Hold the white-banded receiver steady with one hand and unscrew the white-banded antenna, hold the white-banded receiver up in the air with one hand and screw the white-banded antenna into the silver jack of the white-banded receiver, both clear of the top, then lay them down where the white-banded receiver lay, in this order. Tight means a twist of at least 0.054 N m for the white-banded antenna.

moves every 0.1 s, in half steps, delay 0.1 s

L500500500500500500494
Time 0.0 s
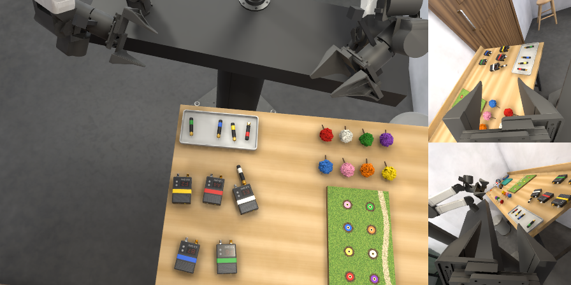C569 R471676374593525472462559429075 L560676349428547449466541585075

L498496484495498493500
L494492457486496484500
L483498430483498472500
L466504404482500462500
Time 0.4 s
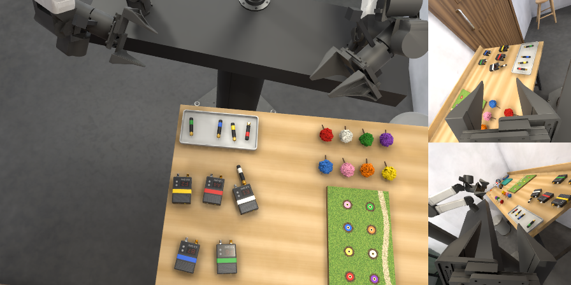C569 R471676374593525472462559429075 L559677349428549450469542585069

L448510386479508450500
L435514376476518441500
L431522376475530435500
L434532384479538431500
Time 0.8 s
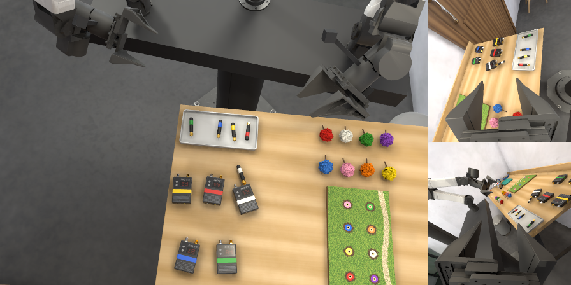C569 R471676374593525472462559429075 L550682339435564459488544589069

L441542397484546428500
L445550410488550426500
L454556423492556425500
L463560434496558423500
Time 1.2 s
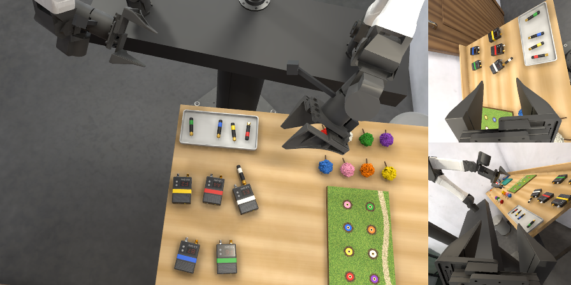C569 R471676374593525472462559429075 L537686320450580466524550583069

L472564441500562422500
L479564448502566420500
L487566454502570420500
L494568461504574420500
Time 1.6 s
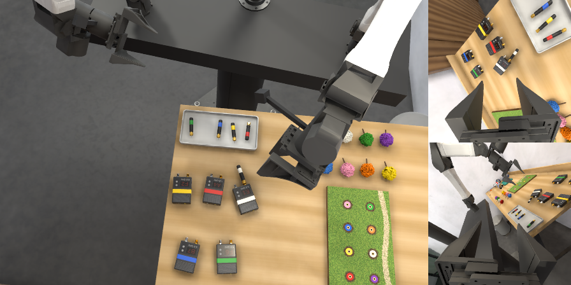C569 R471676374593525472462559429075 L530691308467590473555542572069

L501570468506576420500
L505572472506576422500
L503570474503570430500
L497570474500560442500
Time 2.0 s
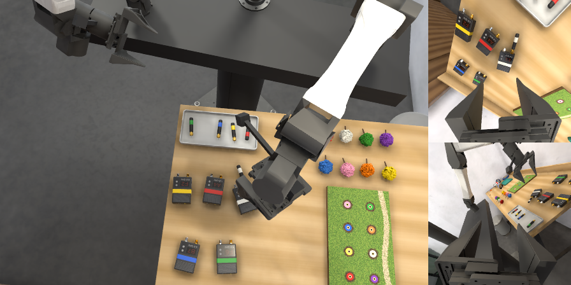C569 R471676374593525472462559429075 L523698298488597477584522549069

L494564477499546456500
L494558481499532470500
L501550486
L511542489
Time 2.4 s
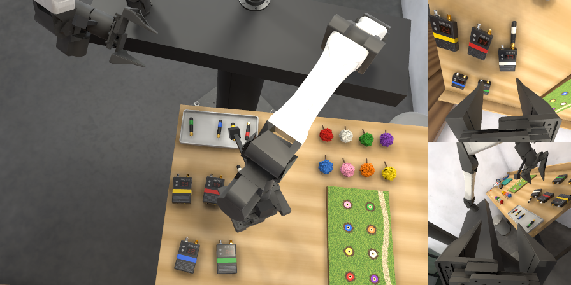C569 R471676374593525472462559429075 L520706294500597476595507530069

hold
L513522493
L509516495
hold
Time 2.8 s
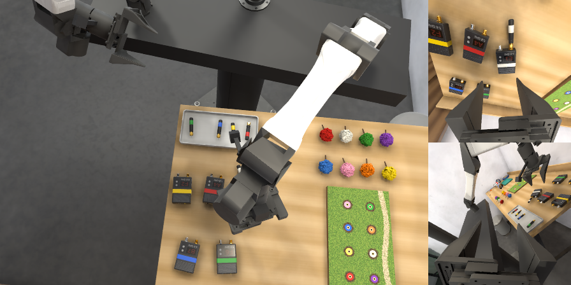C569 R471676374593525472462559429075 L521709293502597477596504527069

hold
L514524501507502495500
L522536504511502493500
L528558505515502494500
L530578501515502494500
L526588499
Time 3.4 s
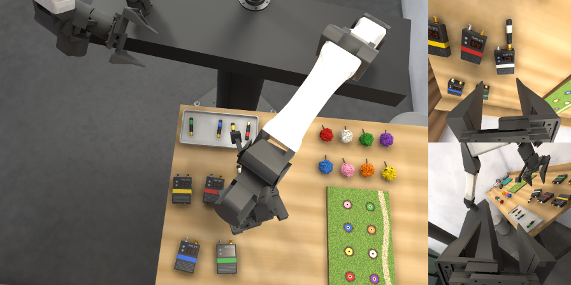C569 R471676374593525472462559429075 L522710293503598478596503526069

L518588498
L510580503
L506568505506502499500
L504554504
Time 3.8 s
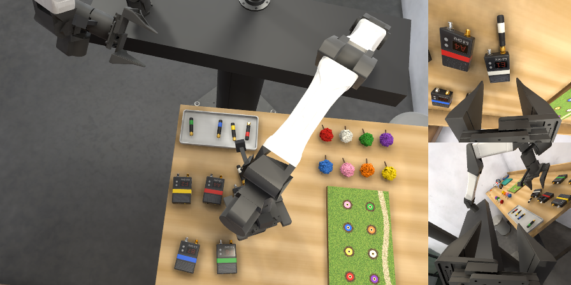C569 R471676374593525472462559429075 L525719293506598482596499527069

L504542504
L504534504504500498500
L505532507
hold
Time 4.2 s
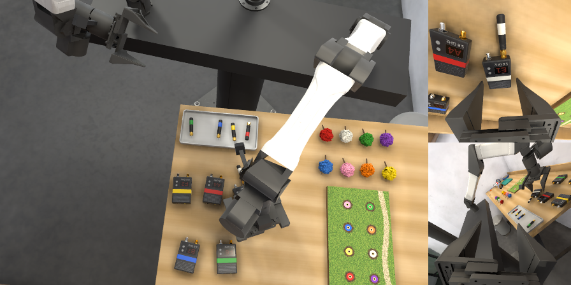C569 R471676374593525472462559429075 L525723293506598482596499526069

L505528507506502499460
L505526507506502499460
L505526507506502499460
L505526507506500499490
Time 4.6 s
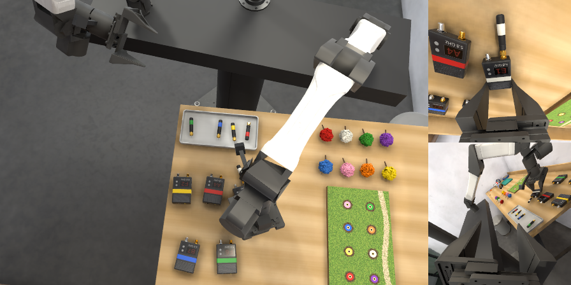C569 R471676374593525472462559429075 L525723293506598483596499526044

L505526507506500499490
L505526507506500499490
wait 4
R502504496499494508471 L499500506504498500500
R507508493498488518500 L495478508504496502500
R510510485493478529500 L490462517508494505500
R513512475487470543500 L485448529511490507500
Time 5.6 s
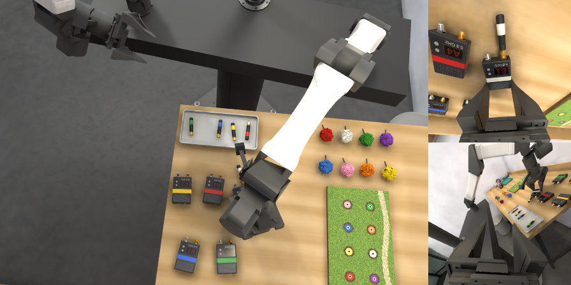C569 R471676374593526474463560429046 L525723293506598483596499526044

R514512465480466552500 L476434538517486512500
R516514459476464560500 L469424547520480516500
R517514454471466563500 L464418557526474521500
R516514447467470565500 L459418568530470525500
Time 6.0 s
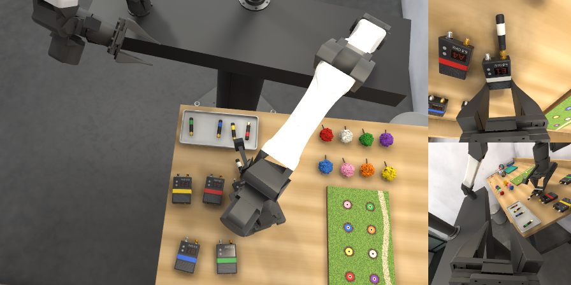C569 R475676370588545487466543417046 L524719298505600491595498532045

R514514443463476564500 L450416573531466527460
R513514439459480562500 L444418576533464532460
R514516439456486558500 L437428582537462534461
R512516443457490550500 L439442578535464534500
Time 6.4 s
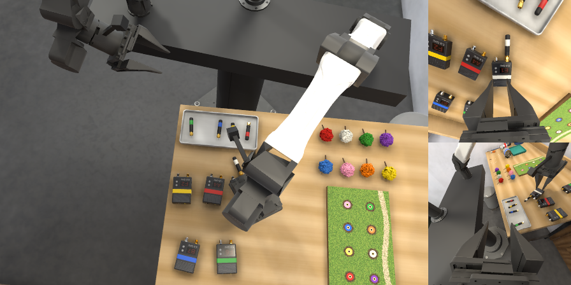C569 R479677364575565490471519406046 L519711306494600504590503544007

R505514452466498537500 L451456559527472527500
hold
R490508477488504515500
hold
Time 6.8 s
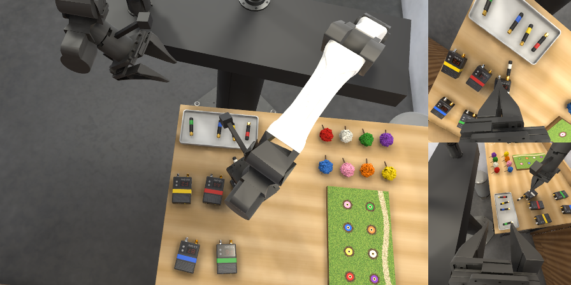C569 R481678359566574483473501404046 L515708314485598516584503555000

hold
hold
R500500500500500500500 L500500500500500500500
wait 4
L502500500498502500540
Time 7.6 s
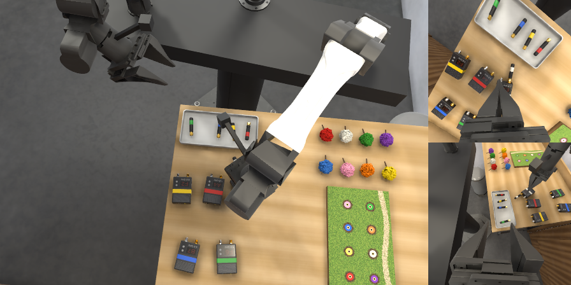C569 R480679358564575481472499404046 L514708314483597517582504557000

L509506495493508493540
L518512486485516486540
L528518467472524477540
L534520447459532471527
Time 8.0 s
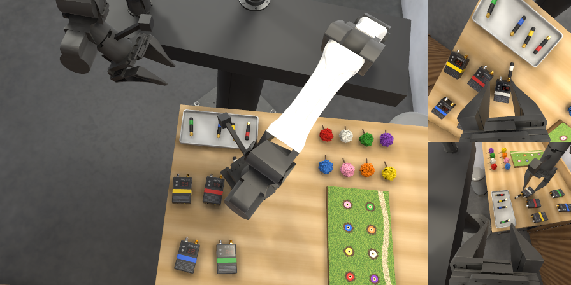C569 R480679358564575481472499404046 L515709314485598516584504555053

L539518436449536466500
L543518432447538464500
L539514440453534469500
L530510449461528474500
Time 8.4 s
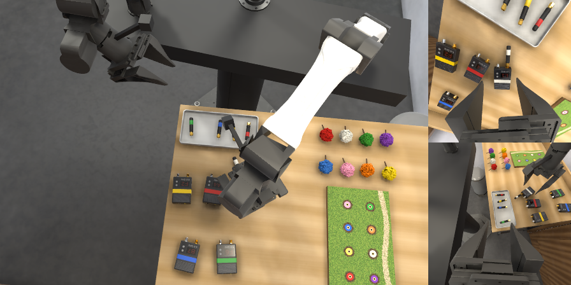C569 R480679358564575481472499404046 L519710307499600498591502542069

L522506466472522481500
hold
L509496489
hold
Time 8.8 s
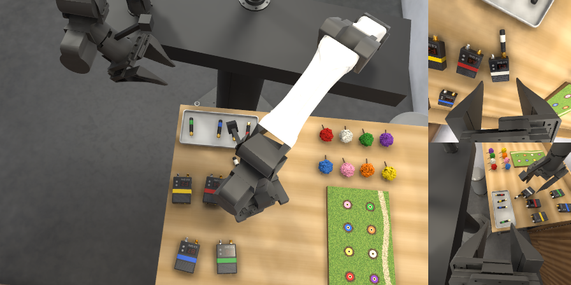C569 R480679358564575481472499404046 L522713303507599486594498533069

hold
hold
hold
L497508494494502501500
L497528490494498501500
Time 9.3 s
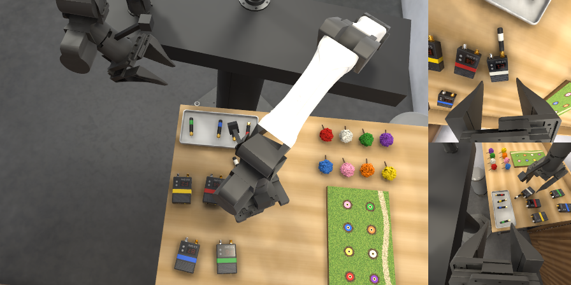C569 R480679358564575481472499404046 L523713303508599485595497532069

L501546488
L505556486494496499500
L507560489496498500500
L509562493498500498500
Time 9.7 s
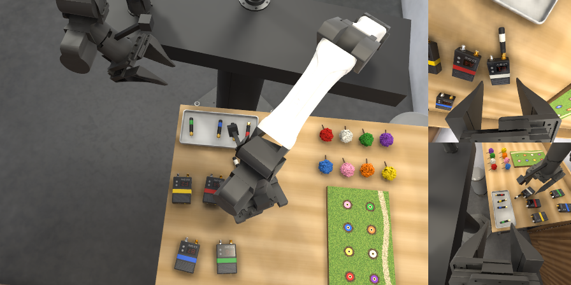C569 R480679358564575481472499404046 L523717302507598483594499533069

L511560495500502496500
L512558499
L514550499503502494500
L516540502
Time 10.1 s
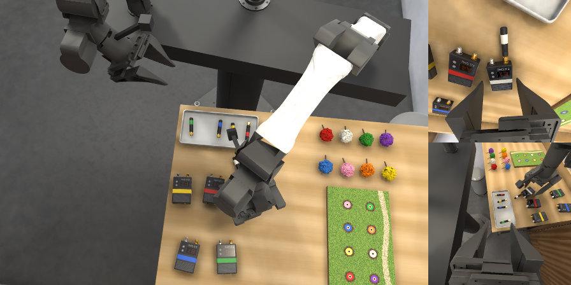C569 R480679358564575481472499404046 L523722301506598483595500533069

L514532501
L514528499503500494500
hold
L514526501503500494460
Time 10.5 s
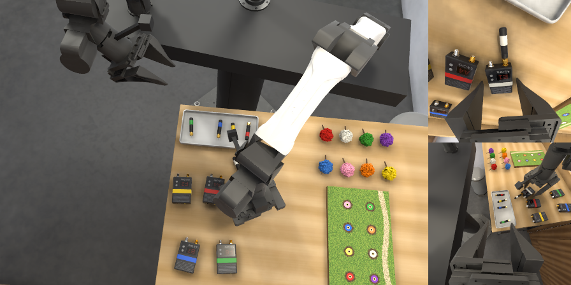C569 R480679358564575481472499404046 L523723301507598483595499532069

L512526501503500494460
L512524501503500494460
L512524501502500496490
L512524501502500496490
L512522501502500496490
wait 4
R502500500496498504500 L506498503502498500500
R502500500493496505500 L500474504504496502500
R502498500489496509500 L495456512508492505500
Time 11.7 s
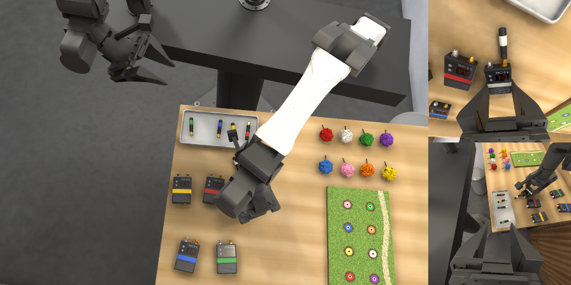C569 R480679358564575481473499404046 L523724301507598483595499533044

R502496498485496512500 L492442521513488507500
R502494496480496514500 L485426531517484512500
R503494494480498514500 L474414535520480518500
R503496492480500514500 L467408543524476523500
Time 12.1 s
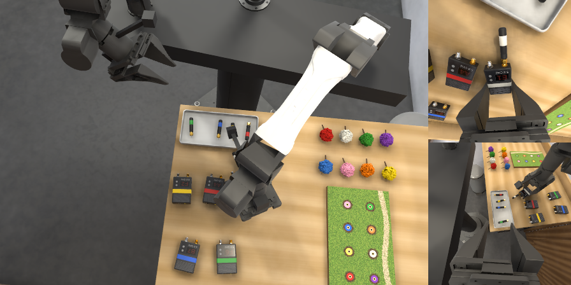C569 R481678357561576477475492404046 L523720305506599491593497537044

R503500488478500514500 L459404548525472527500
R505502486478502514500 L450408555529470531500
R506502483476502514500 L445416565533468534500
R508504479477502512500 L440422572536466536500
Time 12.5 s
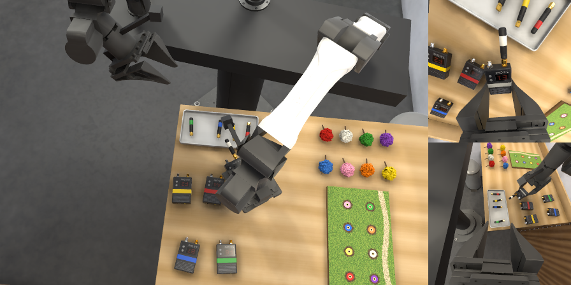C569 R482678357557577471476482405046 L518712312497600503588501547044

R511506475475502511500 L438428576540464536500
R513508473473502511500 L439434578542462539500
R515512471473504509500 L438440574542462539500
R518518468475504509500 L438448570540464538500
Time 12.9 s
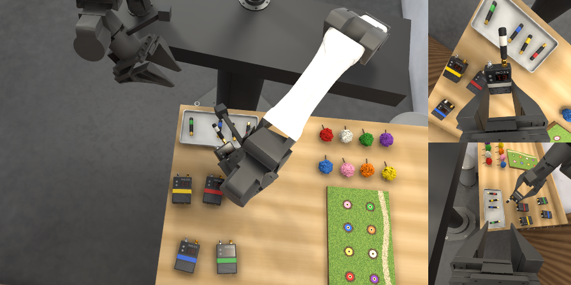C569 R484679355555576465478473406046 L513707320484597517581503559044

R518524466477504508500 L439452562536468538500
R520526466479504506500 L442456554530472535500
R519528468481504504500 L449458549527474531500
R519532474 L457462542521480526500
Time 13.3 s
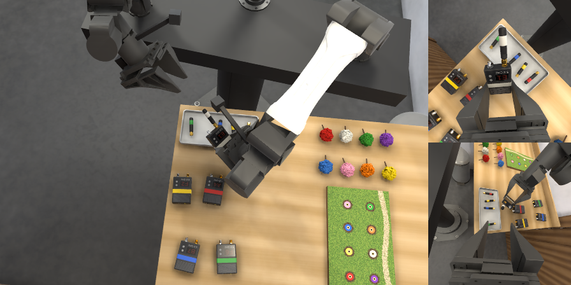C569 R487682352553574459479464409046 L508705330471590531572500570044

R518532480 L464464532516484522500
R516530486498502502500 L473468525510488519500
R513526491 L478470516506492515500
L483470510
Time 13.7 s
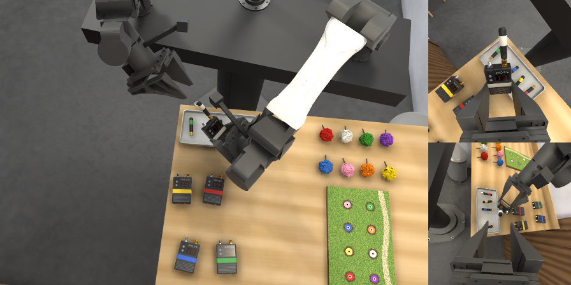C569 R490685350553573456479461410046 L506705335463586536567497575044

hold
R502512498502502502500
hold
R500512500
hold
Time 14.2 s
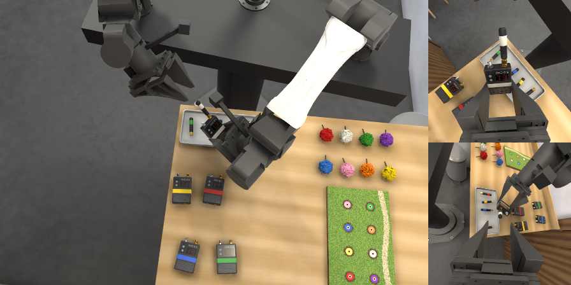C569 R491686350552573456479461410046 L505705335462585536565497576044

hold
R513508489499502494500
R526508479494504485500
R537516470492504481500
R544526468494504481497
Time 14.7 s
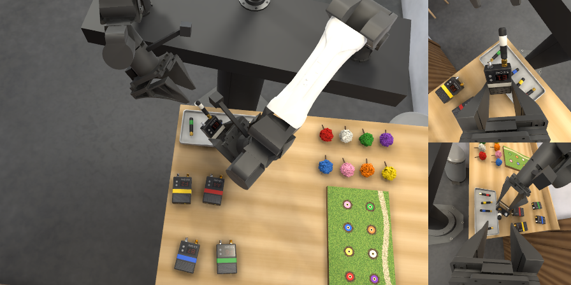C569 R492687348553572455478460411046 L505705335462585536565497576044

R542528464493504487500
R536524460493502493494
R530522467492502497500
R521522476496502502500
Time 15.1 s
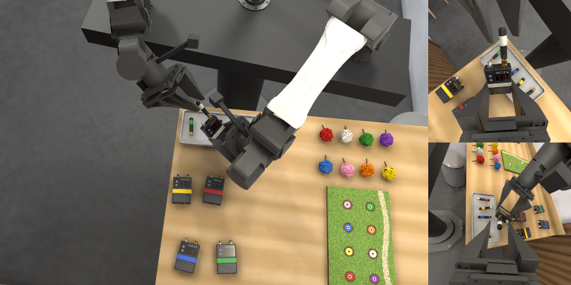C569 R498692345557569455475461411037 L505705335462585536565497576044

R514514483496502502500
hold
hold
R501500490498502500496
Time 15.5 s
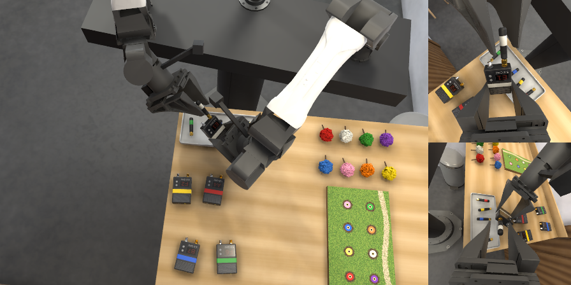C569 R500694344557568454476461411037 L505705335462585536565497576044

hold
hold
hold
R500502502500502502494
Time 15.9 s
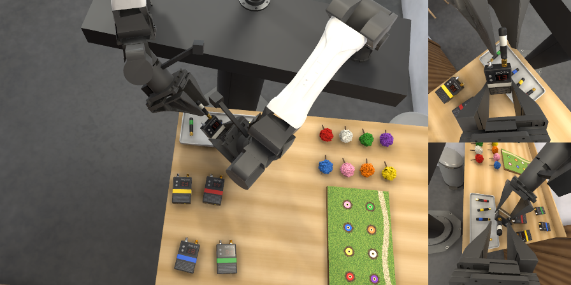C569 R500694343557568454476460412033 L505705335462585536565497576044

R499502510502502504500
R499502512502502504494
hold
R499500512502502502494
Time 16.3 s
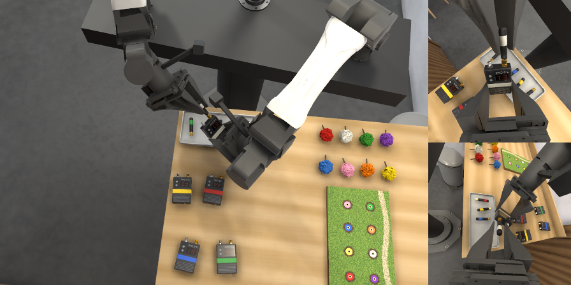C569 R500694344556568453476460412021 L505705335462585536565497576044

hold
R499504510504500502495
hold
R501504510504500502497
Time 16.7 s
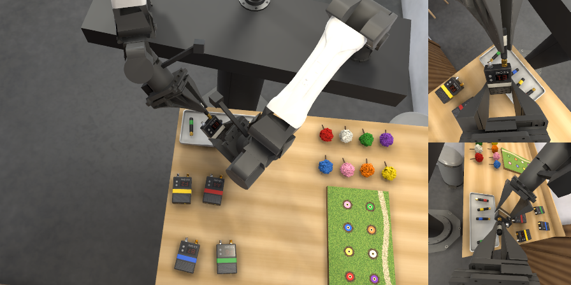C569 R500694344556568453476459412010 L505705335462585536565497576044

hold
R501504510504500502497
R501504510500496504500
R501506512486478515500
R499510514469454529500
R496512516444422550500
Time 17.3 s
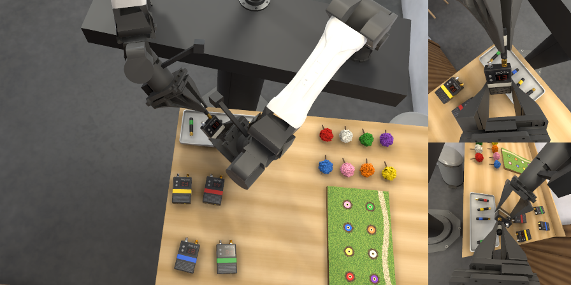C569 R500694344556569453477459412009 L505705335462585537565497576044

R495514514424396568500
R495518514411376583500
R493520511402366590500
R489512507398366592500
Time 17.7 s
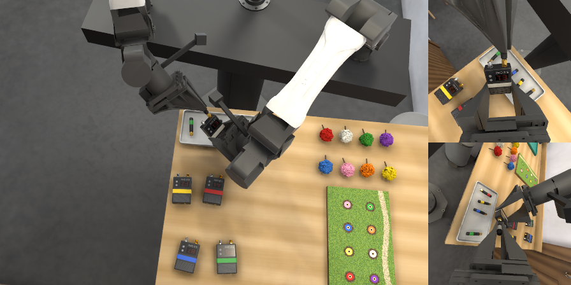C569 R499694344555569453517435426009 L505705336462585537566497575044

R488506501396368592500
R486502497396370592500
R487498493396372592500
R485494488396374594500
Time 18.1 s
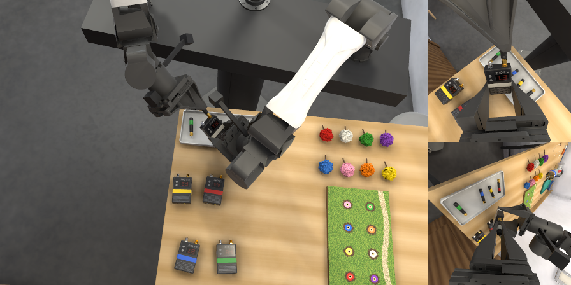C569 R499694344556568453571432485009 L505705335462585537565497576044

R485492486394374593500
R488492485394376593500
R490492483394376593500
R492488483392376591500
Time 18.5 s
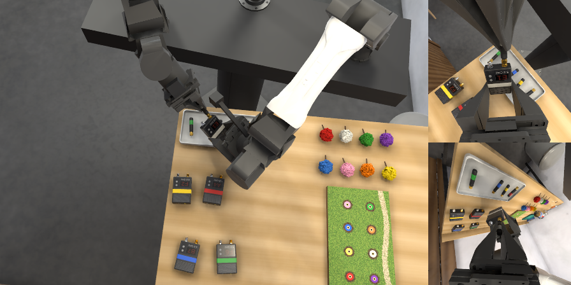C569 R499694344556568452580472553009 L505705335462585537565497576044

R496486483390376591500
R498482484390376591500
R502480482390376591500
R506476485388376591500
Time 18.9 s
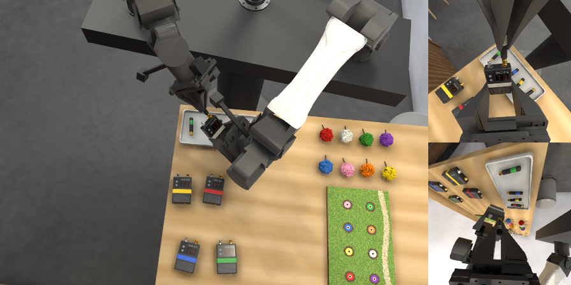C569 R499693343556568452531537588009 L505705335461585537565497576044

R509476487390376589500
R509480493395382583500
R508484499406392574500
R504492502428416557500
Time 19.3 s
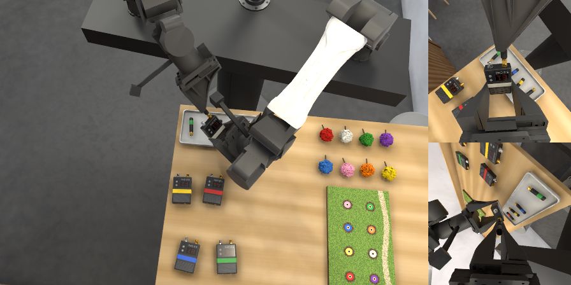C569 R499693343556568452474569568009 L505705335461585537565497576044

R500498504
hold
R502500504485480512524
hold
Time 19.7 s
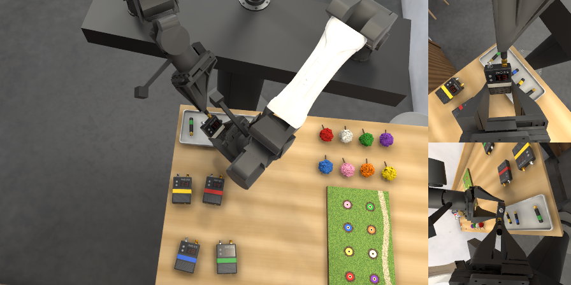C569 R498692343556567452441574534009 L505705335461585537566497575044

hold
hold
R499502506502500498500
R497508508520520486500
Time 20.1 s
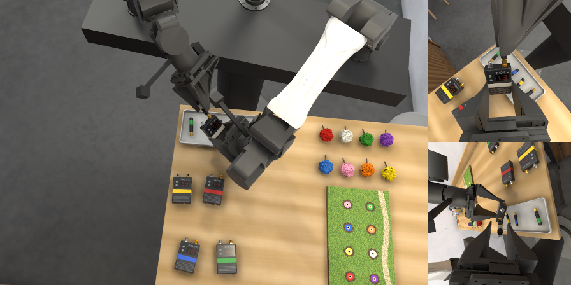C569 R499692343556567452438573529033 L505705335461585537565497576044

R495516512541544472500
R496520516567576453500
R498520516589600437500
R503514514601618424500
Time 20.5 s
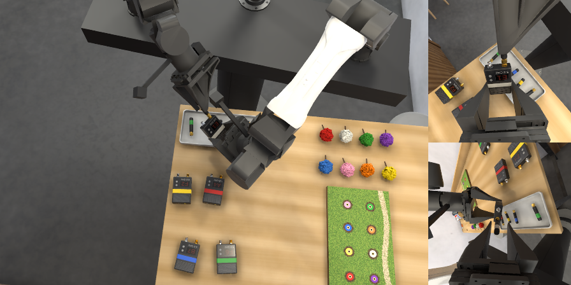C569 R498694344556568453448573544033 L505705335461585537565497576044

R502512516610628415500
R504514521614630412500
R508512523616628412500
R510508519614628412500
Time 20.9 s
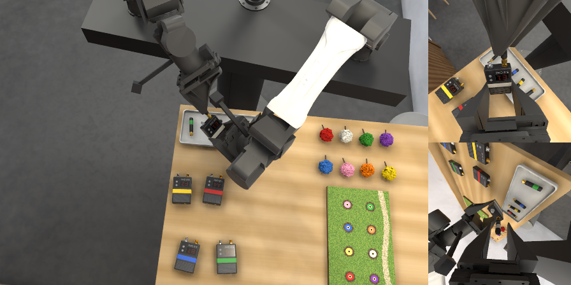C569 R499693344556568453506554584033 L505705335461585537565497576044

R514502516612626413500
R517498514610624413500
R517496510610624411500
R517498508610624411500
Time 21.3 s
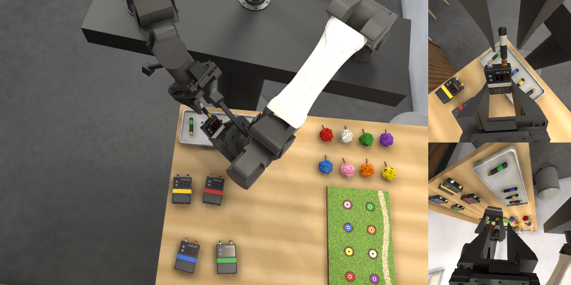C569 R499694344556568453564500577033 L505705335461585537565497576044

R516498504608624411500
R516496500608624409500
R517490494606624409500
R513488489604626408500
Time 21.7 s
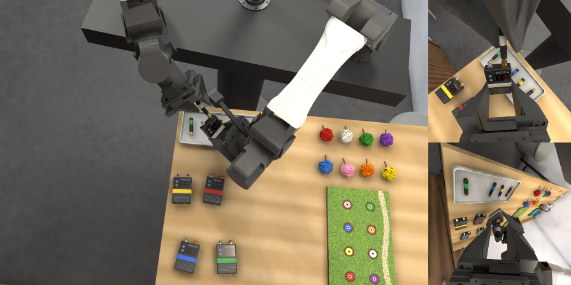C569 R499694344555569453583448521033 L505705335461585537565497576044

R511492491604626408500
R507490491604626406500
R503484486600624408500
R501486486594618413500
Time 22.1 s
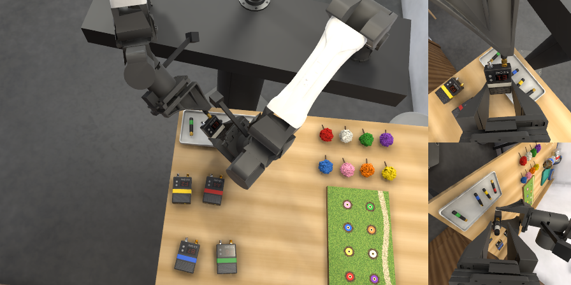C569 R500694344555569453542428445033 L505705335461585537565497576044

R501488490582608424500
R502490496562584442500
R502488500540556460500
hold
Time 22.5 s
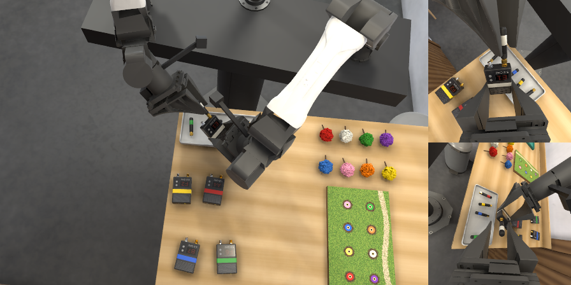C569 R500695345555570455493449414033 L505705335461585537565497576044

hold
hold
R502490498498506496500
hold
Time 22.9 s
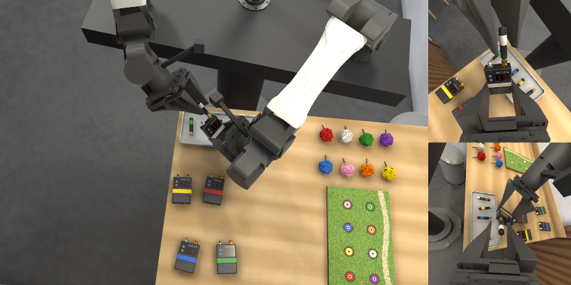C569 R500694344556569454477460411033 L505705335461585537565497576044

R502492500496502498494
R501492492496502496500
R500490482497502494500
R498490482497502494494
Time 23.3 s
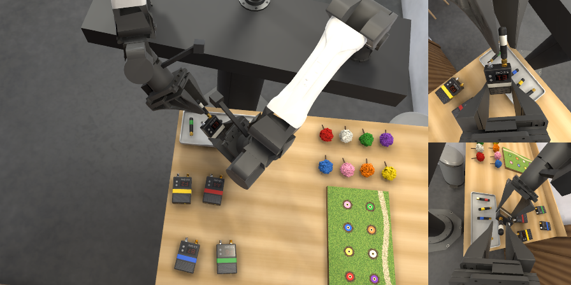C569 R500694344556569454476460411027 L505705335461585537565497576044

hold
R501492486499500494494
hold
R503490486498500496495
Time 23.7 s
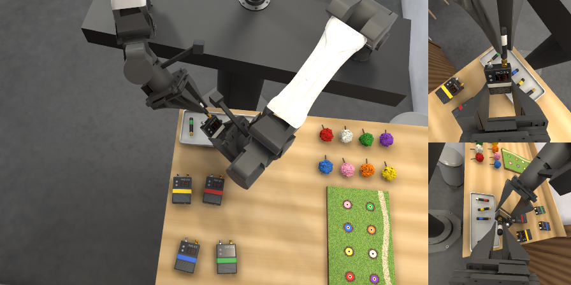C569 R499694343556569453475460412015 L505705335461585537565497576044

hold
R503490488498500496497
hold
R503490488498500496497
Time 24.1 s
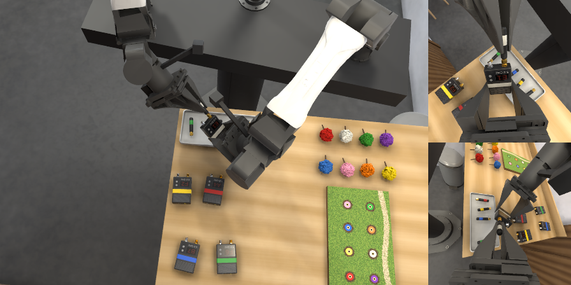C569 R499694343556568453475460412009 L505705335462585537565497576044

R503492490496496500500
R504500498483478512500
R503506508467452529500
R501510512442422550500
R497514512423398566500
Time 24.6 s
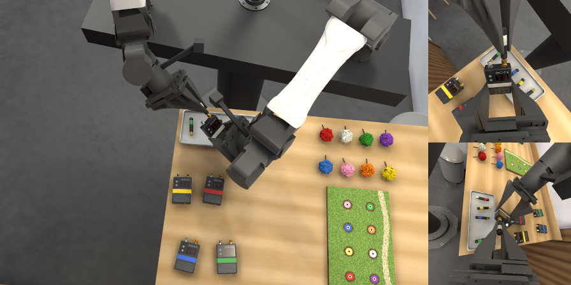C569 R499694343556568453485453413009 L505705335461585537565497576044

R495518512409380579500
R493518509402370588500
R489512505396368592500
R486504499394370591500
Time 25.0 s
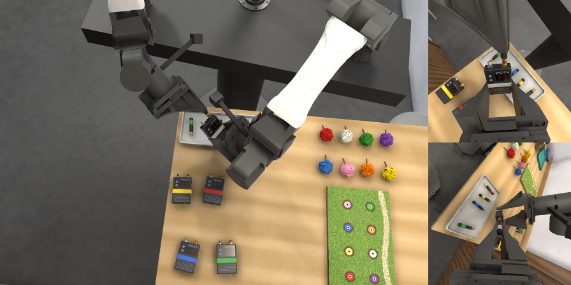C569 R499694344556568454541428444009 L505705335461585537565497576044

R485500494394372591500
R485498490394374591500
R485494486392376591500
R486490484392376593500
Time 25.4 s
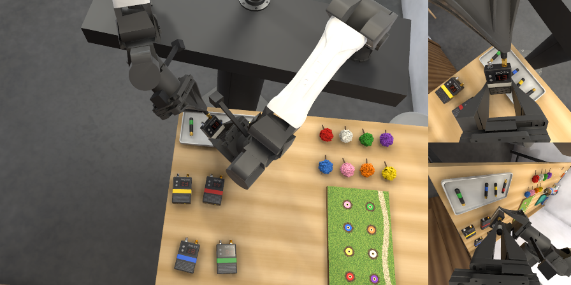C569 R499694343557568453580441512009 L505705335462585536565497576044

R486490482392378593500
R486490480390378593500
R488488481390378591500
R492484479388378591500
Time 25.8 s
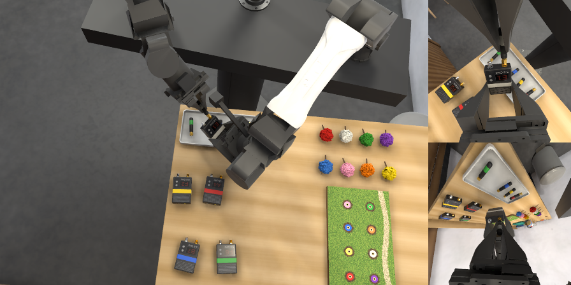C569 R499694343557568453569492572009 L505705335462585536565497576044

R496480479386378590500
R500478480386378590500
R502476482384376590500
R506474485386376588500
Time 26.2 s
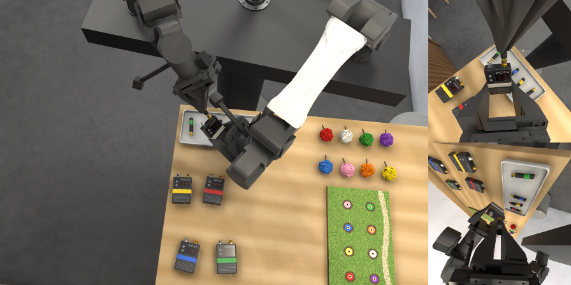C569 R499693342557567453516548587009 L505705335462585536565497576044

R505478488393382583500
R505482492404394574500
R500488496426418556500
R500494500
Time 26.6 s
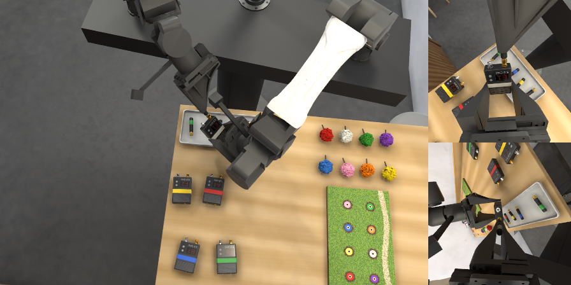C569 R499693342557567453456574552009 L505705335462585536565497576044

R500494502
R500494502481482512524
hold
R498494500
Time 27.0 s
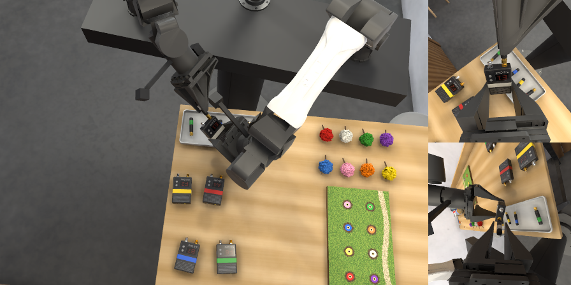C569 R499693342557567453440573532032 L505705335462585536565497576044

R498492500494496501500
R498494500498502498500
R496500502515520488500
R493506505539546472500
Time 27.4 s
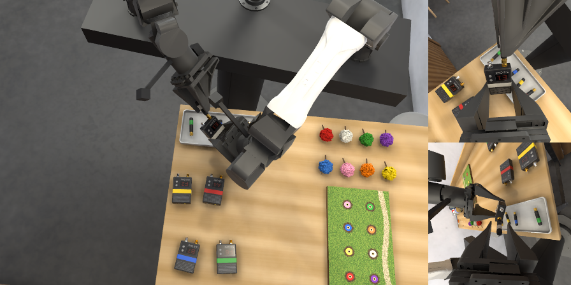C569 R499693342557567453439573530033 L505705335462585536565497576044

R495512510565576453500
R497512512587600437500
R503510512601616424500
R504514517612626415500
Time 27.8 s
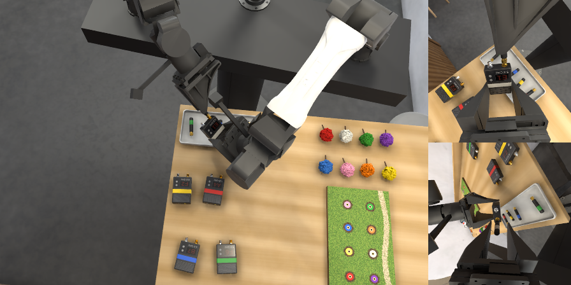C569 R498693343557567453473570566033 L505705335462585536565497576044

R506518521618630412500
R508516523618628412500
R510508519616626412500
R512502515612624411500
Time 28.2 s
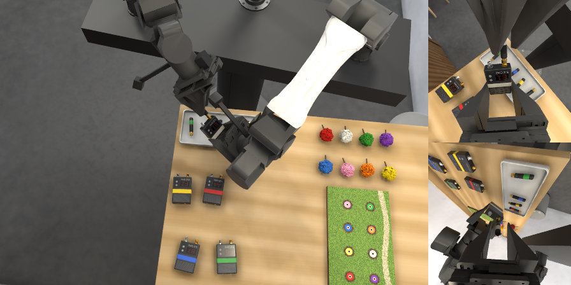C569 R498694343557567453539528588033 L505705335462585536565497576044

R517498512610624413500
R517496510610622411500
R517496508610622411500
R518496504610622411500
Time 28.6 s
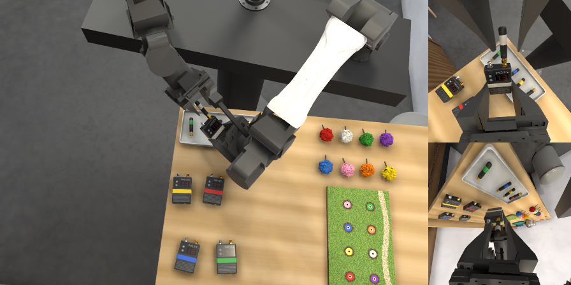C569 R499694343557567452579470553033 L505705335462585536565497576044

R516494500608622411500
R517490494606622409500
R513488489604624408500
R509490487604624408500
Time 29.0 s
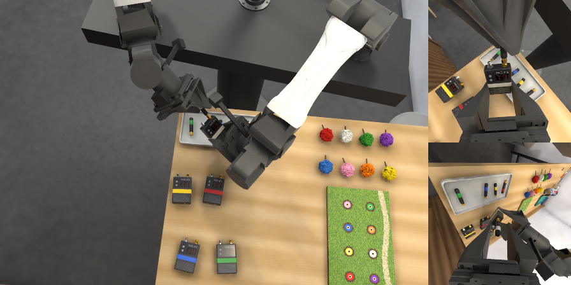C569 R499694343556568453575434495033 L505705335462585536565497576044

R507488489604624406500
R505484486602622406500
R503486488596618414500
R503490492587606423500
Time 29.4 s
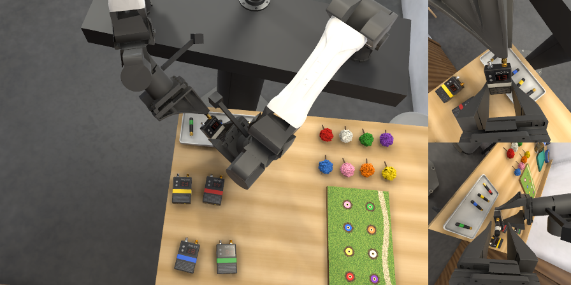C569 R500694343556568453526431432033 L505705335462585536565497576044

R500488496564582442500
R502488498540556460500
hold
hold
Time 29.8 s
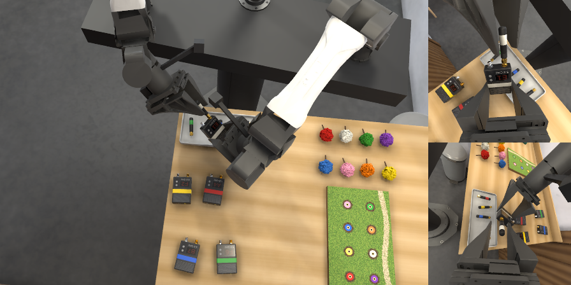C569 R500695344556569455482457412033 L505705335462585536565497576044

hold
hold
R499490492498504496494
R499490488499502494500
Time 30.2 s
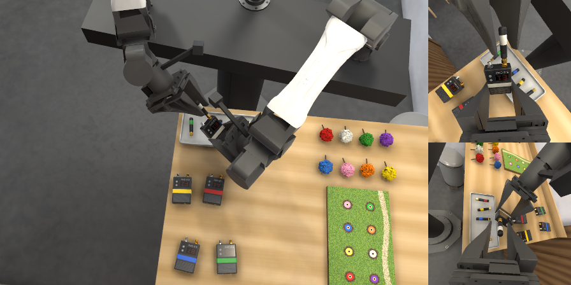C569 R500694343557568454476460411033 L505705335462585536565497576044

R499490488499500494494
hold
R501490488499500494494
R501492488
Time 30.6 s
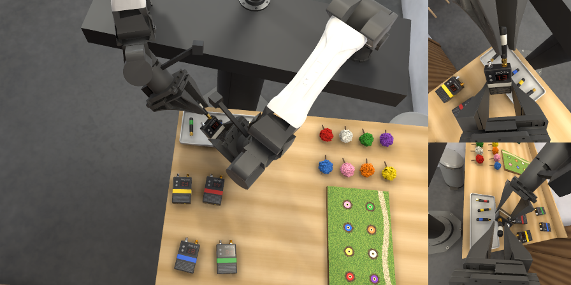C569 R500694343557568454475461411015 L505705335462585536565497576044

R501492488496500496495
hold
R501492490498500496497
hold
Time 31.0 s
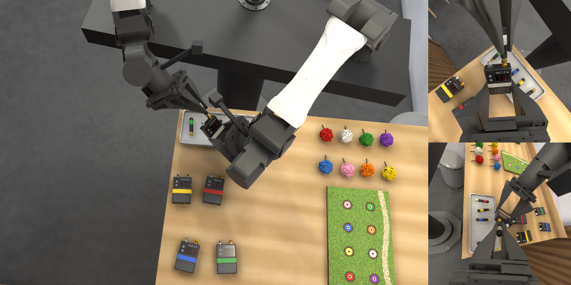C569 R499694343558568454475461411010 L505705335462585536565497576044

hold
R501494490496496500497
R502502500483478512500
R501508510465454528500
R499512512441424548500
R497516514421398566500
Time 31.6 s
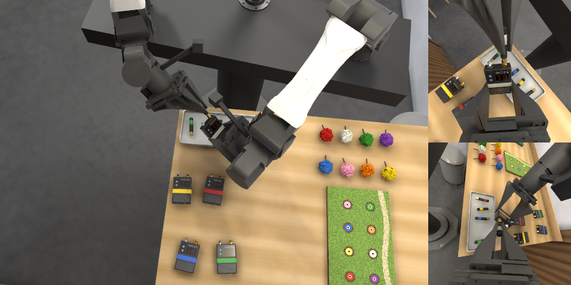C569 R499694343558567454485453413009 L505705335462585536565497576044

R493520511407382579500
R491520509400372588500
R489512505394370591500
R486504499392372591500
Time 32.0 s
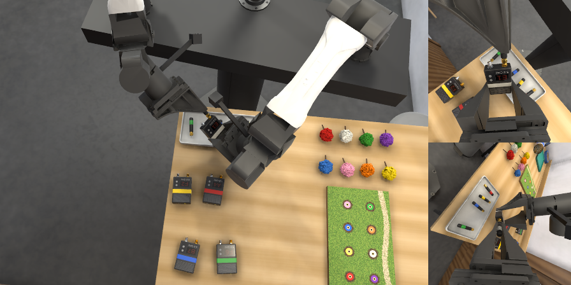C569 R500695344558568454540428444009 L505705335462585536565497576044

R485500492390374591500
R483496488390376589500
R484492484390376591500
R484488480388378591500
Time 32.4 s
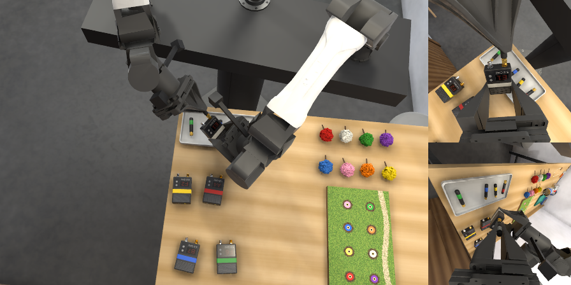C569 R499695343558567454579440512009 L505705335462585536565497576044

R486488480388378591500
R488488479388378589500
R492484477386378588500
R494480477384378588500
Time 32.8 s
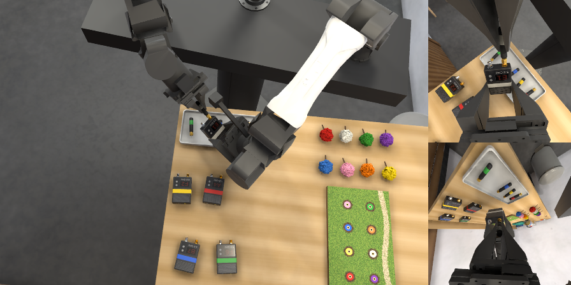C569 R499694343557568454564498577009 L505705335462585536565497576044

R498478478382378588500
R504474480382376588500
R508472483382376588500
R512472485384376586500
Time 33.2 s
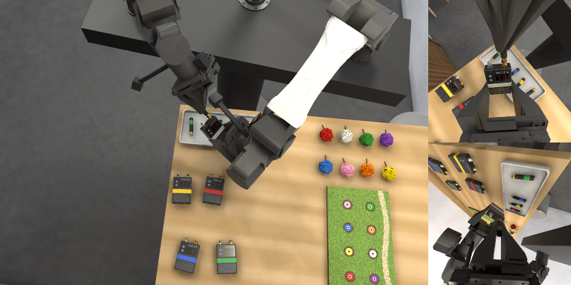C569 R498694342558567453516547587009 L505705335462585536565497576044

R511474489391382581500
R509480495402394572500
R506486501426418554500
R502492502
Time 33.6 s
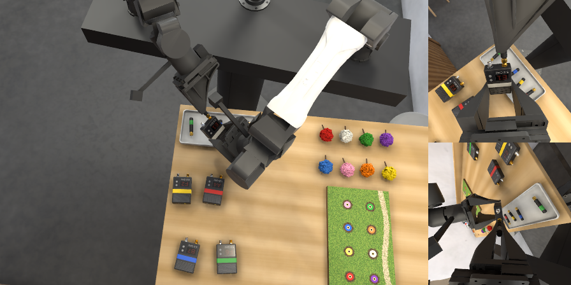C569 R498693342558567453457574551009 L505705335462585536564497576044

R502494504
R502494504483480510524
hold
R502496504494492501500
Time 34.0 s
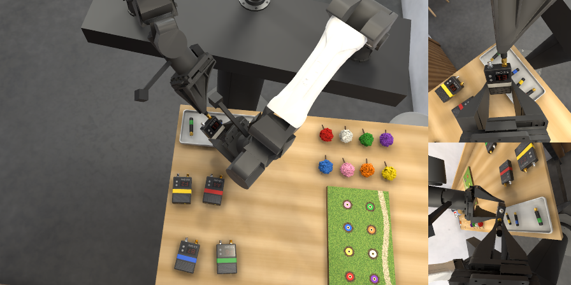C569 R498693342558567453441574532022 L505705335462585536565497576044

hold
R500496504500500496500
R497502506518520486500
R495508510539544472500
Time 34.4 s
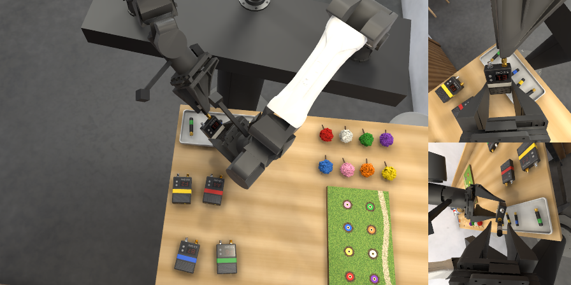C569 R499693342558566453440574530033 L505705335462585536565497576044

R497514512565574453500
R497516514589598437500
R503510512603614424500
R505510513614624416500
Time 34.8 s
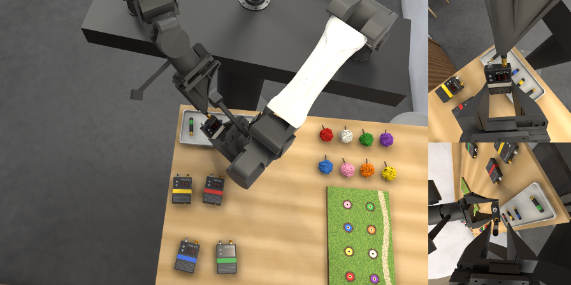C569 R498694343558567454467572561033 L505705335462585536565497576044

R506514519618626414500
R508514523620626412500
R510510521618624412500
R514504518616624412500
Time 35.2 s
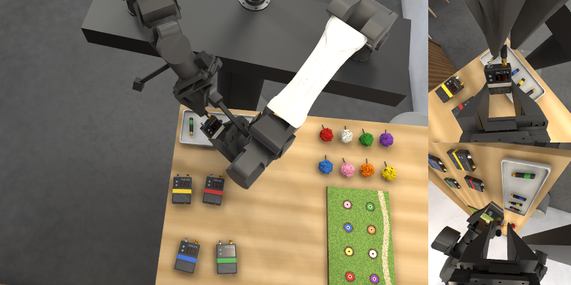C569 R499694343558566453539528588033 L505705335462585536565497576044

R517498514614622414500
R517496510614620414500
R517496506612620411500
R516496504612620411500
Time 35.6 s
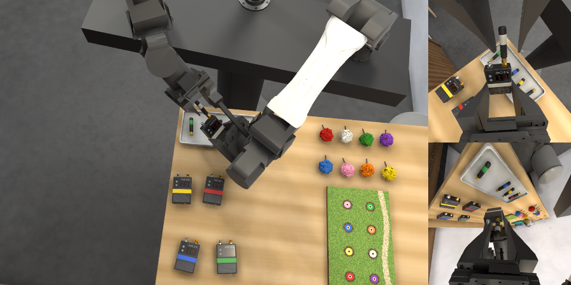C569 R499694343558566453576476561033 L505705335462585536565497576044

R514496499612622411500
R515490494610622411500
R513488489608622411500
R509490489606624409500
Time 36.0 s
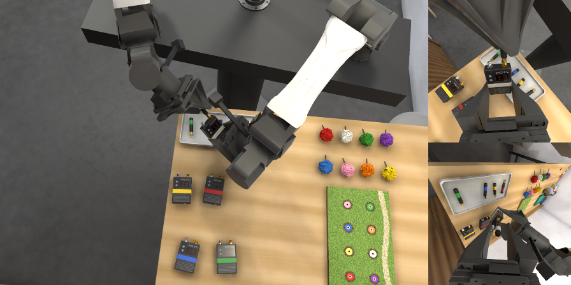C569 R499694343558567453574433495033 L505705335462585536565497576044

R505488490606624407500
R503484488604622408500
R503486488598616414500
R503486490586606425500
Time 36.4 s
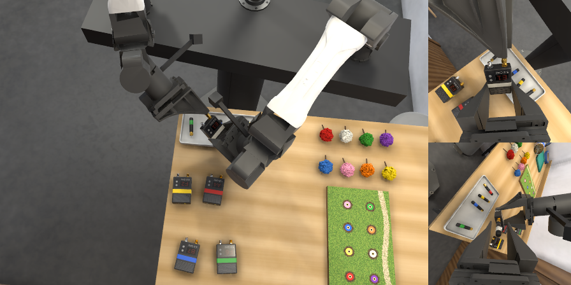C569 R499694343557568454526431432033 L505705335462585536565497576044

R502488496564582442500
R502488498
R502486496521532476500
R503486492507518487500
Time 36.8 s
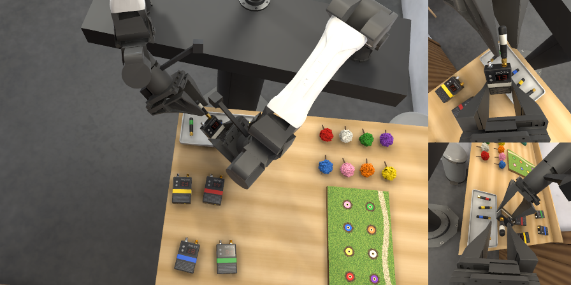C569 R500695344557568455482457412033 L505705335462585536565497576044

hold
R500488496
R500488498498504498494
R499484494496502496500
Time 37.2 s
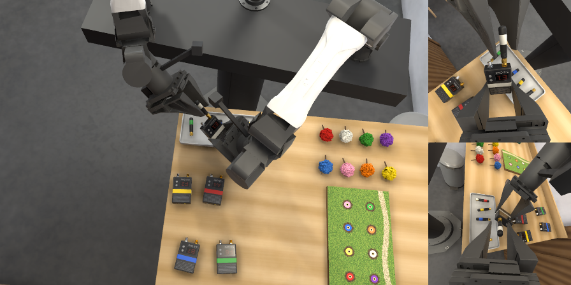C569 R500695343558568454476461411032 L505705335462585536565497576044

R497478492496502496494
R497478490
R499478492496502496494
hold
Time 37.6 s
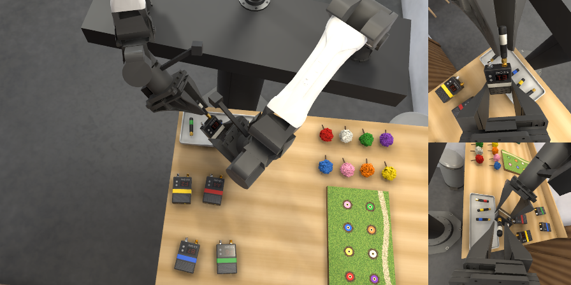C569 R499694343557568454475461411015 L505705335462585536565497576044

R501478492496500496495
hold
R501478492496500496497
hold
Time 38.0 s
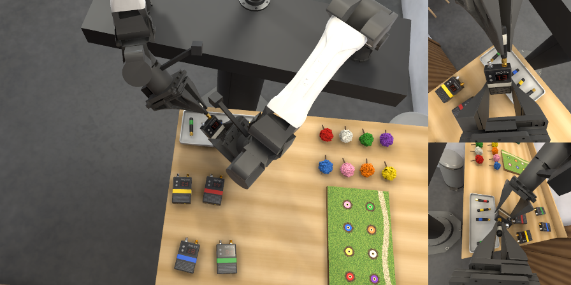C569 R499694343557568454475461411010 L505705335462585536565497576044

R501482494494496497500
R500494502483478510500
R501506512467454529500
R499512514443424548500
R497516514421398566500
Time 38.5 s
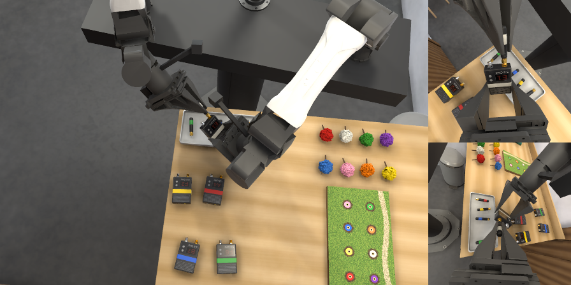C569 R499694343558567454481456412009 L505705335461585536565497576044

R495518512407380579500
R493520509398372586497
R489514505394370589504
R486506499392372589500
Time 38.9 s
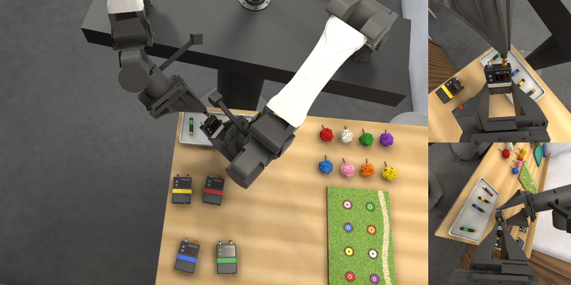C569 R499695344558568454532430437009 L505705335461585536565497576044

R485502494390374591500
R483498490390374591500
R483494486390376591500
R484490482388376591500
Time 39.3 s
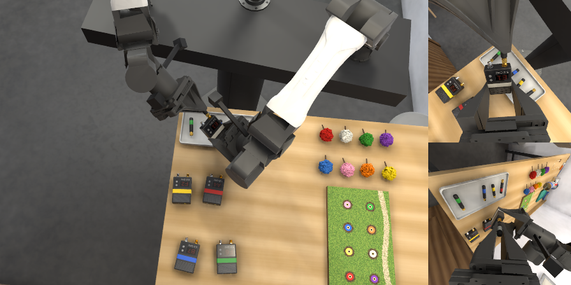C569 R499695343558567454577436503009 L505705335462585536565497576044

R486490480388378591500
R486488480386378590500
R490486479386378590500
R492482479384378588500
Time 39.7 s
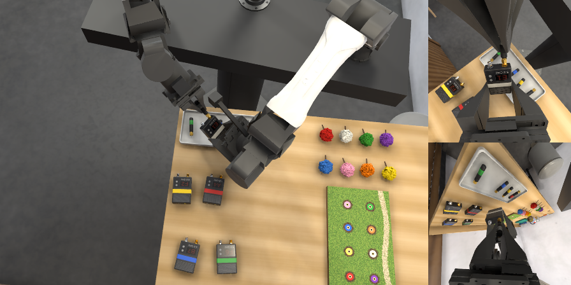C569 R499694343558567454573483566009 L505705335462585536565497576044

R496478479384378588500
R500476480384378588500
R506472483382378588500
R508472485382378586500
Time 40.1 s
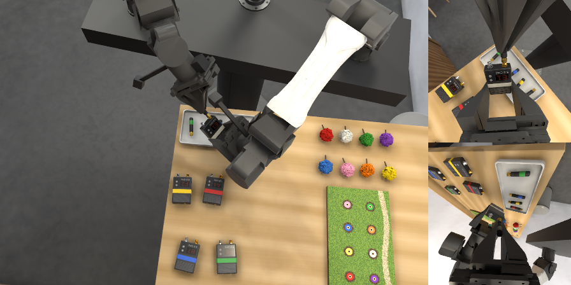C569 R499694342558567454524541588009 L505705335462585536565497576044

R507474491389384581500
R505480494402394572500
R502486498424418554500
R500492502450444537500
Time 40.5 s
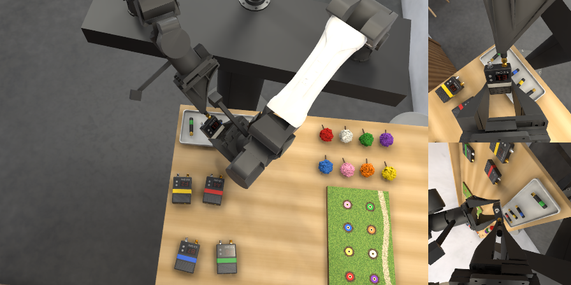C569 R498693342558567453457574552009 L505705335462585536564497576044

hold
R500494502483480510524
hold
hold
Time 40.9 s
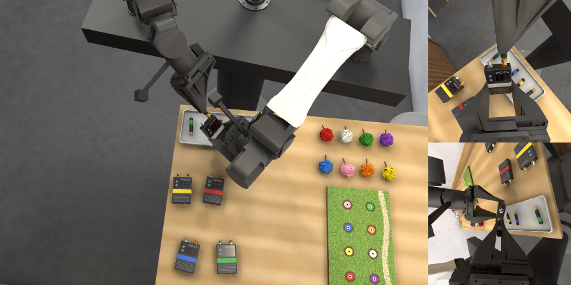C569 R498693342558567453441574533018 L505705335462585536564497576044

hold
R500496504498500496500
R497502506518520486500
R495508510539544472500
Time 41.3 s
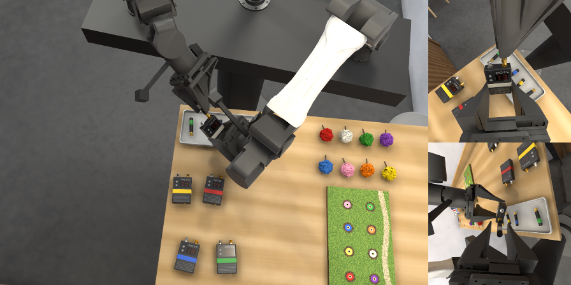C569 R498693342558567454440574530033 L505705335462585536564497576044

R497514514565574453500
R499516514589600437500
R503508512603616424500
R505508513614626416500
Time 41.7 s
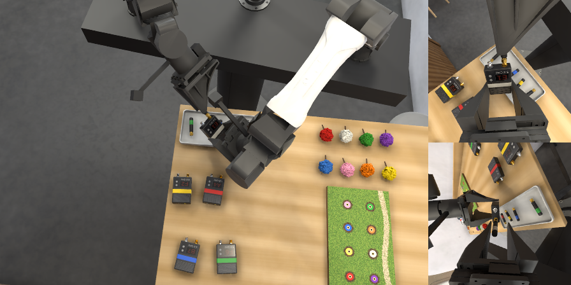C569 R498694344558567454460572556033 L505705335462585536564497576044

R504512517618628414500
R508512521620626412500
R510510521620626412500
R514504518618624412500
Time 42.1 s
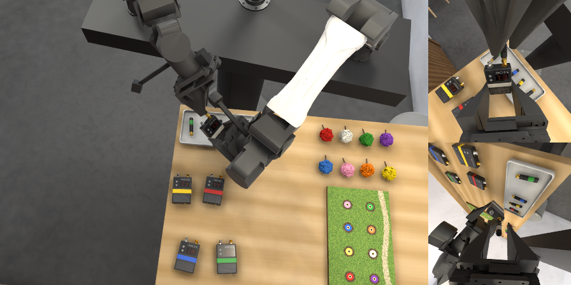C569 R498694343559566453523542588033 L505705335462585536564497576044

R517498514616622414500
R517496510614622414500
R515496508614620414500
R515498506612620411500
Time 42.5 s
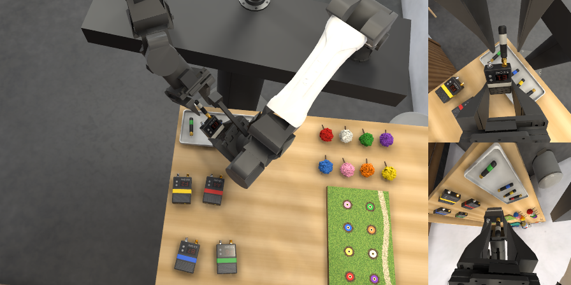C569 R499694343558566453573483566033 L505705335462585536565497576044

R514496501610620411500
R515490496608620411500
R513490491608622411500
R509492491608622411500
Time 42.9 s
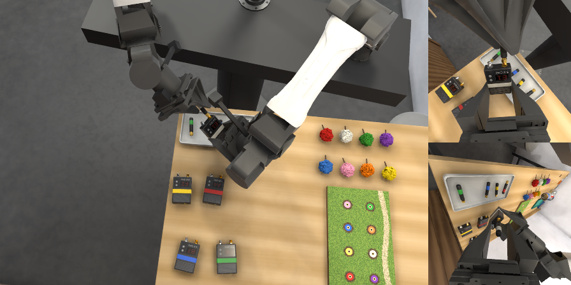C569 R499694343558567453577436503033 L505705335462585536565497576044

R507488489608622409500
R503484486604622408500
R503486488598616414500
R503490492588606425500
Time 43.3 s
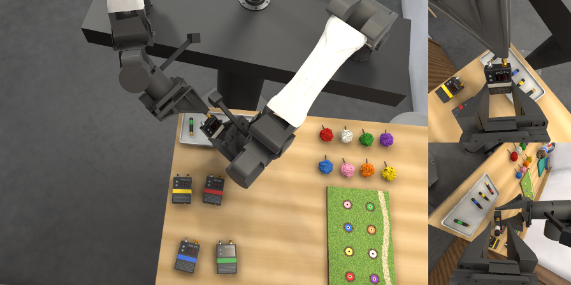C569 R499694343558567453533429438033 L505705335462585536565497576044

R502490496566582443500
R502486496542556460500
R503484494
hold
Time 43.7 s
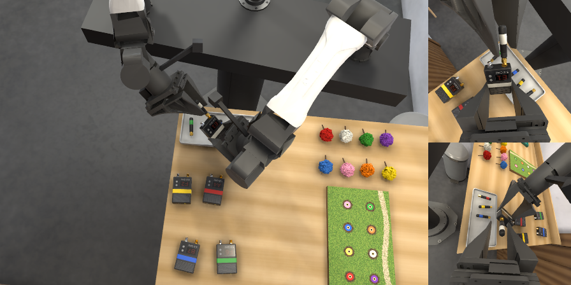C569 R499695344558569456484456412033 L505705335462585536565497576044

hold
hold
R494490495496506498494
R490490497496506500500
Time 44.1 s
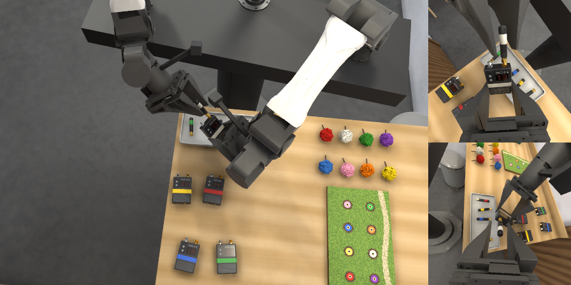C569 R500694344558568455476461411033 L505705335462585536565497576044

R490490497496506500494
hold
R494492497496504500494
hold
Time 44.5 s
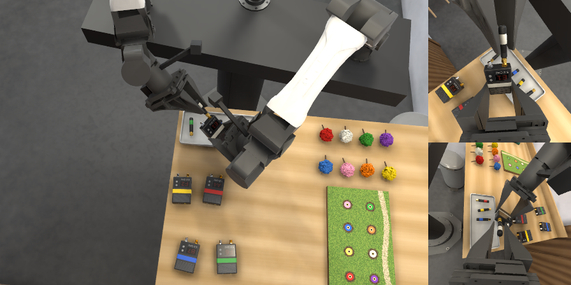C569 R499694343558567454475461411015 L505705335462585536565497576044

R494496497498504500495
hold
R494494497498504500497
hold
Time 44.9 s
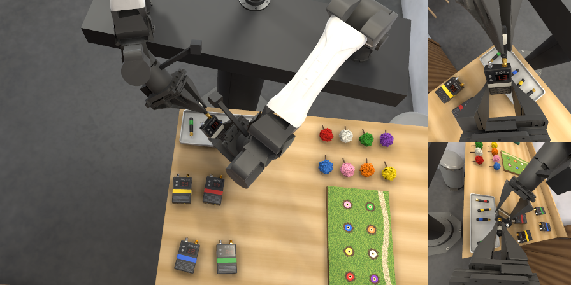C569 R499694343558567454474461412010 L505705335462585536565497576044

hold
R496496500496498504500
R497502506482480514497
R501510512467454531500
R499512514442424550500
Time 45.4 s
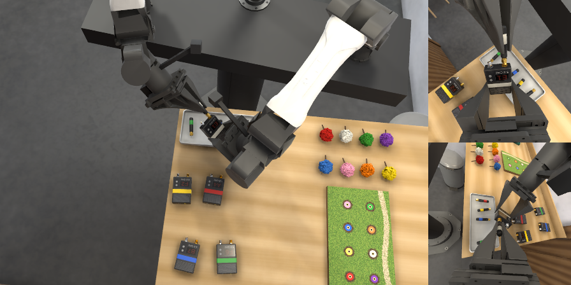C569 R499694343558567453477458412009 L505705335462585536565497576044

R497516514422398568500
R493518511407380581500
R491520509398372588500
R489512505394370589500
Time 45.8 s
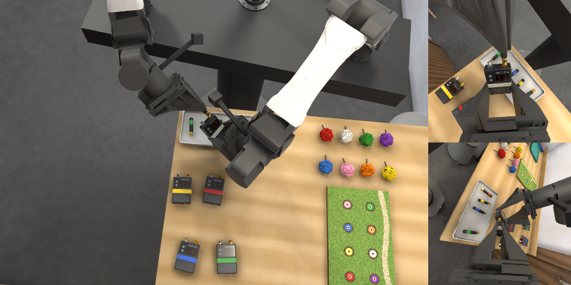C569 R499694344558568454525432431009 L505705335462585536565497576044

R486506499392372589500
R485502494392374589500
R483498490390376589500
R483494486390376591500
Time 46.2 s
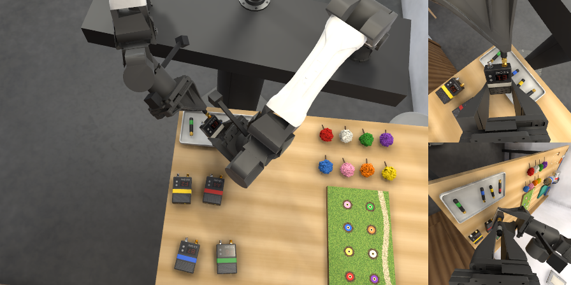C569 R499694344558567454573432494009 L505705335462585536565497576044

R484488482388378591500
R486488480388378591500
R488488481388378589500
R490484479386378588500
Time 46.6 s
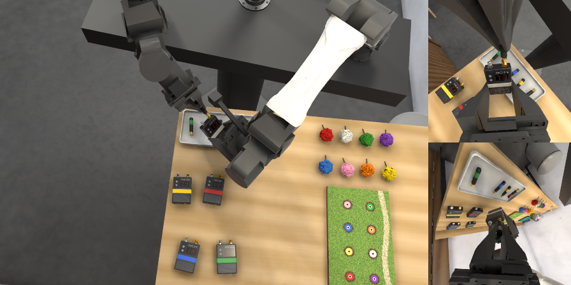C569 R498694343558567454576476560009 L505705335462585536565497576044

R494482479384378588500
R498478480384378588500
R502476480382378588500
R506472483382378588500
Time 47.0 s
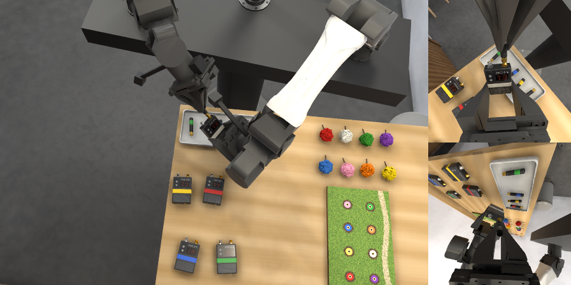C569 R498694343558567453531535588009 L505705335462585536565497576044

R510472485384378586500
R509476489391384579500
R507480495402394570500
R504486498424418554500
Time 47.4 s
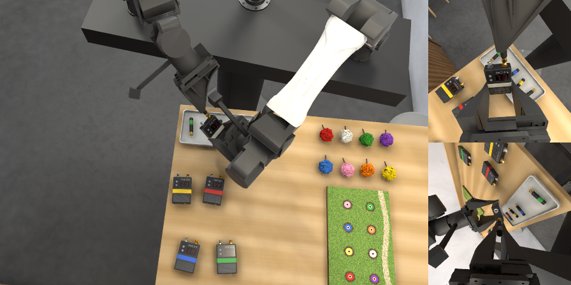C569 R498693342558567453469571563009 L505705335462585536565497576044

R502492502
R502494504470466521500
R502494504483480510524
hold
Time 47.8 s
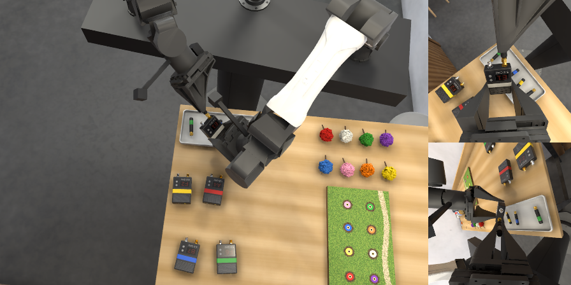C569 R498693342558566453442574533010 L505705335462585536565497576044

hold
hold
R498496504500500496500
R495502506518520486500
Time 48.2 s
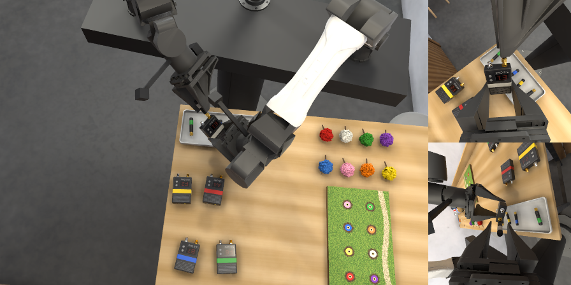C569 R498693343558566453440574530033 L505705335462585536565497576044

R493508509541544472500
R495514512567574453500
R497516514589598437500
R503510512605616423500
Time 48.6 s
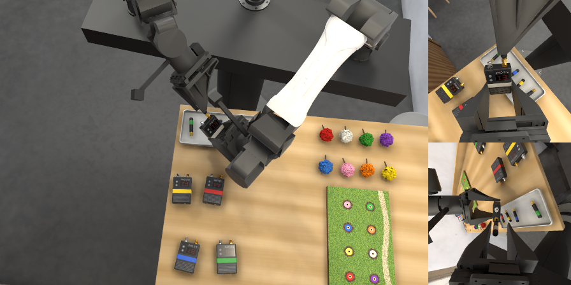C569 R498694344558567454454573550033 L505705335462585536565497576044

R504512515614626416500
R506514521620628412500
R508512523620626412500
R510508519618626412500
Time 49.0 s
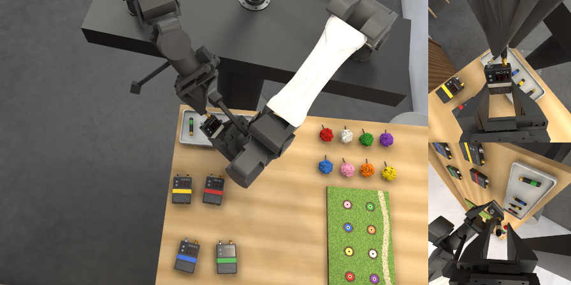C569 R498693343559566453515548587033 L505705335462585536565497576044

R512502515616624412500
R517500514616622412500
R517496510614620412500
R517496508614620412500
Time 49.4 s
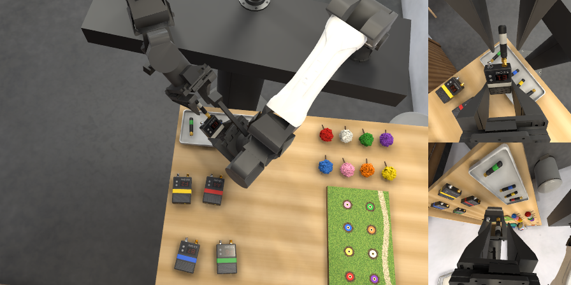C569 R498694343558566453569490572033 L505705335462585536565497576044

R517496506612620411500
R516494502612620411500
R515490494610622411500
R513490489608622411500
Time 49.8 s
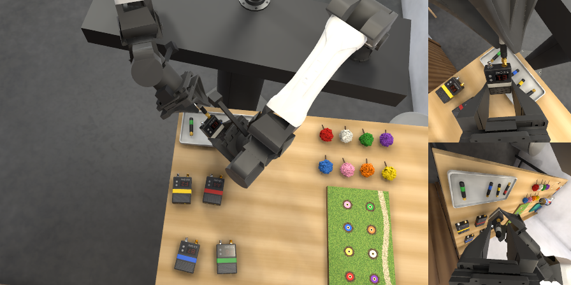C569 R499694344558567454579440512033 L505705335462585536565497576044

R509492489608624409500
R505490490608622409500
R503484488604622408500
R501486488598616414500
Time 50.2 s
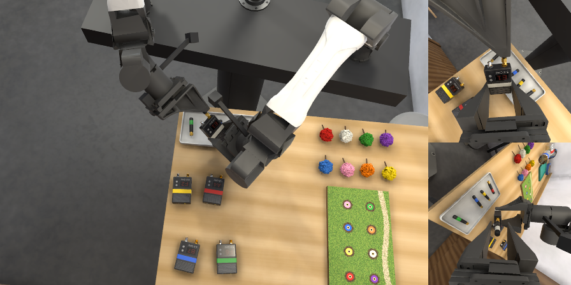C569 R499694343558567453540427445033 L505705335462585536565497576044

R503488492586606425500
R502488496564580442500
R502486498540554462500
R503484494521534476500
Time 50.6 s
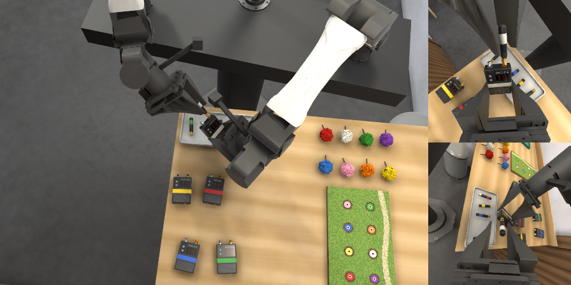C569 R499695345557569455487453412033 L505705335462585536565497576044

hold
hold
hold
R497486490496504500494
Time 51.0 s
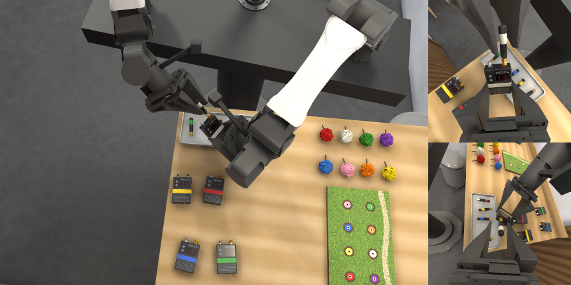C569 R499694344558568455476461411033 L505705335462585536565497576044

R493480487494504499500
R494480485494504499494
hold
R497482488494504499494
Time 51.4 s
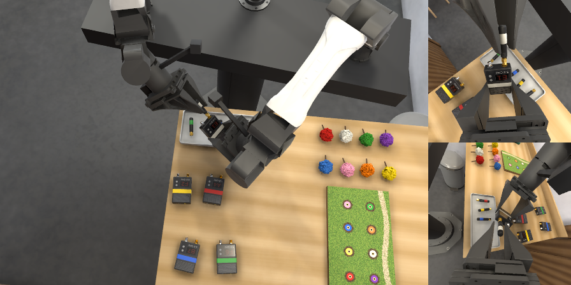C569 R499694344558567454475461411021 L505705335462585536565497576044

hold
R497482490494504499495
hold
R497484490494502501497
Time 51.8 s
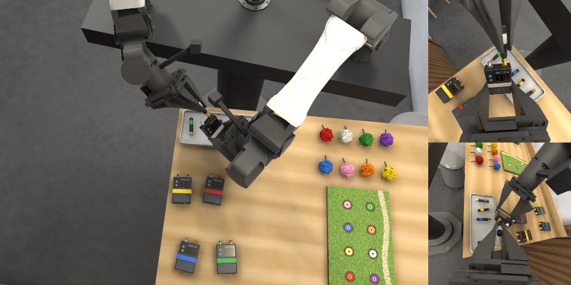C569 R499694344558567454474461412010 L505705335462585536565497576044

hold
R497486490496502502497
R497488492494498503500
R500498504482480514500
R501510514467454531500
R498514518442424550500
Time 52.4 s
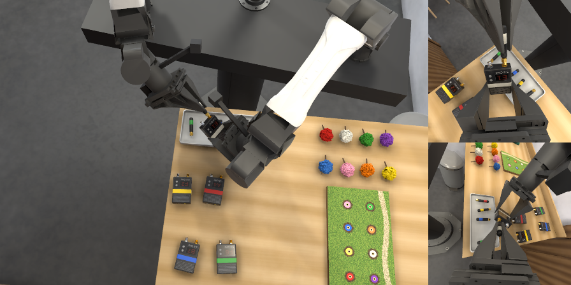C569 R499693344558567453476460412009 L505705335461585536565497576044

R496518516422398568500
R495522514409380581500
R493522511400372588500
R489514507396370592500
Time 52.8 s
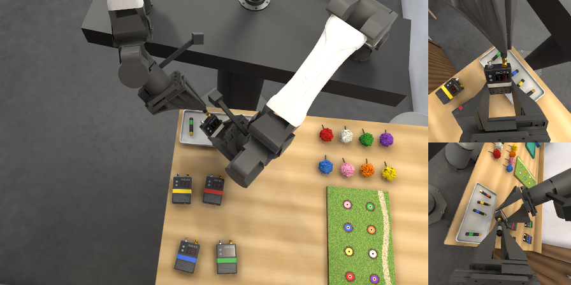C569 R499694344557567454516435426009 L505704336462585536565497576044

R486506501392372591500
R485502494390372591500
R483498490390374591500
R483494486390376591500
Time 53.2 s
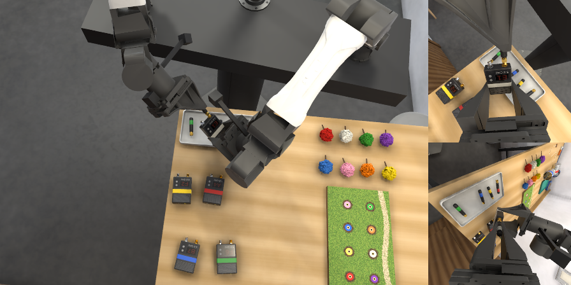C569 R499694344558567454569430484009 L505705335462585536565497576044

R484490482390376591500
R486490480388378591500
R488488481386378590500
R490484479386378590500
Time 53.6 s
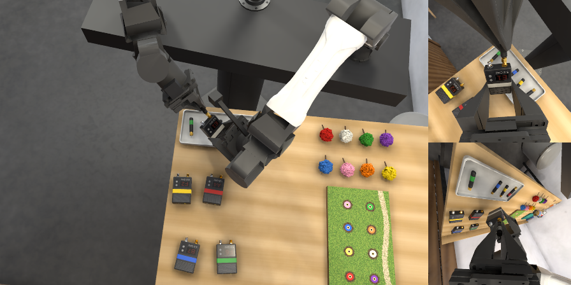C569 R498694344558567454579468553009 L505705335462585536565497576044

R494480479384376590500
R498478480384376588500
R502474480384376588500
R506472483382376588500
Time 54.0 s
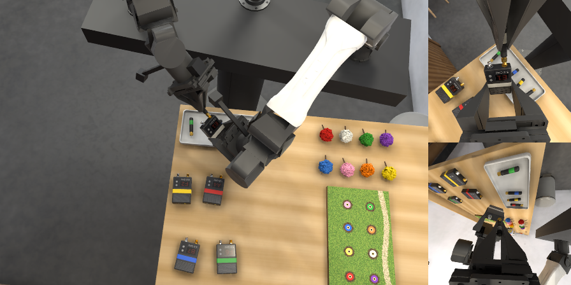C569 R498693343557567453539528588009 L505705335462585536565497576044

R510472485384376586500
R509476491391382581500
R508480497402394570500
R506486501424418554500
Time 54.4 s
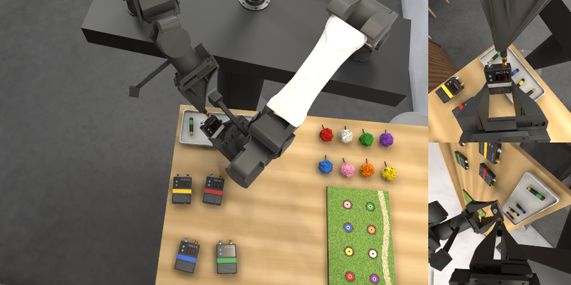C569 R498693343558567453469571563009 L505705335462585536565497576044

R504492504450442535500
R499498510474464521500
R494504515491480511500
R490502519
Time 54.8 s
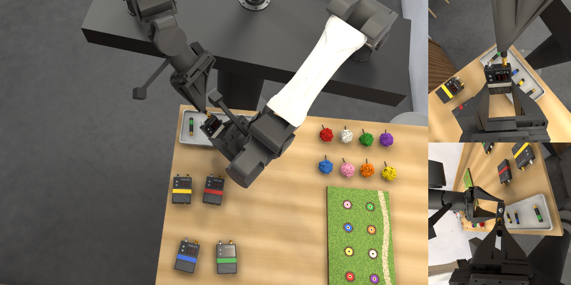C569 R498692343558567453443574535009 L505705335462585536565497576044

R488498523
R486496521502498502500
R486494517502500502500
R489496513
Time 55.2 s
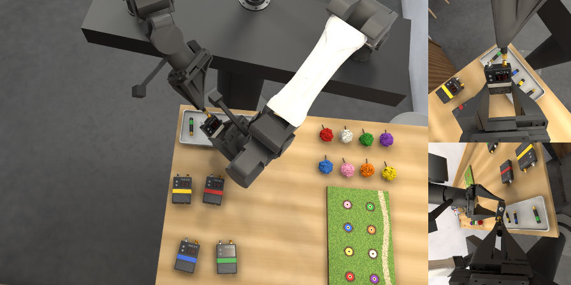C569 R497691344558566453440574530009 L505705335462585536565497576044

hold
hold
hold
hold
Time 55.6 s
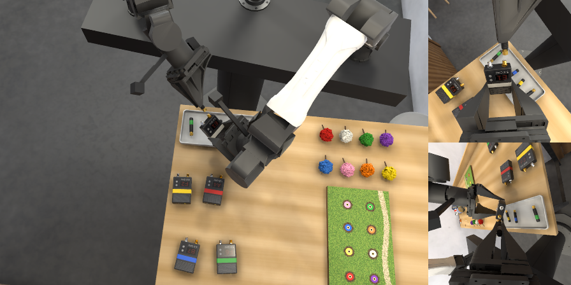C569 R496691345558567453440574531009 L505705335462585536565497576044

hold
R490502497504500498500
R487502487506502497500
R482502478507506495500
R481498470507506495500
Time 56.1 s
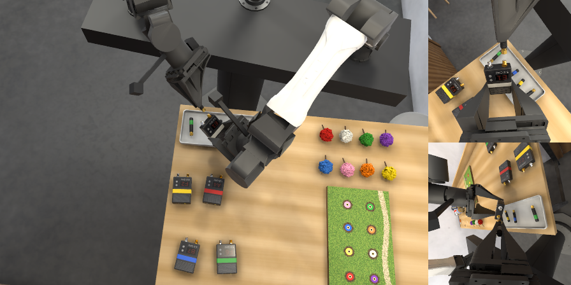C569 R495691344558567453441574532009 L505705335462585536565497576044

R487492468503506494500
R493488469499504494500
R503490476498502496500
R510496483498500500500
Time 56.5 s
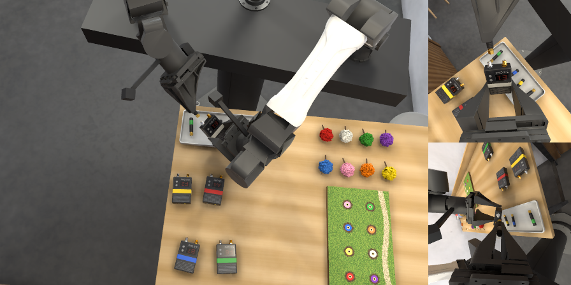C569 R492691341557567452443574536009 L505705335462585536565497576044

hold
hold
hold
hold
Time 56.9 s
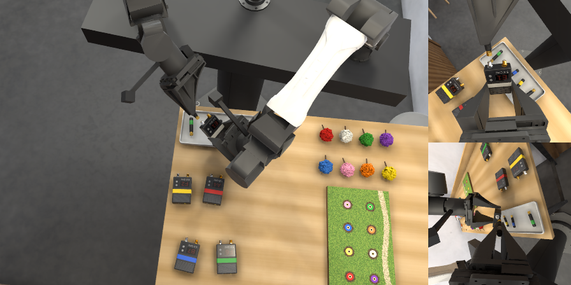C569 R493692340557568453443573536009 L505704335462585536565497576044

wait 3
R511486487496498496500
R516486486
R520486484497496494500
R520486484
R520488484499496494500
R520490484
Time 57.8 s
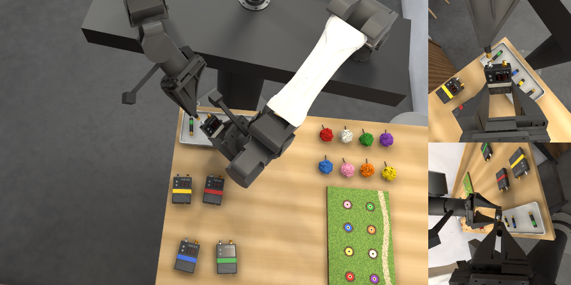C569 R493692340557567453443574536009 L505704335462585536565497576044

R518492484499496494500
R518494486
R518496486501496494500
R518494486
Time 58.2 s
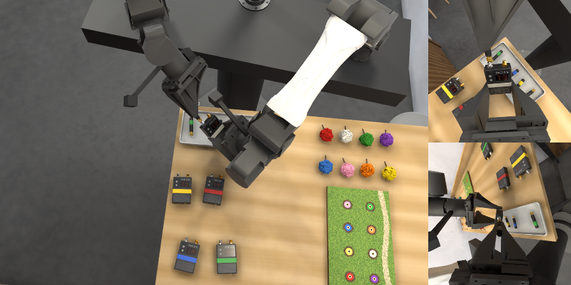C569 R494692339558568454443574536009 L505704335462585536565497576044

R518494482
R518496484500496496500
R518496486
hold
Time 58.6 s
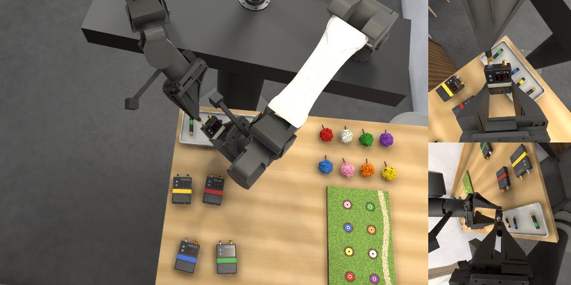C569 R495693338558568455443573537009 L505705335462585535564497576044

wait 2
R512488483494498495500
R510484477490500497500
R511480473
R511476471488500497500
R513474469486500495500
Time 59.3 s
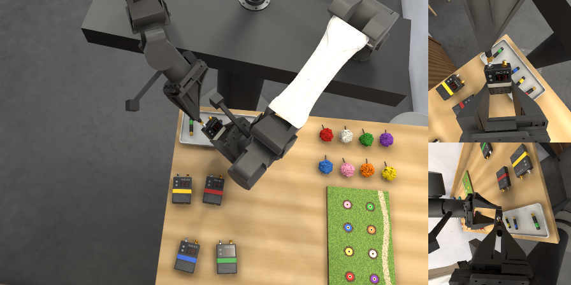C569 R495693337559568455443573537009 L506705334462586535564497577044

R513474469
R513472469485500494500
R513472471
R513472471
hold
R512480479490500497500
R512488485494500497500
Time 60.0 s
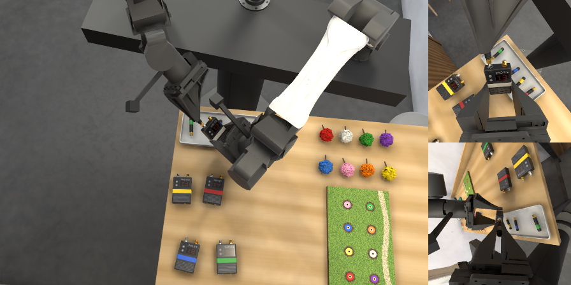C569 R495693336559567455443574536009 L505705334462585535564497577044

R512490485496500498500
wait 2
R507490493512522481500
R504492498532546465500
R503502506560576448500
R505510513586598433500
R504512515603612422500
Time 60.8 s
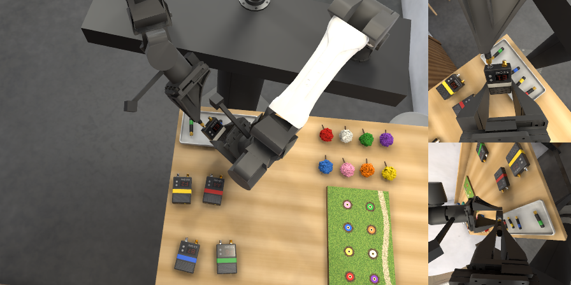C569 R495693337559566454456575550009 L506705334462586535564497577044

R506510517616620414500
R510508515618624410500
R516504516618624408500
R521500514616622408500
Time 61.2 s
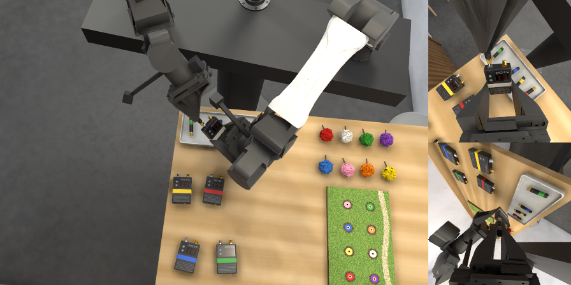C569 R495694337558566453513550586009 L506705334462586535564497576044

R523496510612620409500
R525492507612618409500
R526488503610616409500
R526486499608616409500
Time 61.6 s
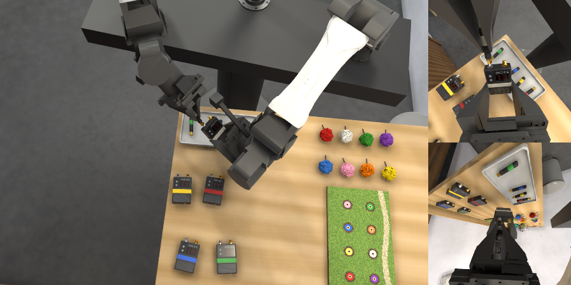C569 R495694337558567453568493573009 L505705334462586535564497576044

R525484493606616409500
R523484490606618409500
R521484488604618408500
R518484484604618408500
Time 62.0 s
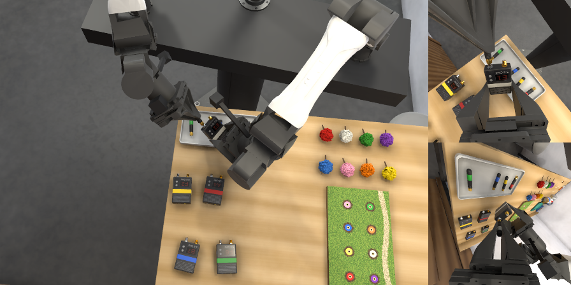C569 R495695338558567454580442514009 L505705334462585535564497577044

R514482481602620408500
R512476477598620406500
R509470475596620408500
R508474477590614413500
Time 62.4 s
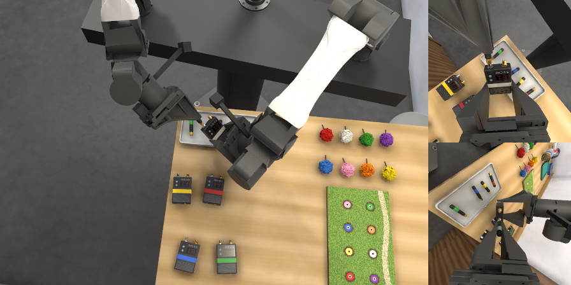C569 R496694338557568454544427447009 L505705334461585535564497577044

R506478481580604424500
R505482488560580442500
R505486494540554462500
hold
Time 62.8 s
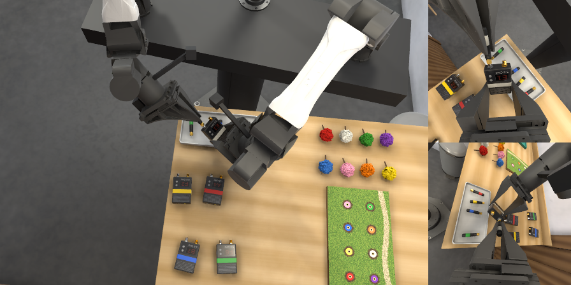C569 R497694338558567454488452413009 L506705334462586535564497577044

R505488494509516487524
hold
hold
R504488496
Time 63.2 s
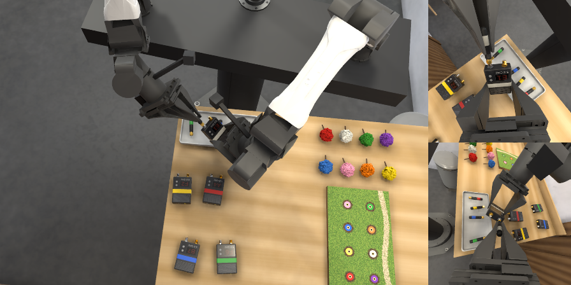C569 R497694338558567454473463411009 L506705334462586535564497577044

R504488496494502497500
hold
R504490500494498501500
R501492506481480512500
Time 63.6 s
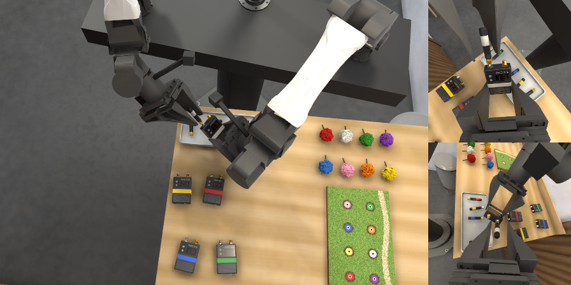C569 R497694337558567454472463411033 L505705335461585536564497576044

R499494512463456528500
R495502514439426548500
R493506511419400566500
R491510505403384578500
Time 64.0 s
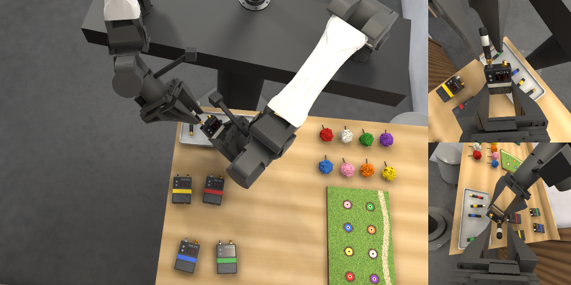C569 R496694338558567454485453413033 L505704335461585536564497576044

R491518505398376588500
R489518509396374592500
R487512505394376593500
R486506499392376591500
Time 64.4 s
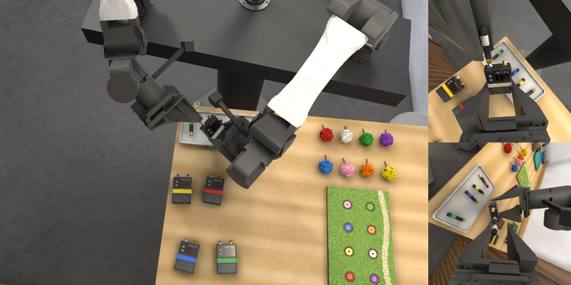C569 R496693337559566453543425449033 L505704335461585536564497576044

R485502492392378591500
R485496488390380591500
R486488482388380591500
R488482481384380590500
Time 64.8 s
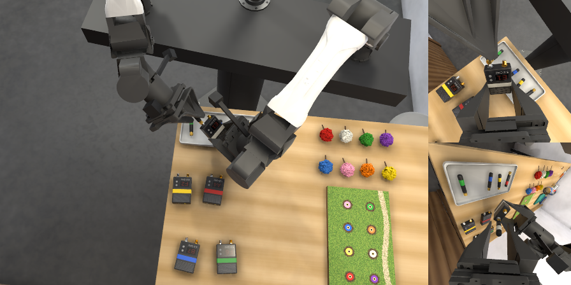C569 R496695337559566454579441517033 L505704335461585536564497576044

R488480479384380590500
R490478479384380590500
R492482483384382590500
R496484485384382592500
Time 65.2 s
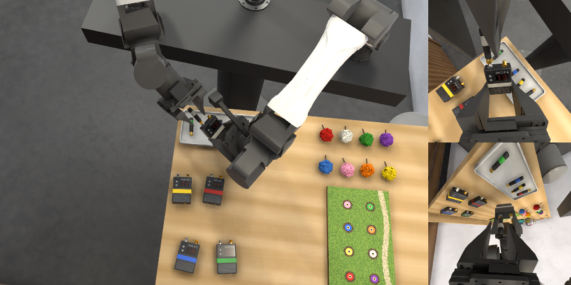C569 R496692336559565452566494575033 L505704335461585536564497576044

R498480484382380590500
R504472482380380590500
R506468483380380588500
R507470487387386583500
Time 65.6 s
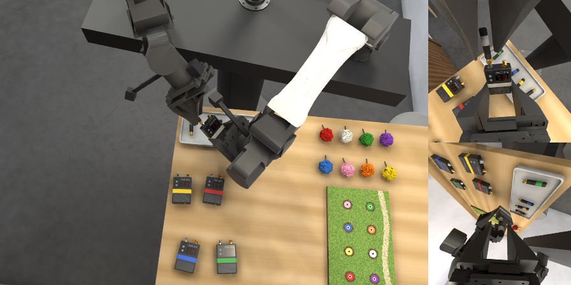C569 R496693337559565453512550586033 L505704335461585536564497576044

R507476493400398572500
R502484496422422554500
R500488500446446536500
hold
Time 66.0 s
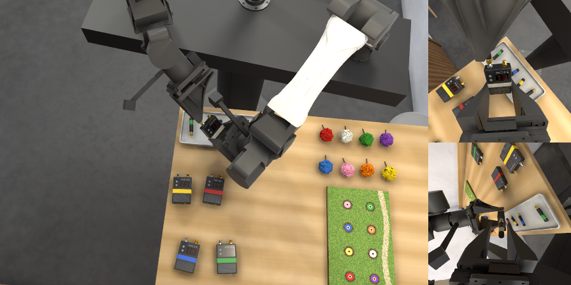C569 R495693337559566453457575551033 L505704335461585536564497576044

R502482496
hold
hold
R497490506496498504494
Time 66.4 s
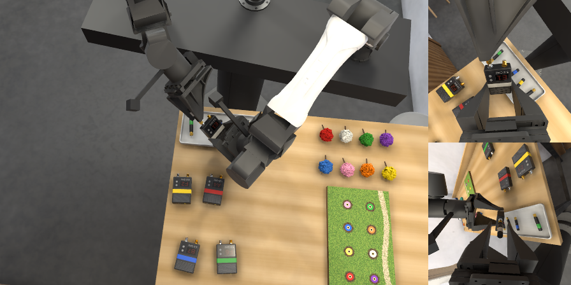C569 R495693337559566453444575535033 L505704335461585536564497576044

R495494512497500506500
R493496513499500506500
R493500513501500506494
hold
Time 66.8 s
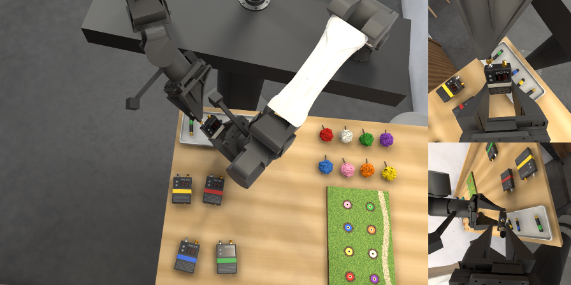C569 R496691337559565452444576533027 L505704335461585536564497576044

R495502510500500504494
R495500508500500504500
R497500508500500504495
R497500508
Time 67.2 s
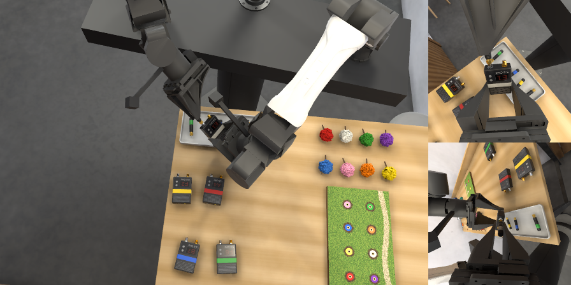C569 R495692337558566453443574534015 L505704335461585536564497576044

R499496506498500502497
hold
R499498506502502498497
R497500506518522486500
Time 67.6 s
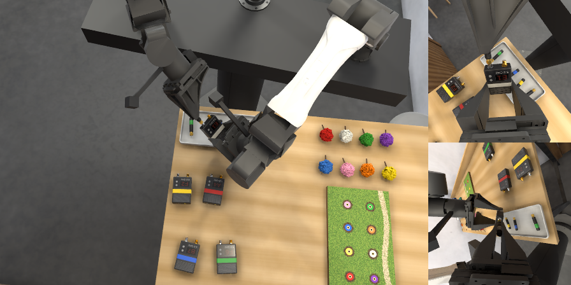C569 R495692338557567453442574535009 L505704335461585536564497576044

R495504506539546470500
R497508508566576451500
R499512512588598433500
R503512514603614420500
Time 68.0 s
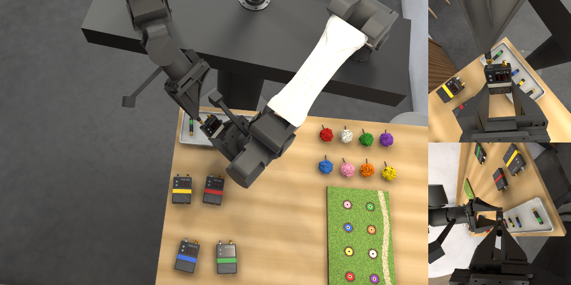C569 R494692338557567453459573554009 L505704335461585536565497576044

R504510515614624412500
R508508515616626408500
R514504516614626408500
R519500512612624407500
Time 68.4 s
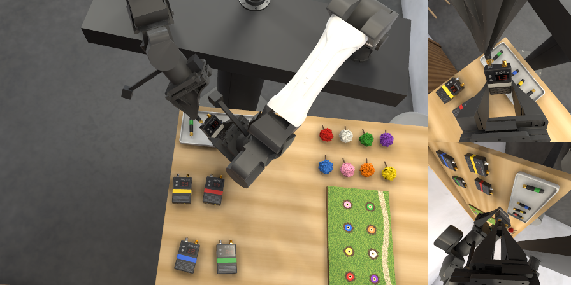C569 R494693338557567453520544587009 L505704335461585536565497576044

R521494508610622409500
R523490507610622407500
R524488503608620407500
R524486499606620407500
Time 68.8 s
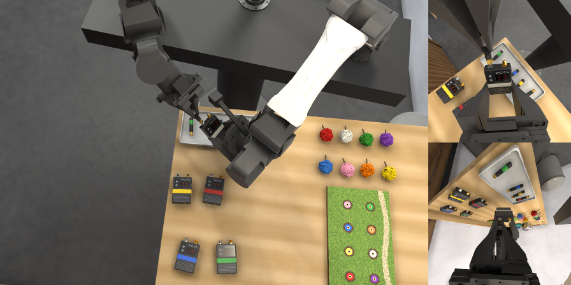C569 R494694339556568453572487568009 L505704335461585536565497576044

R523486494604620406500
R521484490604620406500
R520484486602622406500
R516482482602622406500
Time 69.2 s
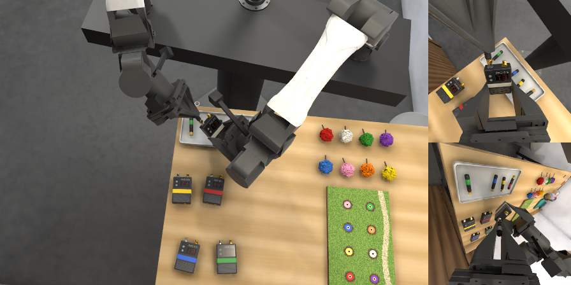C569 R495694339556569454576435497009 L505704335461585536565497576044

R512480479600622406500
R509474475598622406500
R505468472594622407500
R505472474588618413500
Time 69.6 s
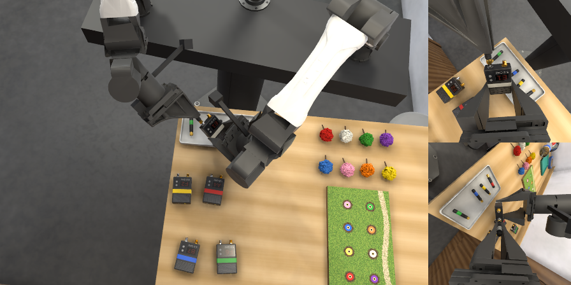C569 R495694339556569454537429440009 L505704335461585536565497576044

R504478480578608424500
R503482488560582442500
R501484494538556460500
R499486494521534476500
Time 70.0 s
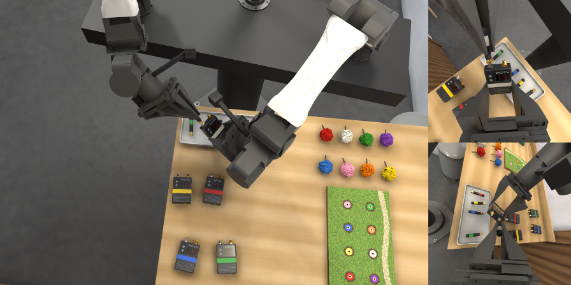C569 R496693339557568454483455412009 L505704335461585536564497576044

R499488494507520487524
hold
hold
hold
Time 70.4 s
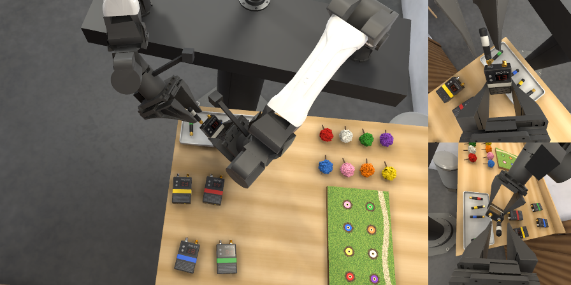C569 R496693338558567454472463411033 L505704335461585536564497576044

R500492498494500501500
R500498504482480514500
R497506510467456531500
R495508512440426550500
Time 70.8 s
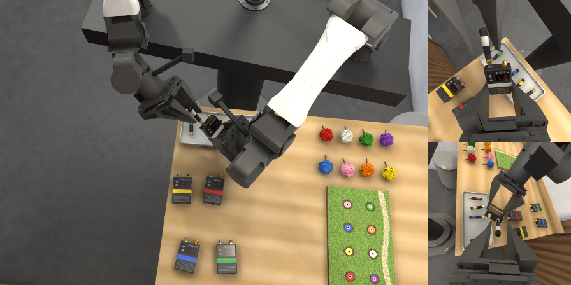C569 R496693338558567453474461412033 L505704335461585536564497576044

R493510507420400568500
R491514505407384581500
R491520507400374588500
R489514507396372592500
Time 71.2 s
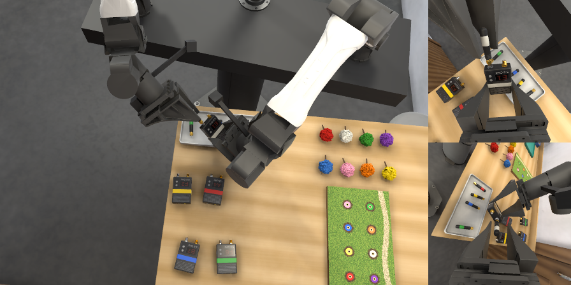C569 R495692338557567453520432429033 L505704335461585536564497576044

R486510503394374593500
R486506499394376593500
R485502492394376593500
R485496486394378591500
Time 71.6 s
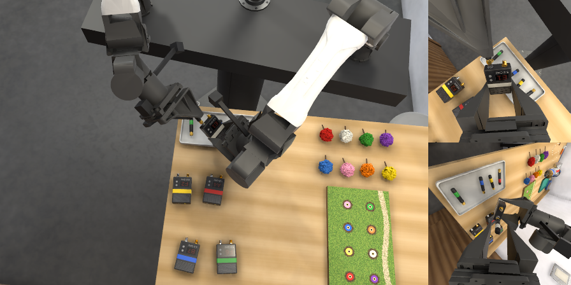C569 R495693338557567452572431490033 L505704335461585536564497576044

R484486482392378591500
R486480480388380591500
R488480479386378590500
R492478479386378590500
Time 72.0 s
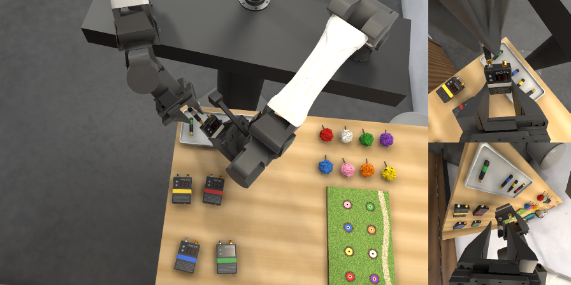C569 R495693337557567453578473556033 L505704335461585536564497576044

R492482483388380591500
R496484485388380593500
R498480484386380590500
R504472484384380590500
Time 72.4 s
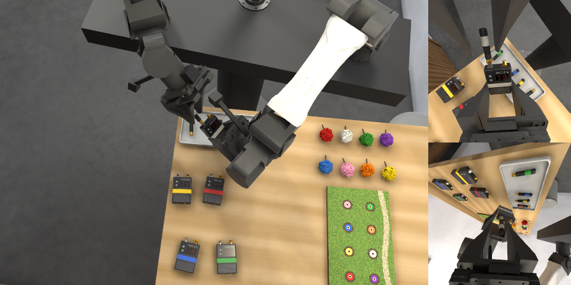C569 R495692337558566453536531588033 L505704335461585536564497576044

R506470485382380588500
R505472488389386583500
R505478492400396574500
R502484496424420556500
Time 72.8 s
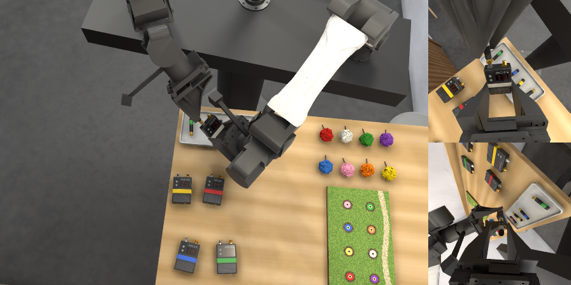C569 R495692337558566453474570566033 L505704335461585536564497576044

R500488498448444539500
R500486498
hold
hold
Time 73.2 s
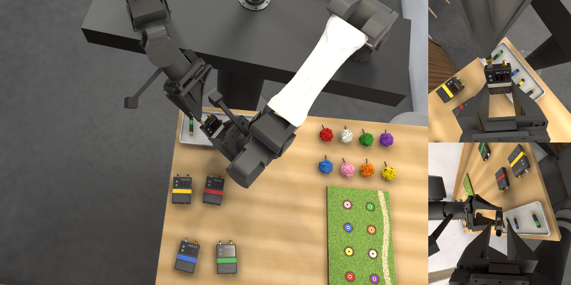C569 R494693338557567453445574539033 L505704335461585536564497576044

hold
R502488500494496501494
R502490504496498504500
R500490504496498504494
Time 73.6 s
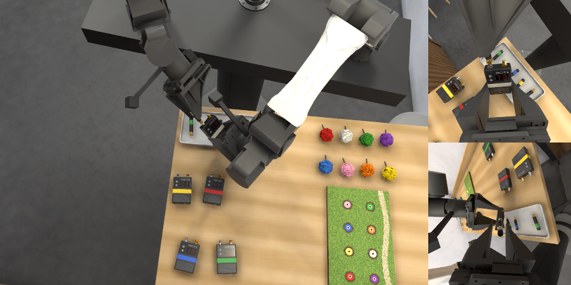C569 R494692337558567453443574535027 L505704335461585536564497576044

hold
R498494504498500504494
hold
R500494502498500502495
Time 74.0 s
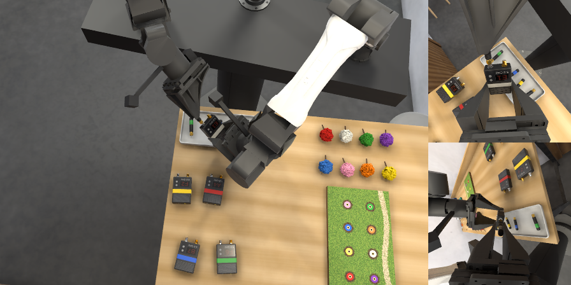C569 R495691338557567453442574535015 L505704335461585536564497576044

hold
R502492500496498500497
hold
R502492500498498500497
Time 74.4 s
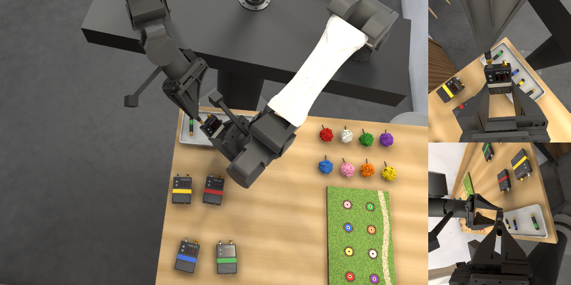C569 R494692338557568453442573535009 L505704335461585536564497576044

R502492502500502498500
R500500502518522486500
R497506506539546470500
R497510508566576449500
R499512512588600433500
R503512514603616420500
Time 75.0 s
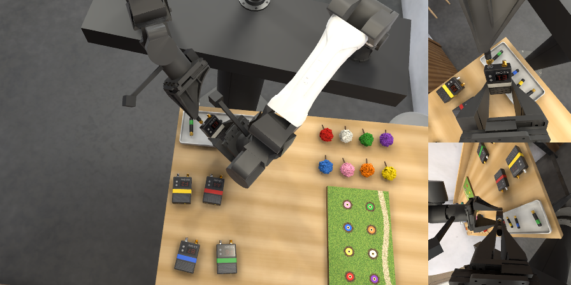C569 R494692338557567453453574549009 L505704335461585536565497576044

R506510515612626411500
R510508515614628410500
R515504514612626407500
R519498510610624407500
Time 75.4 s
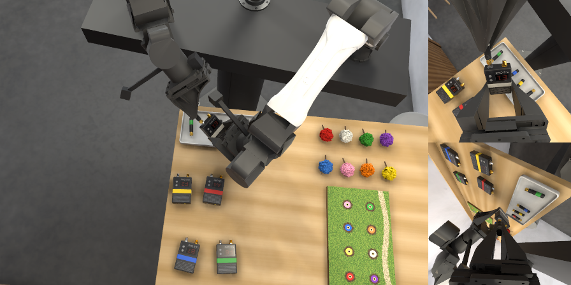C569 R493693338556568453512550586009 L505704335461585536565497576044

R523494507608622409500
R524490503608622409500
R524488501606622409500
R524488497604622408500
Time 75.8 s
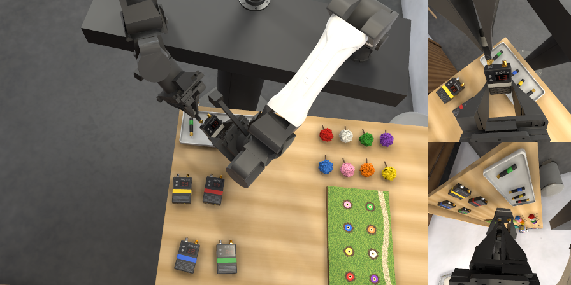C569 R494693339556568453568494573009 L505704335461585536565497576044

R523488492602622408500
R519486488602622408500
R518482484600622408500
R514482479600624408500
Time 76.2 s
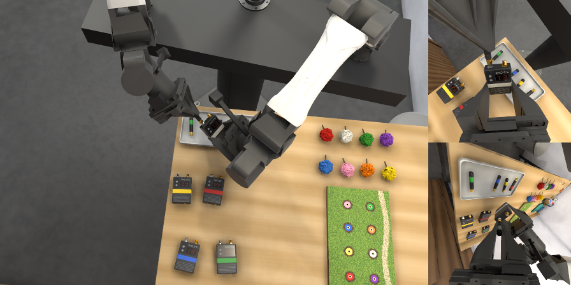C569 R494694339556569454581443514009 L505704335461585536565497576044

R510480477598624408500
R507474473596626408500
R503468470592624407500
R503472474587620415500
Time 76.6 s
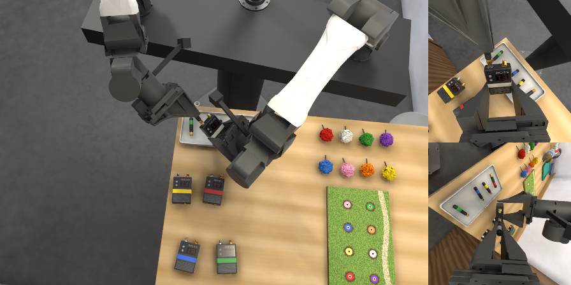C569 R495693339556569455537430439009 L505704335461585536565498576044

R502478480578610424500
R501482488560584444500
R499486492538558462500
R499488492
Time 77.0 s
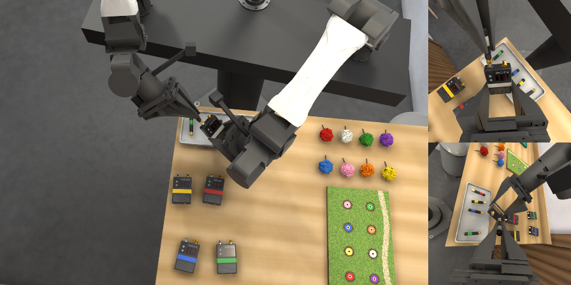C569 R496693339557568454483456412009 L505704335461585536565497576044

R499488492507520489524
hold
hold
hold
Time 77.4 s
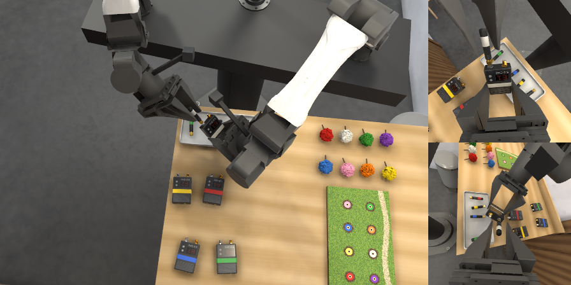C569 R496693339557568454471463411033 L505704335461585536565497576044

R500492498494500501500
R500498504482480514500
R497504508465456528500
R495508510440424550500
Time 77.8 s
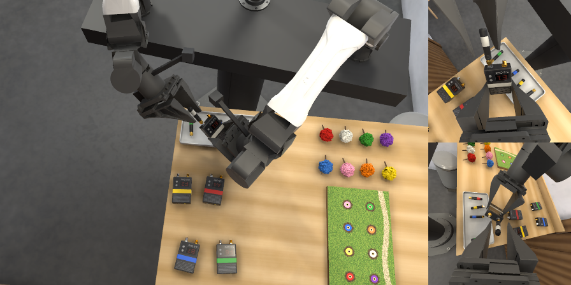C569 R495693339557568454472463411033 L505704335461585536565497576044

R493510505421400566500
R492514503407382581500
R491518505400372588500
R489516507398370592500
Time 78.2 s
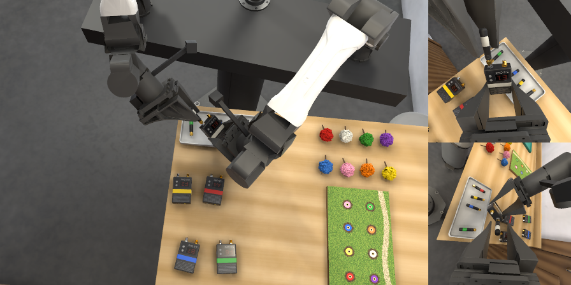C569 R495692338557567452520433429033 L505704335461585536565497576044

R486512503396372594500
R486508499396374594500
R485502494396374594500
R485496488394376593500
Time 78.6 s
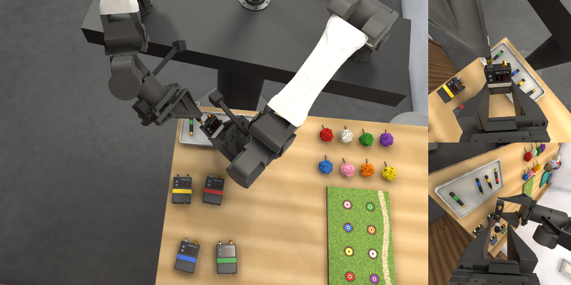C569 R495692338557567452568429481033 L505704335461585536565498576044

R486486484392376591500
R486482480390376591500
R488478479388378591500
R490478479386378590500
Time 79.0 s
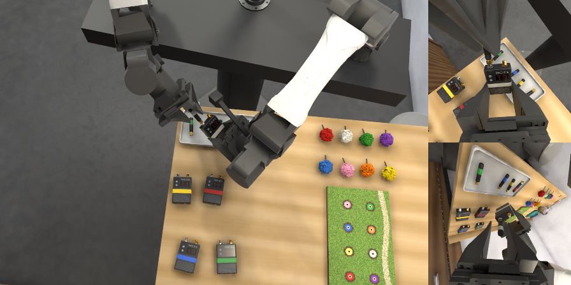C569 R495694338557568453580466549033 L505704335461585536565498576044

R492480483388378591500
R496482485388378591500
R498480484388378593500
R504474482384378590500
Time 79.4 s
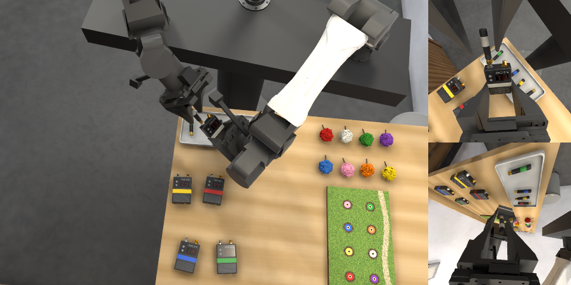C569 R494692337557567452544524587033 L505704335461585536565498576044

R508470485384378590500
R505474488391384583500
R505478494402396574500
R502484496424420556500
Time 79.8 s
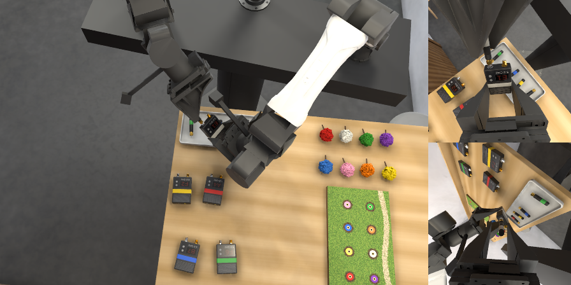C569 R494692337557567453473570566033 L505704335461585536565498576044

R500488500448444537500
R500486496
hold
hold
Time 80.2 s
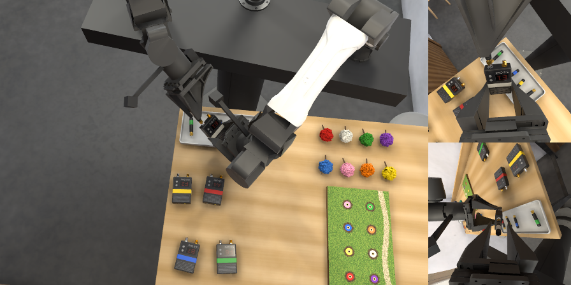C569 R494692338557568453446574541033 L505704335461585536565498576044

hold
R500490504494496501494
R497494508496498504500
hold
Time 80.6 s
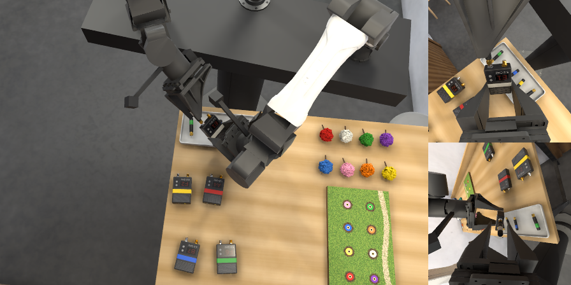C569 R494691337557567453443574535031 L505704335461585536565498576044

R497496508498500504494
hold
R495502508500500502494
hold
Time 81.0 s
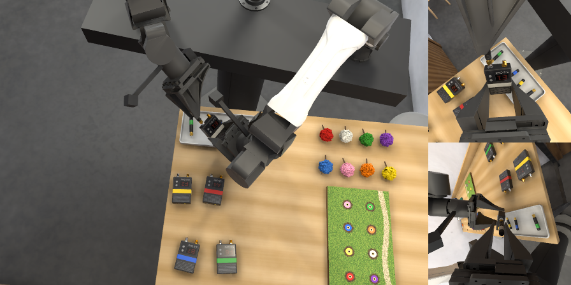C569 R494691337557567452442574534021 L505704335461585536565498576044

R497498506500500502495
hold
R500496504498500500497
hold
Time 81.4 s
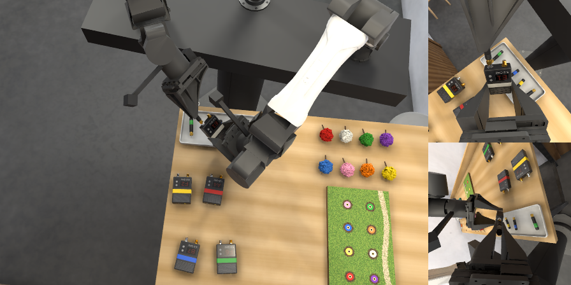C569 R494691338556568453442573535010 L505704335461585536565498576044

R500496504502502498497
R498502504518522486500
R495506506539546470500
R497510508566576449500
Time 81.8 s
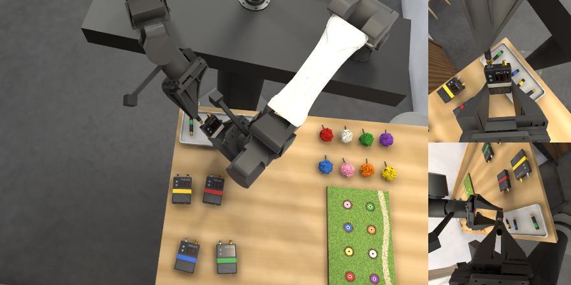C569 R494691338557567453444574538009 L505704335461585536565498576044

R499510510588600433500
R503510512603618418500
R505508513612626411500
R511504513612628407500
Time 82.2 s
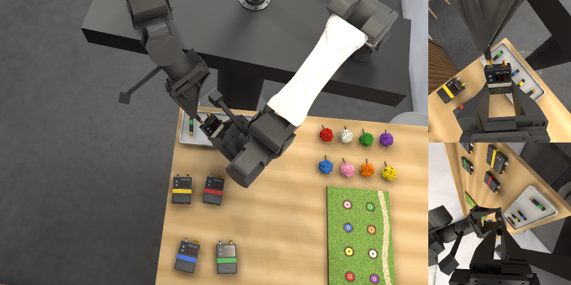C569 R493692338556568453486564576009 L505704335461585536565497576044

R517500512610626407500
R519496510608624407500
R523492507608624407500
R524488503606622407500
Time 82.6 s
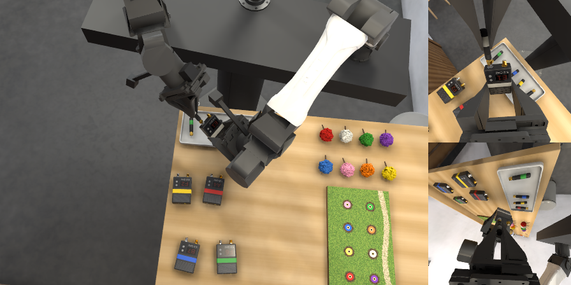C569 R493693339556568453551517584009 L505704335461585536565497576044

R524484497604622408500
R523484494602622408500
R523484490600622408500
R520482486600622408500
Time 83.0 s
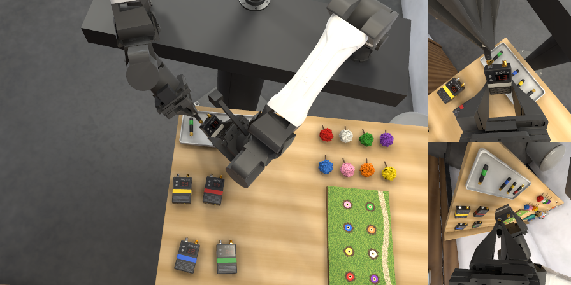C569 R494693340556569454583459539009 L505704335461585536565498576044

R518480480600622408500
R515480475598624408500
R511478473596624408500
R505472470594626407500
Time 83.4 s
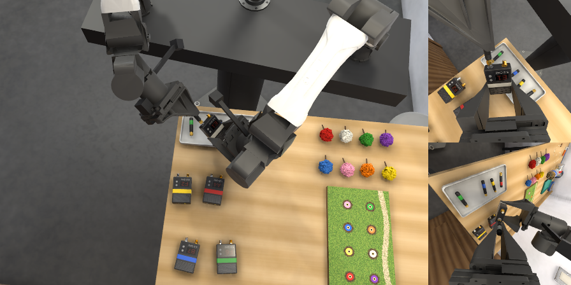C569 R494693340556569455558428461009 L504704335460584536565498576044

R501468468592626407500
R501472472587620415500
R500478478578610424500
R499482486558586444500
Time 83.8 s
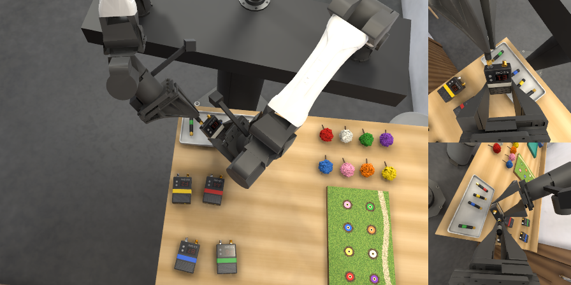C569 R495693339557569455507441419009 L505704335461585536564498577044

R499486492538558462500
hold
R497488492507520489524
hold
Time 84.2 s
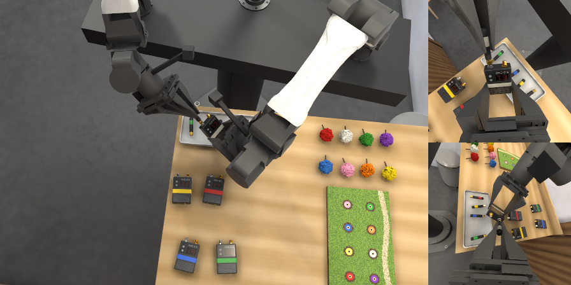C569 R495692339557568454474462411009 L504704335461585536564498576044

hold
hold
hold
hold
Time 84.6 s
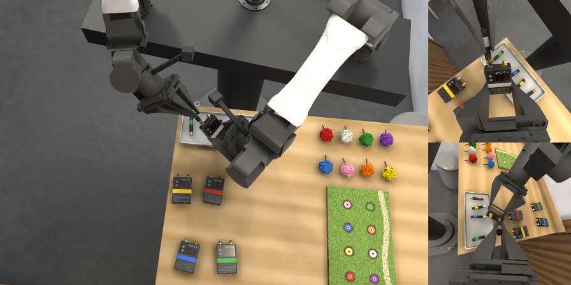C569 R495692339557568454471464411009 L504704335461585536564498576044

hold
hold
R498492498494500503500
R498498502482482514500
R495504508465456530500
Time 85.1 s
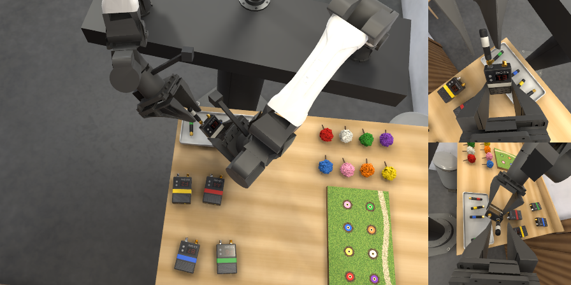C569 R495692338557568453471464412033 L504704335461585536564498576044

R493508507440426550500
R493510505420400568500
R492514501407382581500
R491518505400374588500
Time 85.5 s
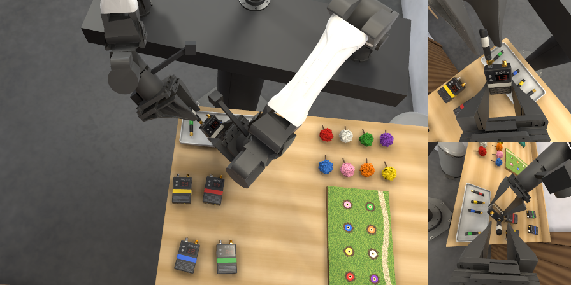C569 R495692339556568453497445417033 L504704335461585536564498576044

R489518507400372592500
R487516505398374592500
R488510501398374594500
R487502493396376594500
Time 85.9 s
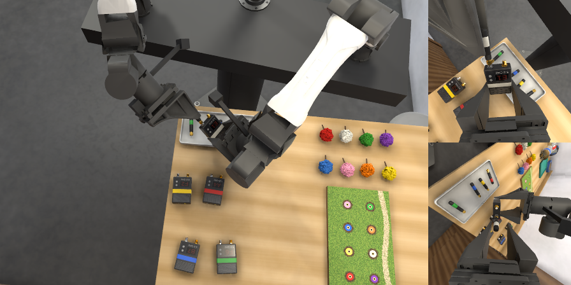C569 R494692338556567452557426464033 L504704335461585536564498576044

R483494486394378593500
R484486482392378593500
R486482480390378591500
R488478479390378591500
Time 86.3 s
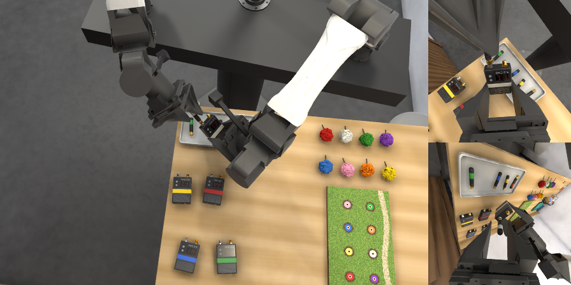C569 R494693338556568453583454533033 L504704335461585536564498576044

R490478479388378591500
R492480481390378593500
R493484487390380593500
R497480486388380593500
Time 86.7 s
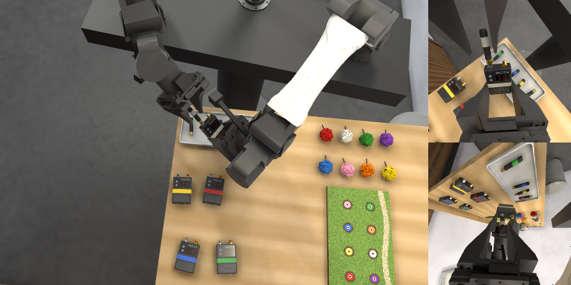C569 R494691337557566452557511582033 L504704335461585536564498576044

R502476484386378590500
R505470486386378590500
R505472488391384583500
R505476494402394574500
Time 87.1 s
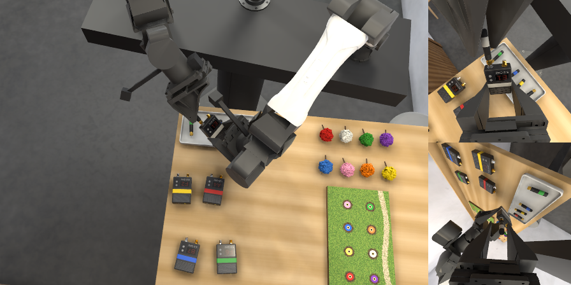C569 R494691337557567452496560580033 L504704335461585536564498576044

R502484498424418556500
R500490500
R502488498468466521500
hold
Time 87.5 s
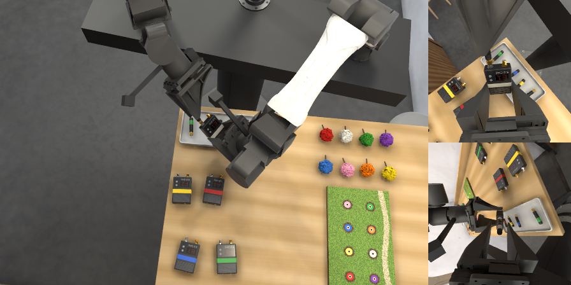C569 R493692338557567453449574545033 L504704335461585536564498576044

hold
hold
R506490497494496501494
R508496497498496504500
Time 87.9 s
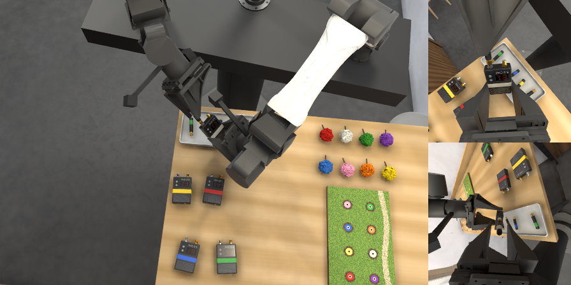C569 R494691338557568453443573537033 L504704335461585536565498576044

R508496497498498504494
hold
R504496496498498504494
hold
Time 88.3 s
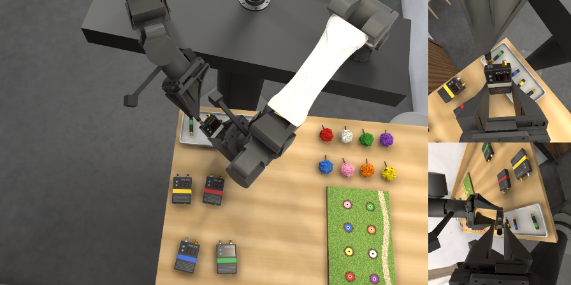C569 R494691338557568453442573536021 L504704335461585536565498576044

R503496494498498502495
hold
R503496494498498502497
hold
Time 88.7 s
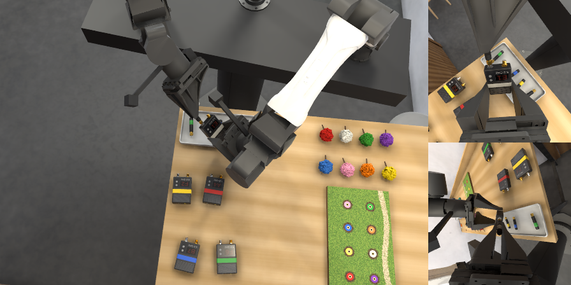C569 R494692338556568453442573536010 L504704335461585536565498576044

hold
R502498496502502498497
R500504500519522488500
R498512504541546470500
R497514508566578451500
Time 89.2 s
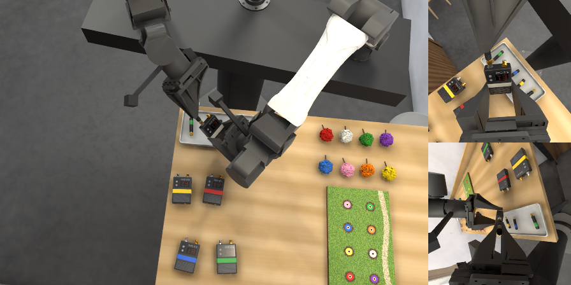C569 R494692338557568453444573538009 L504704335461585536565498576044

R499514512587602435500
R501514514603618422500
R504512517612626413500
R508508517614630412500
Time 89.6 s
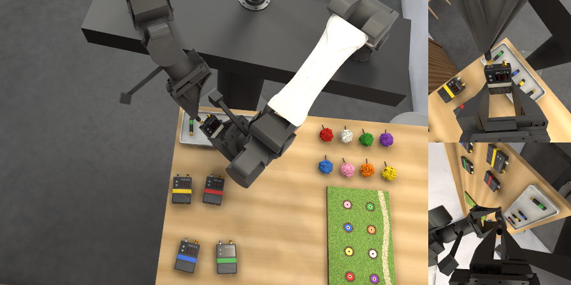C569 R494692338556568453486564576009 L504704335461585536565498576044

R512506515614628410500
R519502514612626409500
R521496510610624409500
R521494508608624411500
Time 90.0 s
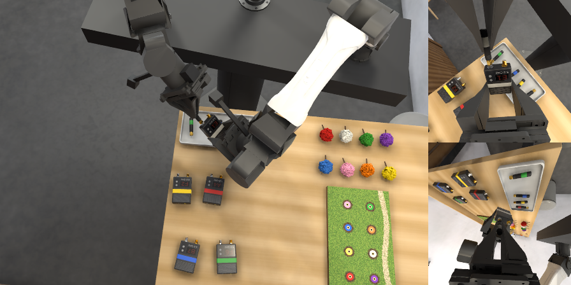C569 R493693338556569453551516585009 L504704335461585536565498576044

R524490505606624411500
R522490502606624409500
R520490498604624408500
R519488494604624408500
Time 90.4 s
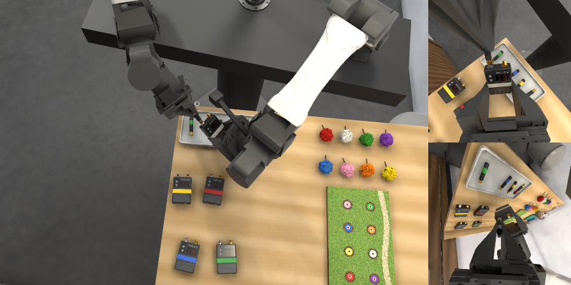C569 R494693339555569453583460540009 L505704335461585536565498576044

R517486488602624408500
R516484484600624408500
R512484481598626408500
R508476477596626408500
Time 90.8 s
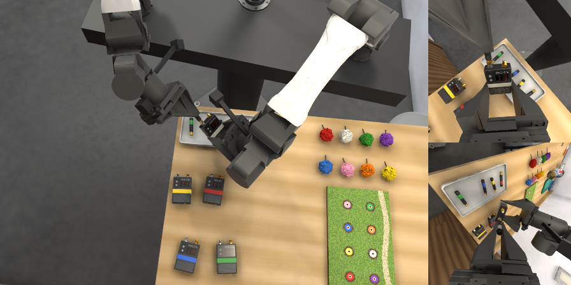C569 R494693339555570454564429469009 L504704335460584536565498576044

R505470474594626407500
R502474478590620413500
R502480484580610424500
R501484490560584444500
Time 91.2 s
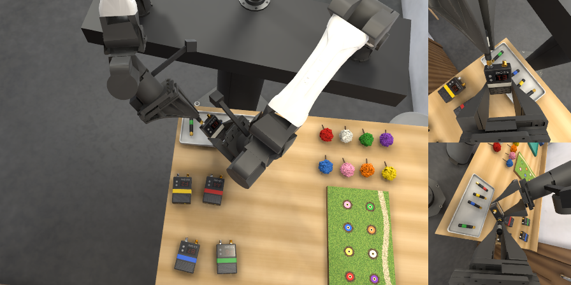C569 R495693339556569455507442419009 L505704335460584536565498576044

R501488494540558462500
R501490494
R501490494509520489524
hold
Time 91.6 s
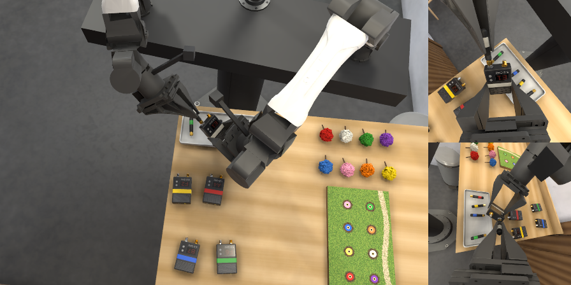C569 R495692339556569455474463411009 L504704335460584536565498576044

hold
hold
R500492498494500501500
R500498504481480512500
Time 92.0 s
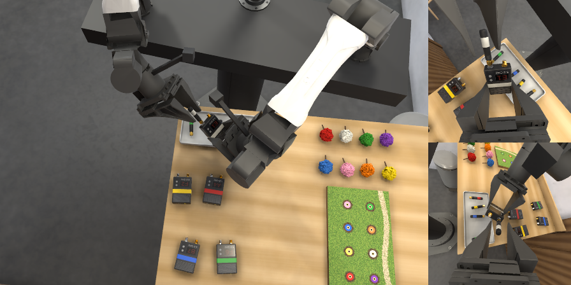C569 R495692339556569454471465411033 L504704335460584536565498576044

R497504508465454528500
R495508510441424548500
R495510508421398566500
R492512503407380579500
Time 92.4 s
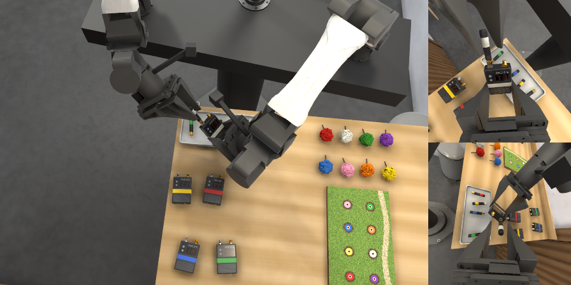C569 R495693339556569454491450414033 L504704335460584536565498576044

R491516505400370586500
R489520505400368590500
R488520503400370592500
R488512501398372592500
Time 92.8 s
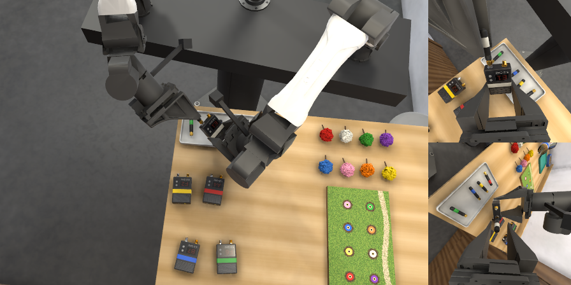C569 R495692338556568453551427455033 L504704335460584536565498576044

R486504495396374592500
R483496488396376592500
R484488482394376591500
R486480478390376589500
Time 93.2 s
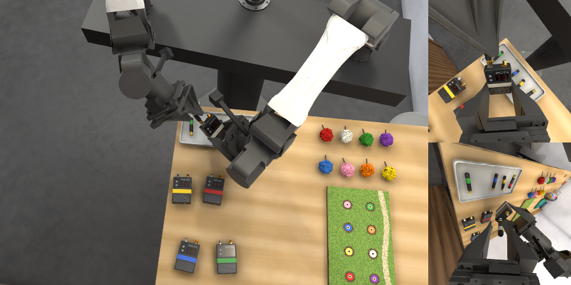C569 R495694338556569454582448523033 L504704335460584536565498576044

R488476477388376589500
R490476477388376589500
R492478481388376591500
R496482485388376591500
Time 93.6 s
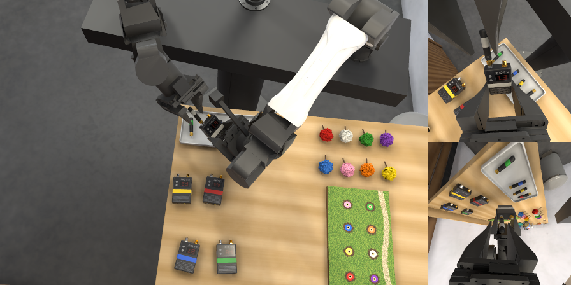C569 R495691337557567452563502578033 L504704335460584536565498576044

R497480486388376591500
R502474484386376590500
R506470485386376588500
R507472489391384583500
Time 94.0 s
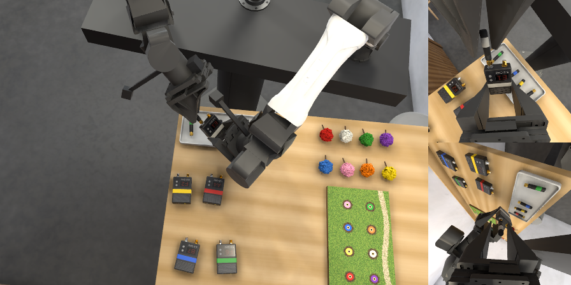C569 R494692337557568453504554584033 L504704335460584536565498576044

R507478495402394572500
R502486498426418554500
R500490500448444537500
hold
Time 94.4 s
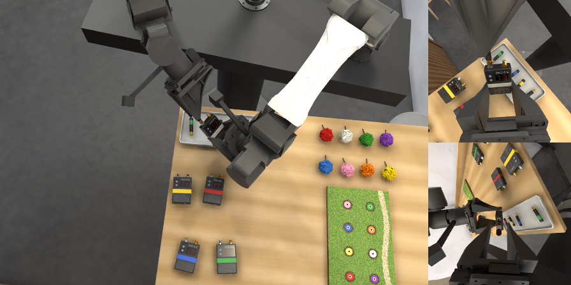C569 R494692338557568454449573546033 L504704335460584536565498576044

hold
hold
hold
R504486498492496501494
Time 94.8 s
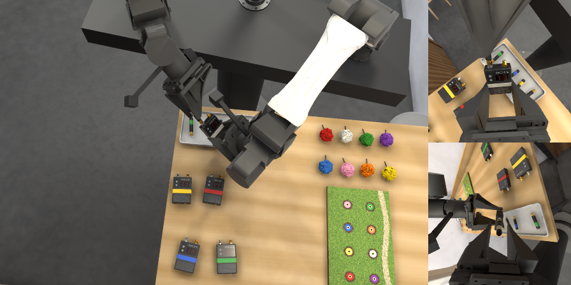C569 R494691338557568453443573537033 L504704335460584536565498576044

R506486501492498503500
hold
R502486500492498503494
hold
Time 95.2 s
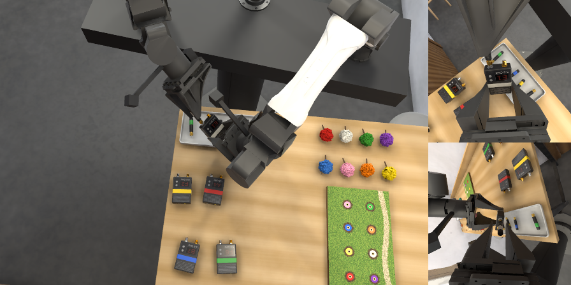C569 R495691338557568453442573535021 L504704335460584536565498576044

R500490500494498501494
hold
R502492498494500499494
hold
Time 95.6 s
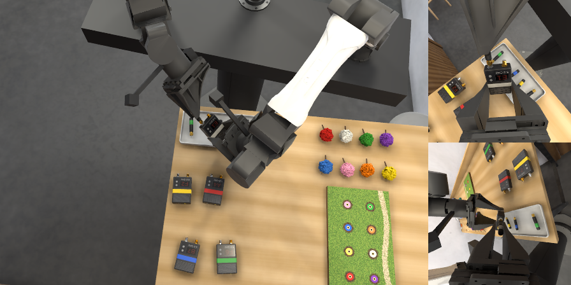C569 R494691338556568453441573535010 L504704335460584536565498576044

R504488498494498499497
hold
R504490498498502498500
R500500500516522486497
R498508504539546470500
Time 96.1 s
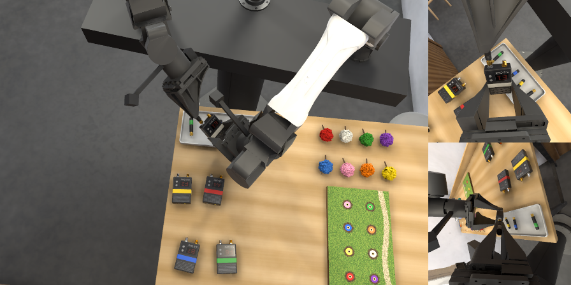C569 R494691338556568453441573536009 L504704335460584536565498576044

R499512508566576449500
R501512510588600433500
R503512512603618420500
R506510515610626411500
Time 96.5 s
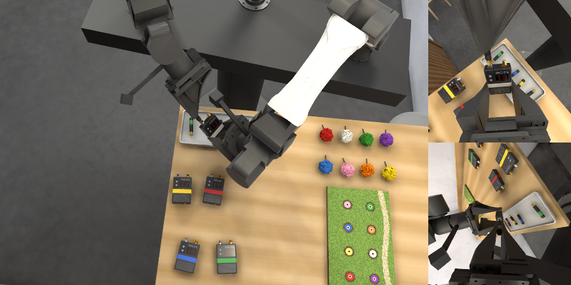C569 R494691338556568453470569566009 L504704335460584536565498576044

R510506515612628409500
R515504514610628407500
R521498512608626407500
R523494508606624409500
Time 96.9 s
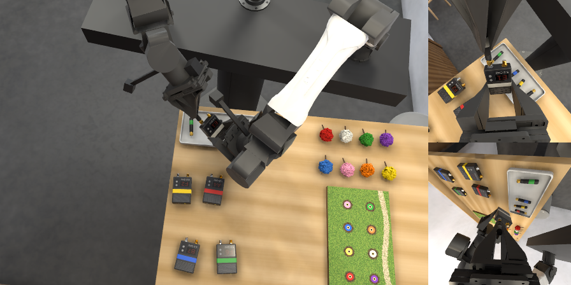C569 R493692338555569453536531588009 L504704335460584536565498576044

R524490505606622409500
R524488501604622408500
R524488499604622406500
R523488494602624406500
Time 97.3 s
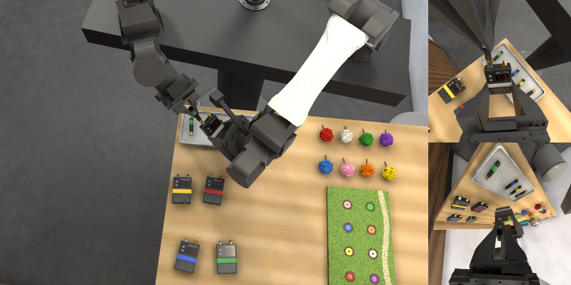C569 R494693339555569453579474555009 L505704335460584536565498576044

R521486490600624406500
R518484484600624408500
R516482482598624408500
R512480477596626408500
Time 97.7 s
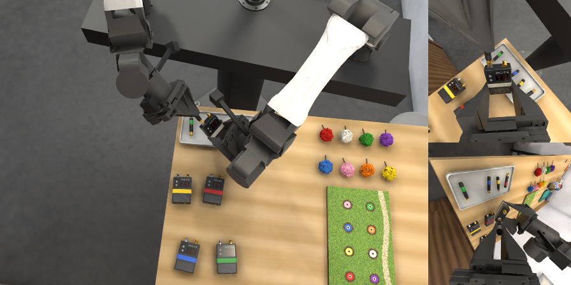C569 R495693339555570454569431478009 L504704335460584536565498576044

R509472473594626405500
R505468470592626407500
R503472474586620413500
R502476482578610424500
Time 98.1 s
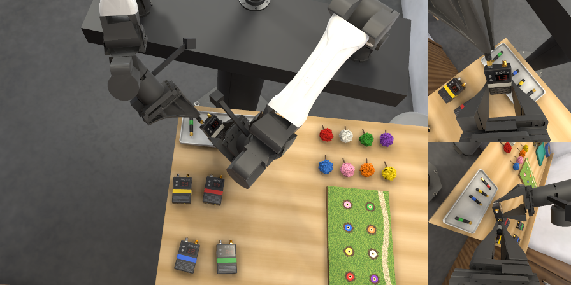C569 R495693339556569455523435428009 L505704335460584536565498576044

R501480488558586442500
R501484494540560460504
hold
R501486492
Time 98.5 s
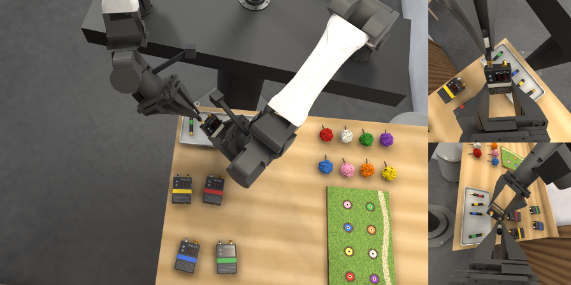C569 R495693339556569454476460411009 L505704335460584536565498576044

hold
hold
hold
hold
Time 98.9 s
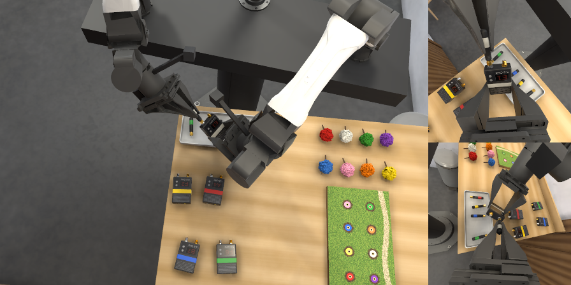C569 R495693339556569454472464411009 L505704335460584536565498576044

R501486492494504497531
hold
hold
hold
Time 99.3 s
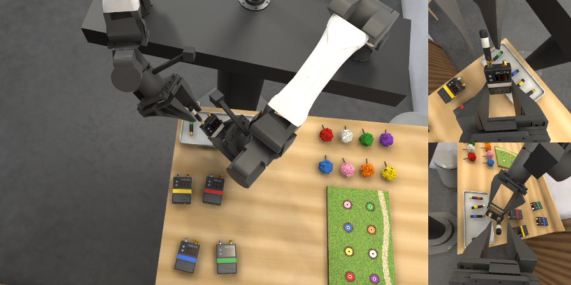C569 R495692339556569454471464411040 L505704335460584536565498576044

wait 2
R497490510500498500500
R489492529504494502500
R477480544508490503500
R466460557508488501500
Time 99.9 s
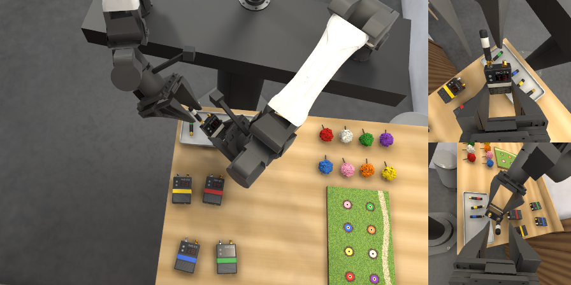C569 R495691339556569453471463412040 L505704335460584536565498576044

R451444561506488501500 L502490498498504502500
R443432566504488500500 L519504490493510493500
R437430564 L535514478486518484500
R427436559500486498500 L548516461476528477500
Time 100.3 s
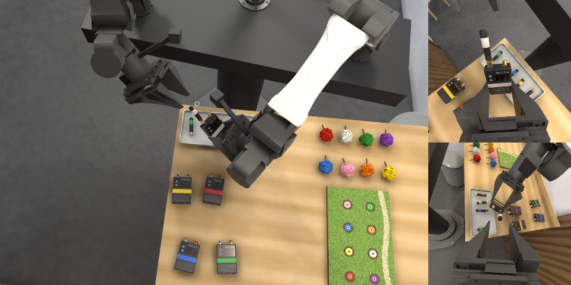C569 R485683346555570455473464411040 L506704335463585536567498575044

R424452550500488498500 L557522438467536472500
R425474542502490498500 L567528419461542466500
R436486531504492498500 L572532405456548463500
R452490519502496498500 L573536395452550461500
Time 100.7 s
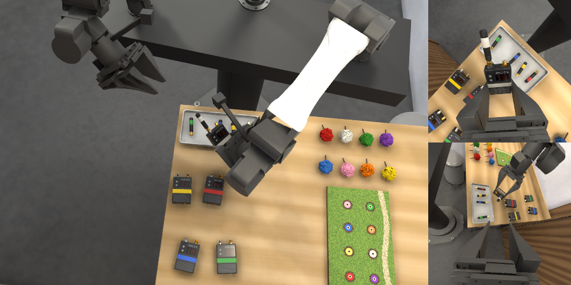C569 R473678350555570454473463411040 L510704326474593526575503566044

R469492509 L570540391450550462500
R483494504 L562546390447548464500
R494494503500496496500 L556550391449546468500
L549556397453542471500
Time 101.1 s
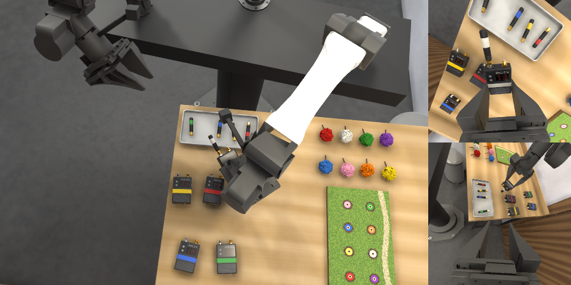C569 R468678351554571455473464411040 L516708311490599506587506548044

R500492500 L544562404459536473500
L539570416464532476500
L533572431470526481500
L526570446477520486500
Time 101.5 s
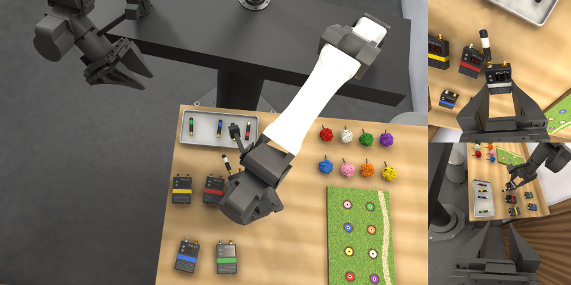C569 R468678352555571456474464410040 L522715300501599490594502533044

L520566462
L518562478491510491500
L519556490497506492500
L519548496
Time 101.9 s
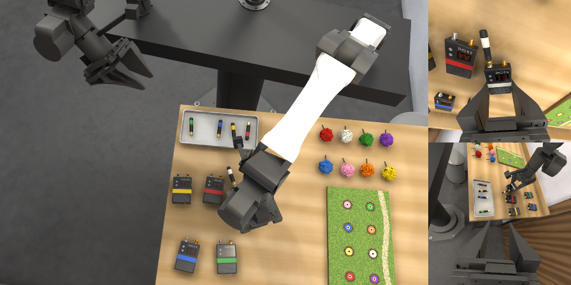C569 R468678352555571456474464410040 L524721295504598482596501527044

hold
hold
hold
hold
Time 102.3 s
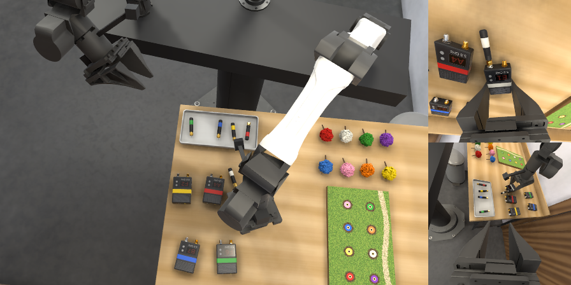C569 R468678352555571456474464410040 L524723295504598481597501525044

L512524499503500494500
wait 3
L512524501503500494522
hold
hold
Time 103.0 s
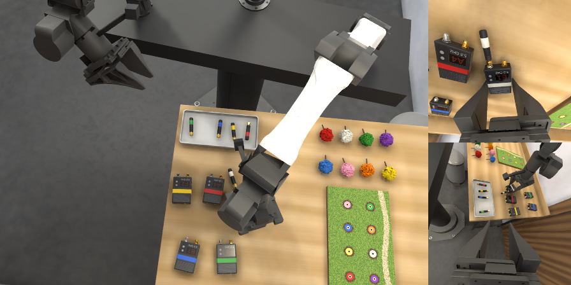C569 R468678352555571456474464410040 L524724295504598481597501525061

hold
L510506503
L503476506500500496500
L501448512
L502422518502498496500
L500392516
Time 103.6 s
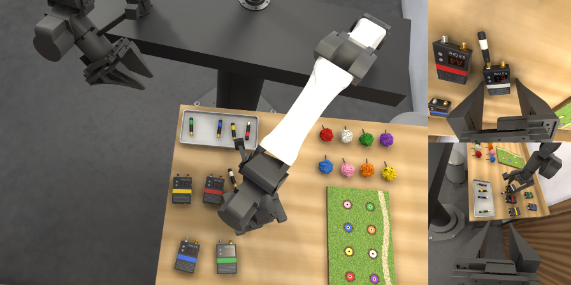C569 R468678352555571456474464410040 L524724296505598482597499525066

L497364514
L491354505492498503500
L484364496489500507500
L486392495489500505500
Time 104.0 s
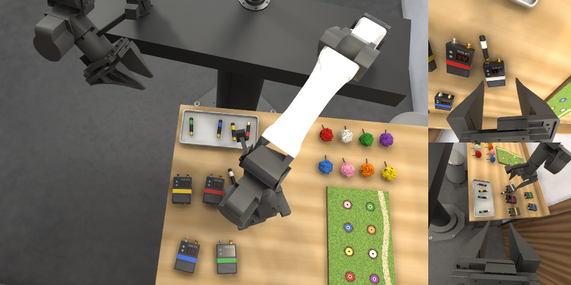C569 R468678352555571456474464410040 L525713298507599484597498525066

L492430499492500503500
hold
hold
hold
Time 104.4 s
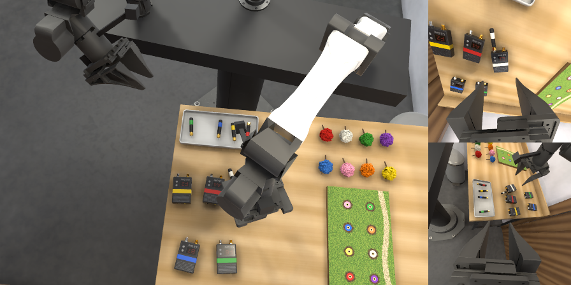C569 R468678352555571456474464410040 L523702297504598481597501525066

L500474502496498500500
hold
hold
hold
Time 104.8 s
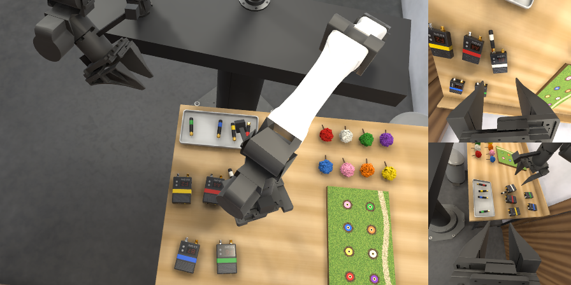C569 R468678352555571456474464410040 L523702298504598481597500525066

hold
hold
hold
hold
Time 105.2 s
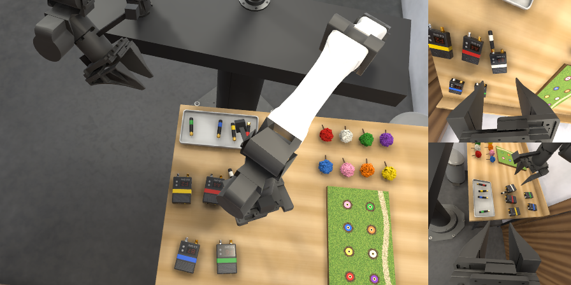C569 R468678352555571456474464410040 L523702298505598482597500525066

hold
hold
hold
hold
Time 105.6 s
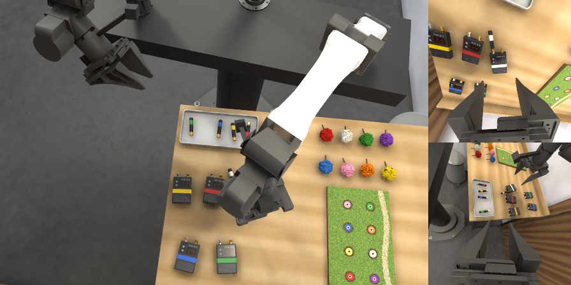C569 R468678352555571456474464410040 L523702298505598482597500525066

done
